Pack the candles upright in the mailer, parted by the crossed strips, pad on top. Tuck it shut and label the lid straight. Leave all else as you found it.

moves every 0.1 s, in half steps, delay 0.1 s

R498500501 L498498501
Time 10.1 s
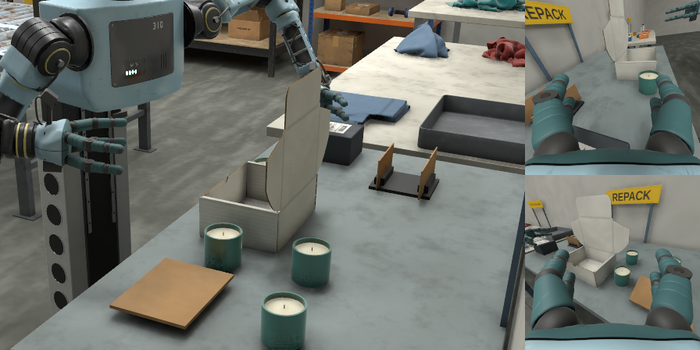C522 R447608536599507513513502401112t519434631i519566631m481566631r481434631e362639590 L542628661496507400401516505112t519566631i519434631m481434631r481566631e509566751

R498494501 L498494501
R498480501e500482500 L498480501e500482500
R497462500e500464500 L497462500e500464500
R497446500e500448497 L497444500e500446500
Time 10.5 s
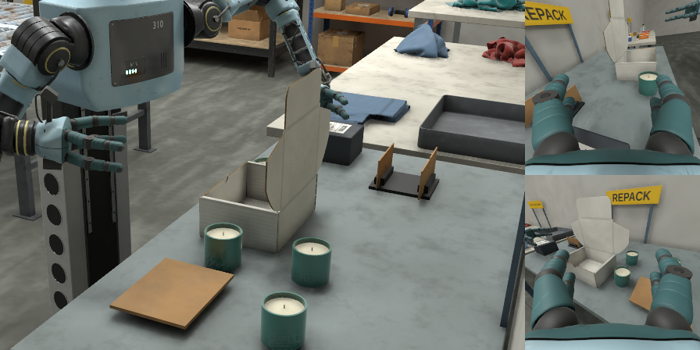C522 R447605536599507513513502401112t519434631i519566631m481566631r481434631e362636590 L543625661496507400401516505112t519566631i519434631m481434631r481566631e509563751

R497438500e499446496 L497436500e497440500
R498440501e499448496 L498440501e499442498
R498446501e500450500 L498448501e500448500
R498456501e501450504 L498456501e503456500
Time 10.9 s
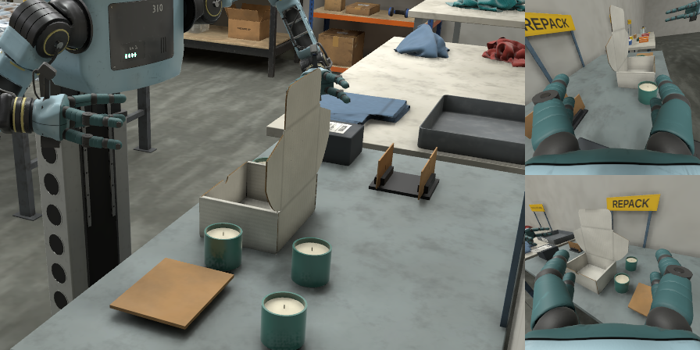C522 R446595536599507513513502401112t519434631i519566631m481566631r481434631e362627589 L542615661496507400401516505112t519566631i519434631m481434631r481566631e509553750

R498470501e502458509 L498470501e504470502
hold
hold
hold
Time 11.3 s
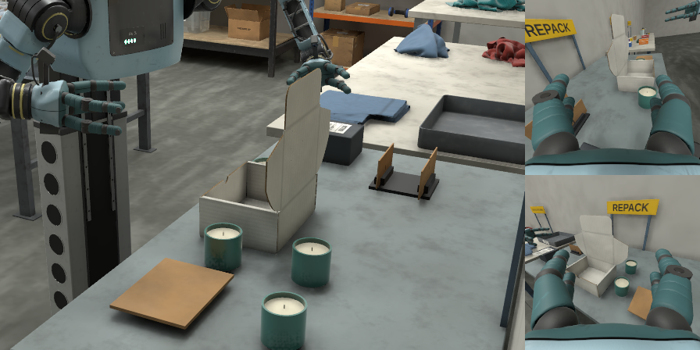C522 R447591536599507513513502401112t519434631i519566631m481566631r481434631e362622590 L542612661496507400401516505112t519566631i519434631m481434631r481566631e510550751

hold
hold
B500499501
B501492506
B502479517
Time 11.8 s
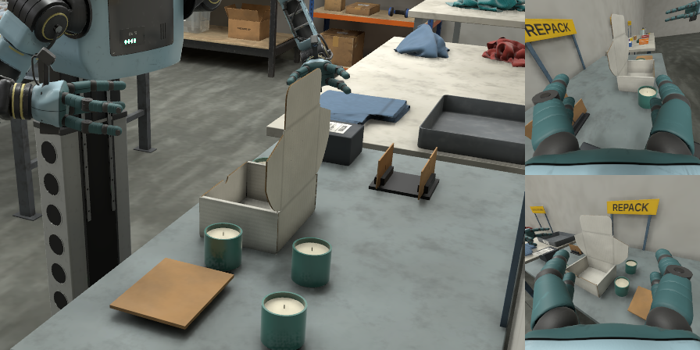C522 R447591536599507514514502401112t519434631i519566631m481566631r481434631e362622589 L542612661497507400401516504112t519566631i519434631m481434631r481566631e508550750

L496496495 B505463529
B507451539
B508443544
B508441546
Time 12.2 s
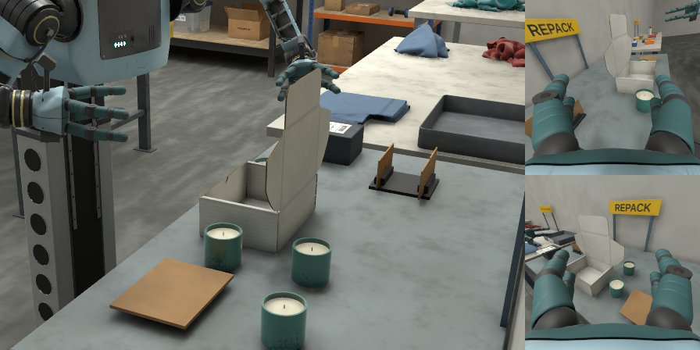C522 R450591522597507524524502403112t519434631i519566631m481566631r481434631e361622567 L532611656507507401401516494112t519566631i519434631m481434631r481566631e490549742

B508443545
B507451540
B505462531
B503476519
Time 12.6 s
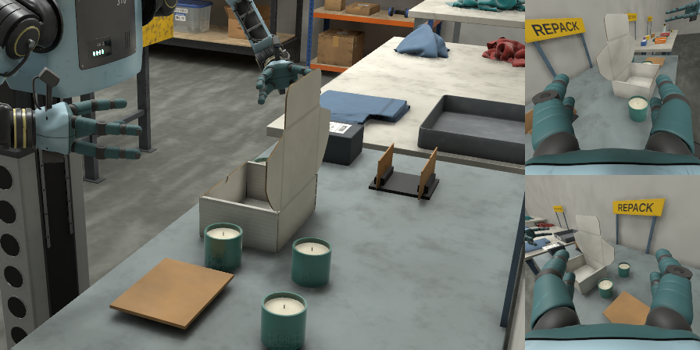C522 R456591508593507535535503406112t519434631i519566631m481566631r481434631e362622542 L522611650519507402403516483112t519566631i519434631m481434631r481566631e470549731

hold
hold
hold
hold
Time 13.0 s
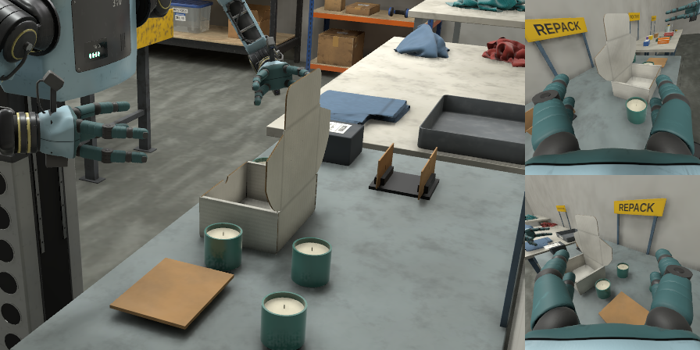C522 R458591508593507536536502407112t519434631i519566631m481566631r481434631e363622539 L522612651520507402403516482112t519566631i519434631m481434631r481566631e468549730

hold
hold
R498500497
hold
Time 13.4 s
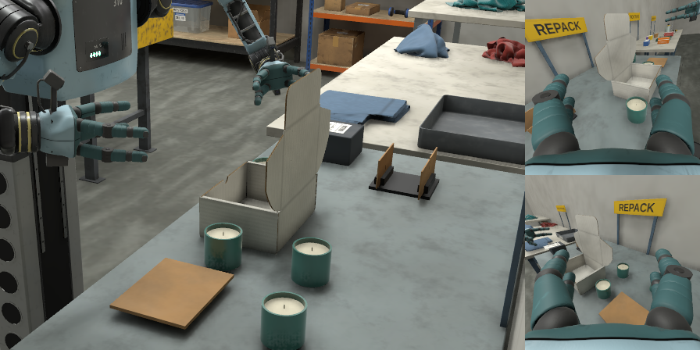C522 R457591507593507536536502407112t519434631i519566631m481566631r481434631e363622539 L522611650520507402403516482112t519566631i519434631m481434631r481566631e468549730

hold
hold
L496500498502502496500
L493500498503504488500
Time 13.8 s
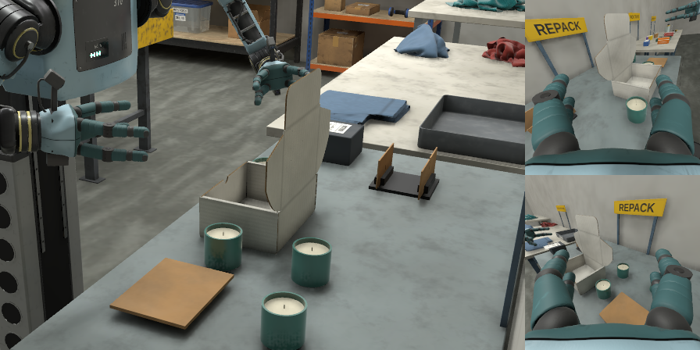C522 R457591507593507536536502407112t519434631i519566631m481566631r481434631e363622539 L521612650519507402403517482112t519566631i519434631m481434631r481566631e468549730

L489504496508506477500
L485506494511510462500
L480508490515514449500
L474510489518518437500
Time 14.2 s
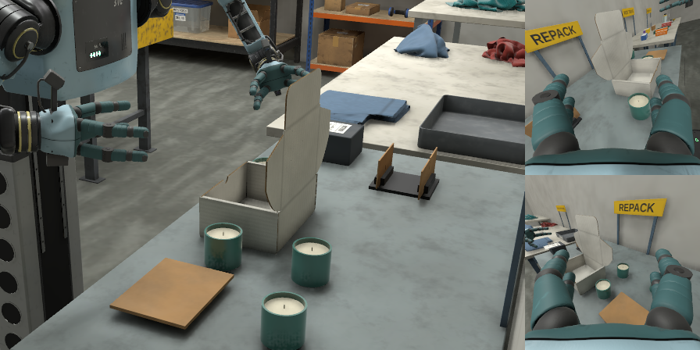C522 R457591507593507536536502407112t519434631i519566631m481566631r481434631e363622539 L519613649516509402408536488112t519566631i519434631m481434631r481566631e468550730

L470514487521522424500e494508505
L468516487523528410500e492512506
L466518485524532398500e492514506
L466522485522538386500e492514506
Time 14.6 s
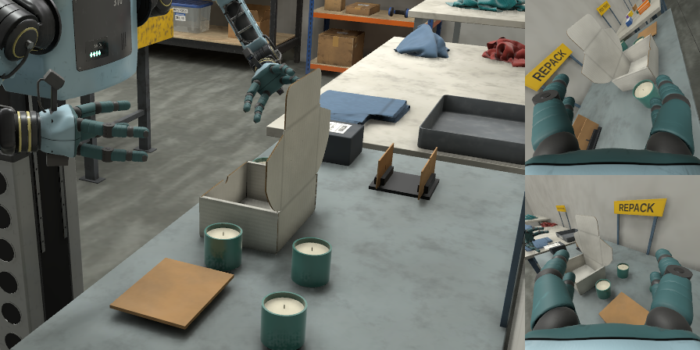C522 R457591507593507536536502407112t519434631i519566631m481566631r481434631e363621539 L514616647507516402437577508112t519566631i519434631m481434631r481566631e467551731

L465524483522542376500e492514506
L466524485521548367500e492514506
L466526485519554358500e494514505
L470526487516560351500e495516504
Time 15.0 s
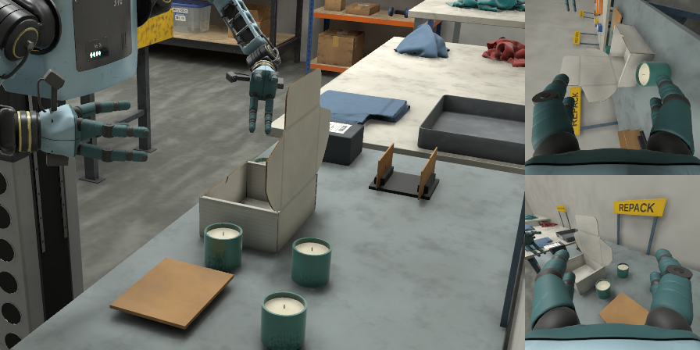C522 R457591507593507536536502407112t519434631i519566631m481566631r481434631e363621539 L507621644496529404527593527112t519566631i519434631m481434631r481566631e465554732

L475528486513564343500e494518505
L480528487511570340500
L485526486508574337500
L490524487508578337500
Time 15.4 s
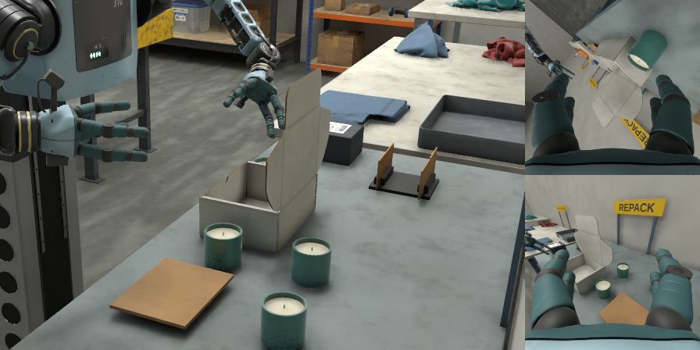C522 R457591507593507536536502407112t519434631i519566631m481566631r481434631e363622539 L504626642491540409593537507112t519566631i519434631m481434631r481566631e465557733

L496522488507582335500
L500518487505584336500e498520501
L506514485505588339500
L511510484504588345500
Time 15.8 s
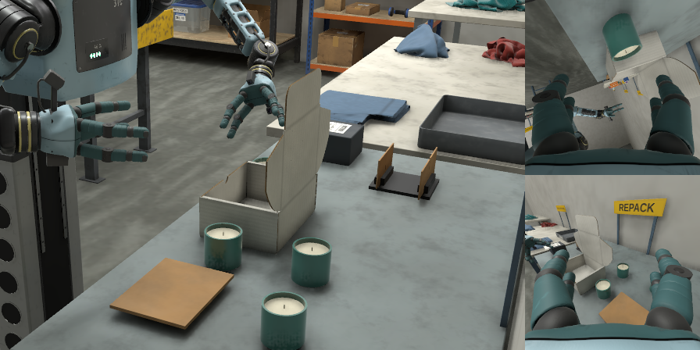C522 R457591507593507536536502407112t519434631i519566631m481566631r481434631e363622539 L505630639492552415573445460112t519566631i519434631m481434631r481566631e465560733

L515506484506586351500
L518502484505584356500
L520498483506582364500
L520496483507578372500
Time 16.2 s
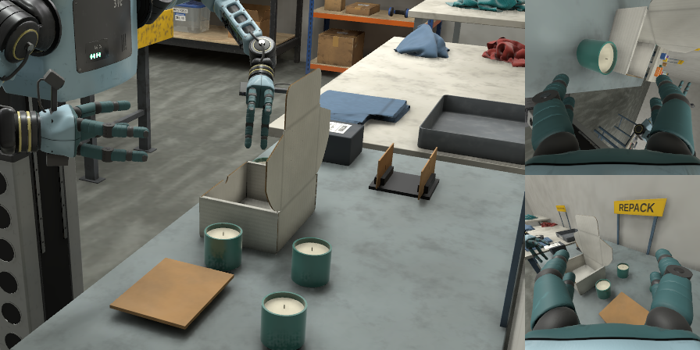C522 R457591507593507536536502407112t519434631i519566631m481566631r481434631e363622539 L508631637499559419480421442112t519566631i519434631m481434631r481566631e466562733

Re500498500 L518492484507574382500e503514500
L518490484507566392500
L516488485508560404500
L515490486509552416500
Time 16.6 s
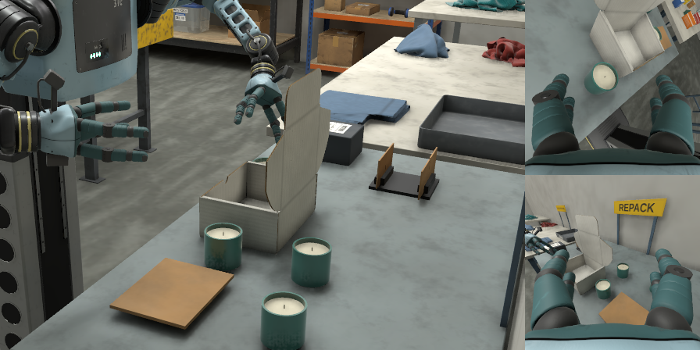C522 R457591507593507536536502407112t519434631i519566631m481566631r481434631e363622539 L512629634506561421416460462112t519566631i519434631m481434631r481566631e467564733

L512488486508544427500
L510490490506536441500
L507490492505528456500
L504494495503518470500
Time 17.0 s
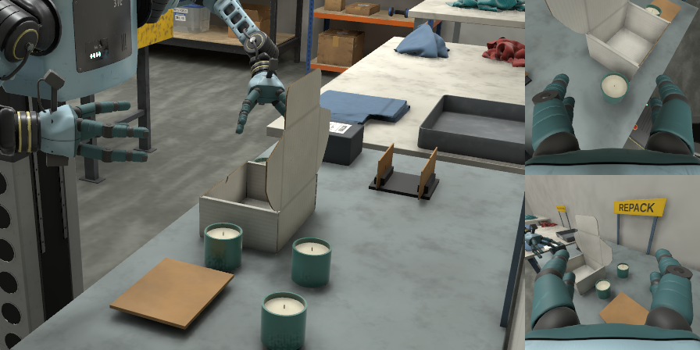C522 R457591507593507536536502407112t519434631i519566631m481566631r481434631e363622539 L514627632511561422401500485112t519566631i519434631m481434631r481566631e467564732

L500496497501510484500
hold
hold
hold
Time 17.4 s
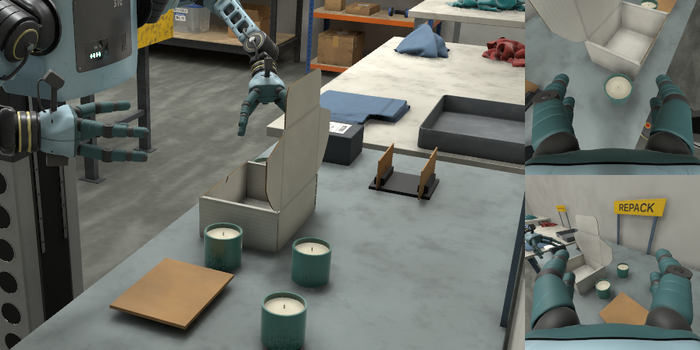C522 R457591507593507536536502407112t519434631i519566631m481566631r481434631e363622539 L514627631512561422401504488112t519566631i519434631m481434631r481566631e467564732

hold
hold
L498498501
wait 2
R512510493500506507500t500512500i500488500m500488500r500512500 L495504494507500502500t500488500i500512500m500512500r500488500
R531524485500514513500 L492510486512500503500
R552538473501524522500t500511500i500489500m500489500r500511500 L488516477519500506500t500489500i500511500m500511500r500489500
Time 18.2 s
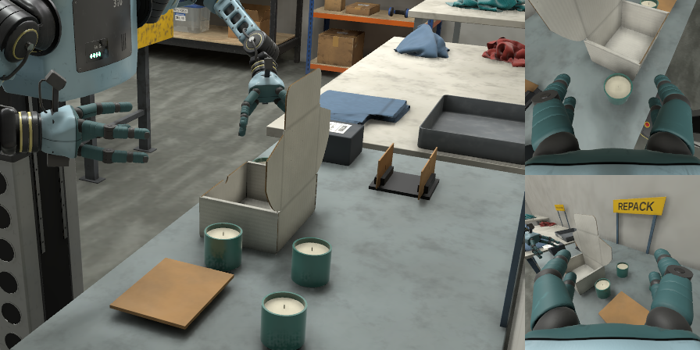C522 R460593506594510533533503406099t519443632i519558632m481558632r481442632e362621538 L514628631511563424401504488100t519557632i519442632m481442632r481558632e469565732

R567548465500530527500t500510499i500490499m500490499r500510499 L487520472523500508500t500489499i500510499m500510499r500490499
R574552462501532532500t500502500i500499500m500499500r500501500 L490518473522500509500t500499500i500501500m500501500r500499500
R576554461501534532500t500504501i500494501m500494501r500506501 L492514479518498507500t500495501i500507501m500507501r500493501
R576554461501534532500t500504500i500496500m500496500r500504500 Lt500496500i500505500m500505500r500495500
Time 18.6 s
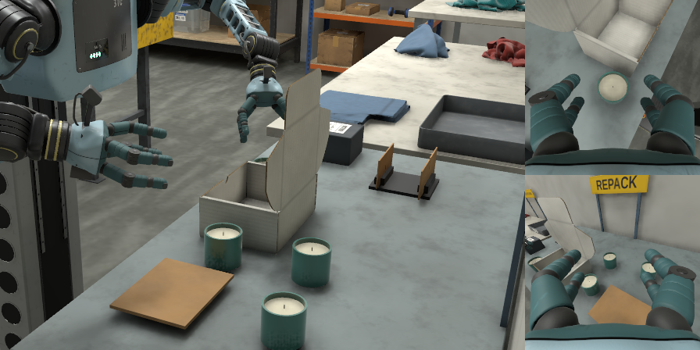C522 R472602499595527517515509402086t519449631i519552632m481552632r481448632e363618531 L512632626508573432401500488087t519551631i519448631m481448631r481552631e475569729

R575554464499534533500t500504500i500497500m500497500r500504500 L496502495t500496500i500504500m500504500r500496500
R575554464499534533500i500498499m500498499r500502499 Lt500497499i500503499m500503499r500497499
R577554463499536533500e562482439 Li500502500m500502500r500498500
R577554460499536533500t500504500i500493500m500493500r500506500e578490447 Lt500494500i500509500m500509500r500491500
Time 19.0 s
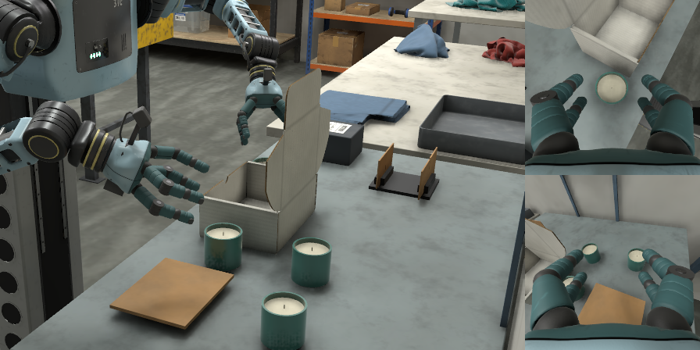C522 R486612492589545499494510401078t519453631i519548631m481548631r481453631e370614519 L512632625508574434401500488076t519546631i519454631m481454631r481546631e475569728

R577554460501536532500t500501500i500498500m500498500r500502500 Lt500499500i500501500m500501500r500499500
R577554460499534533500t500503500i500494500m500494500r500506500 Lt500501500
R576554461499534533500t500499500i500501500m500501500r500499500
R576552461499534533500
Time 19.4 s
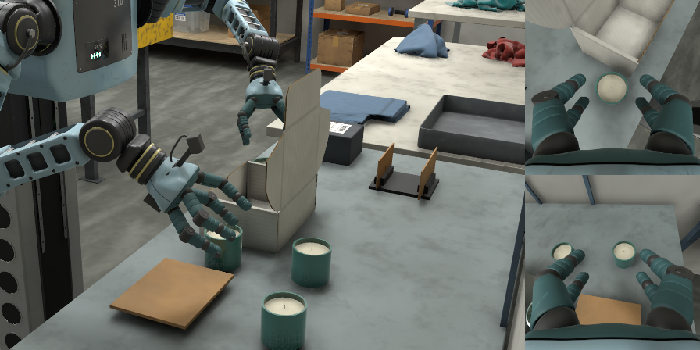C522 R500623485577561482472507404071t519456631i519543631m481543631r481457631e387613512 L512632625508574434401500488074t519545631i519456631m481455631r481545631e475569728

R575550464500534530500e624500500
R565542469499528526500e613498508
R550532477500522520500
R529516488500514513500
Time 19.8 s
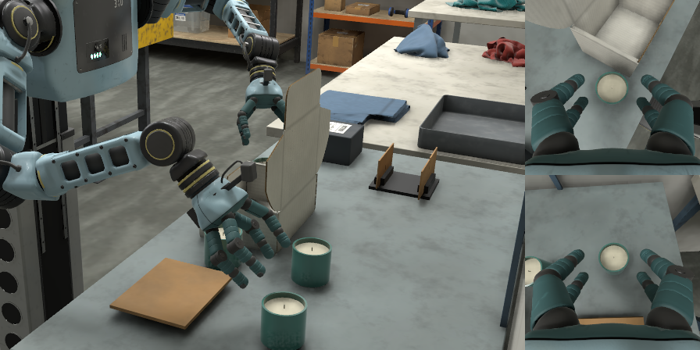C522 R511631478562573470455501411074t519455631i519545631m481545631r481455631e406613513 L512632625508574433401500488075t519546631i519455631m481455631r481545631e475569728

R511506494
hold
hold
hold
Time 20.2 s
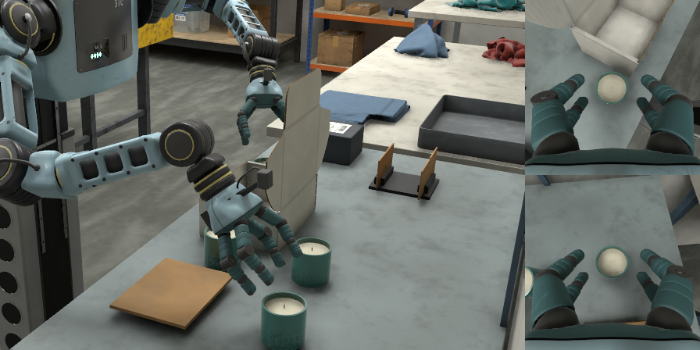C522 R513632478559574468452500412074t519455631i519545631m481545631r481455631e409612513 L512632626508574433401500488075t519546631i519455631m481455631r481545631e475569728

hold
hold
hold
R497498502
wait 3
R506524495
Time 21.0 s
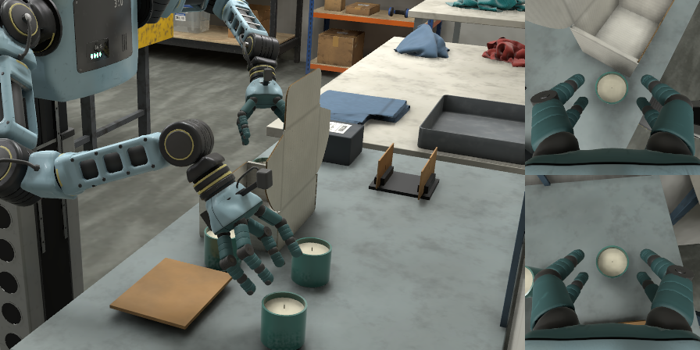C522 R513632478559574468452500412074t519455631i519545631m481545631r481455631e409612513 L512632626508574433401500488075t519546631i519455631m481455631r481545631e475569728

R516550491
R520572490
R518574491
R511568494
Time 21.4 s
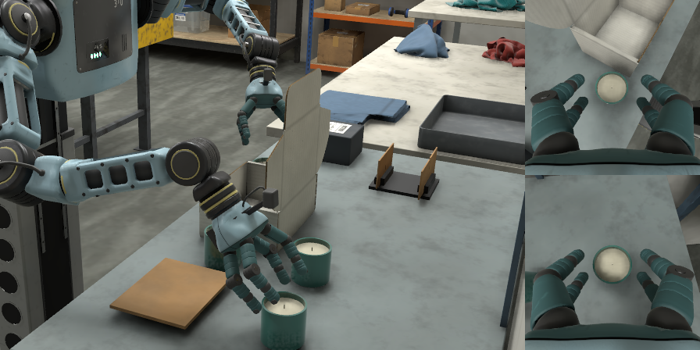C522 R516642476559575468453500412074t519455631i519545631m481545631r481455631e411613515 L512632626508574433401500488075t519546631i519455631m481455631r481545631e475569728

R505554496
R500534500
hold
hold
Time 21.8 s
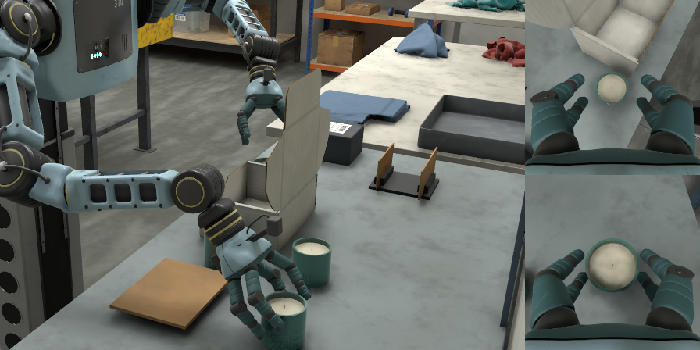C522 R517650476559574468452500412074t519455631i519545631m481545631r481455631e411615516 L512632626508574433401500488075t519546631i519455631m481455631r481545631e475569728

Rt500504500i500496500m500496500r500504500
hold
Ri500496500m500496500r500504500
Rt500504500i500496500m500496500r500504500
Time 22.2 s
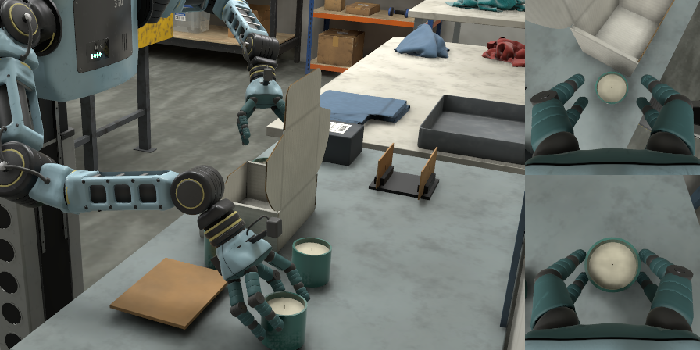C522 R517650476559574468452500412067t519458631i519542631m481542631r481458631e411615516 L512632626508574433401500488075t519546631i519455631m481455631r481545631e475569728

Rt500504500i500496500m500496500r500504500
Rt500504500i500495500m500495500r500505500
Rt500504500i500496500m500496500r500505500
Rt500500499i500500499m500495500r500505500
Rt500501500i500497500m500497500r500502500
Rt500505499i500491499m500491499r500508499
Rt500510499i500484498m500486498r500514498
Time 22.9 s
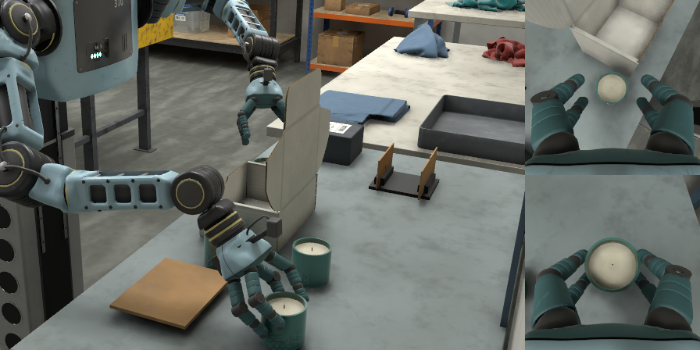C522 R517650476559574468452500412058t519463631i519538631m481536631r481463631e411615516 L512632625508574433401500488075t519546631i519455631m481455631r481545631e475569728

Rt500511499i500484498m500484498r500516498
hold
R498498501r500515498
R498494501m500485498
R497472502e503498500
R493446510500498500500e499496496
R477432537500496500500
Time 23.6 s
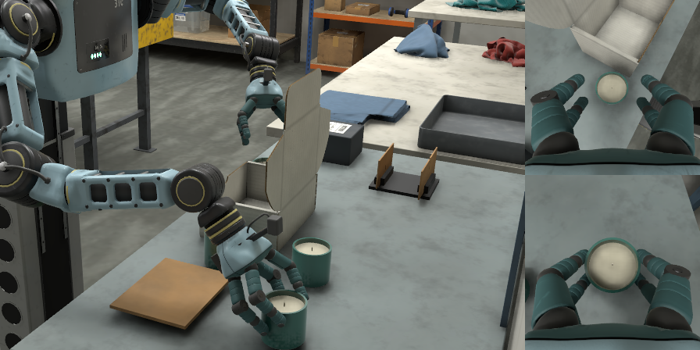C522 R516645477559575469453500412058t519463631i519538631m481536631r481464631e411614516 L512632625508574433401500488075t519546631i519455631m481455631r481545631e475569728

R459434568500494500500
R443444595500490500500
R437454607500488500500
R436460612500488500500e442516509
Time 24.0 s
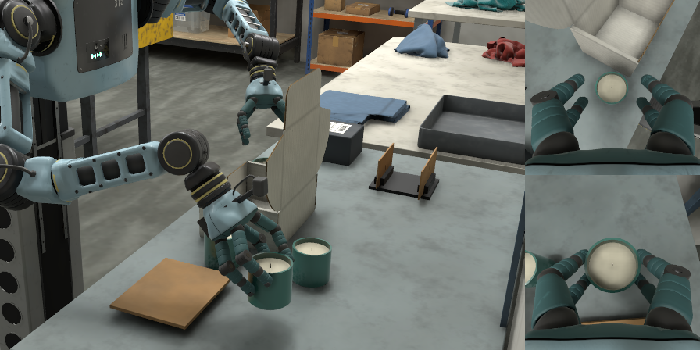C522 R507635492561574471458499409058t519463631i519538631m481536631r481464631e402616515 L512632626508574433401500488075t519546631i519455631m481455631r481545631e475569728

R436462615502488499500e448516514
R439462615502488499500
R444462619501488502500
R456462622501488502500
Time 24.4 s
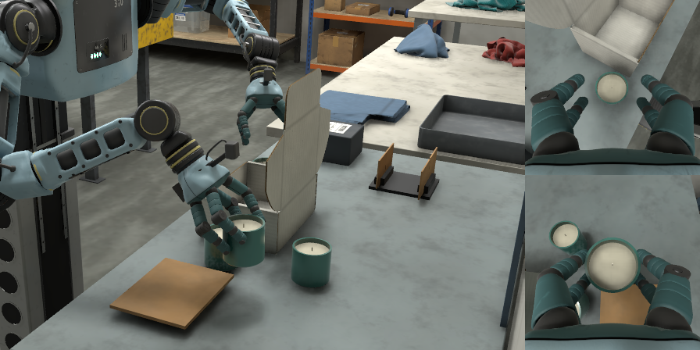C522 R498630510563574475463500407058t519463631i519538631m481536631r481464631e393618517 L512632626508574433401500488075t519546631i519455631m481455631r481545631e475569728

R469464625501486502500e508504507
R487466630500486500500e532498499
R502468630500486500500e553488488
R517470630502486499500e578478481
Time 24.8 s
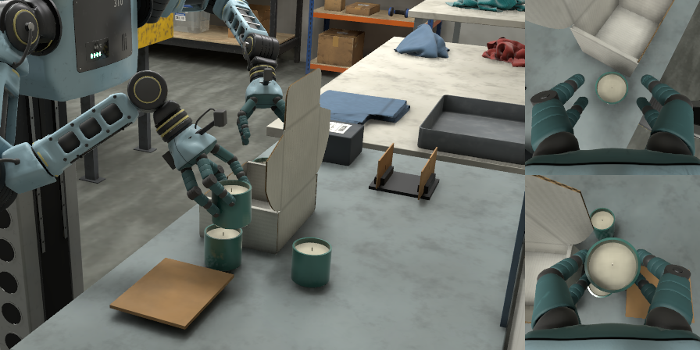C522 R495624532564574480471499404058t519463631i519538631m481536631r481464631e397618517 L512632626508574433401500488075t519546631i519455631m481455631r481545631e475569728

R528474628503484500500e595470484
R539480626503482500500e606466491
R548486624501482502500e613460501
R555494621500480500500e612456509
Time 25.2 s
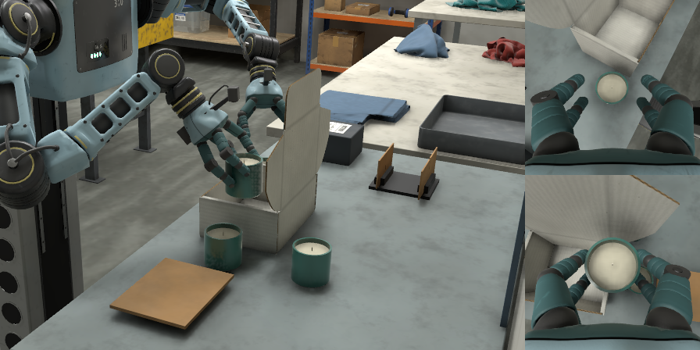C522 R502621554565574486480499402058t519463631i519538631m481536631r481464631e415613516 L512632626508574433401500488075t519546631i519455631m481455631r481545631e475569728

R560502620502480499500e608450514
R565510614502478499500e600448523
R566516605502480499500e590452530
R559518586502482499500e573460531
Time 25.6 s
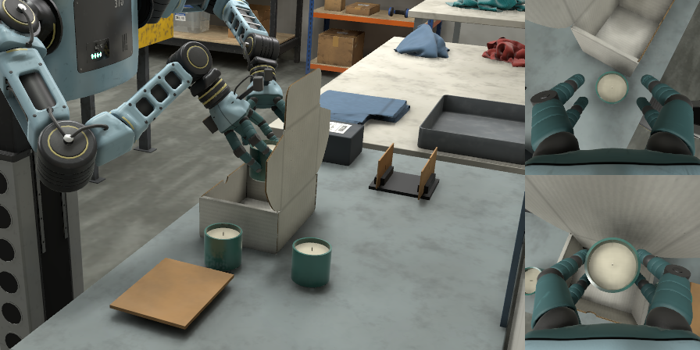C522 R515623576566574494492499400058t519463631i519538631m481536631r481464631e433605520 L512632626508574433401500488075t519546631i519455631m481455631r481545631e475569728

R545516567502484499500e552474529
R526508538
R510502517
R501498504
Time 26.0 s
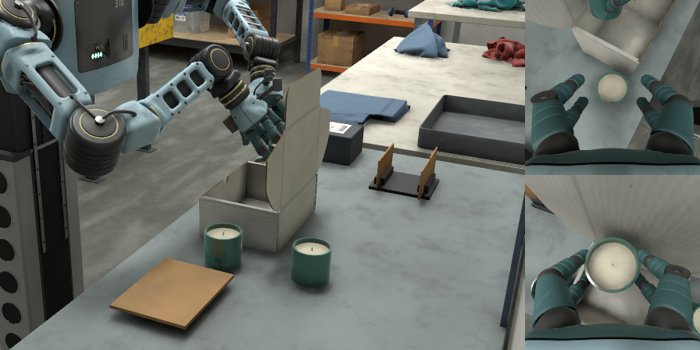C522 R520625583567574498498500400058t519463631i519538631m481536631r481464631e439601523 L512632626508574433401500488075t519546631i519455631m481455631r481545631e475569728

hold
hold
R500518497 L498524491
R504540495502500499500 L500550480
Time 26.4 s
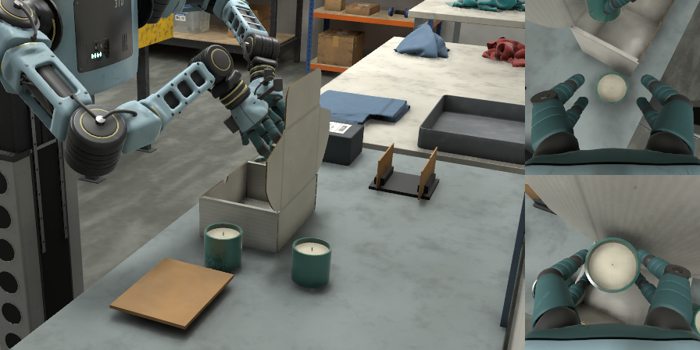C522 R520625583567574498498500400058t519463631i519538631m481536631r481464631e439602524 L512633625508574433401500488075t519546631i519455631m481455631r481545631e476569728

R504564495 L501572474
R504576495 L502574476
R500584497 L498566484
R499584498 L496554491t500495500i500505500m500505500r500495500
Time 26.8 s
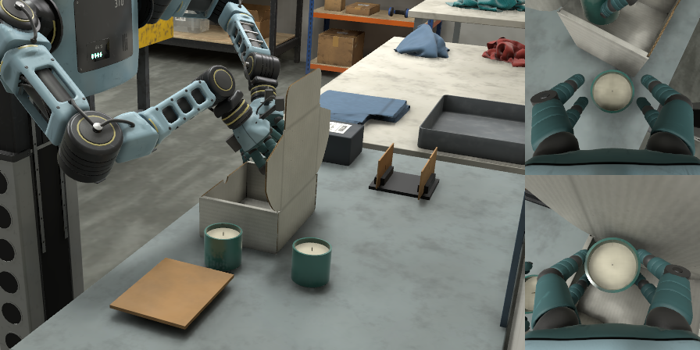C522 R522638582567574499498500400058t519463631i519538631m481536631r481464631e436605524 L513645621508574433401500488075t519546631i519455631m481455631r481545631e481576724

R496570498e490512503 L495534496
R496552498t500507500i500488499m500489499r500511499e499498498 Lt500495500
R498528497t500502500i500496500m500496500r500504500e504492495 Lt500495500i500505500m500505500r500495500
Rt500499500i500501500m500501500r500499500 Lt500495500i500505500m500505500r500495500
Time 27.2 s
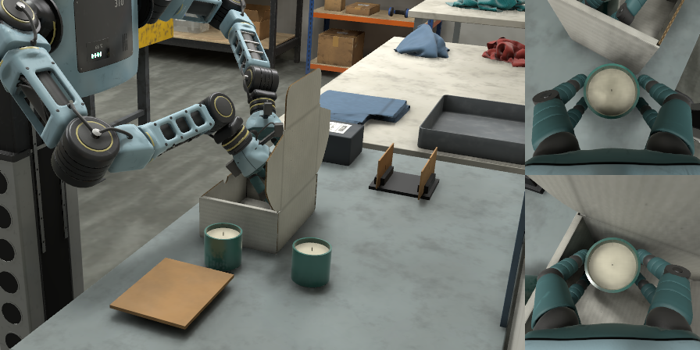C522 R522649582567574499498500400059t519463631i519538631m481537631r481463631e435607524 L512650621508574433401500488065t519540631i519460631m481460631r481540631e482578722

R496502498t500497500i500503500m500503500r500497500 Lt500495500i500505500m500505500r500495500
Rt500496500i500504500m500505500r500496500 Lt500495500i500505500m500499500r500495500
Ri500504500m500504500 Lt500499500i500501500m500501500r500499500
Ri500502500 Lt500495499i500507499m500508499r500493499
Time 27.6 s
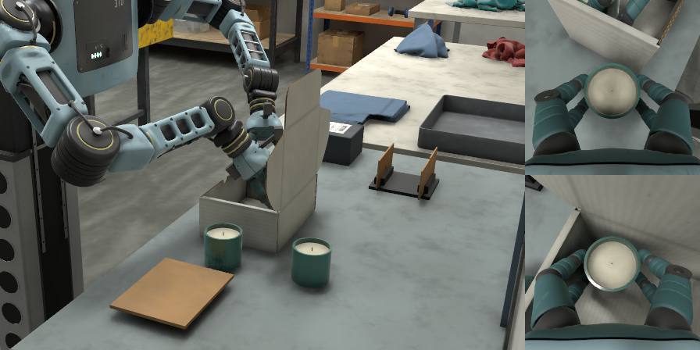C522 R521649582567574499498500400066t519459631i519541631m481541631r481460631e435606524 L512650621508574433401500488059t519537631i519462631m481460631r481537631e482578722

Rr500498500 Lt500492499i500514498m500515498r500487498
Lt500490499i500517498m500518498r500484498
Lm500516498r500485498
R497494500 L497494500
R497474500 L499474498i500515498
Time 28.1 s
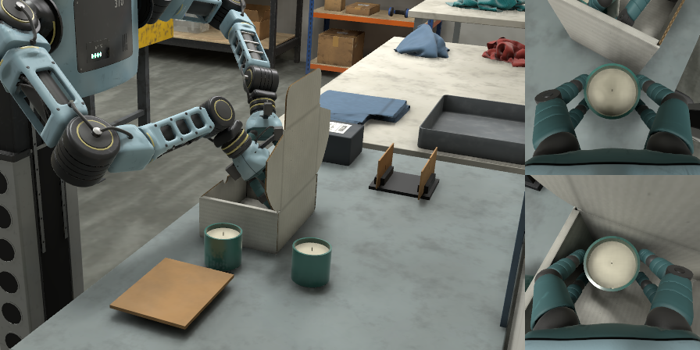C522 R521649582567574499498500400068t519458631i519542631m481542631r481458631e435606524 L512650621508574433401500488057t519536631i519463631m481463631r481536631e482578722

R497450500 L500446497500498500500
R497420500 L508416494500490500500
R492402493t500498500i500502500m500502500r500498500 L516398488500480500500
R476404471500500503500 L523390478500468500500
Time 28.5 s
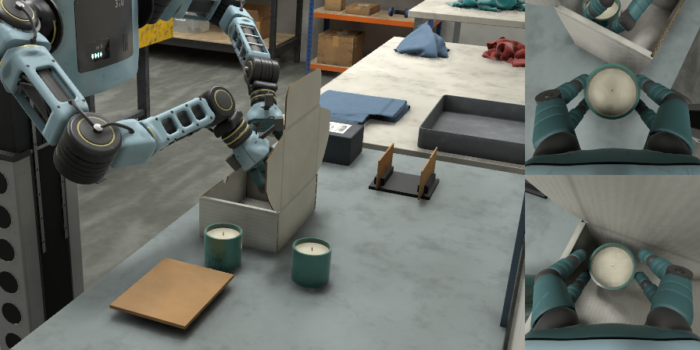C522 R521638582567574499498501400068t519458631i519542631m481542631r481458631e437603522 L514638620511574434401500483057t519536631i519463631m481463631r481536631e480574724

R455420443502500506500 L524396462500462500500
R438448417503502510500 L516418441500458500500
R426472403504502512500 L505442419500456497500
R420488395504504515500 L493462403499456498500e576546411
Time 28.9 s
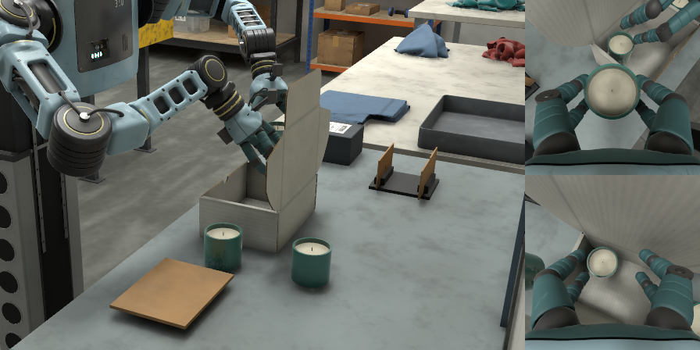C522 R514627573564576500497502400071t519456631i519544631m481543631r481457631e430597511 L518624614524575438407500463057t519536631i519463631m481463631r481536631e486576719

R417494395504502515500 L487472395499454498500e582550386
R417494395504502515500 L482482389499454498500e580552363
R420494395504502515500 L481490387499454498500
R428494389504504515500 L478500384499456498500
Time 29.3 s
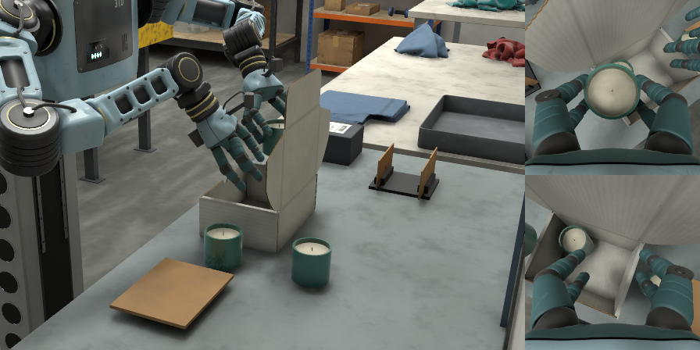C522 R500626555558581501496504400071t519456631i519544631m481543631r481457631e412591499 L517620596541575448421500439057t519536631i519463631m481463631r481536631e500584697

R438494384502504516500 L478508384499456498500
R459496378503504518500 L477516385500456500500
R481498374503502518500 L478520387500458500500
R510500376505502516500 L478522404500466500500e490508360
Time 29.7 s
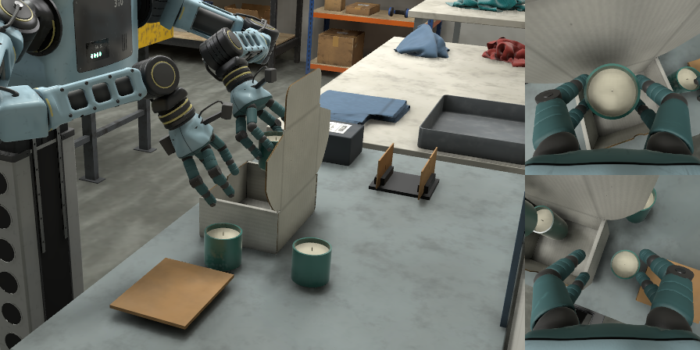C522 R490625534550586501494505400071t519456631i519544631m481543631r481457631e396581494 L514622576553575460440500420057t519536631i519463631m481463631r481536631e504591668

R534502378505502516500 L483518428500474500500e491490394
R556504388504504515500 L490512460499484498500e495486439
R575504399502504513500
R591506415501504514500 L497502500
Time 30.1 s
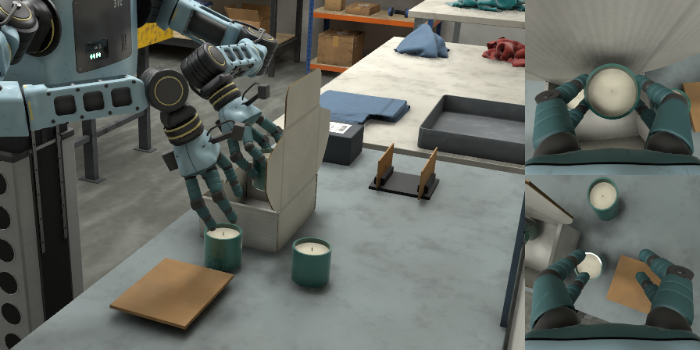C522 R496626512541591504492508401071t519456631i519544631m481543631r481457631e401581494 L512625564559574469453501412056t519536631i519463631m481463631r481536631e502590654

R604506435502502516500
R611506475503504520500
R612506519504504522500
R599504566504504522500
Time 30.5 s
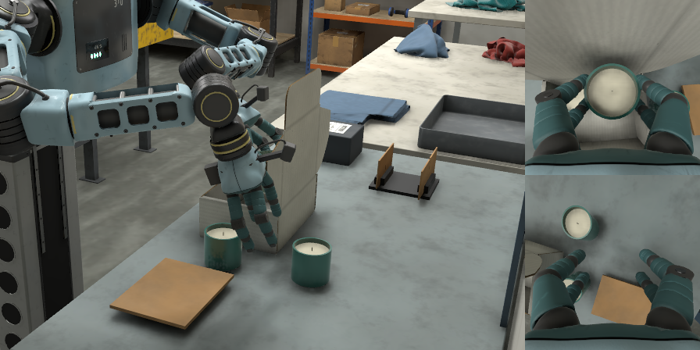C522 R514628502531595507489510401071t519456631i519544631m481543631r481457631e424583501 L512625563560574469453500412056t519536631i519463631m481463631r481536631e502590653

R582500593502504519500
R558496594499504516500
R539496579
R519498548499502506500
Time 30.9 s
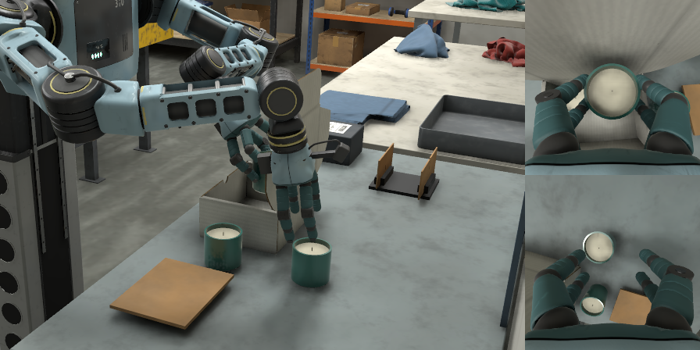C522 R528628517519598508486511402071t519456631i519544631m481543631r481457631e441581512 L512625564559574469453500412056t519536631i519463631m481463631r481536631e502590653

hold
R499498506500500500500
hold
hold
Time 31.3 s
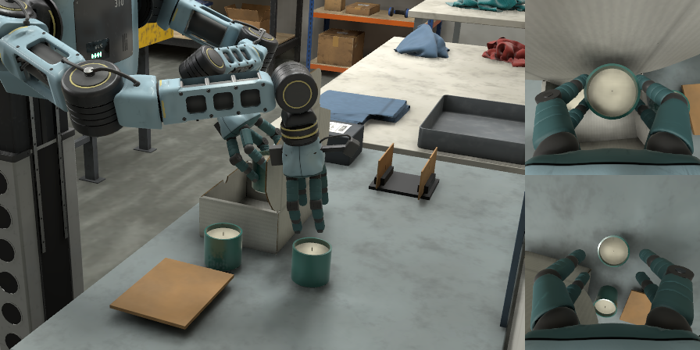C522 R530628520518598508485511402071t519456631i519544631m481543631r481457631e443580514 L512625563559574469453500412056t519536631i519463631m481463631r481536631e502590653

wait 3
L500496503
hold
hold
R501518504 L501518502e504494502
R504540505 L506540501501500502500e504492502
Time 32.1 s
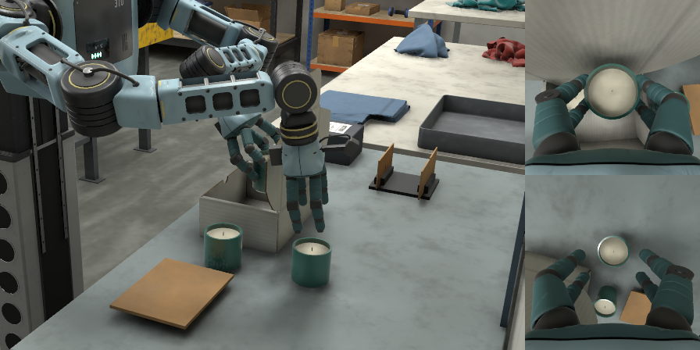C522 R530628520519598508486511402071t519456631i519544631m481543631r481457631e443581514 L512625564559574469453500412056t519536631i519463631m481463631r481536631e502590654

R505562506 L506564501e503494500
R504570505 L506576501e502496499
R504566505 L501582502e496506495
R501556504 L501582502e495506494
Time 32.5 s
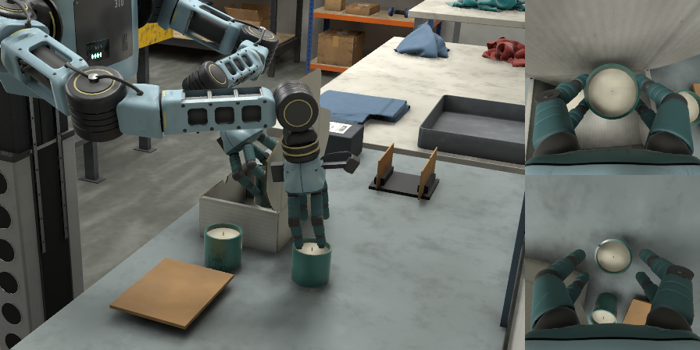C522 R531641520518598508486511402071t519456631i519544631m481543631r481457631e444585517 L514638563559575469453501412056t519536631i519463631m481463631r481536631e503589653

R500544503 L500568503e497502492
R497538502 L500550503e498500494
R497524502 L497528502e499500496
hold
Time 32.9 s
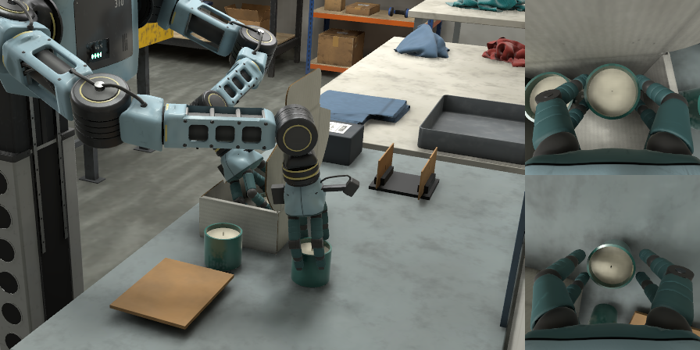C522 R531648521518598508486511402071t519456631i519544631m481543631r481457631e444587519 L514649563559575469453501412056t519536631i519463631m481463631r481536631e502590652

hold
Rt500505500i500495500m500495500r500504500 Lt500493500i500512499m500512499r500489499
Lt500498500i500504500m500504500r500496500
R498498501r500504500 Lt500501500i500499500m500499500r500501500
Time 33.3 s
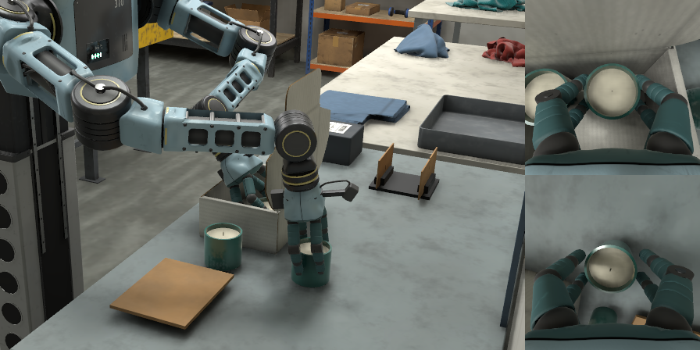C522 R531648521519598508486511402067t519458631i519542631m481542631r481458631e444588519 L514649563559575469453500412057t519536631i519463631m481463631r481536631e502590652

Rt500505500i500495500m500495500r500505500 Lt500503500i500497500m500497500r500503500
Rt500505500i500495500m500495500 Lt500505500i500495500m500495500r500505500
Rt500505500i500495500m500495500r500504500
Rt500499500i500495500m500495500r500505500 Li500498500m500498500
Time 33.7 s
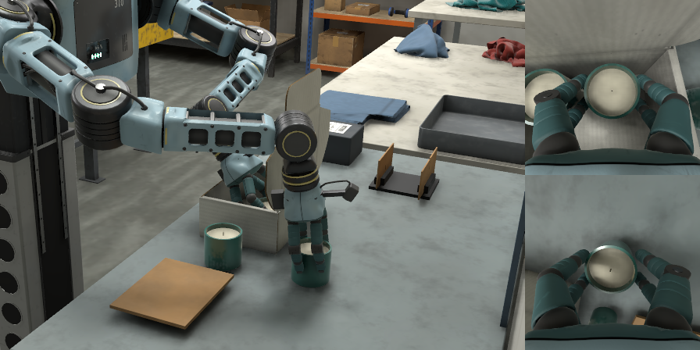C522 R531648521519598508486511402057t519464631i519537631m481537631r481462631e444588519 L514649563559575469453500412064t519540631i519460631m481459631r481540631e502590652

Ri500495500m500500499r500500499
Rt500503500i500497500m500497500r500503500
Rt500508499i500492499m500491499r500509499
Rt500512498i500486497m500485498r500516498
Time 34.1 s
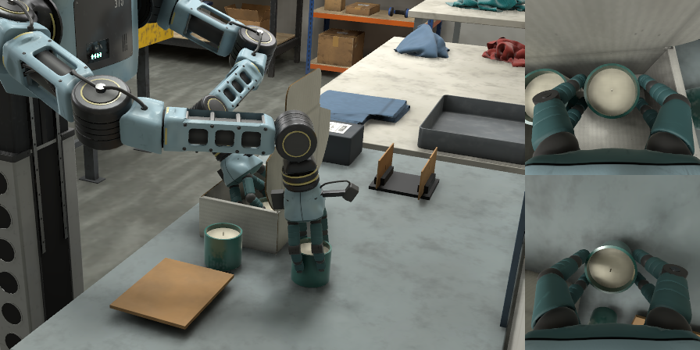C522 R531648521519598508486511402053t519464631i519534631m481535631r481463631e444588519 L514649563559575469453500412067t519542631i519458631m481458631r481542631e502590652

Ri500484497m500484497r500517497
Rm500484497 L500496503
Rr500515498 L500476503
R497494502 L500450503
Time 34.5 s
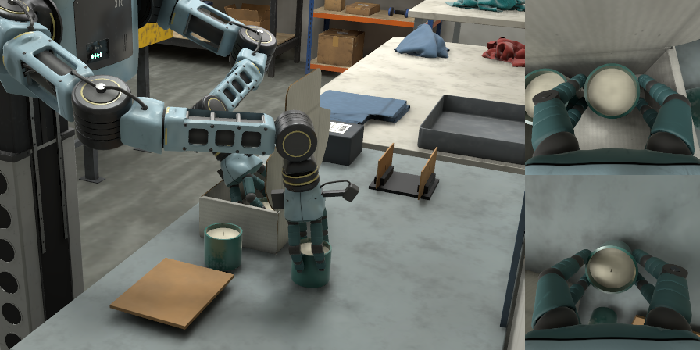C522 R531648521519598508486511402052t519465631i519533631m481535631r481464631e444588519 L514648563559575469453500412067t519542631i519458631m481458631r481542631e502590652

R496470501 L498418501
R491442494 L499400508500498500500t500494500i500505500m500506500r500494500
R471418474500504500500 L502404536498486501500t500488500i500511500m500512500r500488500
R447410452500506500500 L507422570498474501500t500488500i500512500m500512500
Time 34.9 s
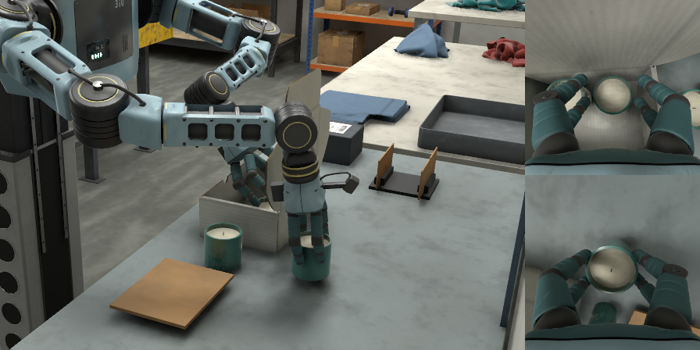C522 R530641519519598508485511402052t519466631i519533631m481535631r481464631e442585516 L514633565559575470455500411059t519537631i519462631m481462631r481538631e505583654

R427412435500508500500 L510452597498462501500t500488500i500512500m500512500r500488500
R417414429500510500500 L511476612500456503500t500488500i500512500m500512500r500488500e512482553
R407418445500510500500 L513490618501454502500t500489500i500513500m500512500r500488500e512474556
R398418471501512502500 L516496618501452502500t500497499i500505499m500505499r500495499e512460553
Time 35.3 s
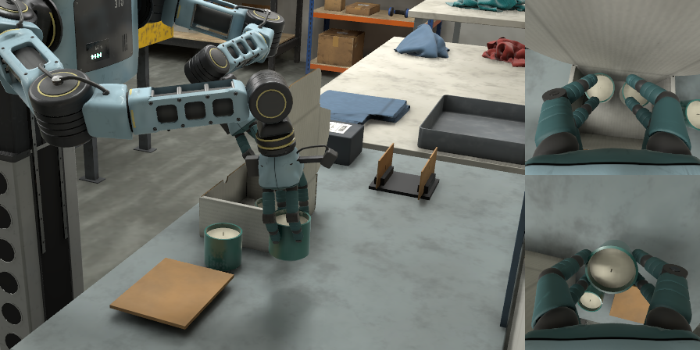C522 R517626508520598506480510403052t519466631i519533631m481535631r481464631e429581503 L516627583563575483477498403030t519522631i519476632m481476631r481524631e507580664

R396426515501512502500 L520496614501452502500t500494498i500511497m500510497r500490497e509464556
R399436555501512502500 L525498614500452503500t500498500i500503499m500503499r500497499e505460554
R411450591501510502500 L532498611500452503500t500495499i500508498m500507498r500493498e501470559
R424464612501510502500 L538500609501452504500t500500501i500499501m500500501r500500501
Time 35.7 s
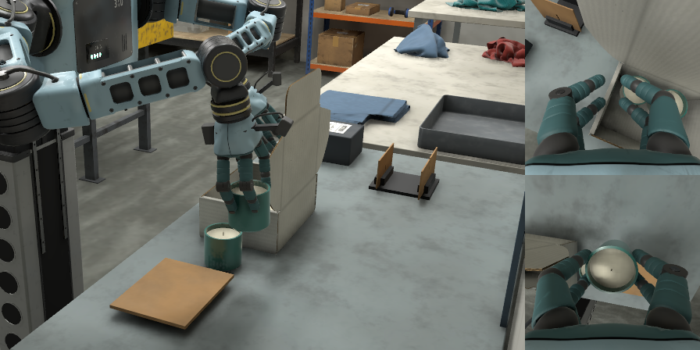C522 R500615514521598505473511404052t519466631i519533631m481535631r481464631e415578496 L520626602565576501504497400019t519518630i519483630m481483630r481517630e508573674

R446476628501508502500 L544500602501452504500t500499500i500503500m500503500r500497500
R465488633501508502500 L548502599500452503500t500502501i500497501m500497501r500503501
R488502638502506503500 L553502595500452503500t500497499i500504499m500503499r500497499
R507512640502506503500 L556502595500452503500t500501501i500498501m500498501r500502501
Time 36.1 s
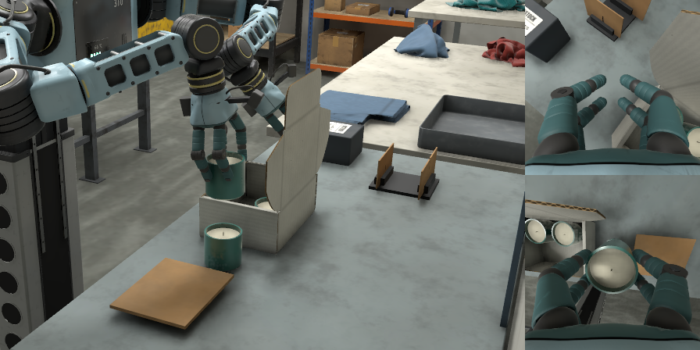C522 R492613536521598504468510406052t519466631i519533631m481535631r481464631e417580497 L529626620560578518532497405018t519517631i519484630m481483630r481517630e507572684

R521520639501506502500 L560502590500454503500
R530522637500506500500 L563502588500454503500
R532524636502506499500 L567502583500454500500
R533526635502506499500 L569500579500454500500
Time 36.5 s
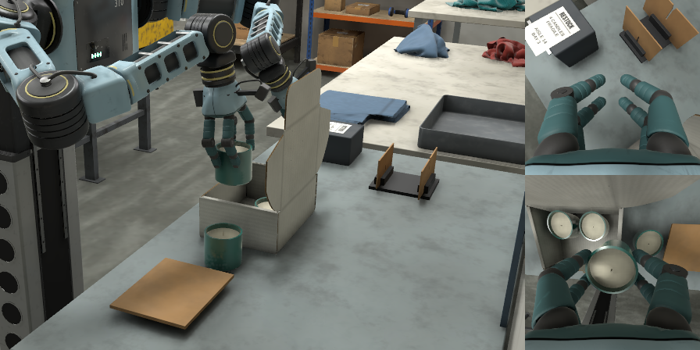C522 R497617559520598503464510407052t519466631i519533631m481535631r481464631e433583507 L540627635551579534557498418020t519518631i519483631m481482631r481517631e505572692

R532526633 L572500573500454500500
R533526628502504499500 L577500570500454503500
R527522610502504499500 L580500567500454503500
R521516584502504499500 L583500565498456501500
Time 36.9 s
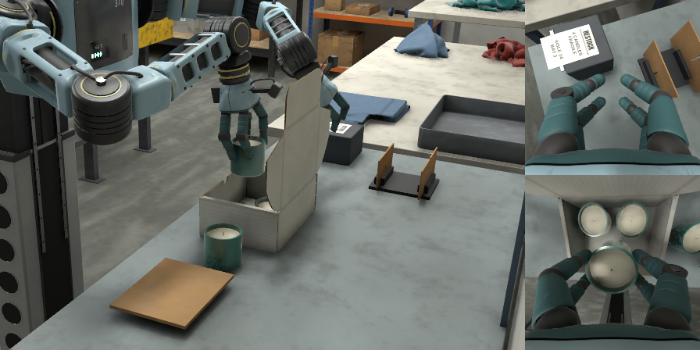C522 R503622582519598503461510408052t519466631i519533631m481535631r481464631e447586521 L553627649538580546578499437020t519518631i519482631m481482631r481518631e504572693

R510508550 L585498561500456500500
L584498559500456500500
R498498504 L586498558500456500500
L582498556500456500500
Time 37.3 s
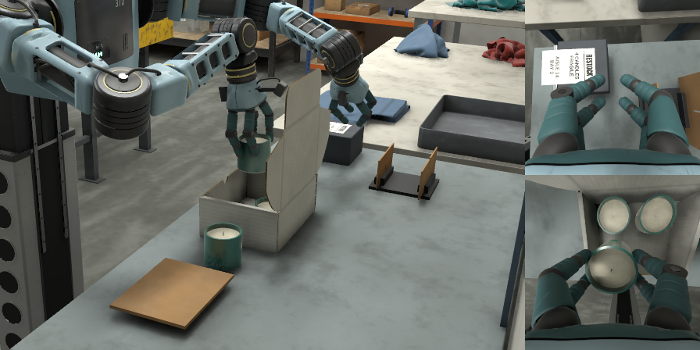C522 R505623588520598503461510409052t519466631i519533631m481535631r481464631e450586526 L568628660523581555592500461020t519518631i519482631m481482631r481518631e506572688

L571498549500464500500
L553498538500472500500
L528498521
L510498507500494497500
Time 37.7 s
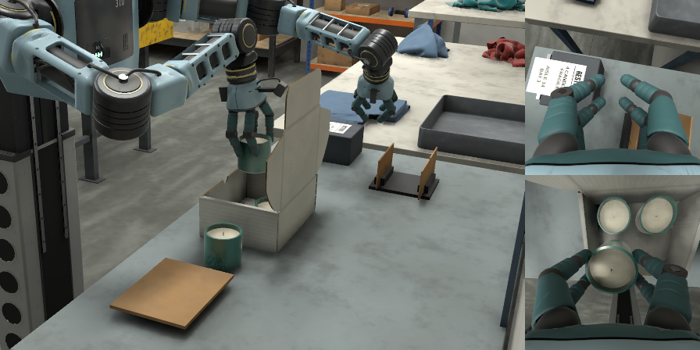C522 R505623588520598503461511409052t519466631i519533631m481535631r481464631e450586526 L579628668510581557598502480020t519518631i519482631m481482631r481518631e508573677

L500496500
hold
hold
hold
hold
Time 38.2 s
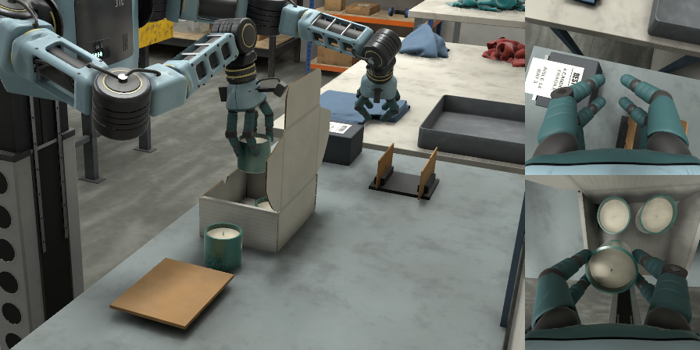C522 R505623588520598503461511409052t519466631i519533631m481535631r481464631e450586526 L579628668511581558598501480020t519518631i519482631m481482631r481518631e508573676

R496496498 L493498498
L492496496
hold
R496498498
hold
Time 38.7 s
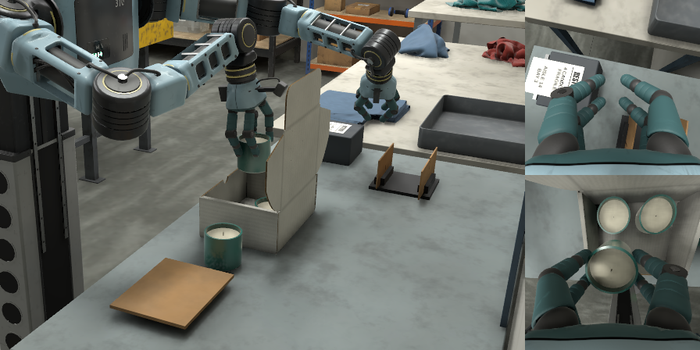C522 R505623588520598503461511409052t519466631i519533631m481535631r481464631e450586526 L579628667511581558598501480020t519518631i519482631m481482631r481518631e508573677

hold
hold
R499516498
R500538497501500502500
R499564496
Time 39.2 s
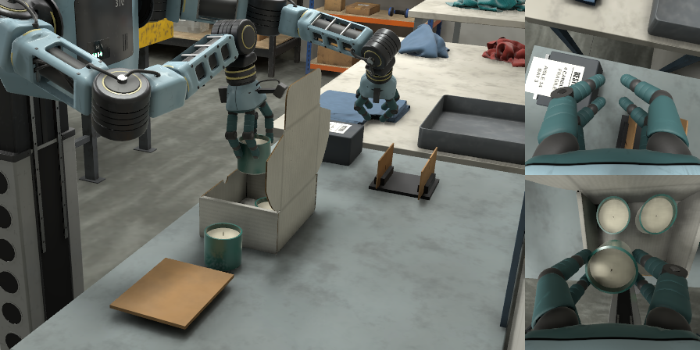C522 R505626588520598503461511409052t519466631i519533631m481535631r481464631e449587526 L579628667511581558598501480020t519518631i519482631m481482631r481518631e508573677

R498576497501500502500
R496584498e484540505
R497582500
R497568500
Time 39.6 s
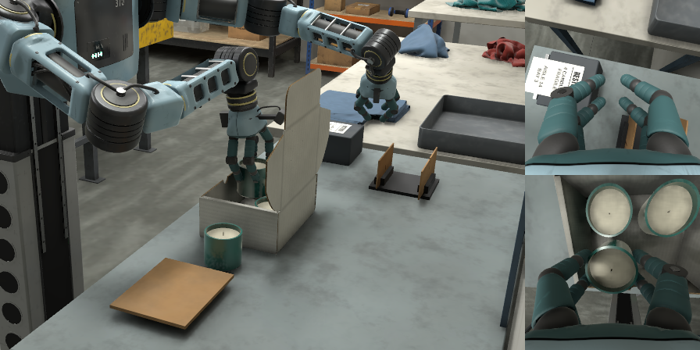C522 R505640588519598503460511409052t519466631i519533631m481535631r481464631e447593527 L579628667511581558598501480020t519518631i519482631m481482631r481518631e508573677

R497552500t499507499i501488498m501488498r501511498
R496528498t500502500i500496500m500496500r500504500
R496512498t500499500i500501500m500501500r500499500
Rt500497500i500503500m500503500r500497500
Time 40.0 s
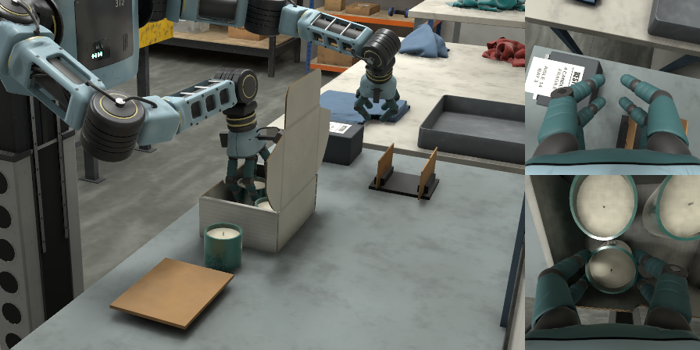C522 R505647588519598503461511409055t519464631i519535631m481536631r481463631e446596527 L579628667511581558598500480020t519518631i519482631m481482631r481518631e508573677

Rt500495500i500505500m500505500r500495500
Rt500493500i500508500m500507500r500493500
Rm500505500r500495500
Rt500498500i500504500r500498500
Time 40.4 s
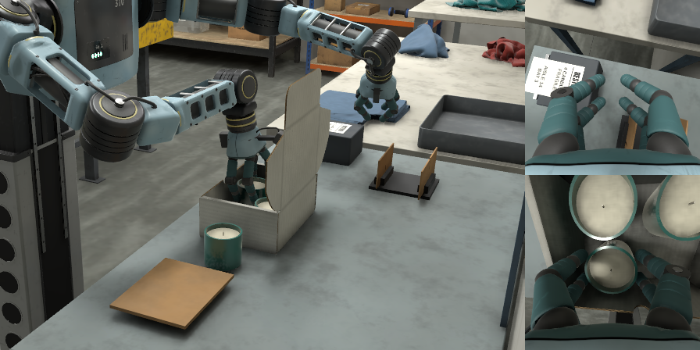C522 R505648588519598503460511409067t519458631i519541631m481542631r481457631e446596527 L579628667511581558598501480020t519518631i519482631m481482631r481518631e508573677

Rr500501500
hold
R497494500
R497476500
R497450500
R496420498
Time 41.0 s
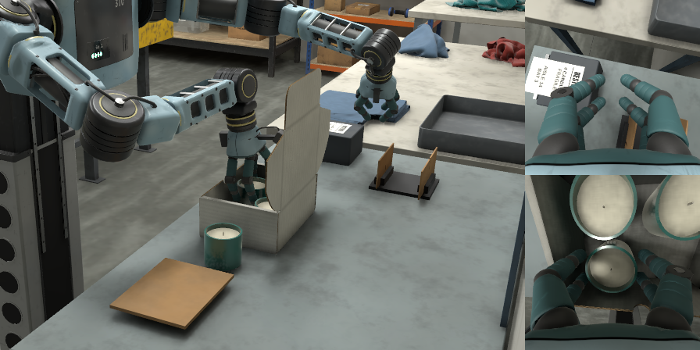C522 R505645588519598504460511409068t519458631i519542631m481542631r481458631e446595527 L579628667511581558598501480020t519518631i519482631m481482631r481518631e508573677

R495400494500496500500t500499500i500502500m500501500r500499500
R487408470497486500500
R480430443496474501500
R473460418493464500500m500501500r500499500
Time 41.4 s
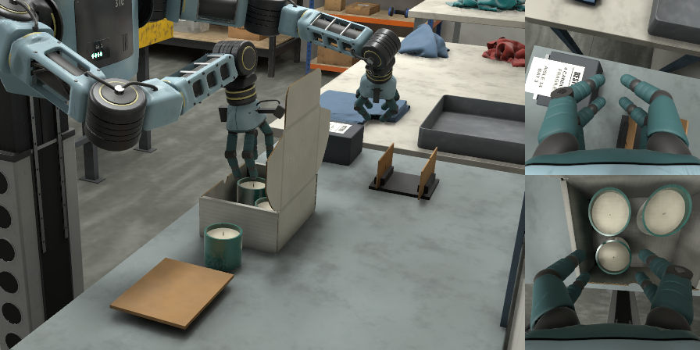C522 R504629584519598504467510406070t519457631i519543631m481543631r481457631e446588522 L579628667511581558598501480020t519518631i519482631m481482631r481518631e508573676

R471482407493458500500
R469498401492454499500
R466502401493454500500
R466504401493454500500
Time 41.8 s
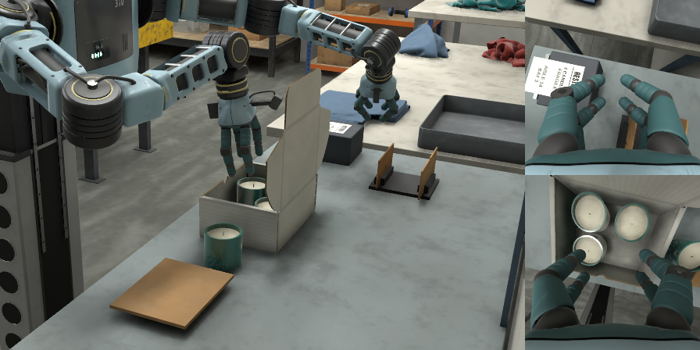C522 R500627569519598504489506401070t519457631i519544631m481543631r481457631e436585510 L579628667511581558598501480020t519518631i519482631m481482631r481518631e508573676

R468502399493456500500
R470502400492456499500
R473502400492456499500
R476502401492456499500
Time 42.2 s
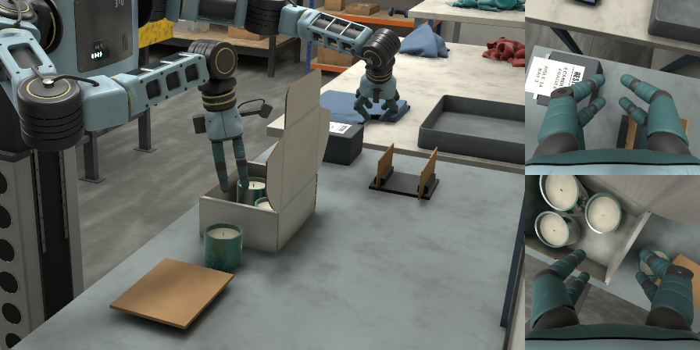C522 R494627552518598505517502401070t519457631i519544631m481543631r481457631e423582501 L579628667511581558598501480020t519518631i519482631m481482631r481518631e508573676

R480500403493458500500
R485498416493464500500
R489498436493472500500
R493500463494482499500
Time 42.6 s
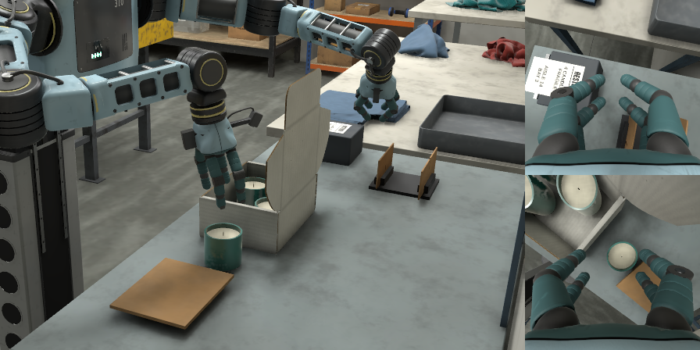C522 R491628536517598506540498408070t519457631i519544631m481543631r481457631e414580496 L579628667511581558598500480020t519518631i519482631m481482631r481518631e508573676

hold
R498500497
hold
hold
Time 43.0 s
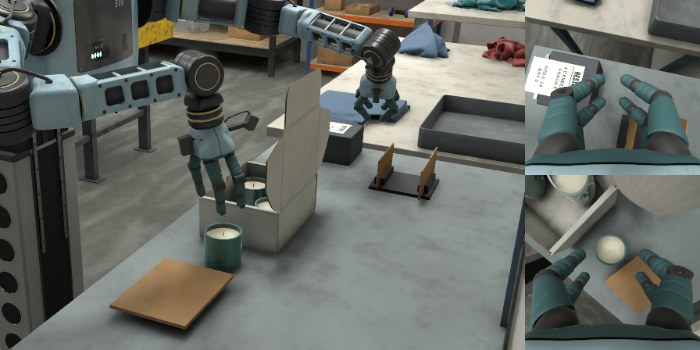C522 R491628532517598505545496411070t519457631i519544631m481543631r481457631e413579496 L579628667511581558598500480020t519518631i519482631m481482631r481518631e508573676

hold
hold
R500498503
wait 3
R498520501
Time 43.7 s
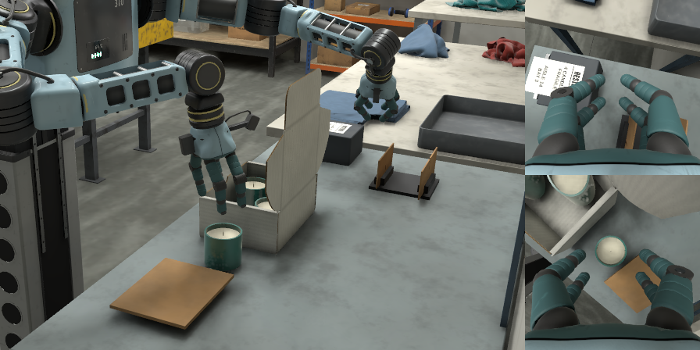C522 R491628532517598505545496411070t519457631i519544631m481543631r481457631e413579496 L579628667511581558598501480020t519518631i519482631m481482631r481518631e508573676

R501540502
R502562503
R504572502
R502568503
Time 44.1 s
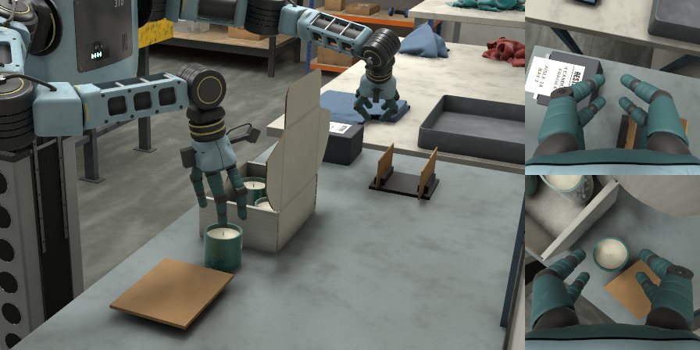C522 R492637533517598505545496411070t519457631i519544631m481543631r481457631e413582497 L579628667511581558598500480020t519518631i519482631m481482631r481518631e508573676

R501558502
R498546501
R498538501
R498524501
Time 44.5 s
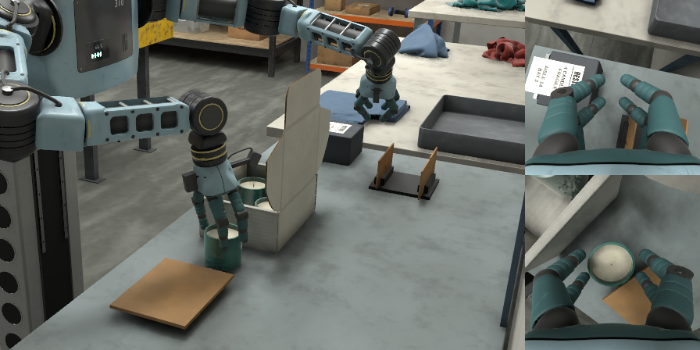C522 R492647533517598505545496411070t519457631i519544631m481543631r481457631e414586498 L579628667511581558598500480020t519518631i519482631m481482631r481518631e508573677

hold
hold
Rt500506500i500495500m500495500r500505500
hold
hold
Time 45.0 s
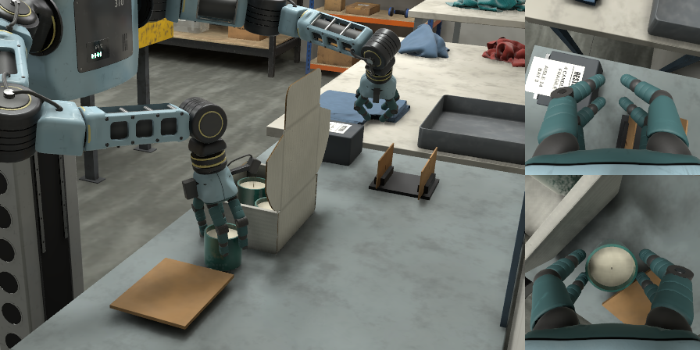C522 R492648533517598505545496411066t519460631i519542631m481542631r481458631e414586498 L579628667511581558598500480020t519518631i519482631m481482631r481518631e508573676

Rt500505500i500495500m500495500r500505500
Rt500505500i500495500m500495500r500505500
Rt499500500i500495500m500495500r500505500
Ri500495500m500495500r500505500
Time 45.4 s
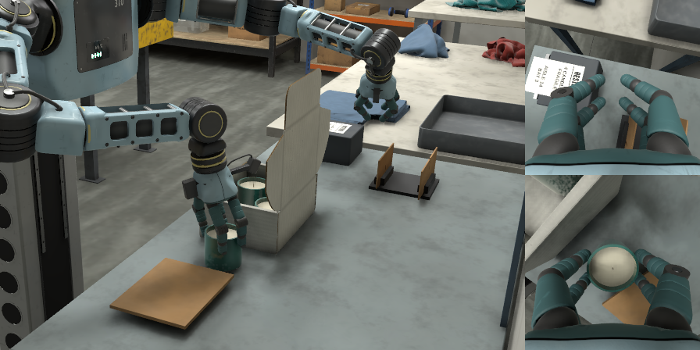C522 R492648533517598505545496411057t519464631i519537631m481536631r481464631e414586498 L579628667511581558598500480020t519518631i519482631m481482631r481518631e508573676

Rt500503500i500496500m500496500r500504500
Rt500508499i500491499m500491499r500509499
Rt500512499i500486498m500486498r500515498
Rt500511498i500485497m500485497r500516497
hold
R497494500i500485497m500485497
R498472501
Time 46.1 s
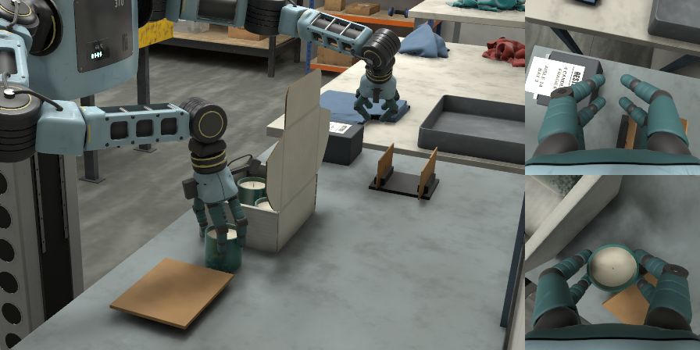C522 R492648533517598505545496411053t519466631i519535631m481535631r481466631e414586498 L579628667511581558598501480020t519518631i519482631m481482631r481518631e508573676

R498444504500504500500
R498416514500514500500
R496400525500526500500
R496398538500536500500
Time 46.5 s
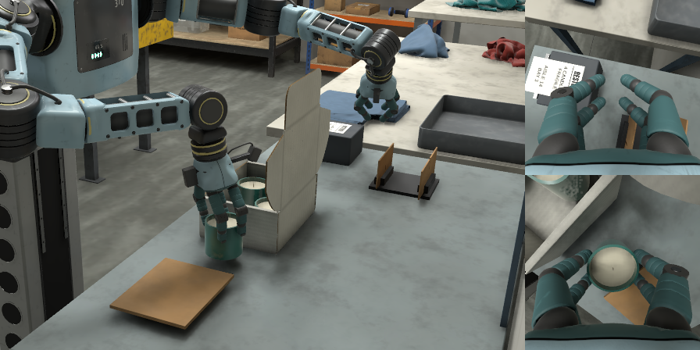C522 R492638534517598504541496409053t519466631i519535631m481535631r481466631e415583497 L579628667511581558598501480020t519518631i519482631m481482631r481518631e508573677

R497404547500542500500
R503420558500544500500
R505438566501546502500
R509456576500546500500
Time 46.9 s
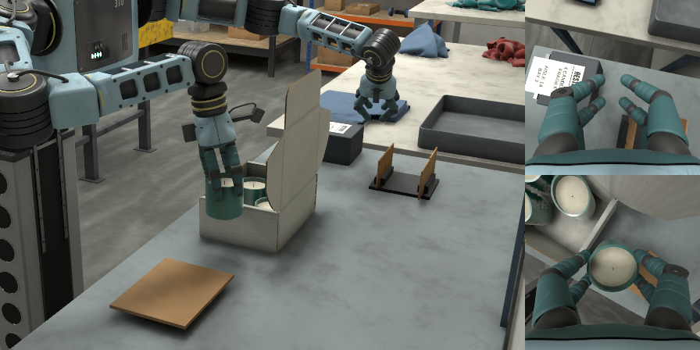C522 R493623542518598499517496402053t519466631i519535631m481535631r481466631e422580499 L579628667511581558598500480020t519518631i519482631m481482631r481518631e508573676

R513472580500546500500
R514488582500544500500
R513500580502544499500
R510512577502544499500
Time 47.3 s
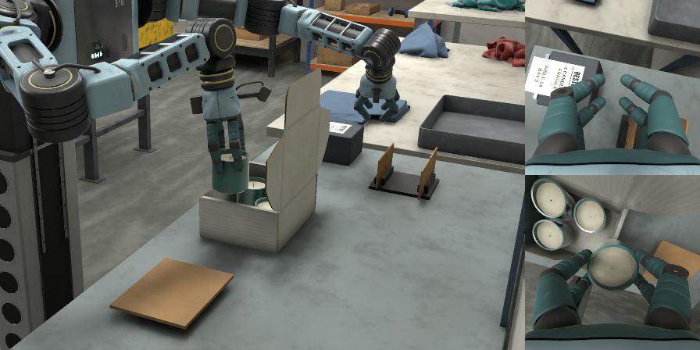C522 R495618557517598494486496401053t519466631i519535631m481535631r481466631e434581507 L579628667511581558598501480020t519518631i519482631m481482631r481518631e508573677

R508518571502544499500e553508548
R506518558500536500500e544496539
R502514543500528500500e532494529
R501508524500516500500e518496517
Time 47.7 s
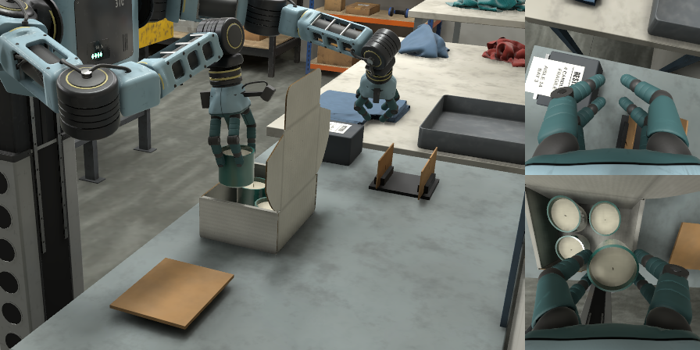C522 R497622567515598491465496406053t519466631i519535631m481535631r481466631e443581514 L579628667511581558598501480020t519518631i519482631m481482631r481518631e508573677

R498502511502508499500e508498507
hold
hold
hold
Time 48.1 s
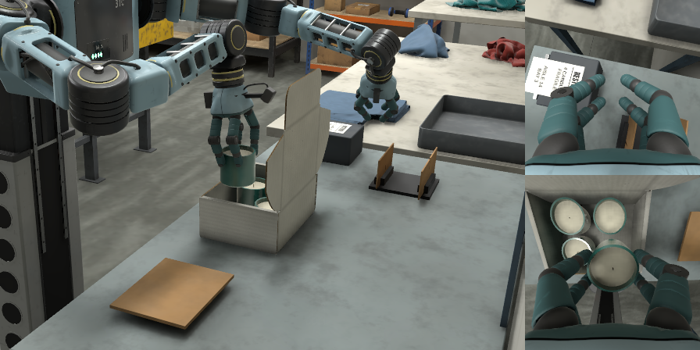C522 R497623570515598490460497408053t519466631i519535631m481535631r481466631e444581515 L579628667511581558598501480020t519518631i519482631m481482631r481518631e508573677

hold
hold
R496498498
hold
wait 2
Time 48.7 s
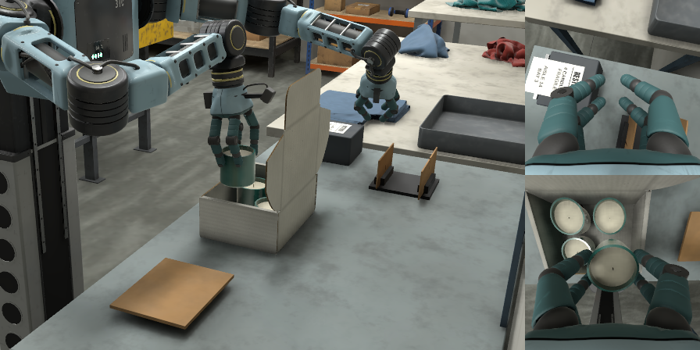C522 R497623570515598490460497408053t519466631i519535631m481535631r481466631e443581515 L579628667511581558598501480020t519518631i519482631m481482631r481518631e508573677

R497516500
R499538498498500501500
R499564498
R499576498
R497582500
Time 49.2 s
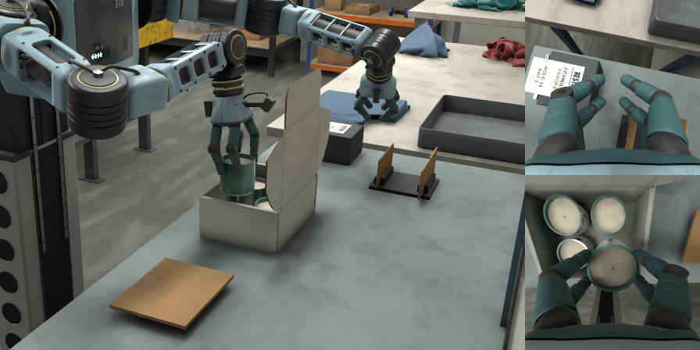C522 R497630569514599490460496408053t519466631i519535631m481535631r481466631e442584515 L579628667511581558598501480020t519518631i519482631m481482631r481518631e508573677

R494582499
R494568499
R497550500t500507499i500489498m500489498r500511498
R497528500t500502500i500496500m500496500r500504500
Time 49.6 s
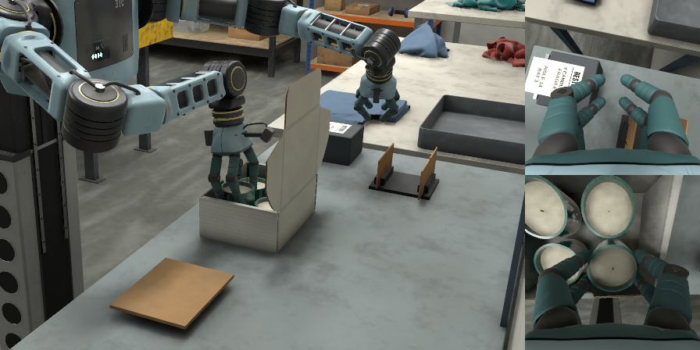C522 R497644569514599490460496408053t519466631i519535631m481535631r481466631e441589516 L579628667511581558598501480020t519518631i519482631m481482631r481518631e508573677

Rt500499500i500501500m500501500r500499500
Rt500497500i500503500m500503500r500497500
Rt500495500i500505500m500505500r500495500
Rt500492500i500507500m500507500r500493500
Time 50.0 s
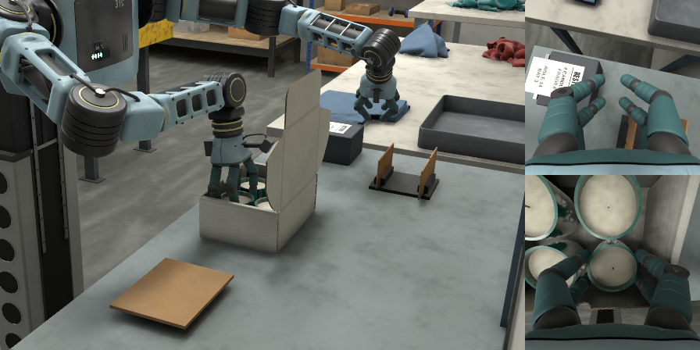C522 R497647569514598490460496408058t519464631i519538631m481537631r481463631e441590516 L579628667511581558598501480020t519518631i519482631m481482631r481518631e508573677

Rt500494500m500505500
Ri500502500r500497500
hold
hold
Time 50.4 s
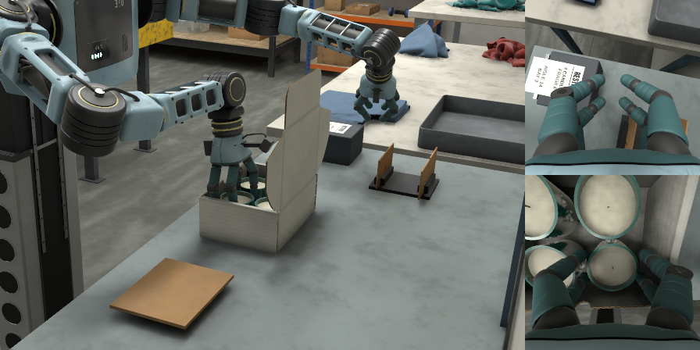C522 R497647569514598490460496408068t519458631i519543631m481542631r481458631e441590516 L579628667511581558598501480020t519518631i519482631m481482631r481518631e508573677

R498496501t499499501
R498474501
R497446500
R498412497
R496394491500504500500t500494500i500506500m500506500r500493500
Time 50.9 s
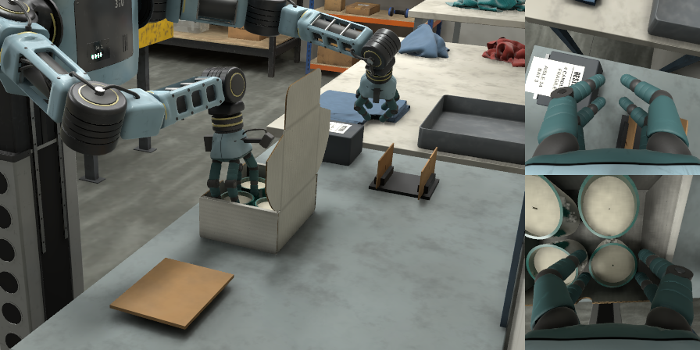C522 R497641569514598490460496408069t518457632i519542631m481542631r481458631e441587515 L579628667511581558598501480020t519518631i519482631m481482631r481518631e508573677

R488406471496516498500t500482500i500518500m500518500r500481500
R479434448492530496500t500480500i500523500m500523500r500476500
R472466429490542493500t500485500
R470486420490546493500t500491499r500490499e465476463
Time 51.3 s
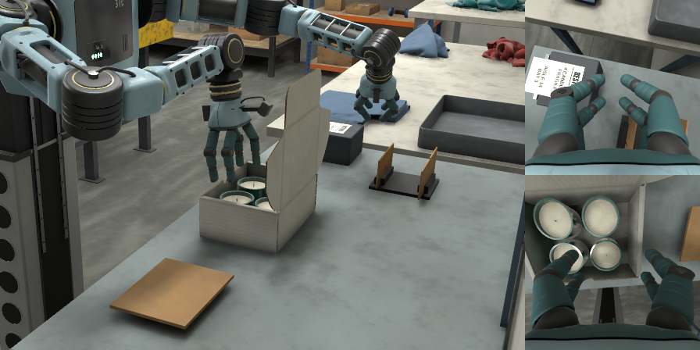C522 R495626562515598484448495415108t518438632i519562632m481562632r481437632e439582511 L579628667511581558598501480020t519518631i519482631m481482631r481518631e508573677

R470498420488546494500e461478461
R470502420488546494500e463482467
R471504422487546492500
R471506422487546492500
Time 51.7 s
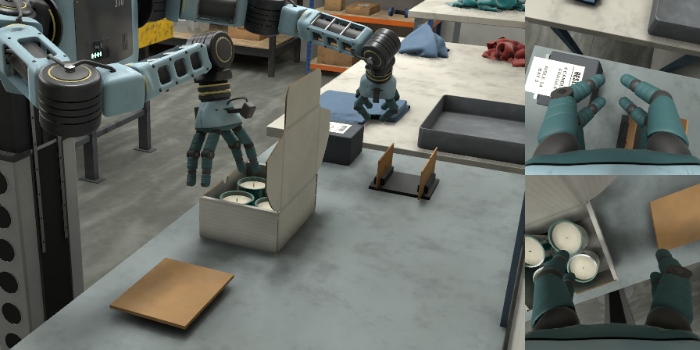C522 R490626550514596475428493431112t518434631i519566631m481566631r481434631e432579505 L579628667511581558598501480020t519518631i519482631m481482631r481518631e508573676

R471508422487546492500 L497498500
R471510422488546494500
R471510422488546494500
R473512423488546494500
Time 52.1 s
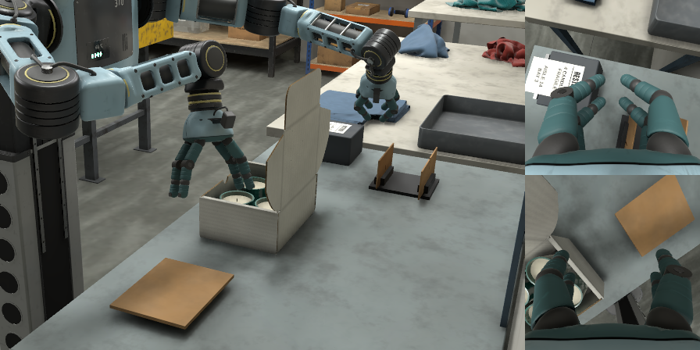C522 R486627535510593465412492454112t518434631i519566631m481566631r481434631e425579500 L579628667511581558598500480020t519518631i519482631m481482631r481518631e508573676

R473514423487546492500
R474516422487546492500
R474518422487546492500
R474518422487546492500
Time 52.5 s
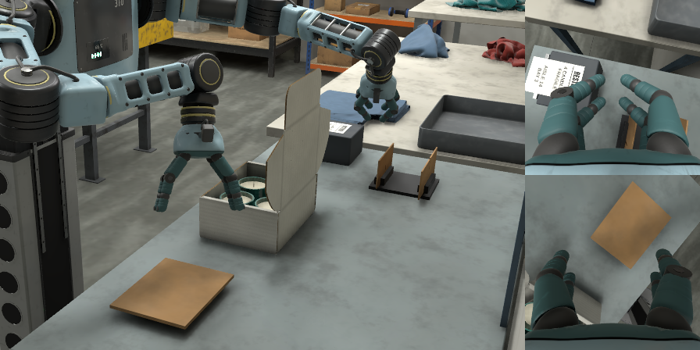C522 R481630520502590456401494485112t518434631i519566631m481566631r481434631e419579498 L579628667511581558598501480020t519518631i519482631m481482631r481518631e508573676

R474520422487546492500
R475520424488544491500
R478518434490538493500
R482512449492530496500
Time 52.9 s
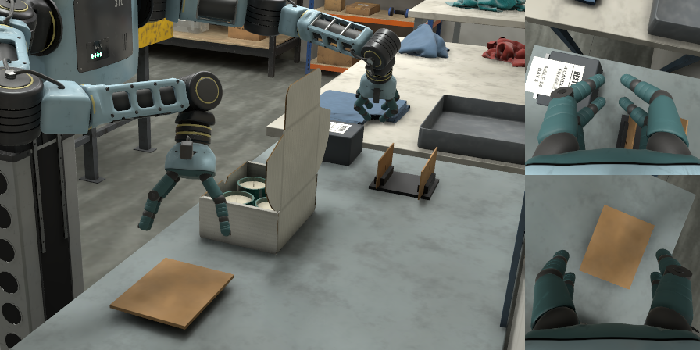C522 R477633508494587451400498509112t518434631i519566631m481566631r481434631e414580496 L579628667511581558598500480020t519518631i519482631m481482631r481518631e508573676

R488506471
R493502488497508500500
R497500500499502498500
R498498501
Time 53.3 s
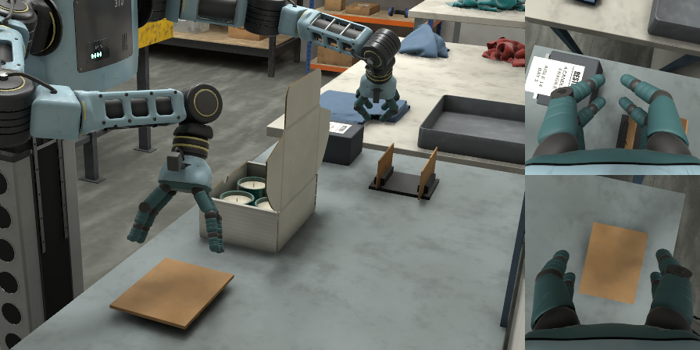C522 R475635502490586449402500520112t518434631i519566631m481566631r481434631e413580496 L579628667511581558598500480020t519518631i519482631m481482631r481518631e508573676

hold
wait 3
R500500503
hold
hold
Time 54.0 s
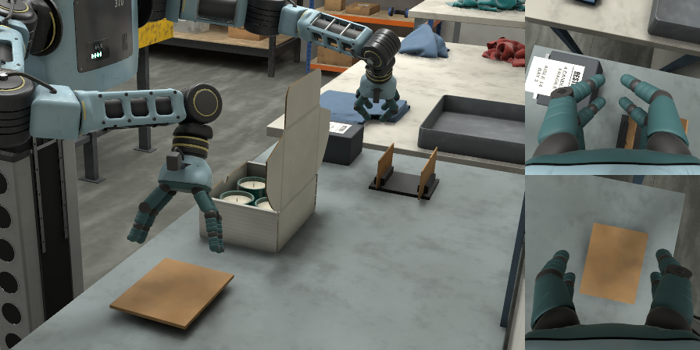C522 R476635503490586449402500519112t518434631i519566631m481566631r481434631e413580496 L579628667511581558598500480020t519518631i519482631m481482631r481518631e508573676

hold
B501500499
B507503489
B518507472
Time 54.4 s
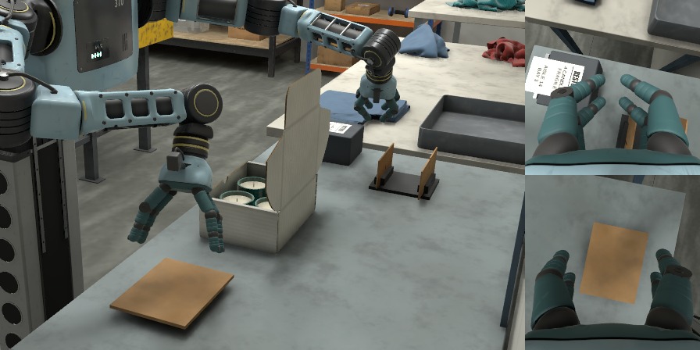C522 R475634502490586449402500520112t518434631i519566631m481566631r481434631e413580496 L580627665512581558598500479020t519518631i519482631m481482631r481518631e510573675

B530511454
B537512444
B537513443
B531511452
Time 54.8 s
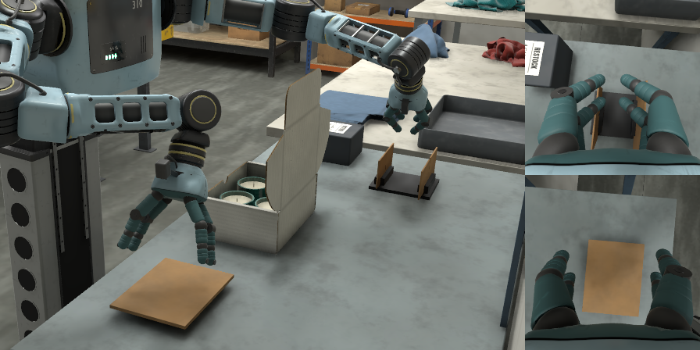C522 R472635491482586452406500534112t518434631i519566631m481566631r481434631e409580494 L600629637520581555594501465020t519518631i519482631m481482631r481518631e531573657

B520507469
hold
hold
hold
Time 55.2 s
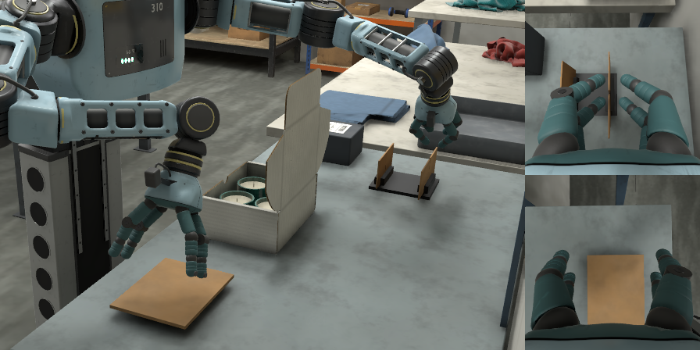C522 R469634487480586452408501540112t518434631i519566631m481566631r481434631e406580493 L605627626523581554592500460020t519518631i519482631m481482631r481518631e538572651

hold
hold
hold
hold
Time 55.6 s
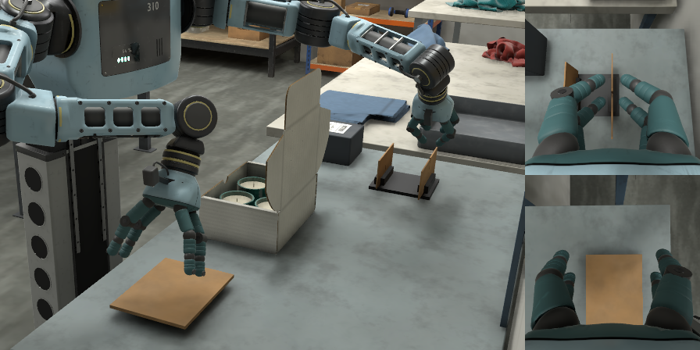C522 R470635487480586453408500539112t518434631i519566631m481566631r481434631e407580494 L605628626523581554592501460020t519518631i519482631m481482631r481518631e538573650

hold
L495514504
L496534505
L498550504
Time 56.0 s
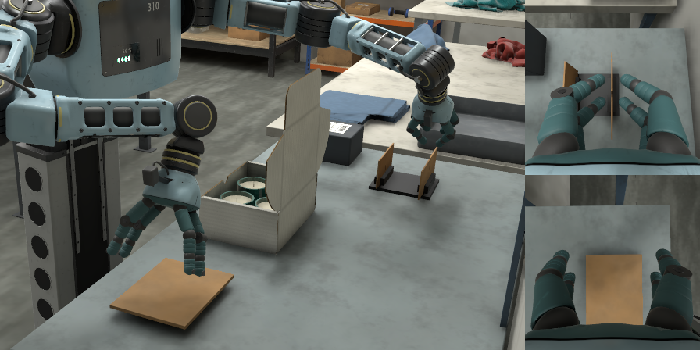C522 R469635487480586453408500540112t518434631i519566631m481566631r481434631e407580494 L605630626523581554592500460020t519518631i519482631m481482631r481518631e538574650

L498552504499500498500
L497546502
L497538502
L497522502
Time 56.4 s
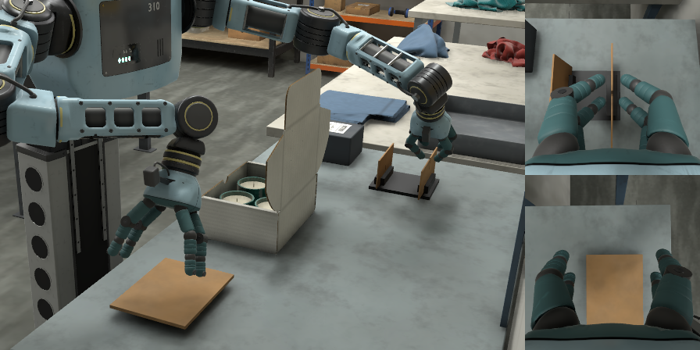C522 R470635487480586453408500540112t518434631i519566631m481566631r481434631e407580494 L605639627524581554592500460020t519518631i519482631m481482631r481518631e537577648

hold
hold
Lt500494500i500505500m500504500r500495500
hold
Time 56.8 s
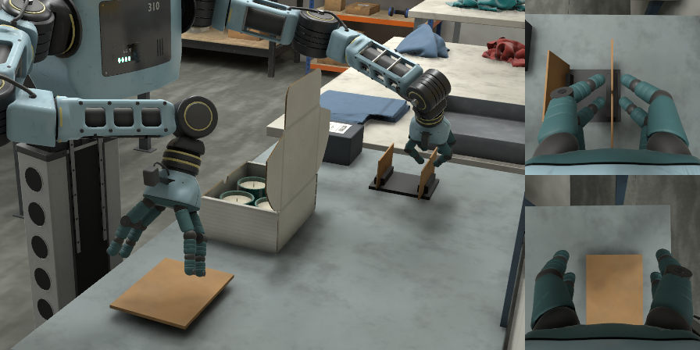C522 R470635487480586453408500540112t518434631i519566631m481566631r481434631e407580494 L605640627524581554592500460018t519517631i519483631m481483631r481517631e537578648

Lt500494500i500505500m500504500
Lt500494499i500505500m500504500r500495500
Lt500494499i500505500m500504500r500495500
Lt500494500i500505500m500504500
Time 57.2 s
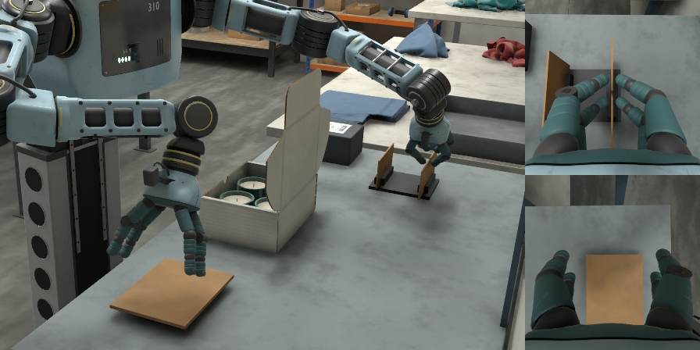C522 R470635487480586453408500540112t518434631i519566631m481566631r481434631e407580494 L605640627524581554592500460004t519509631i519489631m481487631r481511631e537578648

Lt500495500i500505500m500504500r500495500
Li500505500m500504500r500495500
Lm500504500r500495500
Li500502499m500501499r500499499
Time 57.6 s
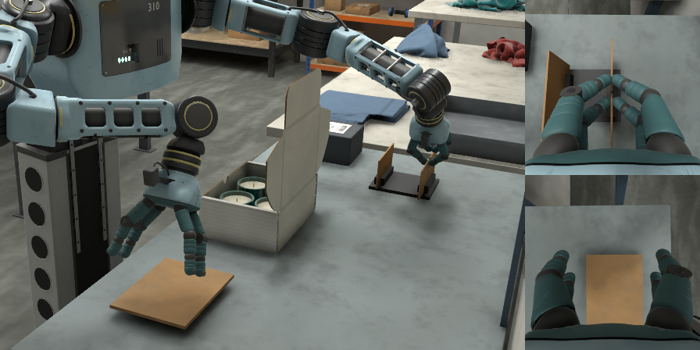C522 R470635487480586453408500540112t518434631i519566631m481566631r481434631e407580494 L605640627524581554592500460000t519506631i519492632m481490631r481507631e537578648

L497496502t500496498i500506497m500505498r500496498
L497480502
L497458502t500495498r500495498
L494432502m500505498r500495498
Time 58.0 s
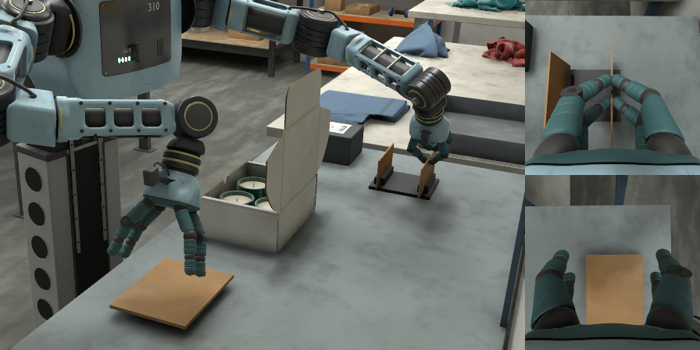C522 R470635487480586453408500540112t518434631i519566631m481566631r481434631e407580494 L605637627524581554592500460000t519505631i519493631m481491631r481507631e537577649

L484416505
L452418513
L418430524t500497498
L391446531
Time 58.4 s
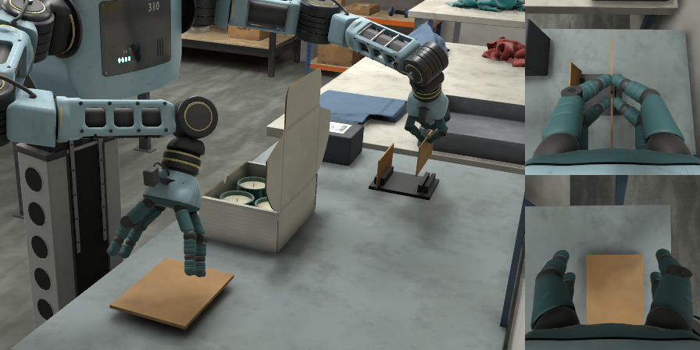C522 R470635487480586453408500540112t518434631i519566631m481566631r481434631e407580494 L598624628524581553591499460000t519505631i519493631m481491631r481507631e538571660

L381454534t500497499i500505498e491482589
L377460532t500497499e489468576
Re503502500 L377462529e486456565
Re503500500 L374466522e485452551
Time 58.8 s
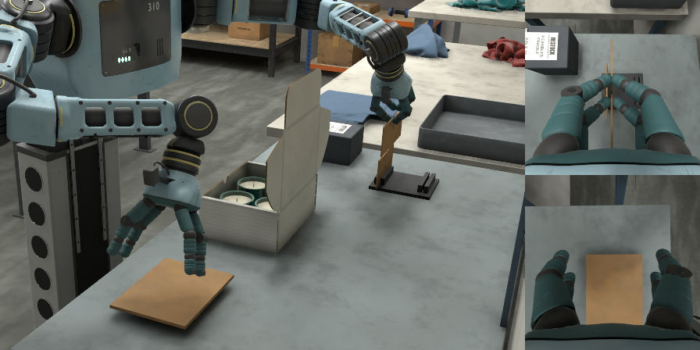C522 R470635487480586453408500540112t518434631i519566631m481566631r481434631e407580494 L578616633526581553591498459000t519505631i519493631m481491631r481507631e536566675

L371468511e488452534
L369470498t500497499e492448513
L371472484500496503500i500504498e497446492
L374478472t500498499e502442469
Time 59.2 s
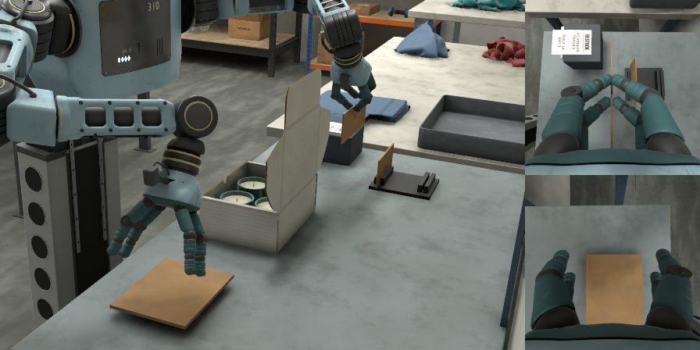C522 R470635487480586453408500540112t518434631i519566631m481566631r481434631e407580494 L553610633525581553591498459000t519505631i519493631m481491631r481507631e534557680

L379482458e504434442
L384490442e505428416
L392496428e499420391
L404504412i500504498e494434372
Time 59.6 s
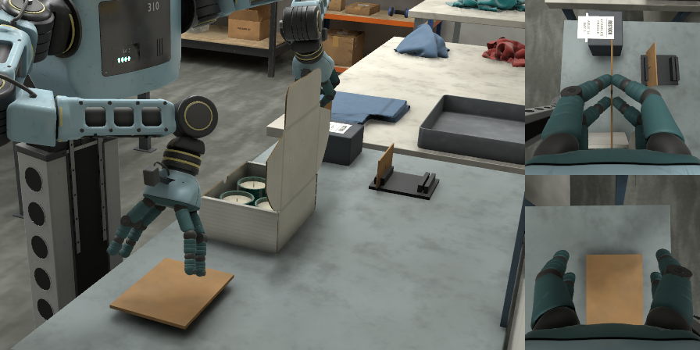C522 R470635487480586453408500540112t518434631i519566631m481566631r481434631e407580494 L534609623525581553592498460000t519506631i519493631m481491631r481507631e535545668

L419510401e489458361
L432518391e479470358
L438524387498498501500e473488360
L444526385e468504367
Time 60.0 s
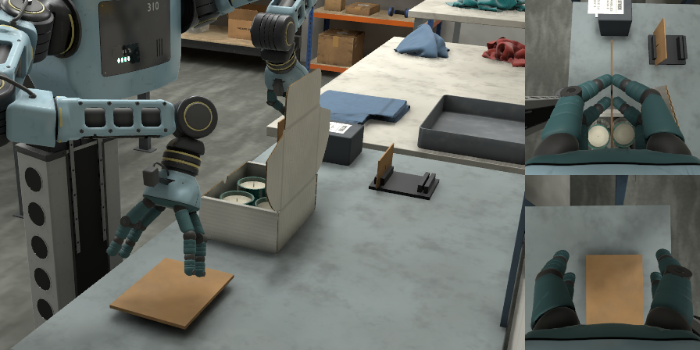C522 R470635487480586453408500540112t518434631i519566631m481566631r481434631e407580494 L523611606524580554592499460000t519506631i519493631m481491631r481507631e532538644

L444526385
L446526383
L446526388
L454522405
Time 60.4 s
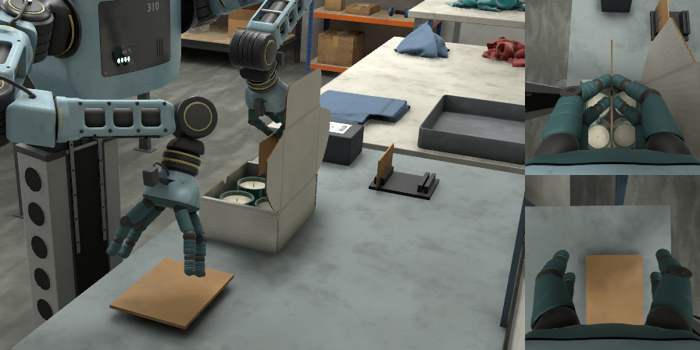C522 R469635487480586453408500540112t518434631i519566631m481566631r481434631e407580494 L514615586524580555592499461000t519506631i519493631m481491631r481507631e525542623

L463516427
L479510458
L490506483
Li500503498
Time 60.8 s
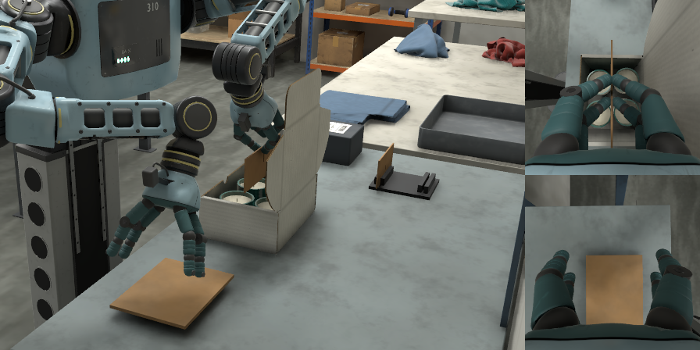C522 R469635487480586453408500540112t518434631i519566631m481566631r481434631e407580494 L510618576524581554592499461000t519506631i519493631m481491631r481507631e520546614

L498500501
Lt500498499
L498502501
L500516503
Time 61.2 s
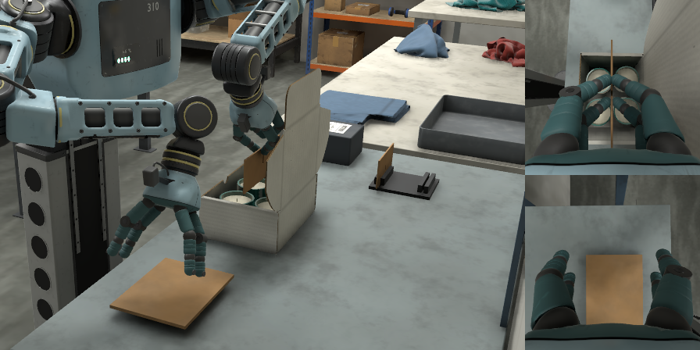C522 R469635487480586453408500540112t518434631i519566631m481566631r481434631e407580494 L510618576524581554592499461000t519505631i519492630m481491631r481507631e520546614

L504530505499502498500t500499499
L504538505
L504540505
L501538504
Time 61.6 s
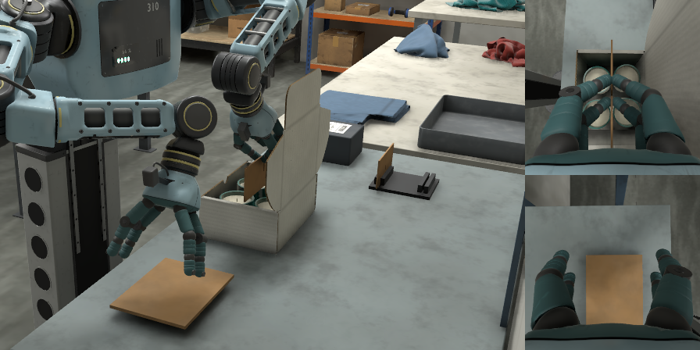C522 R469635487480586453408500540112t518434631i519566631m481566631r481434631e407580494 L510624576525581553592498460000t519506630i519492630m481491631r481507631e520549613

L500536503t500498499
L500538503500500500500
L500544503i500504499
L500542503
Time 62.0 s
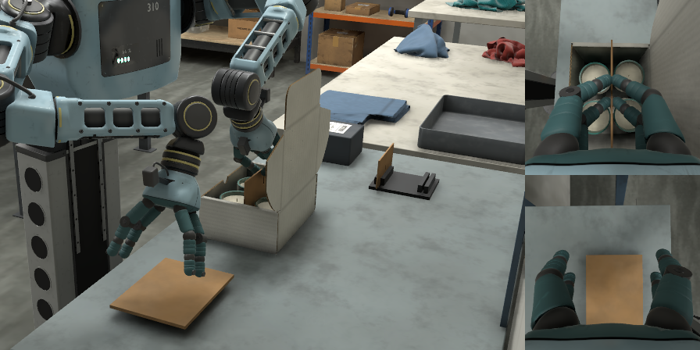C522 R469635487480586453408500540112t518434631i519566631m481566631r481434631e407580494 L510631576525581554592498460000t519506630i519492630m481491631r481507631e520553612

L500540503
L500536503
L500532503
L500522503t500501500i500500499m500502499r500498499
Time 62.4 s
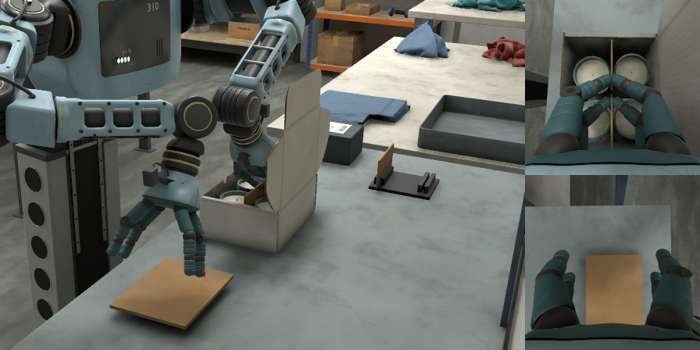C522 R469635487480586453408500540112t518434631i519566631m481566631r481434631e407580494 L510638576525581554592498460000t519506630i519493631m481491631r481507631e520557610

Lt500507501i500494500m500498500r500503500
Lt500511500i500491500m500495500r500507500
Lt500509501i500492501m500494500r500507500
Lt500505500r500506500
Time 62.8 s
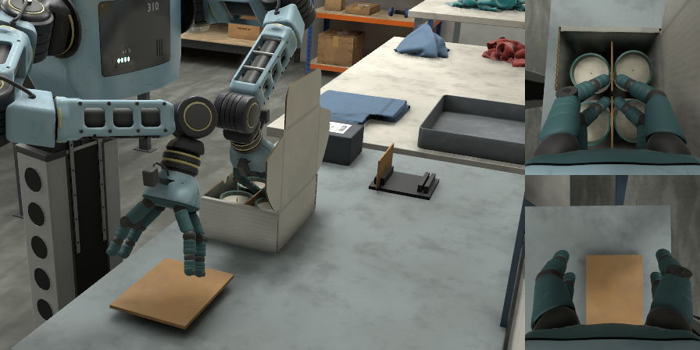C522 R469635487480586453408500540112t518434631i519566631m481566631r481434631e407580494 L510639576525581553592498460013t519515631i519486631m481488631r481512631e520558610

L500496503m500498500r500503500
L500480503i500499500
L499460506t500503500i500497500m500497500r500504500
L500438520
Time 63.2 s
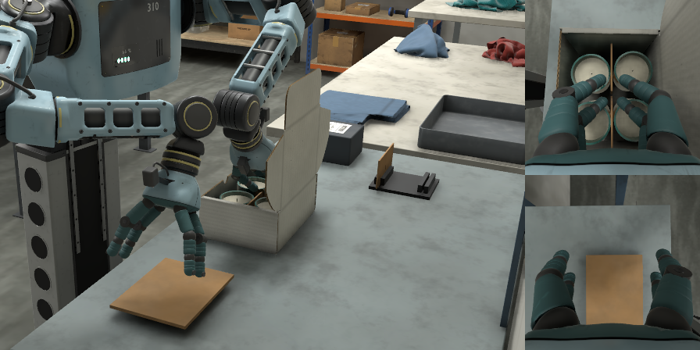C522 R469635487480586453408500540112t518434631i519566631m481566631r481434631e407580494 L510636576525581553592498460017t519517631i519484631m481485631r481515631e520556611

L501430542t500502500m500497500r500503500
L505446576498500501500
L508472608497500502500t500499500
L520488627
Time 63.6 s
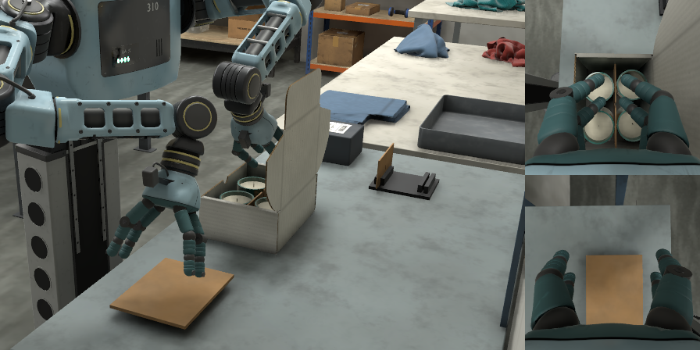C522 R469635487480586453408500540112t518434631i519566631m481566631r481434631e407580494 L511627587525582552591498460021t519519631i519481631m481482631r481518631e526548621

L532490631498498504500i500501500
L544486627498498504500e538468621
L554480622
L561478619
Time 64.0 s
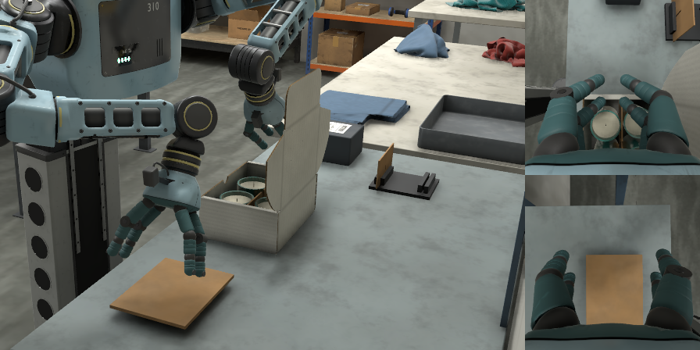C522 R469635487480586453408500540112t518434631i519566631m481566631r481434631e407580494 L518625608523584550592498460020t519518631i519482631m481482631r481518631e533542642

L566480615501500502500
L576484608500500503500
L587488600498500501500
L599496586e489532623
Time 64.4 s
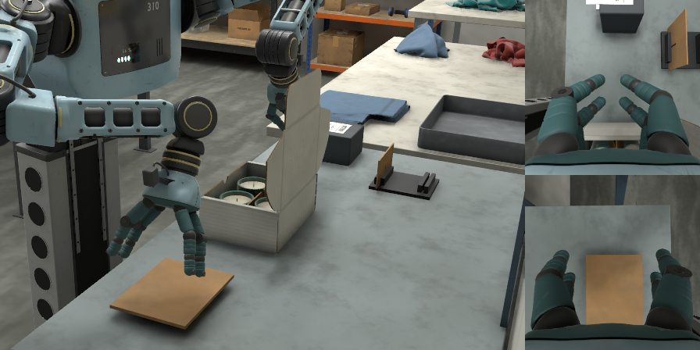C522 R469635487480586453408500540112t518434631i519566631m481566631r481434631e407580494 L531622627522585549592499460019t519518631i519482631m481482631r481518631e534541667

L609502573500500500500e489552606
L619508556e492552573
L627512543500500500500e495544546
L630516530e502536516
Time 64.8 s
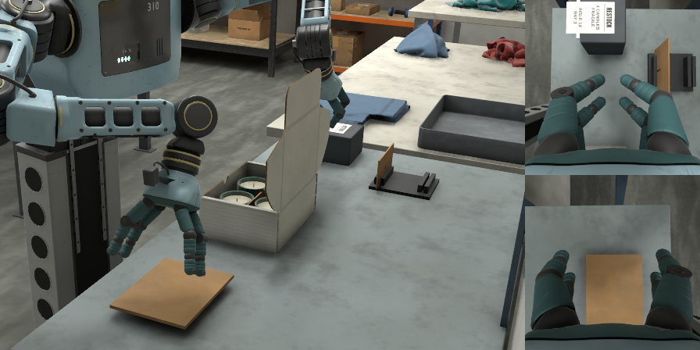C522 R470635487480586453408500539112t518434631i519566631m481566631r481434631e407580494 L551623637520585548592500461019t519518631i519482631m481482631r481518631e532549682

L630520523
L629520519499502498500e510526487
L626520518e514524475
L606516516e512522476
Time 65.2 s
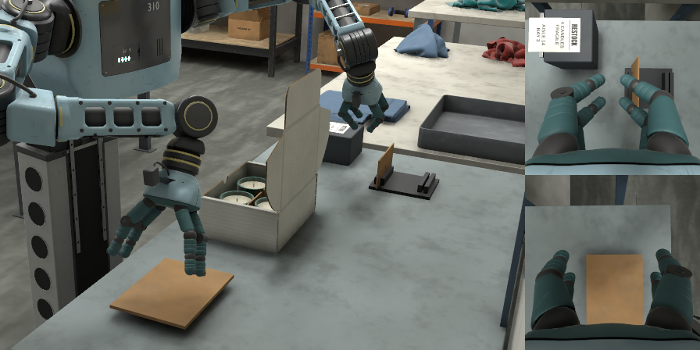C522 R470635487480586453408500539112t518434631i519566631m481566631r481434631e407580494 L574626641519586547592501461019t519518631i519482631m481482631r481518631e534554681

L582514513e511514474
L548508507
L522502503
hold
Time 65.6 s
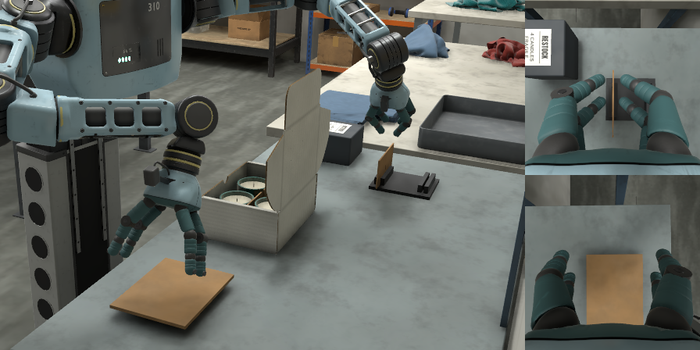C522 R470635487480586453408500539112t518434631i519566631m481566631r481434631e407580494 L585628642520586547592500460019t519518631i519482631m481482631r481518631e535556678

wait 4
L498500501
hold
L500500503
hold
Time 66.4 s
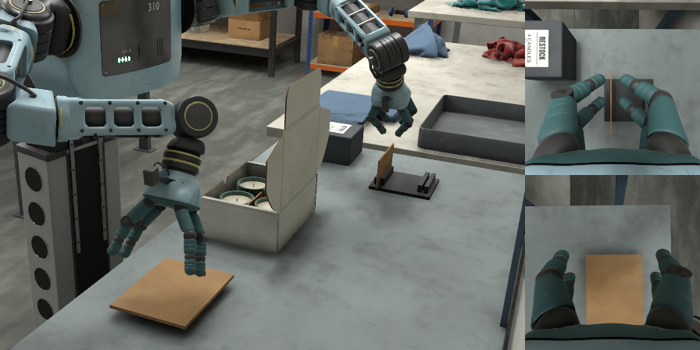C522 R470635487480586453408500540112t518434631i519566631m481566631r481434631e407580494 L585628642521586547592500460019t519518631i519482631m481482631r481518631e535556678

L498500501
hold
hold
L497516500
L496534501
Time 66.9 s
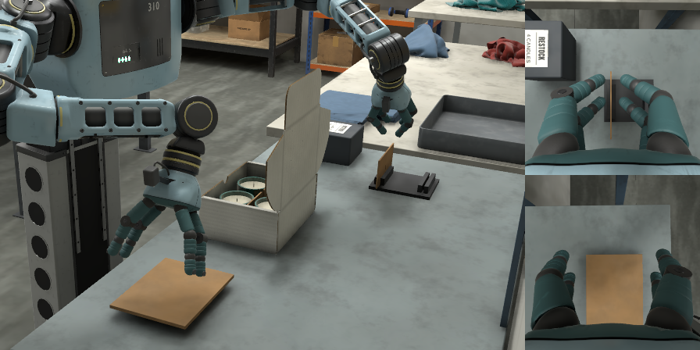C522 R470635487480586453408500540112t518434631i519566631m481566631r481434631e407580494 L585629642521586547592500460019t519518631i519482631m481482631r481518631e535556678

L496546501498498501500
L496548501e506530491
L497544500
L496538501500500500500
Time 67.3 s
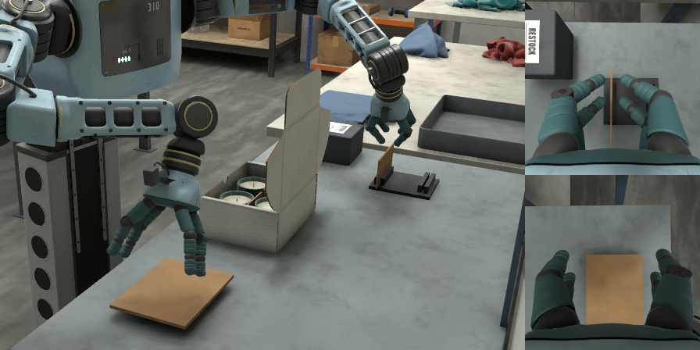C522 R470635487480586453408500539112t518434631i519566631m481566631r481434631e407580494 L585637642520586547592500461019t519518631i519482631m481482631r481518631e536560676

L496524501
hold
L498502501
Lt500495500i500505500m500505500r500495500
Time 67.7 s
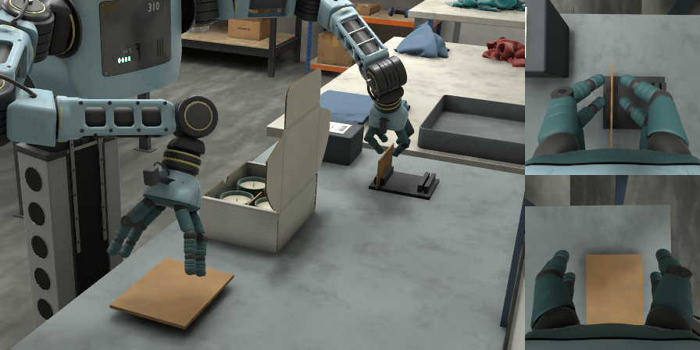C522 R470635487480586453408500540112t518434631i519566631m481566631r481434631e407580494 L584641642520586547592500461019t519518631i519482631m481482631r481518631e536562676

hold
Lt500495500i500505500r500495500
Lt500495500i500505500m500505500r500495500
Lt500495500i500505500m500505500r500495500
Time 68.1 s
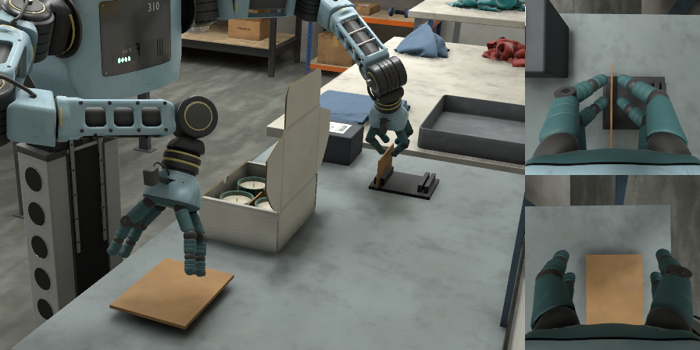C522 R470635487480586453408500540112t518434631i519566631m481566631r481434631e407580494 L585641642520586547592500461010t519513631i519487631m481487631r481513631e536562676

Lt500495500i500505500m500505500r500495500
Lt500495500i500505500m500505500r500495500
Lt500495500i500505500m500505500r500495500
Lt500499500i500501500m500501500r500499500
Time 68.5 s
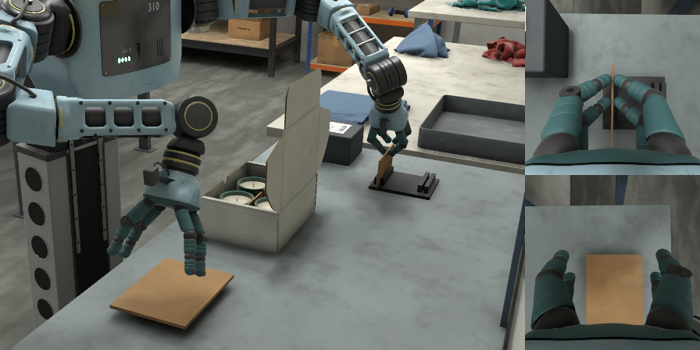C522 R470635487480586453408500540112t518434631i519566631m481566631r481434631e407580494 L585641642520586547592500461000t519507631i519492631m481491631r481509631e536562676

Lt500497498i500506497m500505497r500494497
L497496500t500498498i500505497m500505497r500495497
L498480501t500495497i500509495m500509495r500490495
L497456500t500498499i500504498m500504498r500496498
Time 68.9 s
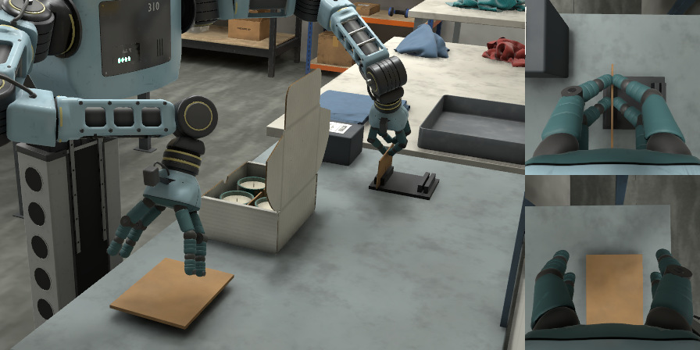C522 R470635487480586453408500540112t518434631i519566631m481566631r481434631e407580494 L585640642520586547592500461000t519506630i519494631m481492631r481507631e536561676

L493428500500502500500
L484410495500506500500
L454410485500514500500
L424420472500524500500
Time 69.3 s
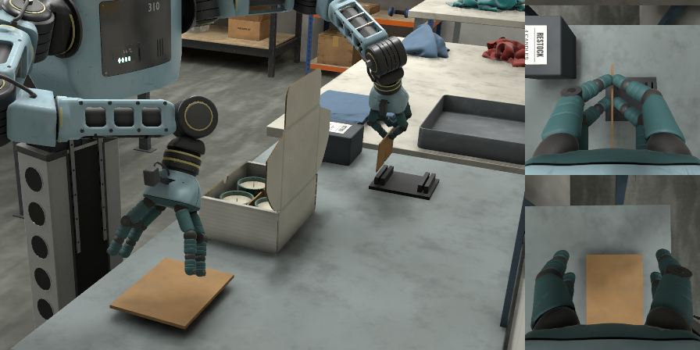C522 R470635487480586453408500540112t518434631i519566631m481566631r481434631e407580494 L582626641522586546591500457000t519506631i519494631m481492631r481508631e534557680

L400430462502534499500
L389436458501538502500
L385442453501538502500t500499499i500503498
L385446449501540502500e498474494
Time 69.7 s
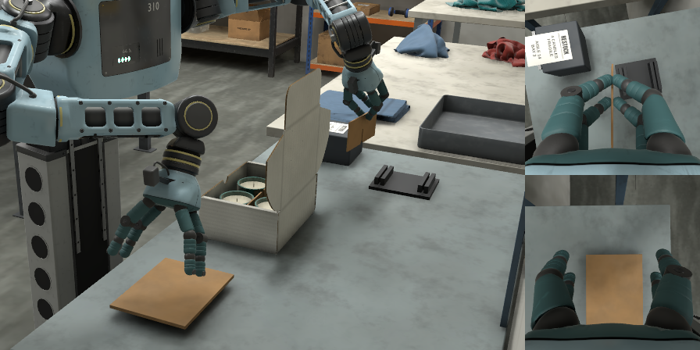C522 R469635487480586453408500540112t518434631i519566631m481566631r481434631e407580494 L564615634532586540579499439000t519506631i519493630m481492631r481508631e532554686

L387454442501540502500e504470479
L389460435501542502500i500503499e510466463
L391470427501544502500e514468442
L394478422501544502500e517468425
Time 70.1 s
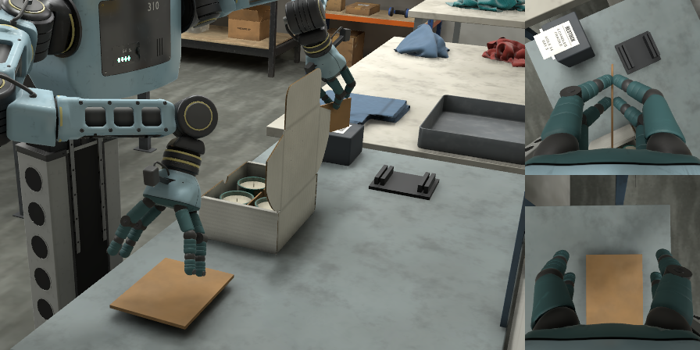C522 R470635487480586453408500540112t518434631i519566631m481566631r481434631e407580494 L543607621542585530559499419000t519507630i519493630m481492631r481508631e533549680

L397486415500546503500t500498500i500504499e515468414
L404492412500546503500e512470402
L411500411500546503500e508476400
L423506413498546501500e503482403
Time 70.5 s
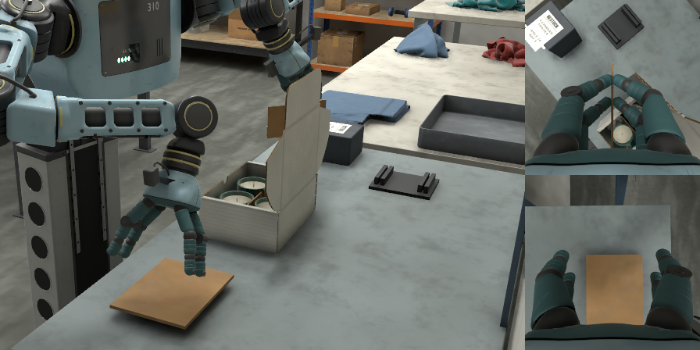C522 R470635487480586453408500540112t518434631i519566631m481566631r481434631e407580494 L529605607548585520538500407000t519507631i519494631m481492631r481508631e535543664

L433514417498546501500
L444518422498548501500
L458522427500548503500
L469528431500548503500
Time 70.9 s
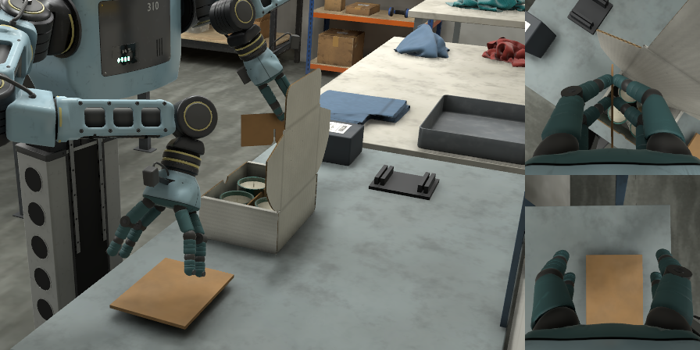C522 R469635487480586453408500540112t518434631i519566631m481566631r481434631e407580494 L519608593552585506511500401000t519507631i519494631m481492631r481508631e534542650

L479532436498546501500
L487534440498548501500
L490536440497548502500
L493534443498546501500
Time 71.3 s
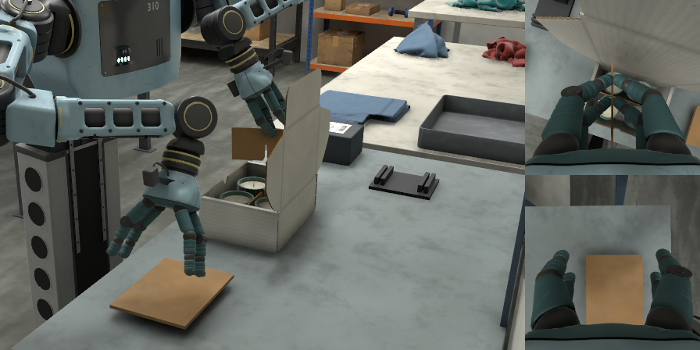C522 R469635487480586453408500540112t518434631i519566631m481566631r481434631e407580494 L517614581551586492483501401000t519507631i519494631m481492631r481508631e534545643

L493530450498538501500
L494522462497530500500
L496514478497520500500
hold
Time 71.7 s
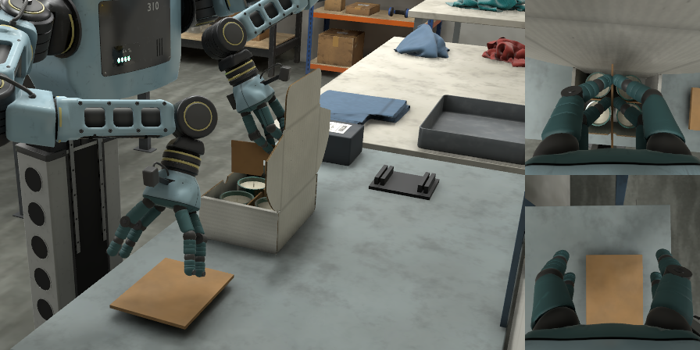C522 R469635487480586453408500540112t518434631i519566631m481566631r481434631e407580494 L516618574548586482465500406000t519507631i519494631m481492631r481508631e534547641

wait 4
L500500503
hold
hold
Rt501498499i500502499m500502499r500498499
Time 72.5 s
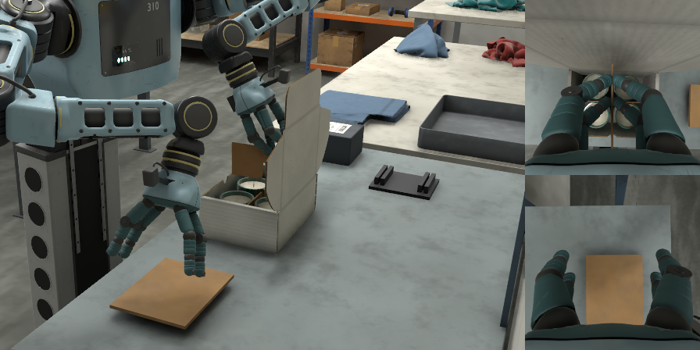C522 R469635487480586453408500540112t518434631i519566631m481566631r481434631e407580494 L516618573548586480463499407000t519507631i519494631m481492631r481508631e535547641

Rt501491496i500509496m500509496r500491496
Rt500481489i500519489m500519489r500481489
Rt500476484i500525484m500524484r500475484
Rt500480486i500521485m500521485r500478485
hold
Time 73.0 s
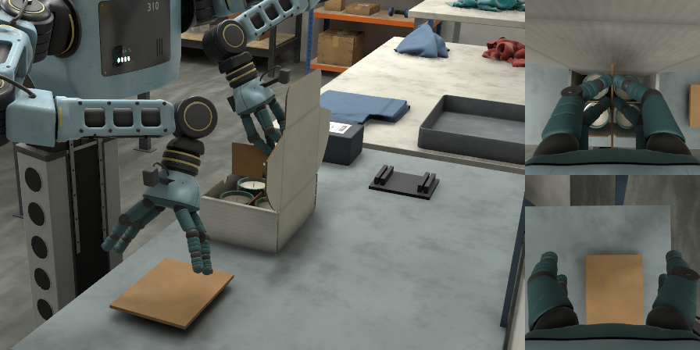C522 R469635487480586453408500540112t519410617i519588618m481588618r481412618e407580494 L516618573548586480463499407000t519507631i519494631m481492631r481508631e535547641

hold
Rr500498498
hold
Ri500501499 L498508504
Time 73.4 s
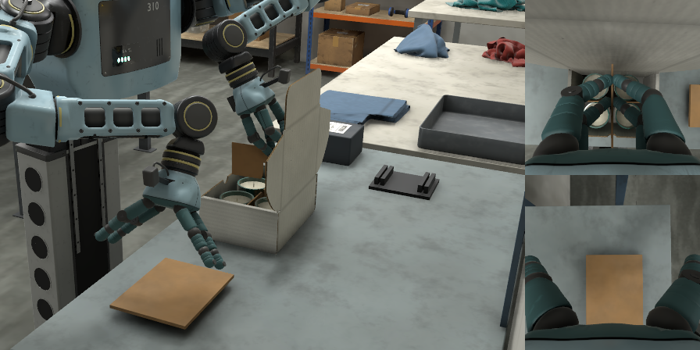C522 R469635487480586453408500540112t519406613i519594613m481594613r481406613e407580494 L516618573548586480463499407000t519507631i519494631m481492631r481508631e535547641

L498522504500500503500
L498534504e501510494
L500538503e501514492
L498538501
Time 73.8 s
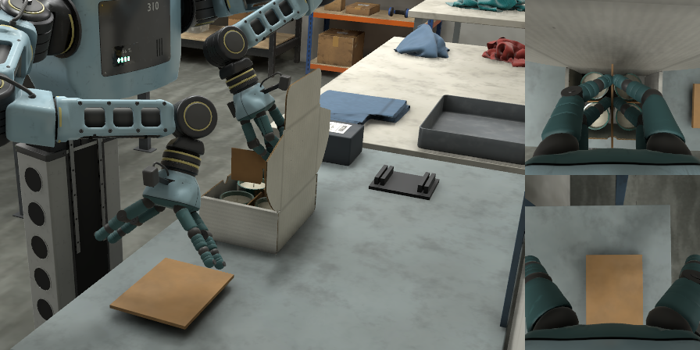C522 R469635487480586453408500539112t519406613i519594613m481594613r481405613e407580494 L516623573547586480463499407000t519507631i519494631m481492631r481508631e535549640

L498536501
R503506510t500505504i500494504m500495504r500506504 L498538501
R508520527 L500542503
R513540545i500494504 L500542503
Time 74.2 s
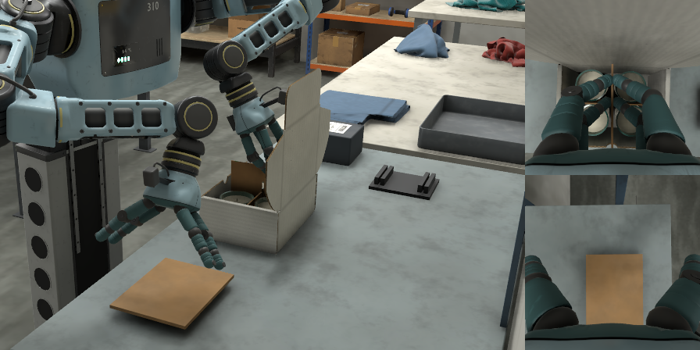C522 R470637489480586453408500540112t519410617i519588617m481590616r481411617e408581494 L516631573547586481463499407000t519507631i519494631m481492631r481508631e535553638

R517560557t500503501i500495503m500495503r500506503 L500540503
R517572550t500503502m500496503r500504503 L498536504
R509576533t500504502m500495502r500503501 L498534504
R504568515t500501501i500496502m500498501r500503502 L498526504i500502499m500503499r500497499
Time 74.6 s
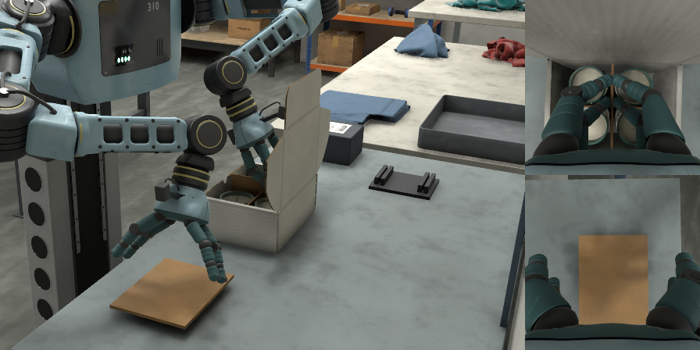C522 R473648496479586452408500540112t519413619i519585619m481586619r481415620e414587496 L516637574547586481463499407000t519507631i519494631m481492631r481508631e535557636

R499556506t500502502i500493504m500496503r500506504 L498516501t500502500i500498500m500499500r500501500
R498540501t500501500i500498501m500498501r500502501 L498506501t500506500i500494500m500495500r500505500
Rt500502501i500502499m500499500r500498499 Lt500508500i500492500m500494500r500507500
Rt500501500m500501499 Lt500506500
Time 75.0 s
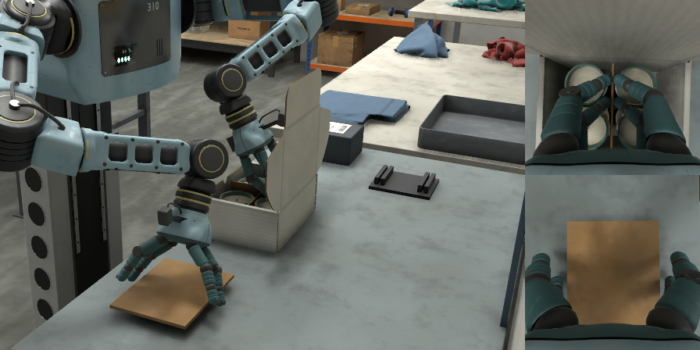C522 R473656496480586453408500540112t519415620i519581621m481583621r481419622e414590498 L516639573547586480463499407006t519511631i519489631m481489631r481511631e535558636

Rm500501499
Rt500511507i500488508m500488508r500511507
R500498503t500512507i500488508r500511507
hold
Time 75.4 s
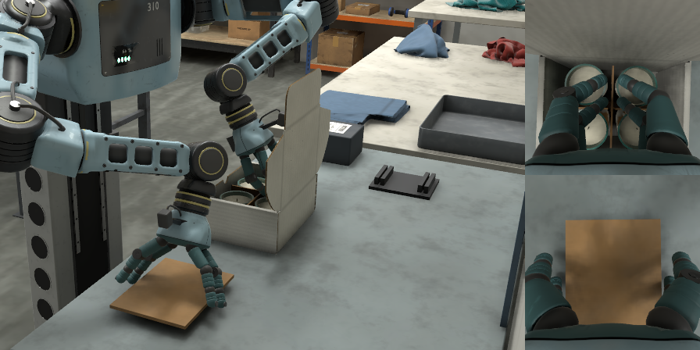C522 R473656497480586453408500540112t519423625i519577625m481578624r481422624e414590498 L516639573547586480463499407013t519515631i519485631m481486631r481515631e535558636

Rt500513506i500486506m500499500r500502501
Rt500510505i500487504
Rt500509504i500488503
Rt500509501i500492501
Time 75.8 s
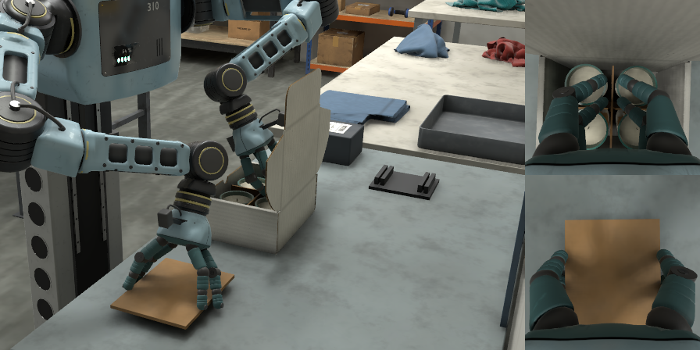C522 R473656497480586453408500540112t519435631i519564630m481578624r481422624e414590498 L516639573547586480463499407013t519515631i519485631m481486631r481515631e535558636

Rt500506501i500494501
Ri500498500r500503501
Rt500502502i500493502m500494503r500508504
Rt500503502i500492503m500493504r500509505
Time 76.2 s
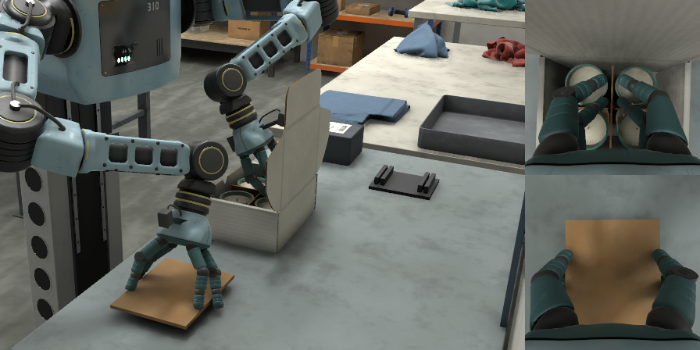C522 R473656497480586453408500539105t519440631i519561630m481578624r481423625e414590498 L516639573547586480463499407013t519515631i519485631m481486631r481515631e535558636

Rr500509504
Ri500492502 L498488501
L498472501
Rr500508504 L498444501498498501500t500513500i500488500m500487500r500512500
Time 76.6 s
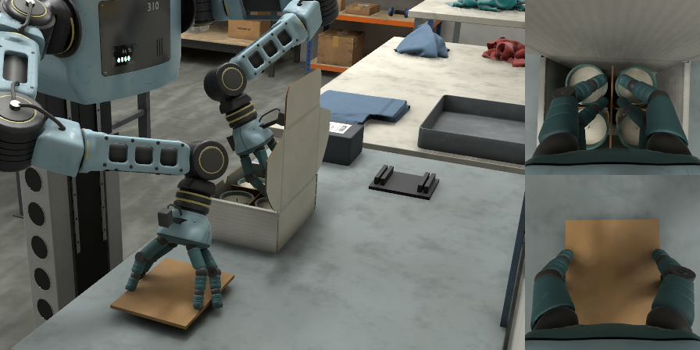C522 R473656497480586453408500540105t519440632i519561631m481577625r481424625e414590498 L516636573547586480463499407014t519515631i519485631m481486631r481515631e535557636

L496414505496496505500t500517500i500484500m500483500r500516500
L493392510493490510500e502446546
L488380517486482518500t500507500e501446562
L481376522484476525500
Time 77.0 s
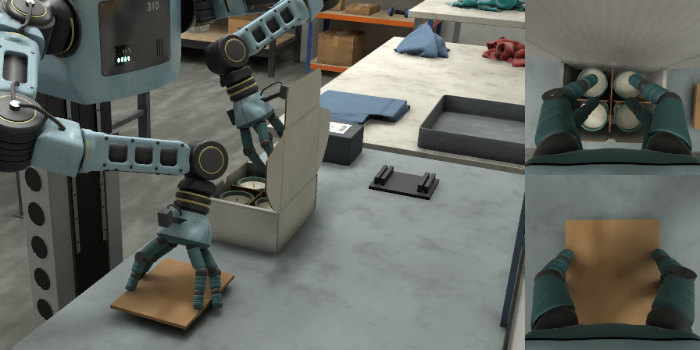C522 R473656497480586453408500540105t519440632i519561631m481577625r481424625e414590498 L514618575542588478470491405045t519531631i519470631m481470631r481530631e535549644

L480374523480472530500
R498490501 L479376526480470530500
R498468501 L482380526480470530500
R502446509 L485386526480470530500
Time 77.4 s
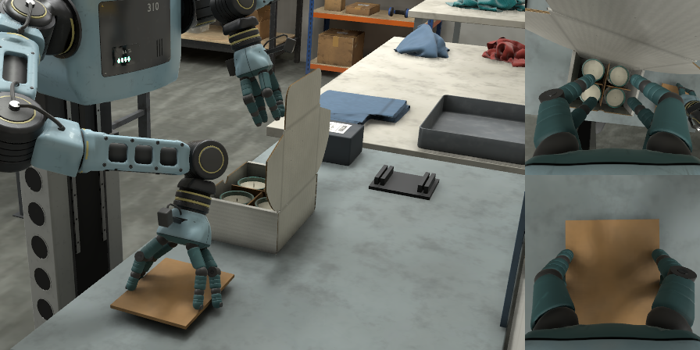C522 R473654497480586453408500539105t519440632i519561631m481577625r481424625e414589497 L511599579531591474487477404046t519531631i519469631m481469631r481531631e535543657

R505434524 L490396530480472530500
R514432549e533468498 L501412534481470532500e491494574
R523436575e558456501 L510428537481470532500
R532440596e580444507 L520444540479470533500
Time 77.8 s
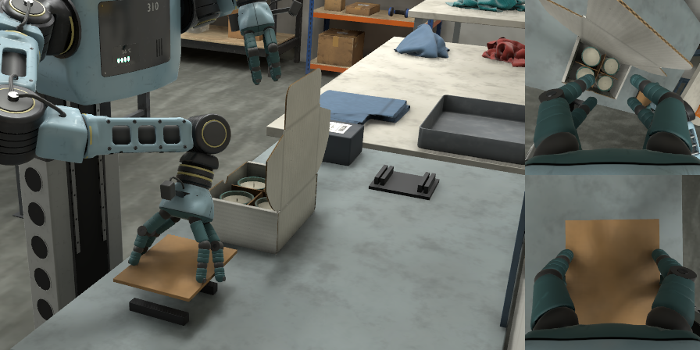C522 R475643504480586453408501539105t519440632i519561631m481577625r481424625e418584497 L510583584519593467509465407046t519531631i519469631m481469631r481531631e533541670

R534446607e593442518 L528460544478472531500
R534450612e598438527 L539476549480472530500
R532456616e601436539 L547490553480472530500
R531466619e604434552 L553504555480470530500
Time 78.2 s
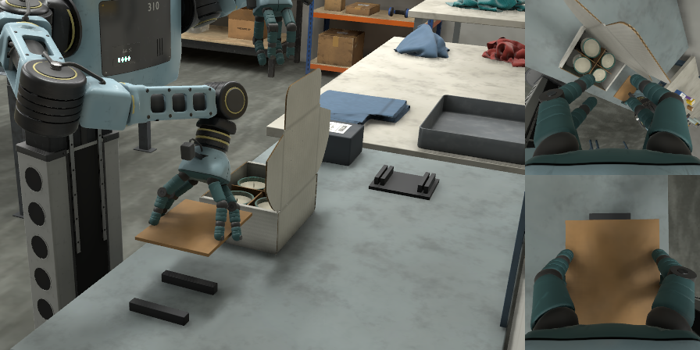C522 R481634522480586452408501539105t519440632i519561631m481577625r481424625e434574500 L517578591509590458532458415046t519531631i519469631m481469631r481531631e530548686

R532474621e603432565 L560518557480470530500
R534482622 L566528558482470529500
R537488620e593434591 L569532559482472529500
R543492618e588432604 L570534557480472527500e439546573
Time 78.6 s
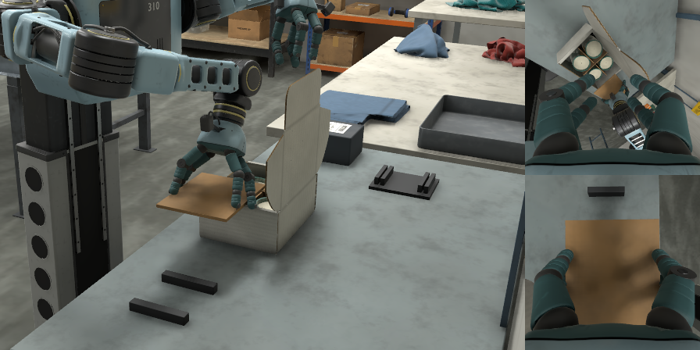C522 R487631544480585452408500539105t519440632i519561631m481577625r481424625e452564513 L528582601500585448554456428046t519531631i519469631m481469631r481531631e521558702

R549496613e580434615 L569534559479470528500
R557498610e569468616 L569534559479470528500
R562504606 L566536555482470529500
R561504592 L564536549482472529500
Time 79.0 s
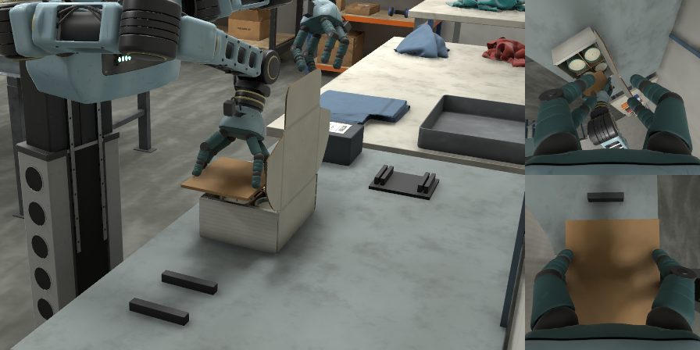C522 R499630565479585452408500540105t519440632i519561631m481577625r481424625e464556533 L542589612495577436575460447046t519531631i519469631m481469631r481531631e511564713

R551504575m500495502 L561538542482470529500
R534504549 L556542535482470529500
R516502525 L552542526480470527500
R504500509 L546546518480472527500
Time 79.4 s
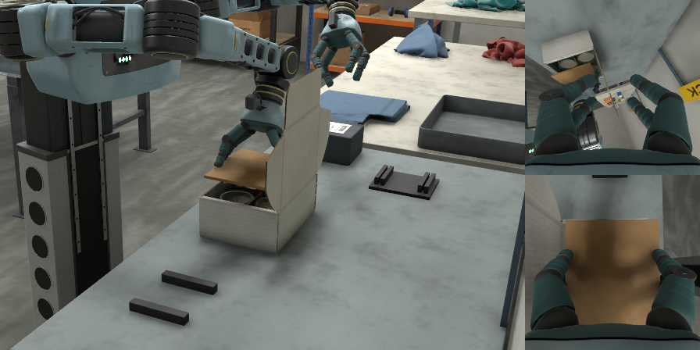C522 R505631573479585452408500540105t519440632i519561631m481577625r481424625e469559544 L551595618494569428588469463046t519531631i519469631m481469631r481531631e506566716

L542550509480470530500
L537552503480470530500
L535556497480470530500
L531556492480470527500
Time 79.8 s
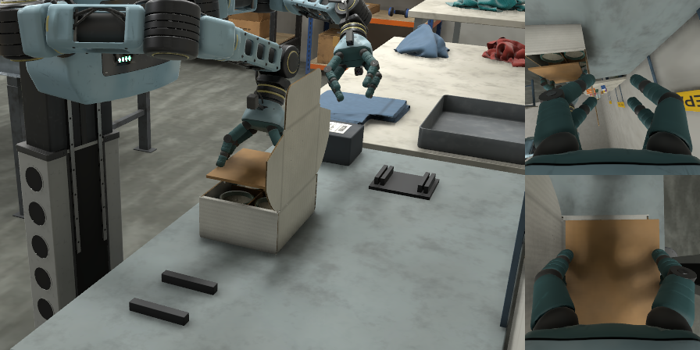C522 R505631574480586453408500539105t519440632i519561631m481576625r481424625e469559544 L559604618496558419597482483046t519531631i519469631m481469631r481531631e505567716

L532556489480470527500
L522556476482474526500
L511556457486478521500
L496552441491486514500
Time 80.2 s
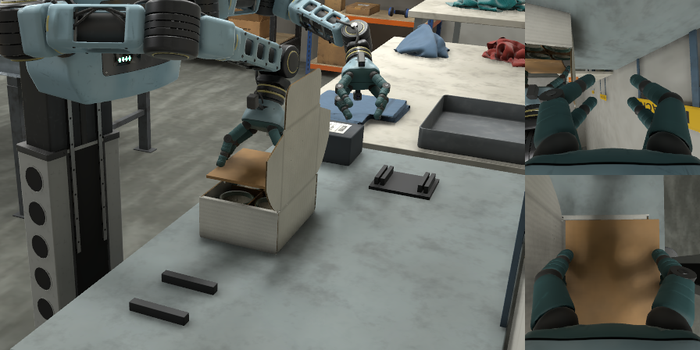C522 R505631574480586452408500539105t519440632i519561631m481576625r481424625e469559544 L564614615501548412600497499046t519531631i519469631m481469631r481531631e509567713

L486540438
L483526450
L487510470
hold
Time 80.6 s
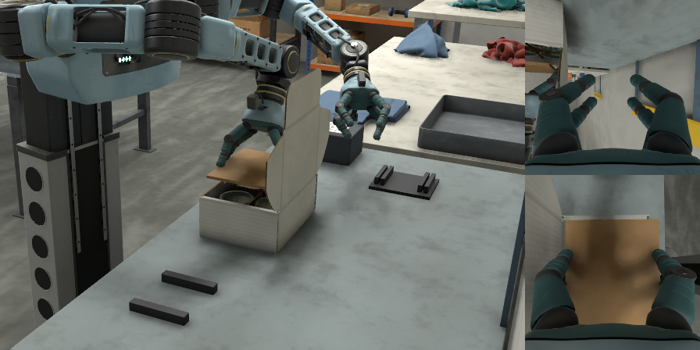C522 R505631573480586453408500540105t519440632i519561631m481576625r481424625e469559544 L562620605502547412600501503046t519531631i519469631m481469631r481531631e514567709

L495498496
hold
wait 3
R495500496 L495496496
hold
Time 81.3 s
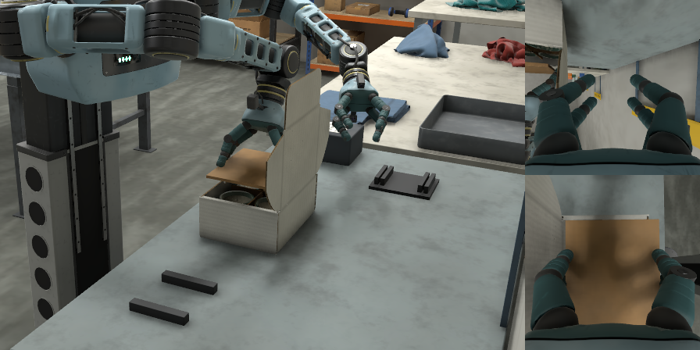C522 R505631574480586453408500540105t519440632i519561631m481576624r481424625e469559544 L562620605502547412600500503046t519531631i519469631m481469631r481531631e515567709

hold
hold
hold
R502510499
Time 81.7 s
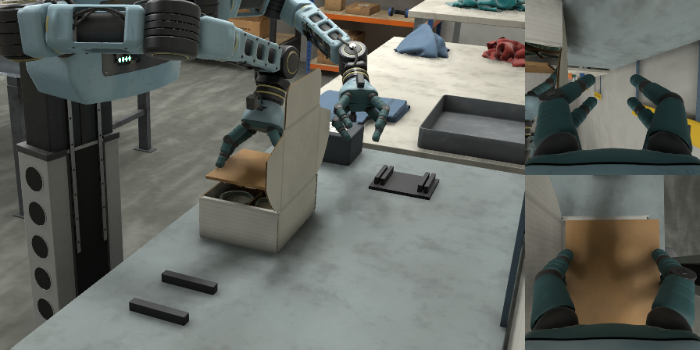C522 R505631573480586453408500540105t519440632i519561631m481577624r481424625e469559544 L562620605502547412600500503046t519531631i519469631m481469631r481531631e515567709

R505522496497500500500
R506528495
R505528496
R502524499
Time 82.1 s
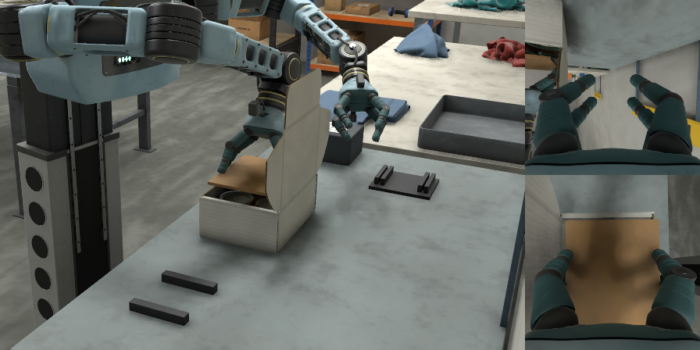C522 R506635573480585451408500540105t519440632i519561631m481577624r481424625e469562546 L562620605502547412600500503046t519531631i519469631m481469631r481531631e515567709

R499520498
R497512500
R497506500i500494502m500496502r500506503
Rt500501500i500498501m500499501r500502501
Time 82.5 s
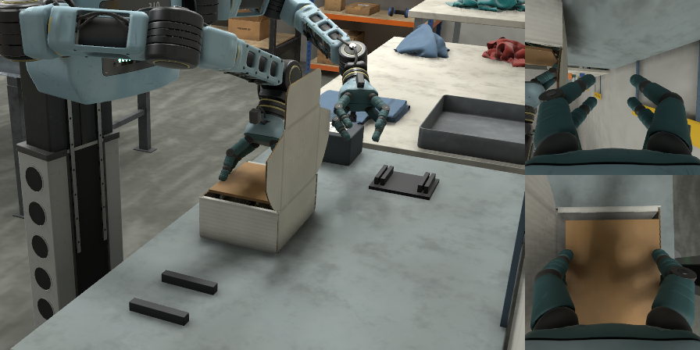C522 R506638573480585451408501540105t519440632i519561631m481577624r481424625e469563546 L562620605502547412600500503046t519531631i519469631m481469631r481531631e515567709

Rt500499500i500501500m500501499r500499499
Rt500496500i500503500m500503498r500496498
Rt500494499i500505500m500505497r500494496
Rt500486494i500516494m500510494r500489493
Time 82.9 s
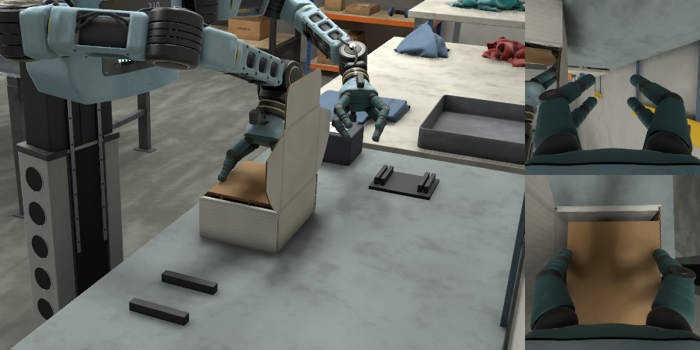C522 R506638573480585451408501540111t519436632i519563631m481580623r481423625e469564546 L562620605502547412600500503046t519531631i519469631m481469631r481531631e515567709

Rt500488494i500513494m500507496r500488492
Rt500491494m500501499r500487491
Rt500496497i500504497m500494503r500488491
Rm500491506r500488491
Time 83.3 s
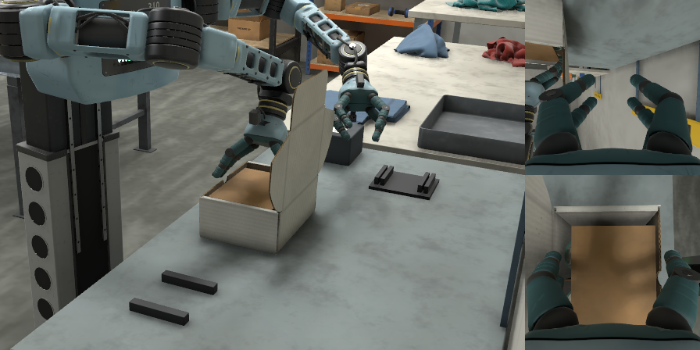C522 R506638573479585452408500540112t519424625i519576625m481583621r481418622e469564546 L562620605502547412600500503046t519531631i519469631m481469631r481531631e515567709

Rr500488490
R497498500m500495503
R496498501r500489491
R493498500
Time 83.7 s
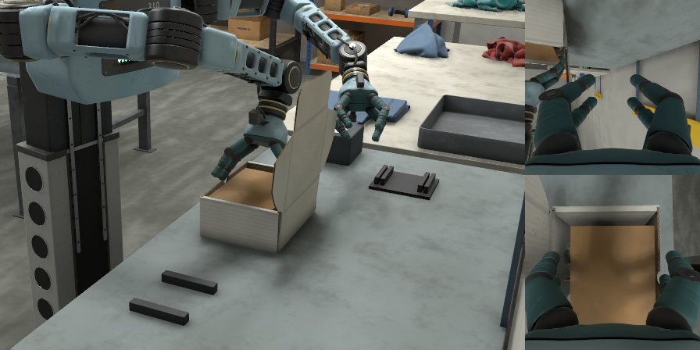C522 R506638573479585452408500539112t519424625i519576625m481577625r481416620e469564546 L562620605502547412600500503046t519531631i519469631m481469631r481531631e515567709

R493498500r500490491
Rr500490492
R496498501499500496500
R499494498496500488500
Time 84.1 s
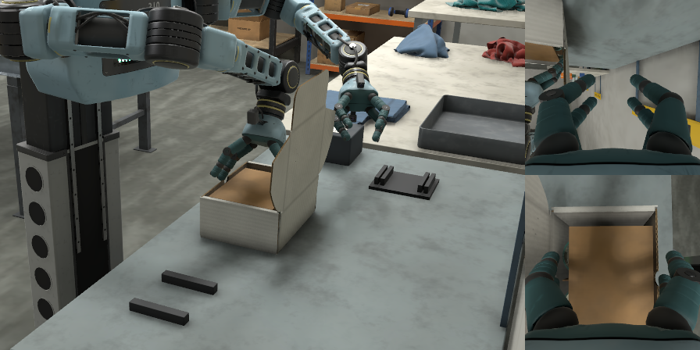C522 R505638573480585451408501539112t519424625i519576625m481576625r481414619e469563546 L562620605502547412600500503046t519531631i519469631m481469631r481531631e515567709

R501488494493500480500
R501482494488502471500
R500478497485502466500r500492493
R499476498484500465500
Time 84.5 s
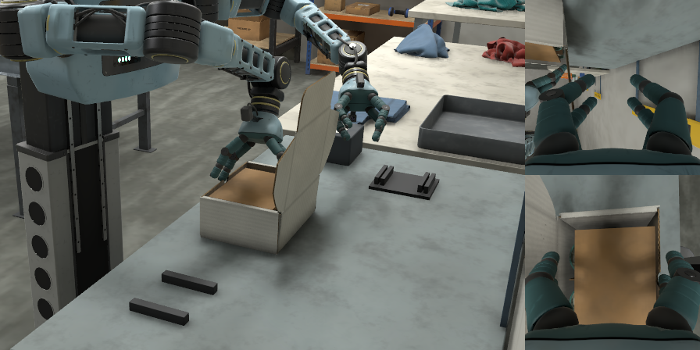C522 R505636572492584447409516539112t519424625i519576625m481576625r481413618e469559544 L562620605502547412600500503046t519531631i519469631m481469631r481531631e515567709

R499474498484500465500r500494494
R499474498485500464500
R500476497485500464500r500495495
R502480499486500468500
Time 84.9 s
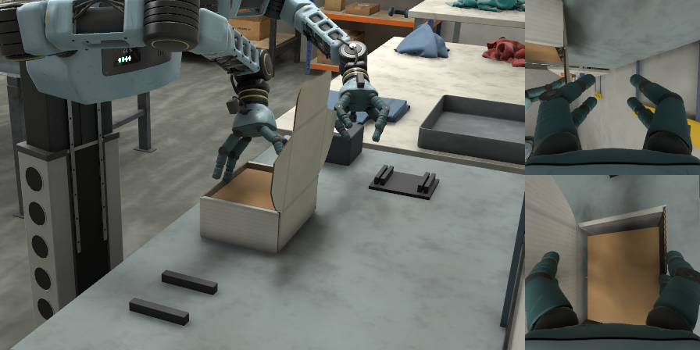C522 R506631572512577438417542536112t519424625i519576625m481576625r481414619e468554545 L562620605502547412600500503046t519531631i519469631m481469631r481531631e515567709

R502482499488500474500t500506504i500494504m500495504r500504502
R499468498492500483500t500512506i500488506m500489507r500512508
R496450495500500493500i500488506m500489506r500512508
R488438484510498500500t500512503i500488504m500487504r500512508
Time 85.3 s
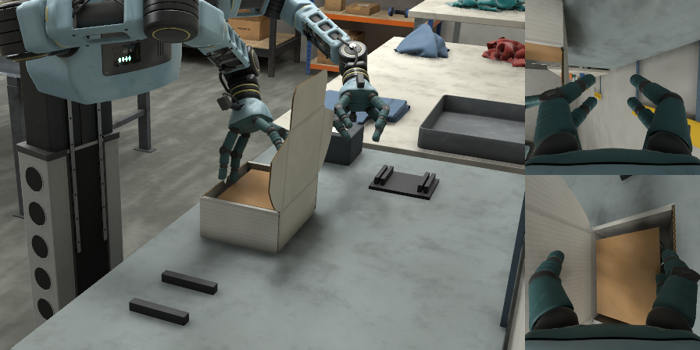C522 R507626572519574435421551534112t519433630i519568630m481569630r481422624e468550546 L562620605502547412600500503046t519531631i519469631m481469631r481531631e515567709

R480436470521496502500t500513501i500490501m500487501r500514507
R471438454531492502500t500513500i500487500m500487500r500513505 L496498498
R468440444537492503500t500511500i500488500m500488500r500512503
R466442438542490503500t500511500i500488500m500488500r500510501
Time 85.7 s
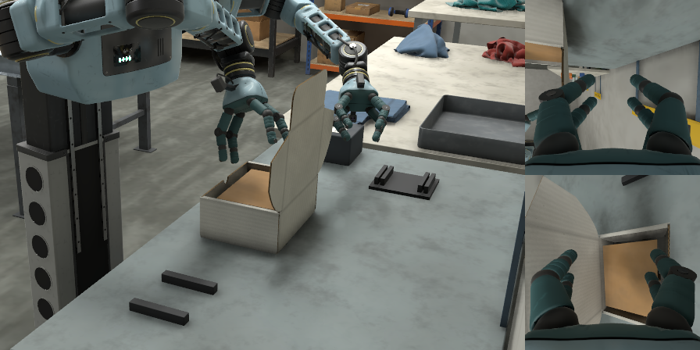C522 R503614564521585451419543539087t519449631i519553631m481553631r481438631e459543530 L562620605502547412600500503046t519531631i519469631m481469631r481531631e515567709

R468446434542490503500t500512500i500488500m500488500r500513500
R469448428542490503500t500512500i500488500m500488500r500512500
R471450424542490503500t500512500i500488500m500488500r500512500
R476454421542490503500t500512500i500488500m500488500r500512500
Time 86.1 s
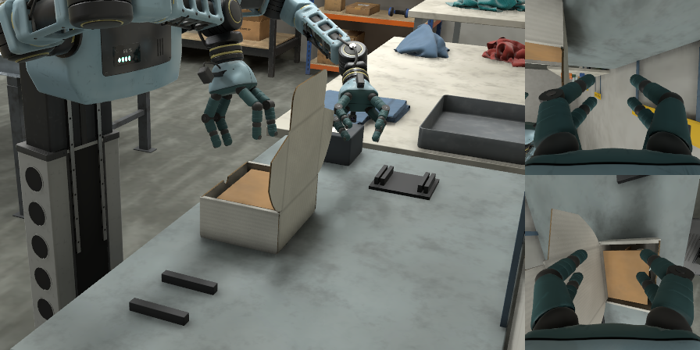C522 R498607554522594473416532543063t519462631i519541631m481541631r481449631e441542508 L562620605502547412600500503046t519531631i519469631m481469631r481531631e515567709

R482460419542490503500t500512500i500488500m500488500r500512500
R495466419541490505500t500512500i500488500m500488500r500512500
R509474426541490505500t500505500i500488500m500488500r500512500
R527484432542490503500t500505500i500495500m500495500r500512500
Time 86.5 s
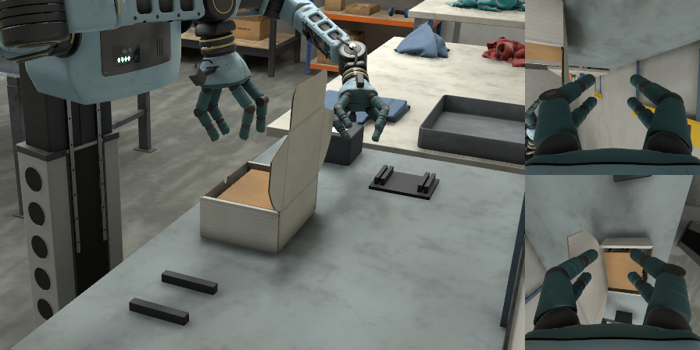C522 R497600541520598500412518544036t519476631i519528631m481528631r481463631e423548497 L561620605502547412600500503046t519531631i519469631m481469631r481531631e515567709

R539492439542490503500i500494500m500494500r500512500
R550496443541490502500r500512500
R553500448538490501500t500504499i500493499m500493499r500503500
R546502458533492501500t500501500i500498500m500499500r500504500
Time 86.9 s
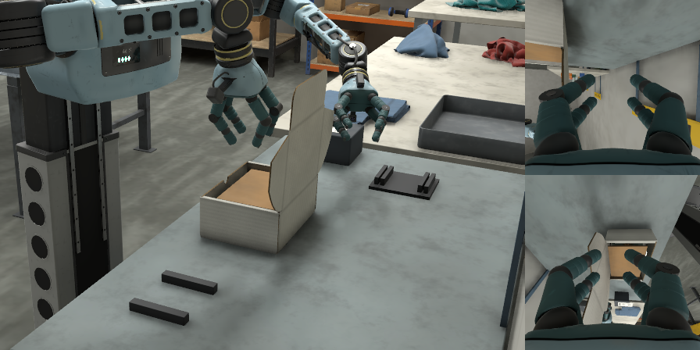C522 R506599530517594529409504541026t519479631i519521631m481521631r481475631e422554496 L562620605502547412600500503046t519531631i519469631m481469631r481531631e515567709

R535502469526494501500t500499500r500503500
R518500481t500498500
Rt500499500m500501500
R499498498502500499500
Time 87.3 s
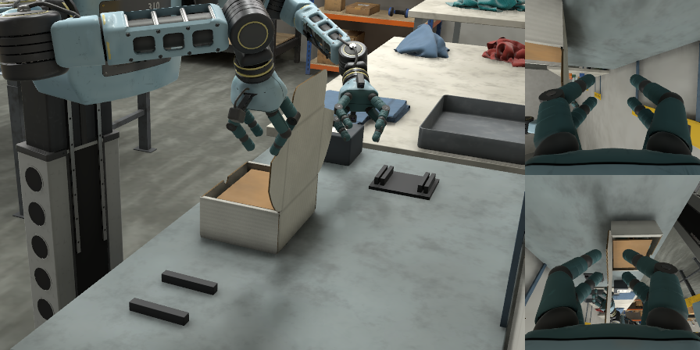C522 R510600527516591537408500539027t519478631i519521631m481522631r481478631e426557496 L562620605502547412600500503046t519531631i519469631m481469631r481531631e515567709

hold
hold
R508522507
R518544514t500504500i500497500m500496500r500504500
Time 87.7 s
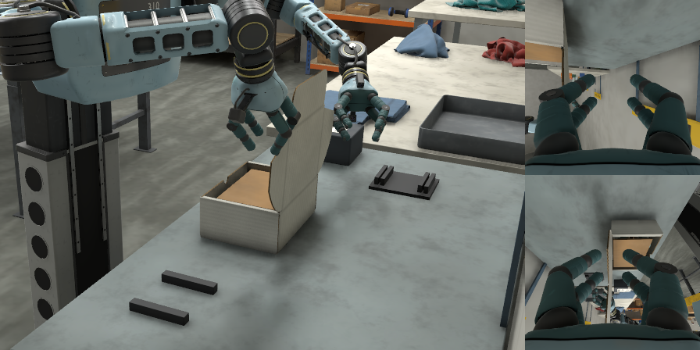C522 R511601528516591538408500539027t519478631i519521631m481522631r481478631e426557496 L562620605502547412600500503046t519531631i519469631m481469631r481531631e515567709

R517556520t500503500i500494499m500495499r500505499
R513554520t500504500i500495500m500495500r500504500e516516505 L496498501
R506548518t500505500i500495500m500495500r500505500e514510505 L488498504
R503540518t500505500i500496500m500496500 L479498508
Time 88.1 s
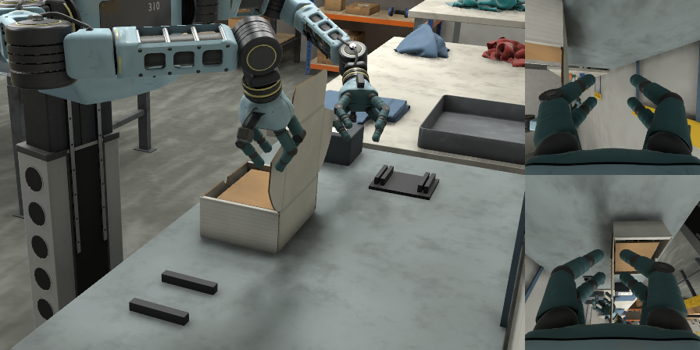C522 R514611531516591538408499539016t519483631i519516631m481517631r481483631e429560497 L561620605502547412600500503046t519531631i519469631m481469631r481531631e514567710

R501528514t500505500i500495500m500495500r500504500 L473498510
R497518512499502498500t500505500i500495500m500495500r500505500 L471496512
R493510508499516498500r500505500 L467498509500502500500
R488504507500530500500t500503499i500496499m500496499r500504499 L465498506500506500500
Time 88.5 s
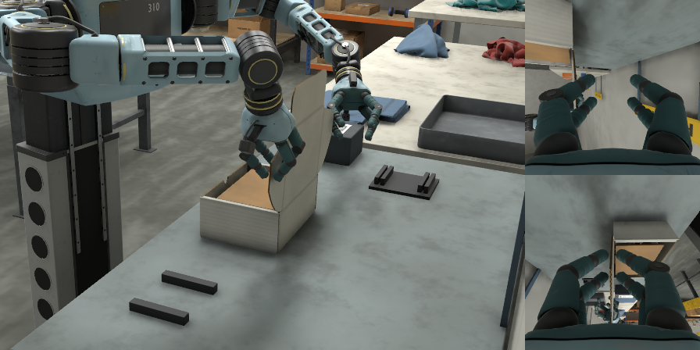C522 R514614533517591537409500542007t519488631i519511631m481512631r481487631e429561497 L557620607502547412600500503046t519531631i519469631m481469631r481531631e511568712

R483500508500542500500t500501500i500499500m500498500r500502500 L464498505500508500500
R482498509500546500500t500503499i500495498m500495498r500504498 L461498501500510500500
R480498510500548500500t500507497i500490496m500490496r500509496 L459498495500516500500
R480500513502546499500t500510496i500487494m500485494r500513494 L458498487500524500500m500498501
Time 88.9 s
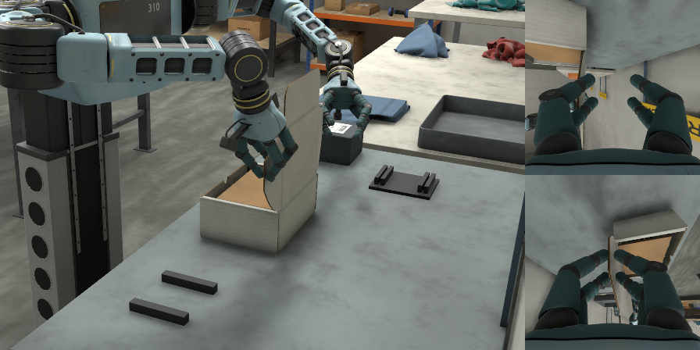C522 R512614534526592531423500564001t519490631i519507630m481511631r481492629e424560495 L551620608497546412600500497046t519531631i519469631m481471630r481531631e509568714

R480498513502546499500t500508497m500487495r500510496 L458498481500530500500m500497501
R481498514500546500500i500493497r500505498 L459498478500532500500
R482498516501548502500i500495498m500490496r500504499 L464492475502536499500m500497501
R483498518500548500500t500506498i500497499m500491496r500502499 L471486472500538497500
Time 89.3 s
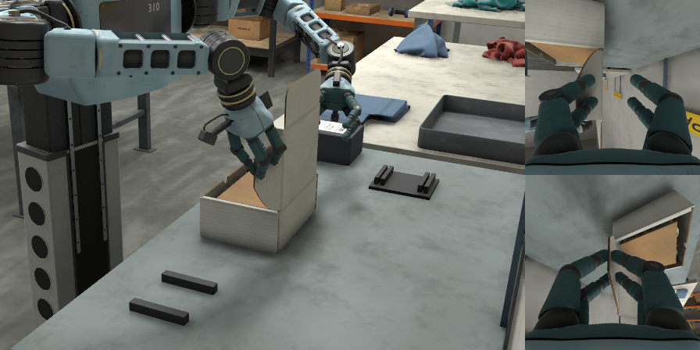C522 R509614537534591522444501583000t519490631i519505629m481510631r481495629e420558494 L544619604480546414598500478046t519531631i519469631m481470631r481531631e513568711

R484498519502548499500t500505498i500498499m500493497r500501500 L476480468500542497500e552492456
R487498520500548500500t500504499i500499500m500494498r500500499 L479478468498542497500m500495500e553490451
R488498521501548502500t500503499i500501500m500496498r500499500 L479484468499542496500e551488447
R488500521501548502500m500497499 L478492471499538496500m500494500e548492447
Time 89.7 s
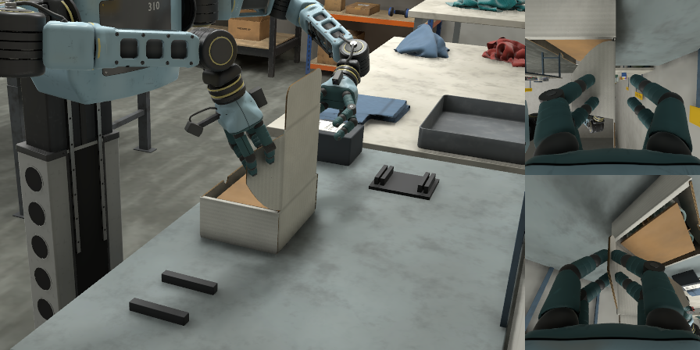C522 R507614540539591511473500596000t519489631i519506629m481510631r481493629e420555495 L539616599458547422587498451046t519531631i519469631m481471631r481531631e521566703

R491500522502548499500t500503499i500502501r500499501 L477498472500538497500
R492498523502546499500 L475498474500536497500m500494501
R495498524500546500500i500499499 L479498478500530497500
R497500522501548502500 L483498480499522496500
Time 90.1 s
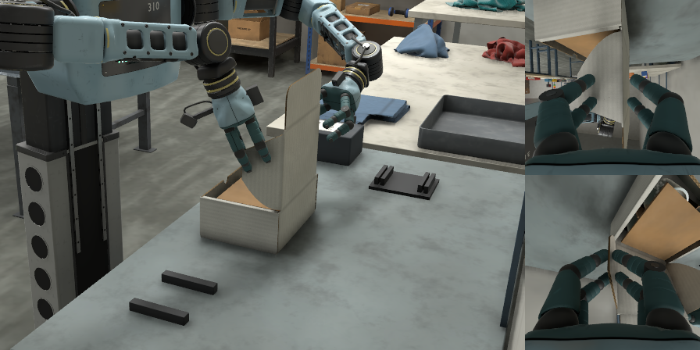C522 R506614543541591501497500600001t519489631i519507630m481510631r481492630e423554496 L536616595444547432577497436046t519531631i519469631m481467631r481531631e528565694

R500500523500548500500i500499500m500497499 L488500484499516496500
R498500524500544500500t500502499m500498499 L486500485499512496500m500499500
R496500525500526497500t500501500m500499500 L490500490500508497500
R494500525499506496500t500499500i500501500m500501500r500499500 L491500494499504496500m500501500
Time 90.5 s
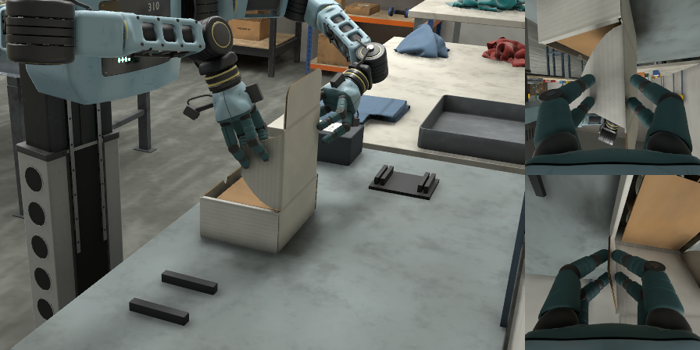C522 R506614547540591491522500597001t519489631i519507630m481510631r481492630e430552499 L534616593440548437571495429046t519531631i519469631m481465631r481531631e530565690

R491502524499490496500t500496500i500504500m500504500r500497500 L492500499m500502500
R490502523499484496500t500499500i500501500m500502501r500500499e500498500 L491498502498500494500m500503500
R486504521499474496500t500498500i500503500m500503500r500500499e488500494 Lm500504500
R480504517499464496500t500495500i500507500m500506500r500498499e473500488 L494498502496498495500m500505499
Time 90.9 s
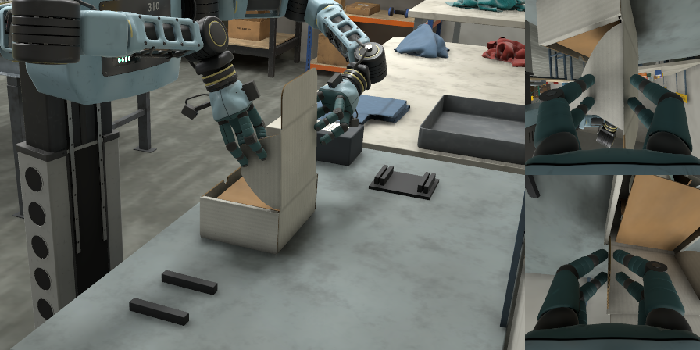C522 R505615551543590493515500599005t519487631i519509630m481512631r481485631e430552499 L533616593440549437570493429046t519531631i519469631m481465632r481531631e530565691

R478506517500456497500t500490500i500512501m500510500r500493499 L493500500498498497500m500505499
R478506514500454497500t500495500i500508501m500506500r500497499 L493500500499500496500m500506499
R478504511502452496500t500492500i500511501m500509500r500493499 L494500499499500496500m500506499
R477504510502452496500r500496499 L494500499498500494500m500506500
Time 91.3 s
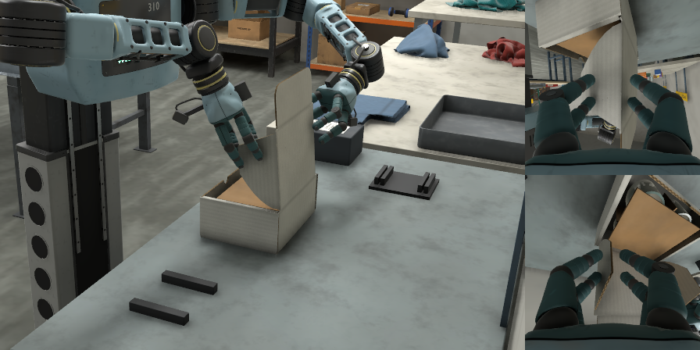C522 R501616553545589505488500599023t519479631i519519631m481520631r481474632e424553496 L533616593442550436570490429046t519531631i519469631m481467631r481531631e529565692

R478504507502454496500t500492500i500510500m500508500r500495498 L493500500
R478506507501454494500m500506500r500498498 L491500502498500494500m500506500
R472510506502454493500t500494500i500507500m500507500r500498498 L486504505496500488500
R466514508506456491500t500494500i500507500m500507500r500499499 L479508506491500482500
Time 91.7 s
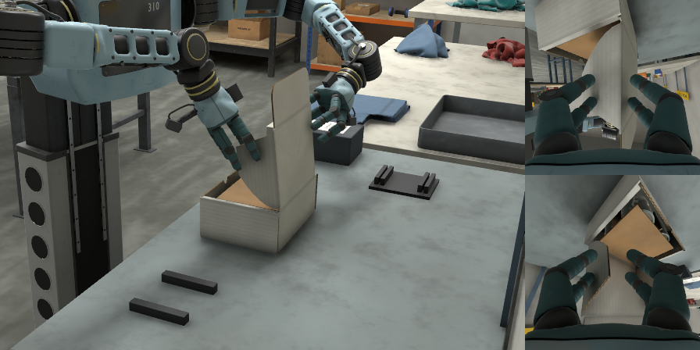C522 R498617555545587519461500592041t519471631i519528631m481528631r481463630e417556494 L532617593444551435569486429046t519531631i519469631m481469631r481531631e528565693

R462518506506456491500t500495500i500506500m500506500 L473512508489498476500
R461520504507458490500r500504500e450518493 L470514510488498474500
R464524502507458490500r500506501 L471516512488498471500m500502500
R469524498507458490500r500508501 L474520512487500470500
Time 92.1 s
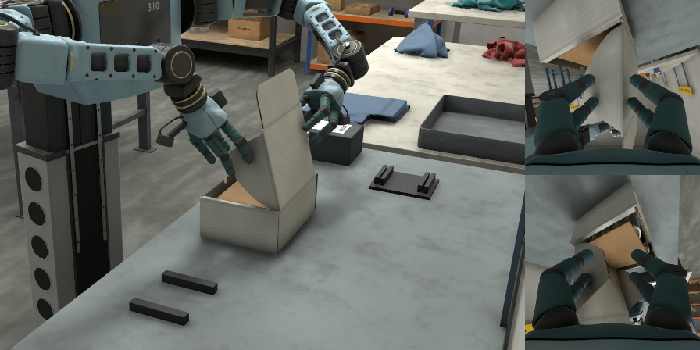C522 R491621556543583536436500577051t519466631i519533631m481534631r481460630e407560492 L527620595454555431566469431046t519531631i519469631m481472631r481532631e524566699

R474526495508458491500r500509501 L474522512487500470500m500499500
R478524494508460491500r500509501 L477520510487500470500
R485518496507472492500r500509500 L482514506492500479500m500498500
Rr500508500 Lr500498500
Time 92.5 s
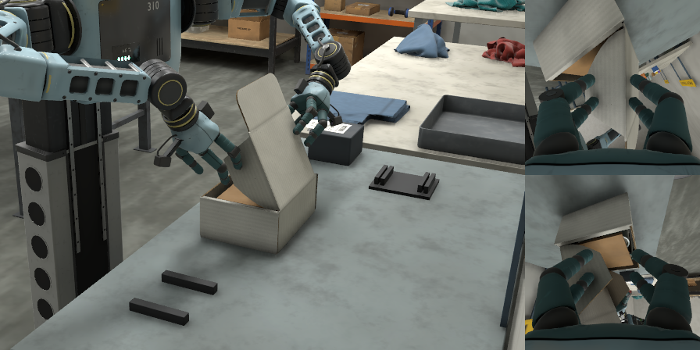C522 R487624555539579547423500563051t519466631i519534631m481534631r481465631e401564492 L524623596462557427560455434046t519531631i519469631m481471631r481533631e520567704

Lm500498500
Lr500497500
Lm500498500
Rr500503500
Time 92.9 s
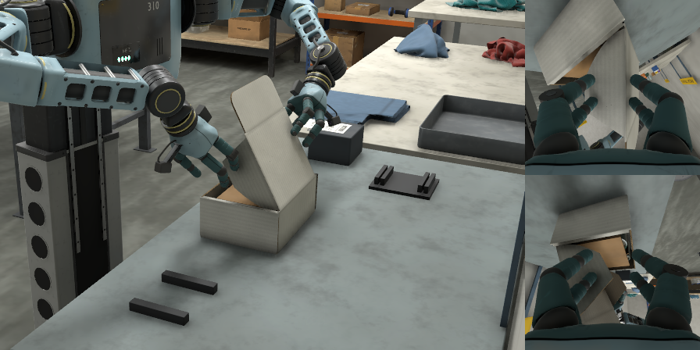C522 R487625555538579548422500562051t519466631i519534631m481534631r481468631e401564492 L524623596463557427559454434046t519531631i519469631m481469631r481533631e520567705

R496498498 Lt500502500i500498500m500496500r500499500
R488498481r500502500 L494502502498498501500m500496501
R481496462502498499500r500501500 L492506506497496500500t500504500i500496500m500494501r500501500
R485486449501492494500 L490506507496494501500r500501500
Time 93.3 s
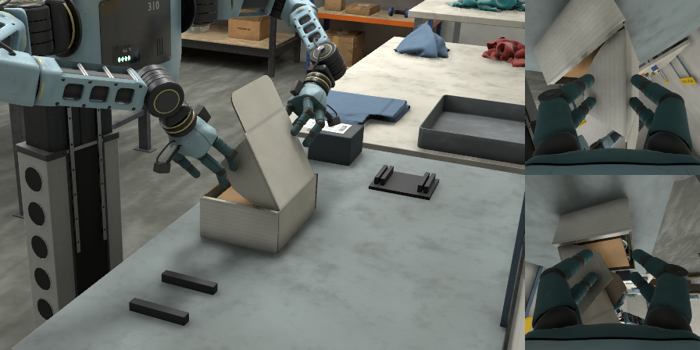C522 R486624552538579548421500562051t519466631i519534631m481534631r481469631e398565492 L524623597463556426560454435049t519533631i519468631m481466631r481534631e519567705

R495470449502486489500r500499500 L490506507497494502500t500505500i500495500m500494500r500503500
R516452461503476480500r500497500 L494506505497494502500m500495500
R532440476505470476500 L495506506497494502500t500505500i500495500m500493499r500502500
R540432487505466474500 L495506506497492502500t500503500
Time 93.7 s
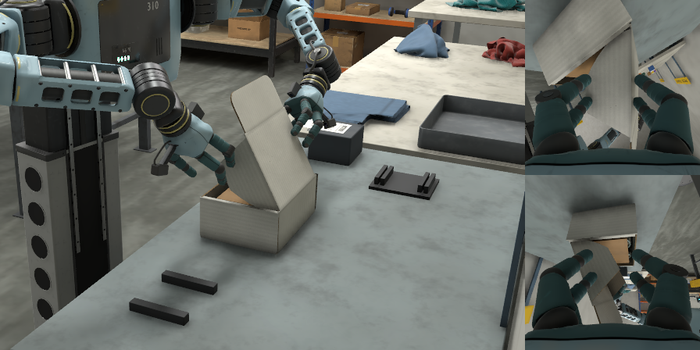C522 R487617545539574554415507552051t519466631i519534631m481534631r481467631e394565492 L523625598465554424563453438059t519538631i519463631m481460631r481540631e517567707

R543430491504464472500 L495506506497492502500t500504500i500495500m500494499r500502500
R543430491504464472500 L494506505497492502500
R542430489506464471500 L494506505497494502500t500504500i500495500m500494500r500503500
R542430489506466471500 L494506505497494502500r500502500
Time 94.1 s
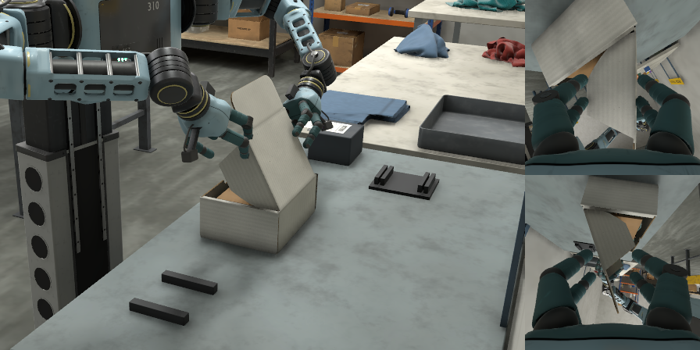C522 R495605543537566565408520532051t519466631i519534631m481534631r481467631e400565492 L522626598468552421567453442067t519542631i519459631m481454630r481544631e516568708

R542430489506466471500 L494506505497492502500t500505500i500495500m500495500r500503500
R543430491506466471500e551496502 L494506505497492502500m500499500
R542430496506466471500e560494503 L494506505498492501500m500502500
R540438523504472475500e558492507 Lt500501500
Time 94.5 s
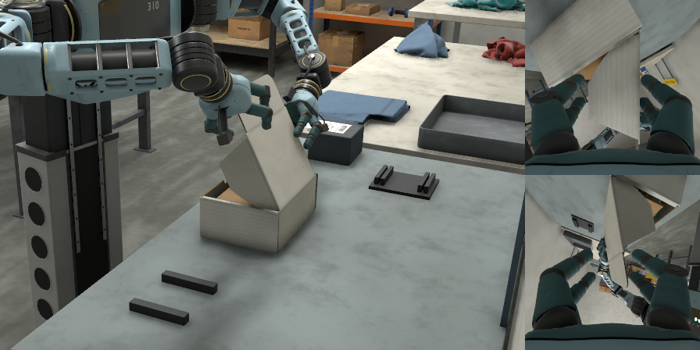C522 R504591541533557576408538511051t519466631i519534631m481534631r481466631e408564492 L521627599471550418570453446076t519546631i519454631m481452631r481550631e514568710

R534450552501480482500e556494508 Lr500497500
R527466582502488489500e549492509 L494500495
R519476596 L490498487r500495500
R513486590 L487498480
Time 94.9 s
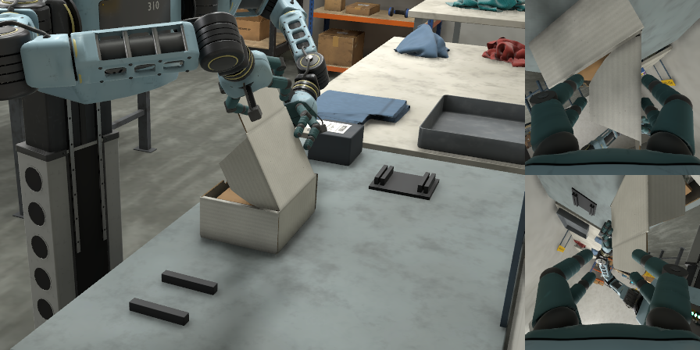C522 R509585553530554578410543505051t519466631i519534631m481534631r481466631e417562493 L521627598472550418571453447077t519547631i519454631m481453631r481550631e514568709

R505492574 L485498476r500494501
R487502550
R469512533 L490498490r500494501
R455522523 Lr500493501
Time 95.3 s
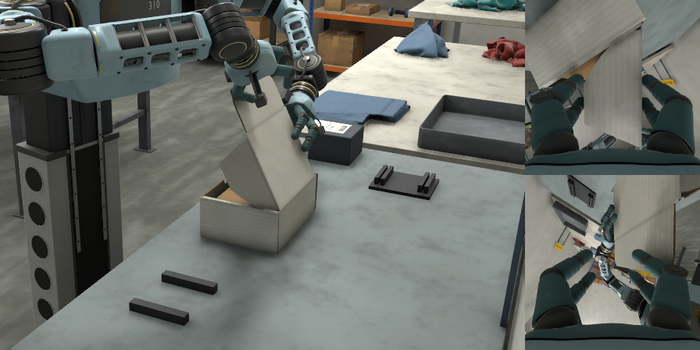C522 R508585564531554578410543505051t519466631i519534631m481534631r481466631e419562494 L520627596472550418571453447077t519547631i519454631m481453631r481549631e516568708

R450526520
R450530517 L496500498
R455532516 Lr500495500
R459538515500500503500i500503500 Li500502500m500502501
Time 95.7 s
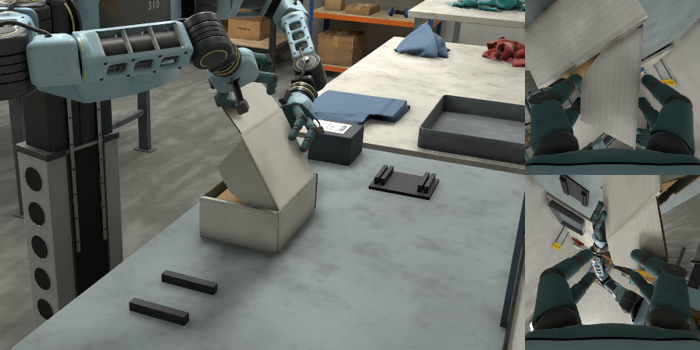C522 R501590567531554578410544505048t519466631i519530631m481534631r481466631e413564493 L519627595471550418570453447079t519547631i519451631m481451630r481544631e517568707

R467544512501500504500 Lr500498500
R477550510502500506500i500508501 L498496501500500500500i500504501m500505501
R486556505i500510502 Lm500507501
R497558502502500506500i500512502 Li500505501m500508501r500501500
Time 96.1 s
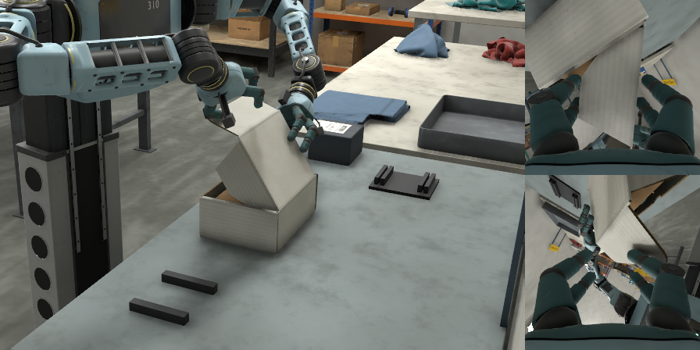C522 R496598569530554579409541506045t519466631i519527630m481534631r481466631e411566492 L519627595472550418570453447079t519547631i519451631m481449631r481543631e517568707

R506556498503500508500t500501500m500499500r500501500e514518502 Li500506500m500508501
R512552493503500508500i500512502e524516505 Li500506500m500509501r500501500
R517546490503500508500i500510501 Lr500501500
R519538488502500506500 Li500505500m500507500
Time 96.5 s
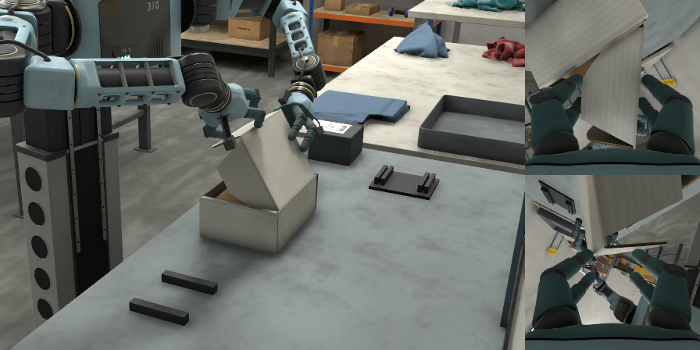C522 R498607568527554580407537506053t519467631i519536632m481533631r481467631e414569493 L519627595472550418570453447077t519547631i519453631m481453631r481546631e516568708

R520530490504500505500 Lt500506500i500498501m500500501r500507500
R512520493i500503500 L498500501t500507500i500496501m500497501r500509500
Rt500503499i500497499m500495499r500505499 L498500504i500494501m500495501
Rt500507499i500489499m500490499r500511499 L496500508i500495500m500496500r500504500
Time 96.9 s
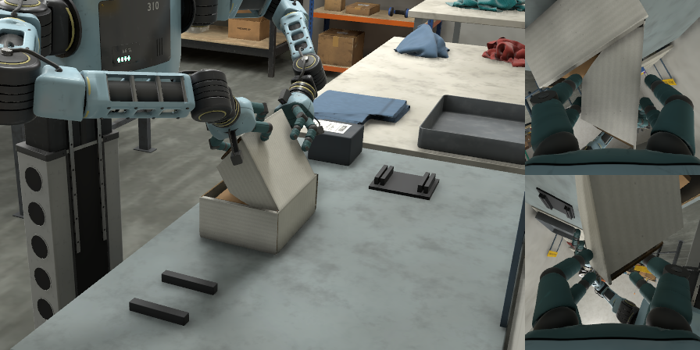C522 R501611567525553581406535507054t519468631i519538631m481531631r481469631e416572494 L520627596472550418570453447088t519553631i519449632m481450632r481554631e516568708

Rt500510498i500483497m500484497r500516497 L497498512m500496500r500501500
Rt500508499i500487498m500490498r500510498 L504498525i500498499m500497499
Ri500490499m500496499r500504499 L510496537t500494500i500504499m500503499r500495500
Rt500505500i500496500m500503501r500497501 L516492548498500501500t500488500i500510500m500509499r500489500
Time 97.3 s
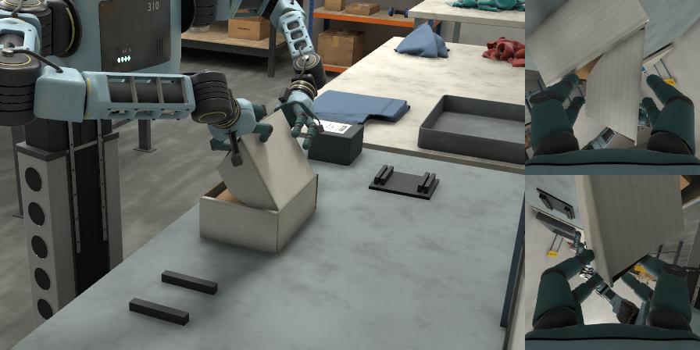C522 R501611567526553581406535507046t519470631i519532631m481520629r481480629e416572494 L520627599472550418570453447089t519552631i519447631m481448632r481553631e513568711

R497502500499500498500t500503500i500498500m500505501r500495501 L519488553500498503500i500511500m500510500r500489500
R491508502495500494500t500502500i500499500m500506501r500494501 L528480554500492510500t500489500i500512500m500511500r500489500
R484516505492500486500i500500501m500505501r500494501 L534472552502488516500t500488500i500511500m500511500r500489500e456504525
R478524507489500478500t500502500i500501500m500504501 L533470545502486519500t500488500i500511500m500511500r500489500
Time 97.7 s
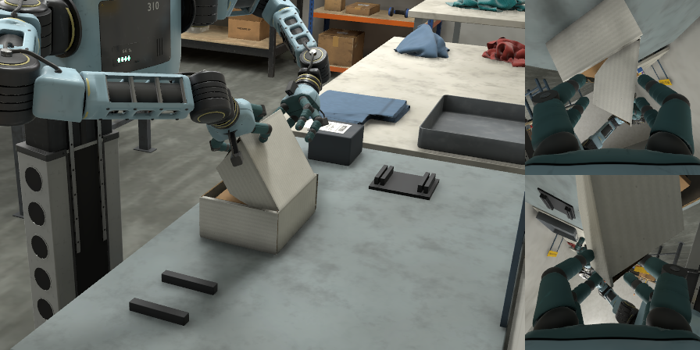C522 R500612567528554580408538506048t519469631i519533631m481526630r481476630e415572493 L525624609472549417575456450062t519538631i519460631m481460631r481541631e505567716

R474530509488500474500m500503501 L529472536500488517500t500488500i500512500m500511500r500489500
R474532509488500471500t500501500r500497501 L518482521t500488500i500512500m500512500r500488500
R474534509488500471500m500502500 Lt500492500i500512500m500512500r500488500
R476534508488500471500r500498500 L501496502500500503500t500494500i500506500m500511500r500489500
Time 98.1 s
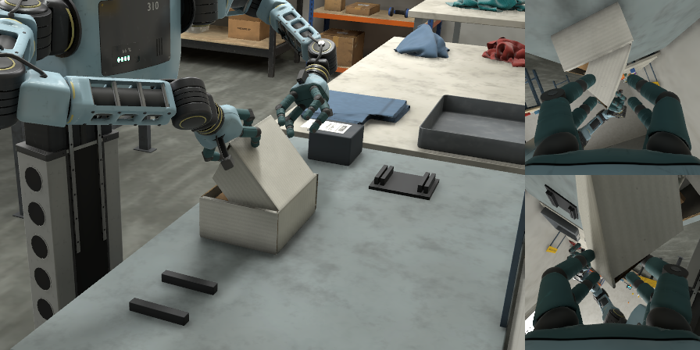C522 R496617569536554576415553503048t519470631i519534631m481528631r481472631e409573493 L529620614473547416580462454034t519524631i519473631m481472632r481528632e502568718

R476534508488500474500 Lt500496500i500506500m500506500r500494500
R478532507489500476500 Lt500498499i500503499m500503499r500497499
R482528506492500479500 Lt500494499i500509498m500507498r500493498
R488518504495500486500 Lt500499500i500502500m500502500r500498500
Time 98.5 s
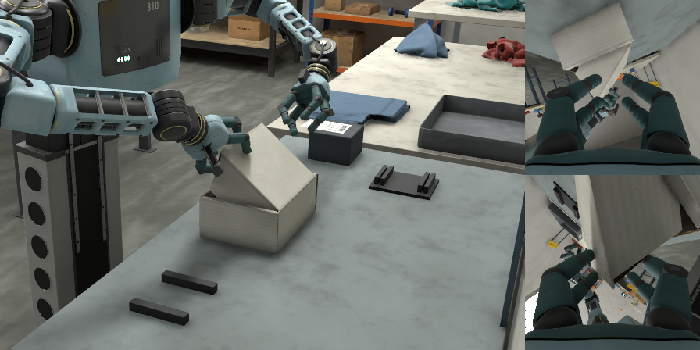C522 R492623571545553572425566499049t519469631i519534631m481529631r481471631e404575493 L529620614473546416581463454022t519518631i519481630m481481631r481520631e502568718

Lt500501500
hold
Lm500499500
hold
hold
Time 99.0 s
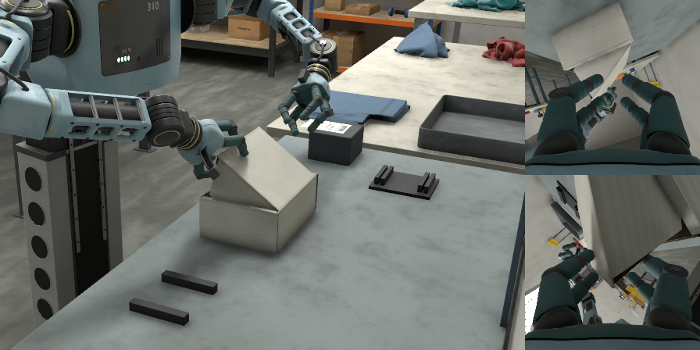C522 R492623571546552572426567499049t519469631i519534631m481529631r481471631e403576493 L529620614473546416581463454024t519520631i519480631m481480631r481520631e502568718

hold
L500500500
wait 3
R496508501496500495500t500501500 L511498494497494492500
R492514503496500491500t500501500 L525494486491490484500
R490518503496502491500t500499500i500501500m500501500r500499500 L543490481486484475500
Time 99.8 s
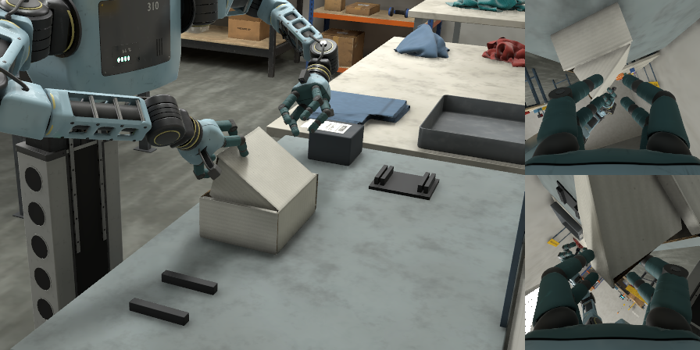C522 R491624571546552571426568498049t519469631i519534631m481529631r481471631e403576493 L531620613475546415580461455024t519520631i519480631m481480631r481520631e502568718

R488518504 L555488477483480468500
R489516506t500497500i500503500m500503500r500497500 L563488481485476464500
R489514506502500506500t500495500i500506500m500506500r500494500 L566490485487474462500
R489508506506500515500t500492500i500509500m500509500r500491500 L568492491491472462500
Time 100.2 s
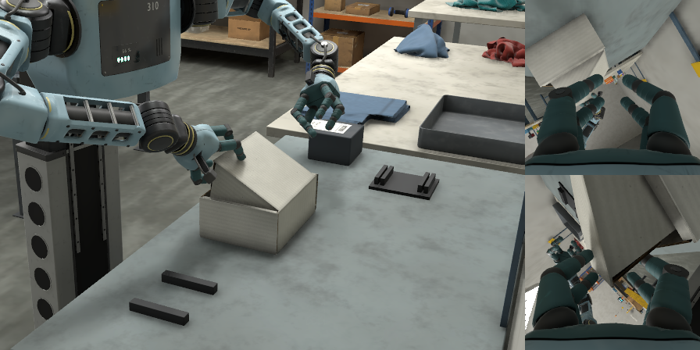C522 R490627572549552570428569498055t519466631i519536631m481532631r481469631e402577493 L542618609496540409575440470024t519521631i519480631m481480631r481520631e502569718

R490504507511498524500t500493500i500508500 L570496497494470462500
R490504507510498523500t500493499i500508500m500506500r500493500 L572500503500470463500
R490508507508500517500i500501500m500504500 L570502510504468462500
R489514508502500506500t500498500i500498500 L568506517508468464500
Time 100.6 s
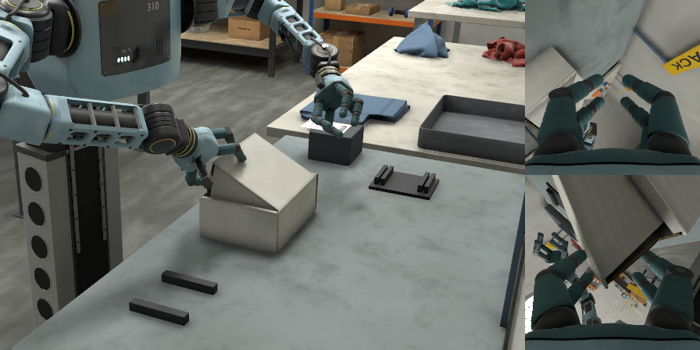C522 R488628573542554573420560502073t518455630i519545631m481539631r481460631e403577493 L556618609520537410563425483024t519521631i519480631m481480631r481520631e503570717

R488520507499500498500i500496500 L567508523512468466500
R488526507498498494500t500503501 L564512529518468467500
R489532506496500491500t500501500i500499500m500499500r500501500 L563514535522470469500
R489538506496500491500t500506500i500495500m500493500r500507500 L557518540525470469500
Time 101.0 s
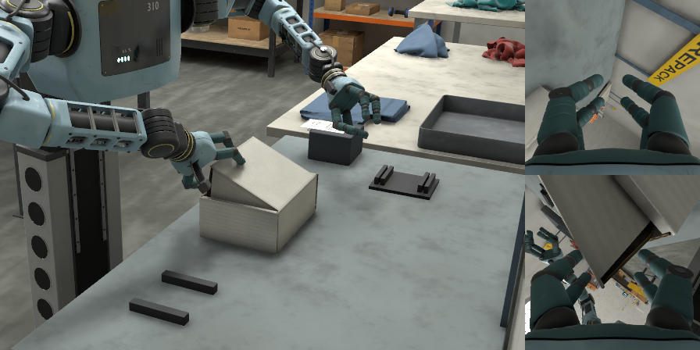C522 R487632573543553573421562501071t518454631i519541631m481540631r481460631e402579493 L568620614544539419550414486024t519521631i519480631m481480631r481520631e505567716

R489540506496500491500t500508501i500491500m500490500r500510500 L552522543527472472500
R491540504t500508501 L546526548530472477500
R492536503500500500500t500509500i500492499m500492499r500508499 L541528552533474481500
R496532501502500506500t500505500i500503500m500505500r500495500e510512503 L532524546531478485500
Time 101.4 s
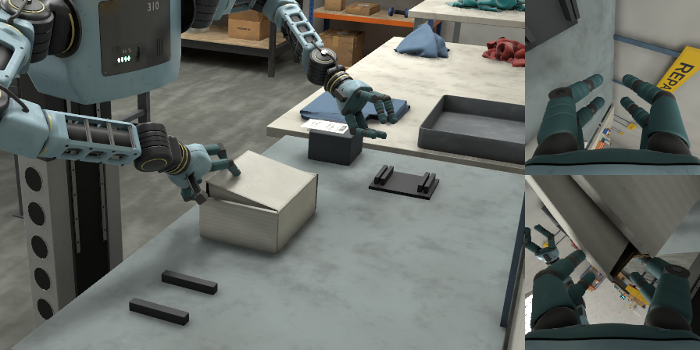C522 R485639574545553572424565500058t518459631i519533631m481531631r481469631e402582494 L577624622562544435540411478024t519520631i519480631m481480631r481520631e507563715

R494522499503500508500e511504502 L523518538526482488500
R490502500502500506500t500504500e504494499 L511510522
R486478498t500501500i500493500m500493500r500507500
R484454485i500488500m500488500r500512500
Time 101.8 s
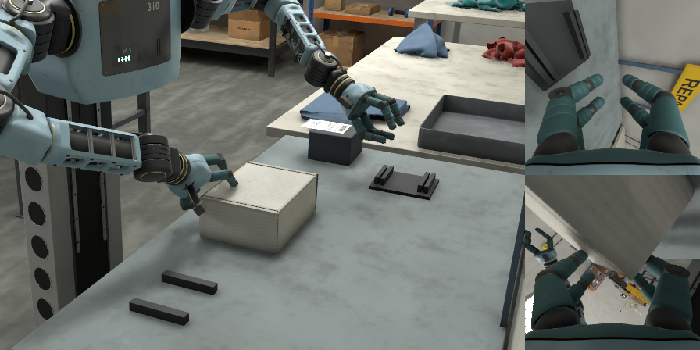C522 R485641574543553573422562501060t518461631i519537631m481537631r481463631e402582494 L581627627569547445537412471024t519521631i519480631m481480631r481520631e508563714

R483434468t500498500i500488500
R488418447496496495500i500488500m500488500r500512500
R490412433493492490500i500488500m500488500r500512500
R500430430487488480500t500503500i500498500m500498500r500502500
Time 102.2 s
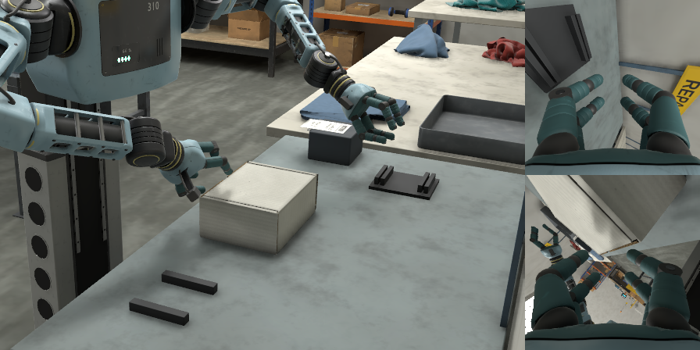C522 R482630568543554572422563500047t518460631i519524631m481523631r481477631e393575493 L581627627569547445537412471024t519521631i519480631m481480631r481520631e508563714

R511456434481484472500t500509499i500494498m500495498r500505498 L498500501
R517478440478480467500t500510500i500496500m500496500r500504500
R521486442477478465500t500512500m500496500r500504500
R521488442477480465500t500512501i500497501r500503501
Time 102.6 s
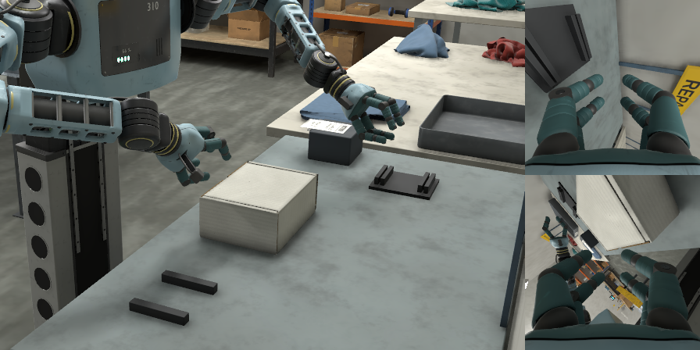C522 R485622555545555570436575482030t518470631i519517631m481517630r481483631e389574494 L581627627569547445537412471024t519521631i519480631m481480631r481520631e508563714

R519488446478482467500t500512500
R515490454481484472500t500509500r500500501
R511494464483488478500t500503499i500493498m500493498r500507498
R506496478t500504500i500499500m500499501r500501500
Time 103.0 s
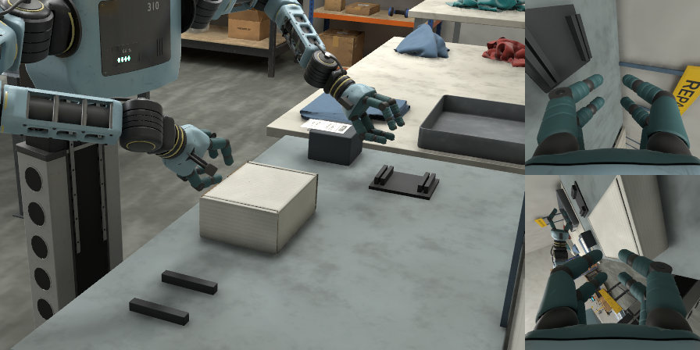C522 R488620546548555569453582467017t518482631i519515631m481515630r481485631e388574494 L581627627569547445537412471024t519521631i519480631m481480631r481520631e508563714

R503498490495496494500t500503499i500495498m500496499r500505498
Rt500503500i500503500m500502501r500498500
Ri500503501r500498501
Rr500497501
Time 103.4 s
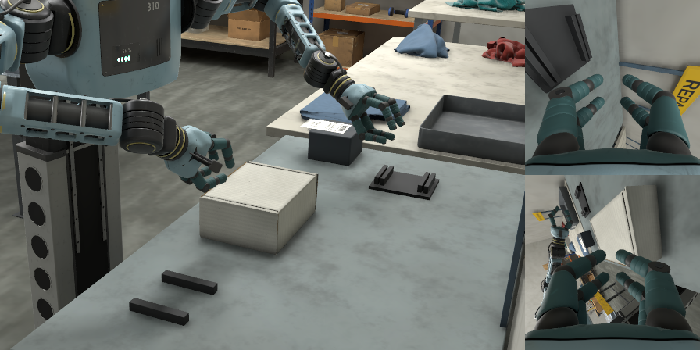C522 R489620545548555568456583464012t518485630i519512630m481513630r481487630e389574494 L581627627569547445537412471024t519521631i519480631m481480631r481520631e508563714

hold
hold
R497498502
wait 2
R498500501
hold
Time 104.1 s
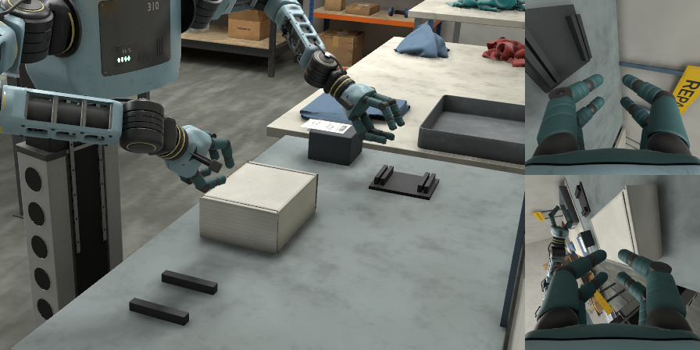C522 R489620545548555568456583465014t518485631i519515631m481514631r481485631e388574494 L581627627569547445537412471024t519521631i519480631m481480631r481520631e508563714

hold
B496500503
B486500512
B471499524
B457498535
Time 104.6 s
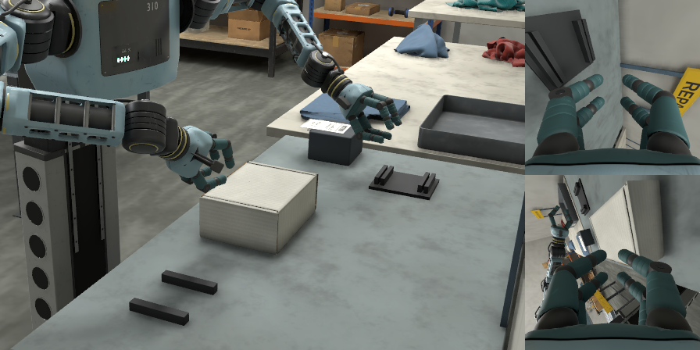C522 R487621552545555571457582463014t518485631i519515631m481514631r481485631e388574496 L575627638571548448539412473024t519521631i519480631m481480631r481520631e500563720

B446497543
B440497549
B439497550
B443497547
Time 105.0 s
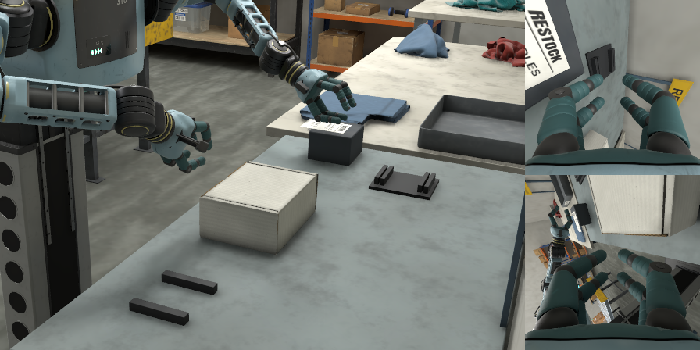C522 R474620573536555575463583458014t518485631i519515631m481514631r481485631e384574505 L551626669577547457541412478024t519521631i519480631m481480631r481520631e465563742

B452497540
B464498530
B478499518
hold
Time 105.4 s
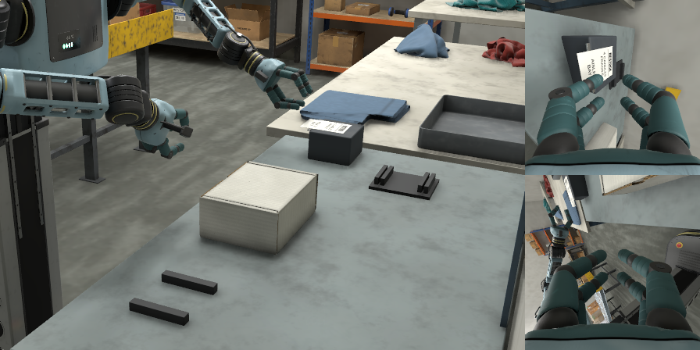C522 R464620586529555578467583454014t518485631i519515631m481514631r481485631e381574510 L532626689581547464543412482024t519521631i519480631m481480631r481520631e440563754

hold
hold
hold
hold
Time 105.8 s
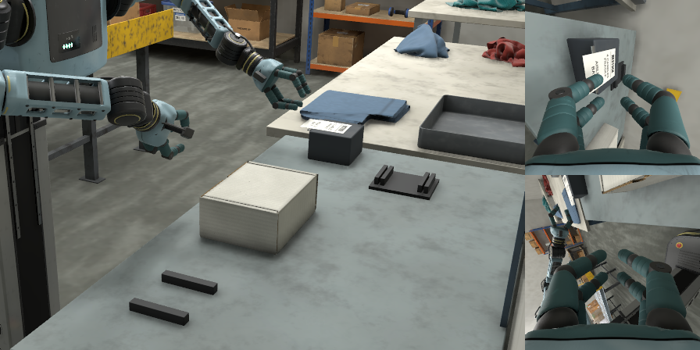C522 R466621585529555578466582455014t518485631i519515631m481514631r481485631e382574510 L533627688581547464544412482024t519521631i519480631m481480631r481520631e440563754

hold
hold
hold
hold
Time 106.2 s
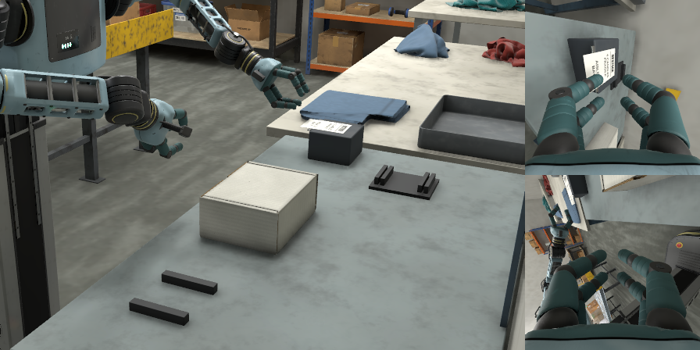C522 R465620586529555578467583454014t518485631i519515631m481514631r481485631e381574510 L533627688581547464544412482024t519521631i519480631m481480631r481520631e440563754

hold
hold
R507500492496496491500 L498516501
R519500486491494482500 L501536502
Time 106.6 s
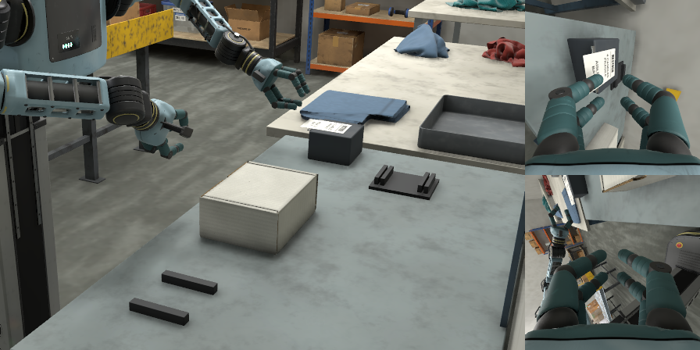C522 R465620585529555578468583454014t518485631i519515631m481514631r481485631e381574510 L533627688581547464544412482024t519521631i519480631m481480631r481520631e440563754

R533502478485490474500 L503556500
R541504472483488468500 L506562501
R545504469480486463500 L510556497502500499500
R546504468480486460500 L516544495
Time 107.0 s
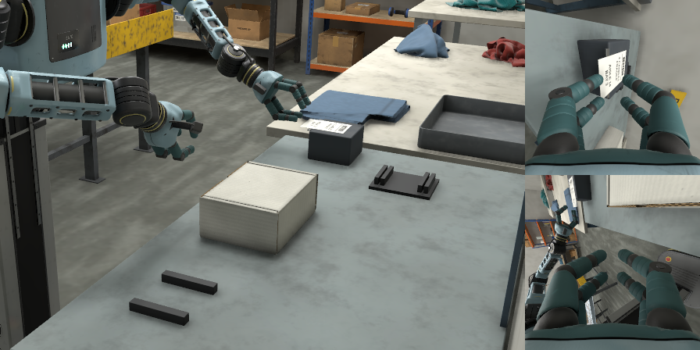C522 R472621581534557575486582444014t518485631i519515631m481514631r481485631e384575510 L534637688581547464543412482024t519521631i519480631m481480631r481520631e445567752

R546504468480486460500 L521528492
R546504468480486460500 L523514490t500496500i500505500m500505500r500494500
R545504467480486460500 L517504492
R545502467479486461500 Lt500496500i500506500r500494500
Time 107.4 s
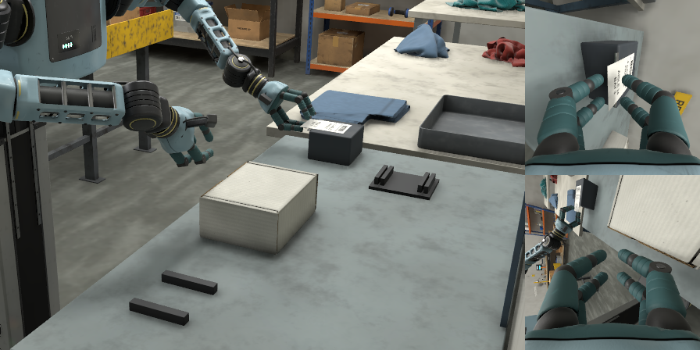C522 R481622575541556572511575435014t518485631i519515631m481514631r481485631e387577511 L538641687581547465543412481019t519518631i519483631m481483631r481517631e449571750

R545502467479486461500 Lt500496500i500506500m500505500r500494500
R546502468479486461500 Lt500496500i500505500m500505500r500494500
R546506468480486460500 Lt500496500i500506500m500505500r500494500
R548506467480486460500 Lt500496500i500506500m500505500r500494500
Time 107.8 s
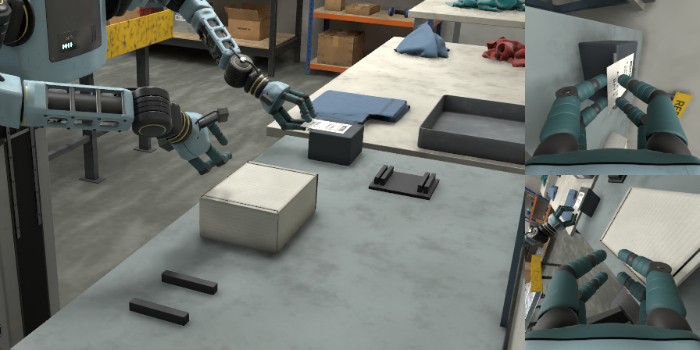C522 R489622569548555569534561428014t518485631i519515631m481514631r481485631e390579512 L538641687581547465543412481009t519513631i519489631m481488631r481510631e449571750

R547504465480486460500 Lt500496500i500506500m500505500r500494500
R547502465480486460500 Lt500496500i500506500m500505500
R545504467480486460500 Lt500496500m500505500r500499499
R546504468480486460500e524518512 Lt500496500i500501499m500501500r500499499
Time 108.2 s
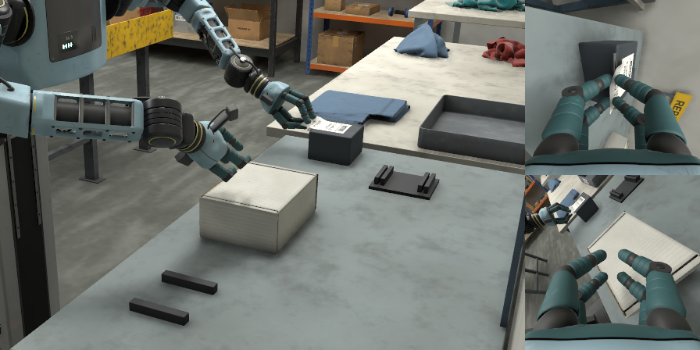C522 R498623563554551567553542426014t518485631i519515631m481514631r481485631e394583514 L538641687581547465543412481000t519509631i519494632m481492631r481507632e449571750

R546506468479486461500 Lt500498499i500505497m500504498r500493497
R548504467479486461500 Lt500496498i500511495m500509496r500486495
R545506467479488461500 Lt500493496i500517492m500514493r500482492
R543506468481488462500 L497496500i500516492m500514493
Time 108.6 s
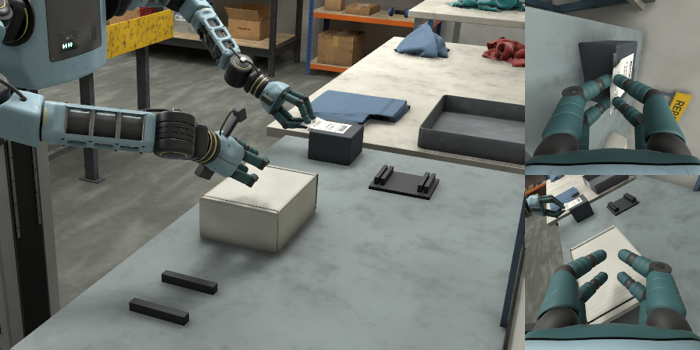C522 R507624558559546566567518428014t518485631i519515631m481514631r481485631e398587516 L538641687581547465543412481000t519508630i519495631m481493631r481506632e449571750

R537502473483490468500 L498484501
R530502480488492474500 L498470501
R516500488491496484500 L497458500
R504500495497498492500 L496452501
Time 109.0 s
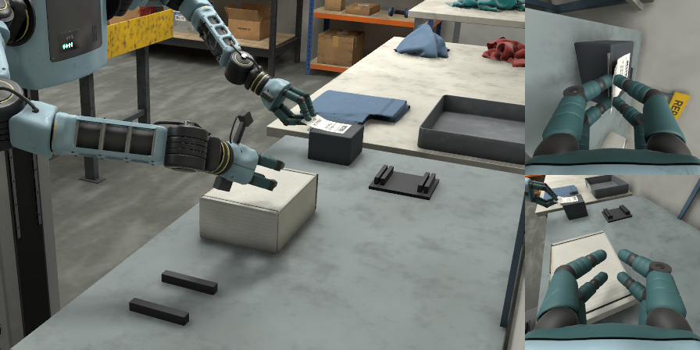C522 R513625554563541566572501431014t518485631i519515631m481514631r481485631e402590519 L539637687581547465543412481000t519508630i519496630m481494631r481505631e448569751

R497498500 L496440501i500512494
L497430500
L496424491
L492426476
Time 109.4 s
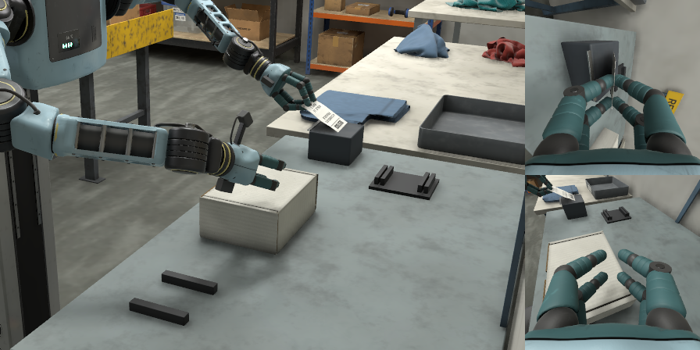C522 R513625554563540566572500431014t518485631i519515631m481514631r481485631e402591520 L538625686581547465543412481000t519508630i519496630m481494631r481505631e444565753

L482444449
L471466422500500500500
L466486401
L463496393
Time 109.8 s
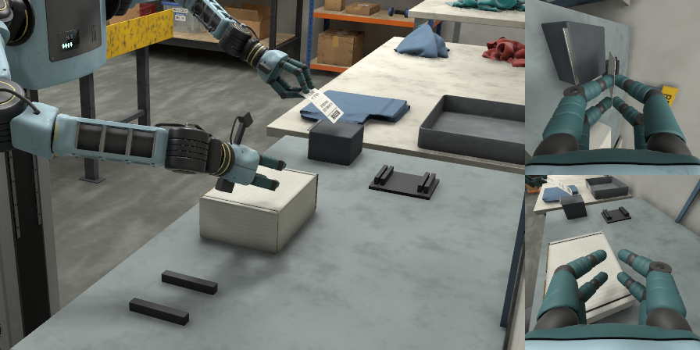C522 R513625553563540566572500431014t518485631i519515631m481514631r481485631e402591520 L534619673581547465543412481000t519508630i519496630m481494631r481505631e446566751

L462500391
L462498391
L462498391e571542447
L462498391500500503500e572542439
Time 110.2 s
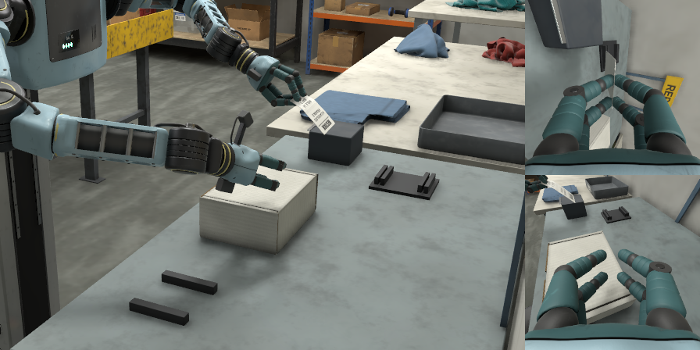C522 R513625553563541566572500431014t518485631i519515631m481514631r481485631e402591519 L528619656581547465543412481000t519508630i519496630m481494631r481505631e457574745

L462498391
L460500393
L460500393
L461500394500502500500
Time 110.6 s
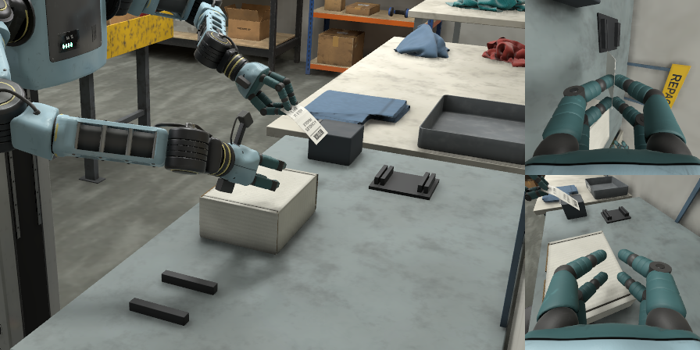C522 R513625553563541566572500431014t518485631i519515631m481514631r481485631e402591519 L522619637580548465545413481000t519508630i519496630m481494631r481505631e469582731

L463498393
L463498393
L460498393501500502500
L460500393
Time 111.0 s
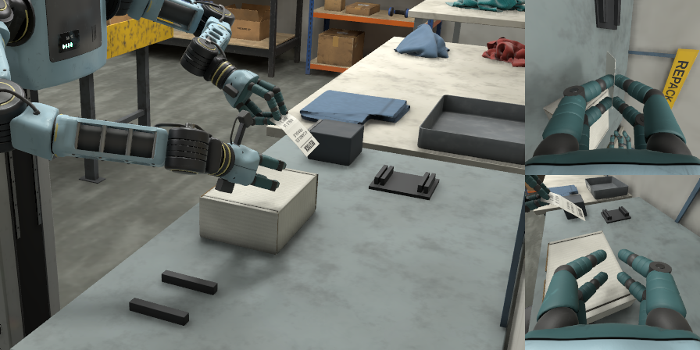C522 R513625553563541566572500431014t518485631i519515631m481514631r481485631e402591519 L516619618580549465545413481000t519508630i519496630m481494631r481505631e477589714

L460500393
L461500394e517516385
L462498396
L462498396500502500500
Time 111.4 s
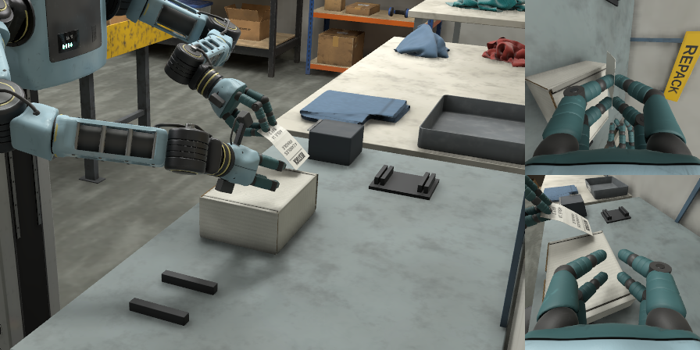C522 R513625553563540566572500431014t518485631i519515631m481514631r481485631e402591519 L509619599580549466545413480000t519508630i519496630m481494631r481505631e480593693

L463500403
L465502413
L469502428
L474504445
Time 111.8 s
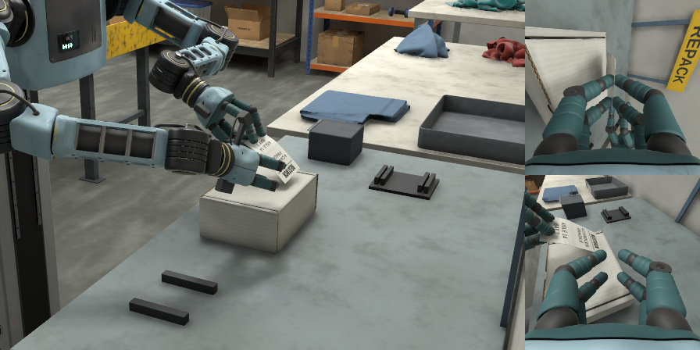C522 R513625553563540566572500431014t518485631i519515631m481514631r481485631e402591519 L503620583580550466545413480000t519508630i519496630m481494631r481505631e479594676

L483502468
L490502487t500492496i500511495r500484491
hold
hold
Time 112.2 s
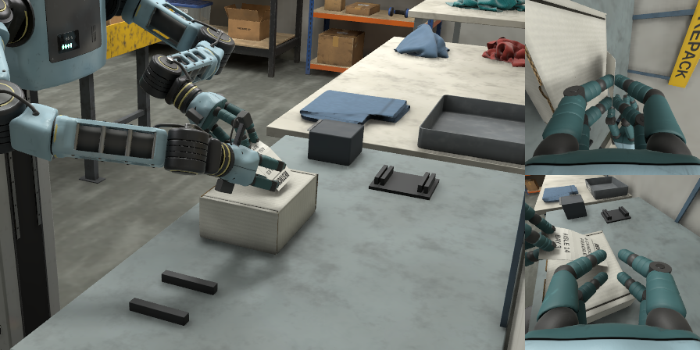C522 R513625553563540566572500431014t518485631i519515631m481514631r481485631e402591519 L501620578580550465545413480000t519508630i519496631m481494631r481505631e477595671

hold
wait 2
R500498503 L499498506
hold
R499496506
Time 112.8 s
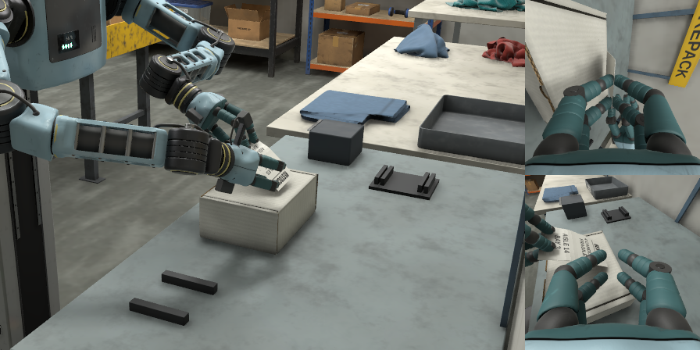C522 R513625553563540566572500431014t518485631i519515631m481514631r481485631e402591519 L501620578580550465545413480000t519508630i519496631m481494631r481505631e477595672

hold
hold
hold
L500510503500500503500
L500520503502500506500
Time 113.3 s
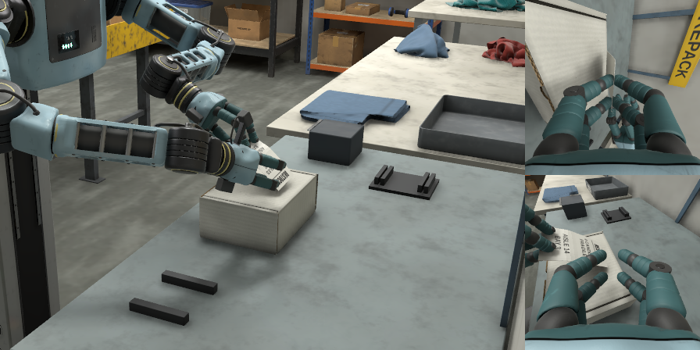C522 R513625553563540566572500431014t518485631i519515631m481514631r481485631e402591519 L501621579579550465545413480000t519508630i519496631m481494631r481505631e477595672

L499526506503500508500
R500500507 L498528504504500509500
R508508527 L496528505504500509500
R515516551 L494528505505500514500
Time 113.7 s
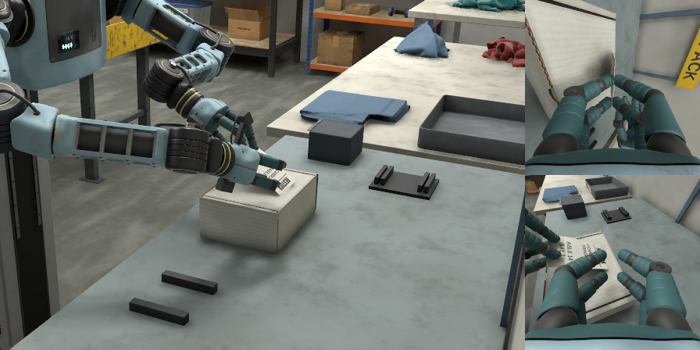C522 R513625555563540566572500431014t518485631i519515631m481514631r481485631e403591520 L501626579577555466550416478000t519508630i519496631m481494631r481505631e477596672

R522524573 L494526505506500515500
R524528582 L494526505506500518500
R519528568 L495524504508500517500
R512526546 L495522504506500515500
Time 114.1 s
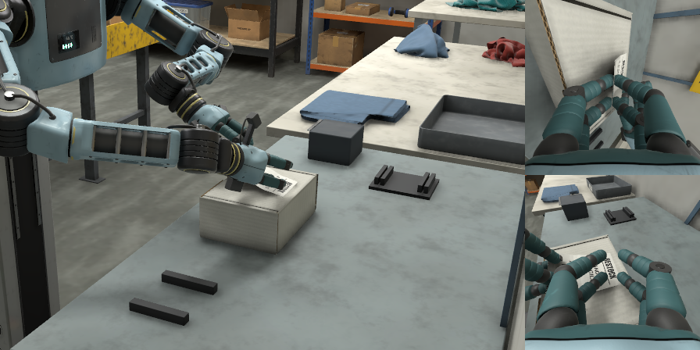C522 R518630567563540566573500431014t518485631i519515631m481514631r481485631e407594524 L500631579571563469558422475000t519508630i519496631m481494631r481505631e476597672

R504524522 L497514502t500493497m500514493
R498520511
R498514504
Lt500494498i500509496m500511495r500488494
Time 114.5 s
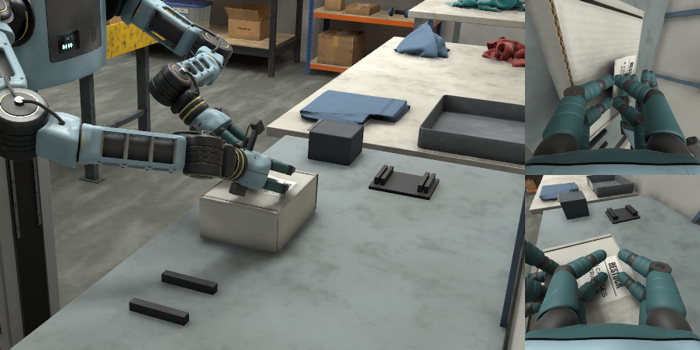C522 R518633570563540566572500431014t518485631i519515631m481514631r481485631e409596525 L500633579568567470561425473000t519508630i519496631m481494631r481505631e476598671

R498504501 Lt500498499i500503498m500503498r500496498
Lt500501500i500499500m500499500r500501500
Rm500501500 Lt500503500i500497500m500496500r500503500
Lt500505500i500495500m500495500r500505500
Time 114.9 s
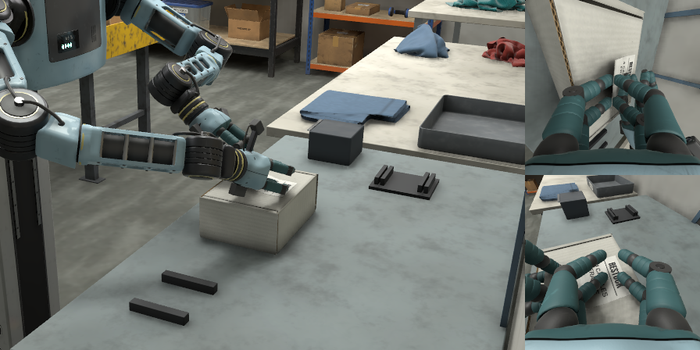C522 R518633570563540566572500431014t518485631i519515631m481514631r481485631e409596525 L500633579568566470561425473000t519509630i519494631m481493631r481507632e476598671

Lt500508500i500490499m500491500r500510499
Rr500499501 Lt500505501i500492500m500491501r500507500
Lt500502501m500492500
Rm500501501
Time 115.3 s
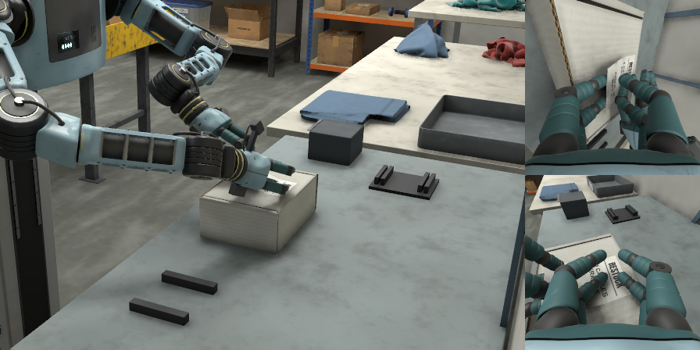C522 R518633570563540566572500431014t518485631i519515631m481515631r481485631e409596525 L500633580568566470561425473014t519516631i519486631m481484631r481515631e476598671

Lm500497500
hold
L497498502m500499500
L495500504m500501500
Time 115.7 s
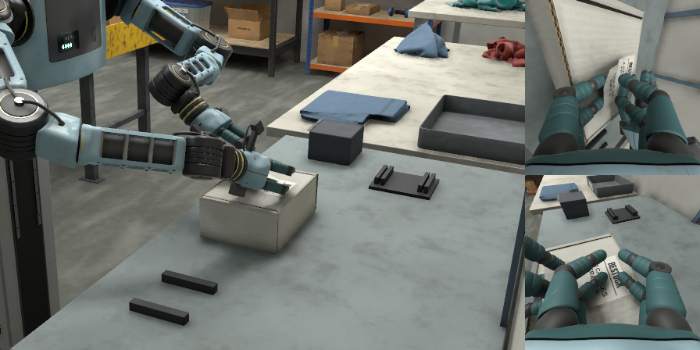C522 R518633569563540566572500431014t518485631i519515631m481515631r481485631e409596525 L500633579569566470561425473014t519515631i519485631m481482631r481515631e476598671

hold
Rm500500499r500499500 L494500505m500502500
L492498503
L492498503m500501500
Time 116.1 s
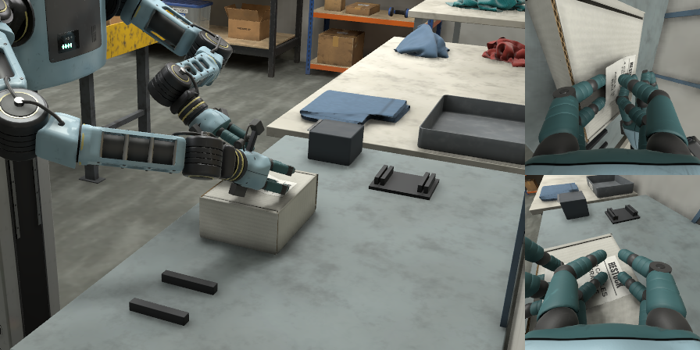C522 R518633570563540566572500431014t518485631i519515631m481515631r481485631e409596525 L500633580569566470561425473014t519515631i519485631m481484631r481515631e476598671

L492498503m500501500
L491498504
Rm500500501
L491498504
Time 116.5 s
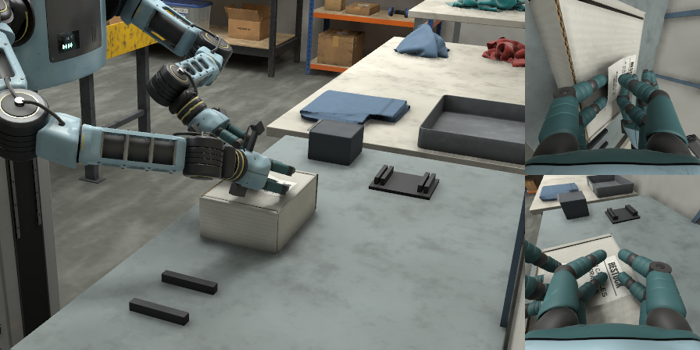C522 R518633570563540566572501431014t518485631i519515631m481515631r481485631e409596525 L499633580569566470561425473014t519515631i519485631m481485631r481515631e476598672

Rr500499501 L491498504
L492498506
L496500505501500502500
L496500505
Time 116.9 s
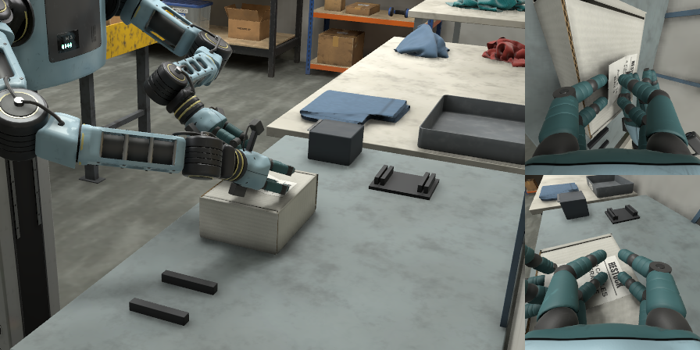C522 R518633569563540566572500431014t518485631i519515631m481515631r481485631e409596525 L498633581568567470561426473014t519515631i519485631m481485631r481515631e475598672

L497500502
L495498504
L495500504
L495500504
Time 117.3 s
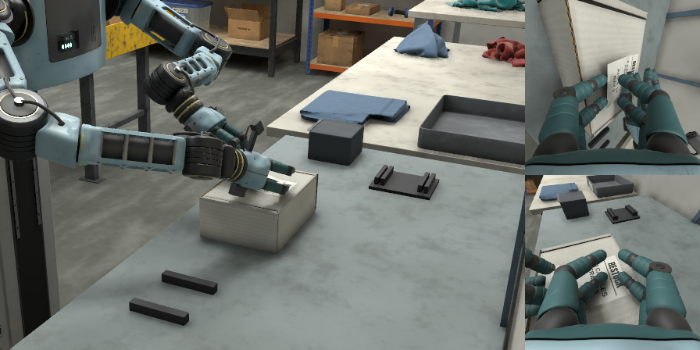C522 R518633569563540566572500431014t518485631i519515631m481515631r481485631e409596525 L497633581568567470561426473014t519515631i519485631m481485631r481515631e475598672

L495500504
L495498504
Rr500500499 L495498504
L494500505
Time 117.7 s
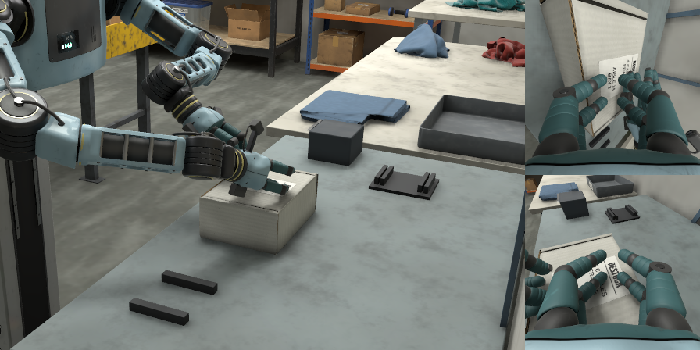C522 R518633569563540566572500431014t518485631i519515631m481515631r481484631e409596525 L496633581568567470561426473014t519515631i519485631m481485631r481515631e475598672

Rm500501500 L488500507
L484500509
hold
Rm500501500 L494500505
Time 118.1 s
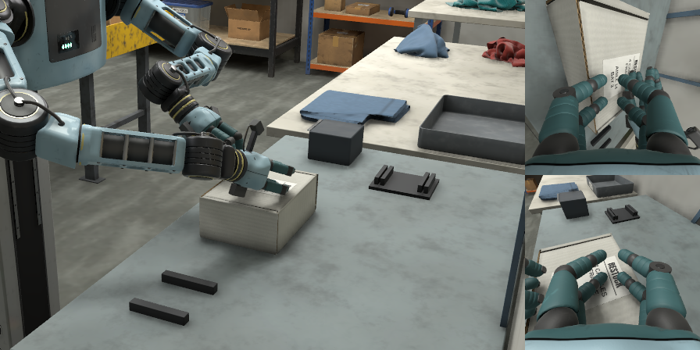C522 R518634570563540566572500431014t518485631i519515631m481515631r481485631e409596525 L494633582568567470561426473014t519515631i519485631m481485631r481515631e475599672

hold
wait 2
R489490508 L484484512
R478478517 L472470526t500506500i500494500m500495500r500506500
R460478530e474480475 L479460556t500517500i500482500m500483500r500518500
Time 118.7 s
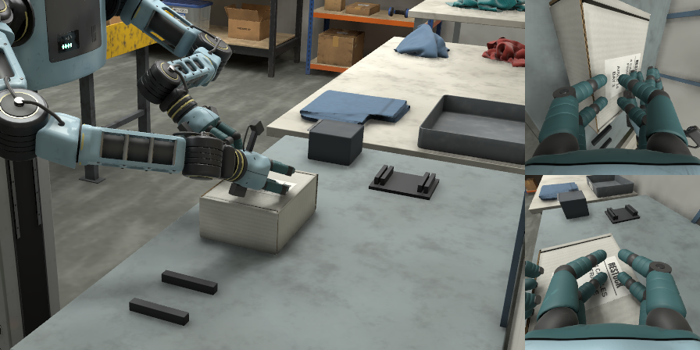C522 R517633570563540566572500431014t518485631i519515631m481516631r481485631e407595524 L493632583568567470561426473014t519515631i519485631m481485631r481515631e476599673

R450490537 L495458584t500522500i500478500m500478500r500522500
R458510531m500499500 L513458608i500482500
R477522520 L525458621
R493520508 L536462623
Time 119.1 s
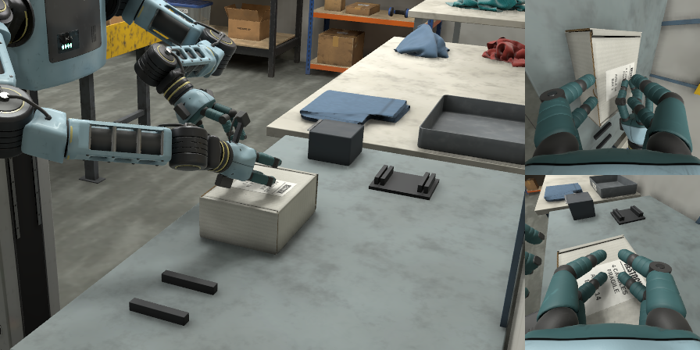C522 R510632575563540566572500431014t518485631i519515631m481515631r481485631e403594521 L492625597568567470561426473055t519536631i519465631m481465631r481535632e479596688

L544466622
R498504501 L551472622
R497500502 L555476621m500499500
R495490504m500501501 L558480619
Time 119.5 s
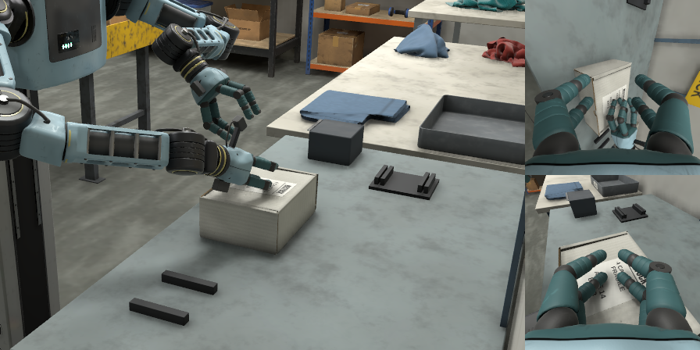C522 R510634575563540566572500431014t518485631i519515631m481514631r481485631e403595521 L500619618568567470561426473059t519538631i519463631m481463631r481537631e477590712

R488478507 L558482614
R472476513 L549484596
R456484518 L536486575
R452500519 L519490543
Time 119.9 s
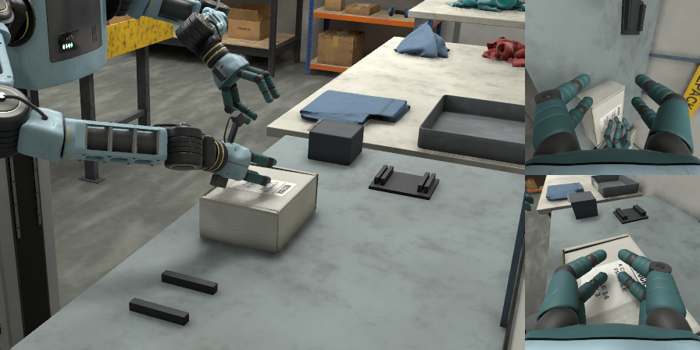C522 R507631577563541566572500431014t518485631i519515631m481515632r481485631e400592519 L509616636568567470561426473059t519538631i519462631m481462631r481537631e470582730

R461510514
R477518510
R491522504 L500500500
R497516502
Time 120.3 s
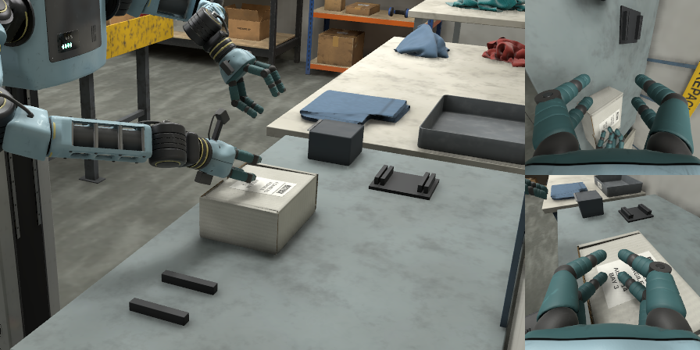C522 R501634579563540566572500431014t518485631i519515631m481515632r481485631e396593518 L511615640568567470561426473059t519538631i519462631m481462631r481537631e468581733

hold
hold
Rm500499499 L498500501
Rm500499499
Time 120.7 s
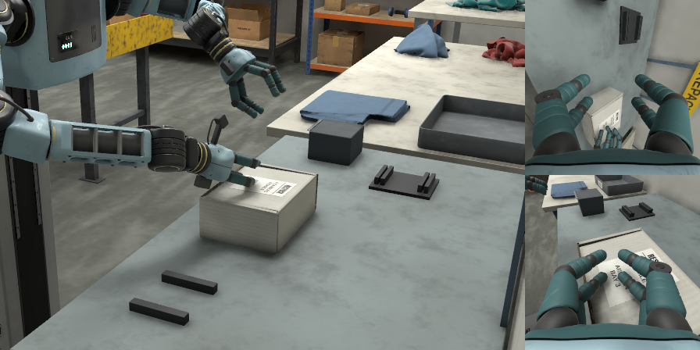C522 R501634579563540566572500431014t518485631i519515631m481516631r481485631e396593518 L511615640568567470561426473059t519538631i519462631m481462631r481537631e468581733

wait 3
L499500498
hold
Rm500498500
L497498500
hold
hold
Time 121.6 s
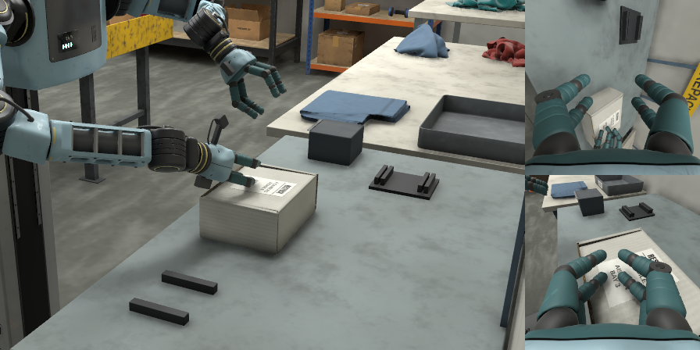C522 R502634579563540566572500431014t518485631i519515631m481516631r481485631e396593518 L511616640568567470561426473059t519538631i519462631m481462631r481537631e468581732

R497482500
R494464495498502501500t500493501i500507500m500505500r500494501
R482450476496508505500t500482501i500518500m500519500r500482501
R465452453493512510500t500473500i500527499m500528500r500473500
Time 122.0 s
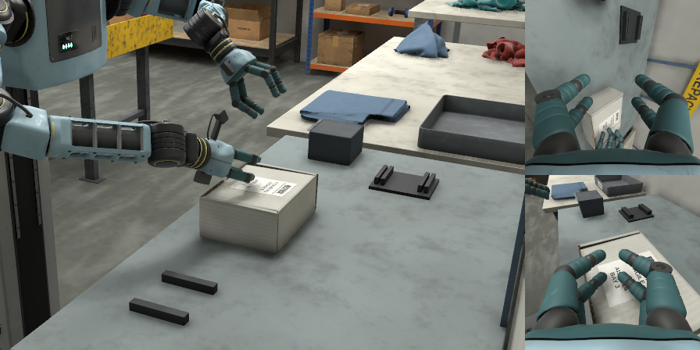C522 R501630578564542565571500430026t518478632i519521632m481520631r481480631e395590516 L512616640568567470561426473059t519538631i519462631m481462631r481537631e468581732

R448456427489518516500r500477500
R436458411488522517500i500514499
R432458401486526518500
R430458400486528521500
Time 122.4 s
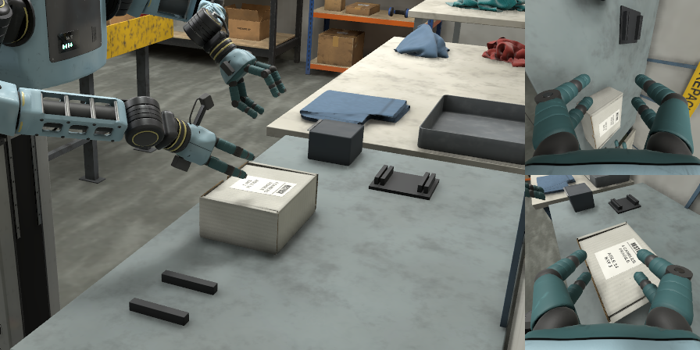C522 R491623563567552553562501421068t518457631i519542631m481542631r481458631e383577511 L511616640568567470561426473059t519538631i519462631m481462631r481537631e468581732

R430460400486528521500
R433462403486526521500 L498500501
R442468416488522517500
R457474435491516514500
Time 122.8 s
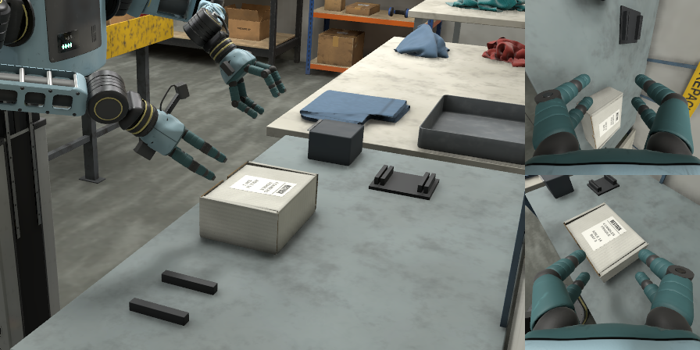C522 R480616546568563538548501412069t518457631i519542631m481543631r481457631e368569510 L511616640568567470561426473059t519538631i519462631m481462631r481537631e468581732

R474484462494510509500
R488492484
hold
hold
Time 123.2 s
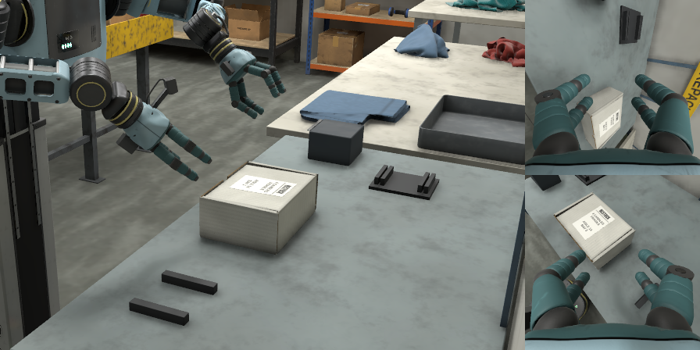C522 R476614541567567533544500410069t518457631i519542631m481543631r481457631e365567510 L511616640568567470561426473059t519538631i519462631m481462631r481537631e468581732

hold
hold
hold
hold
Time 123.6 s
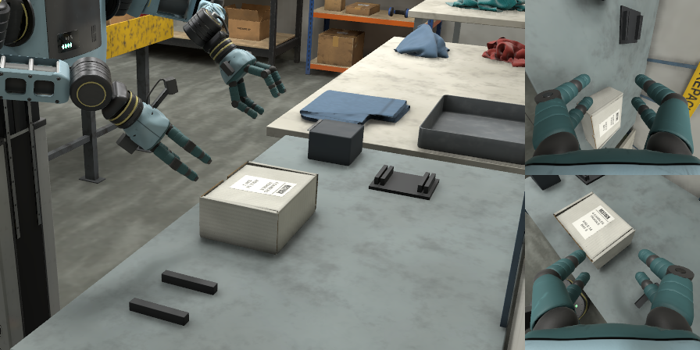C522 R476614541567567533544500410069t518457631i519542631m481543631r481457631e365567510 L511616640568567470561426473059t519538631i519462631m481462631r481537631e468581732

hold
hold
hold
hold
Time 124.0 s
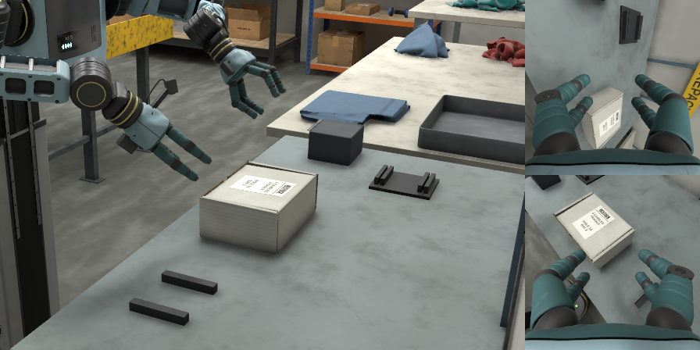C522 R476615541567567533544500410069t518457631i519542631m481543631r481457631e365567510 L511616640568567470561426473059t519538631i519462631m481462631r481537631e468581732

done
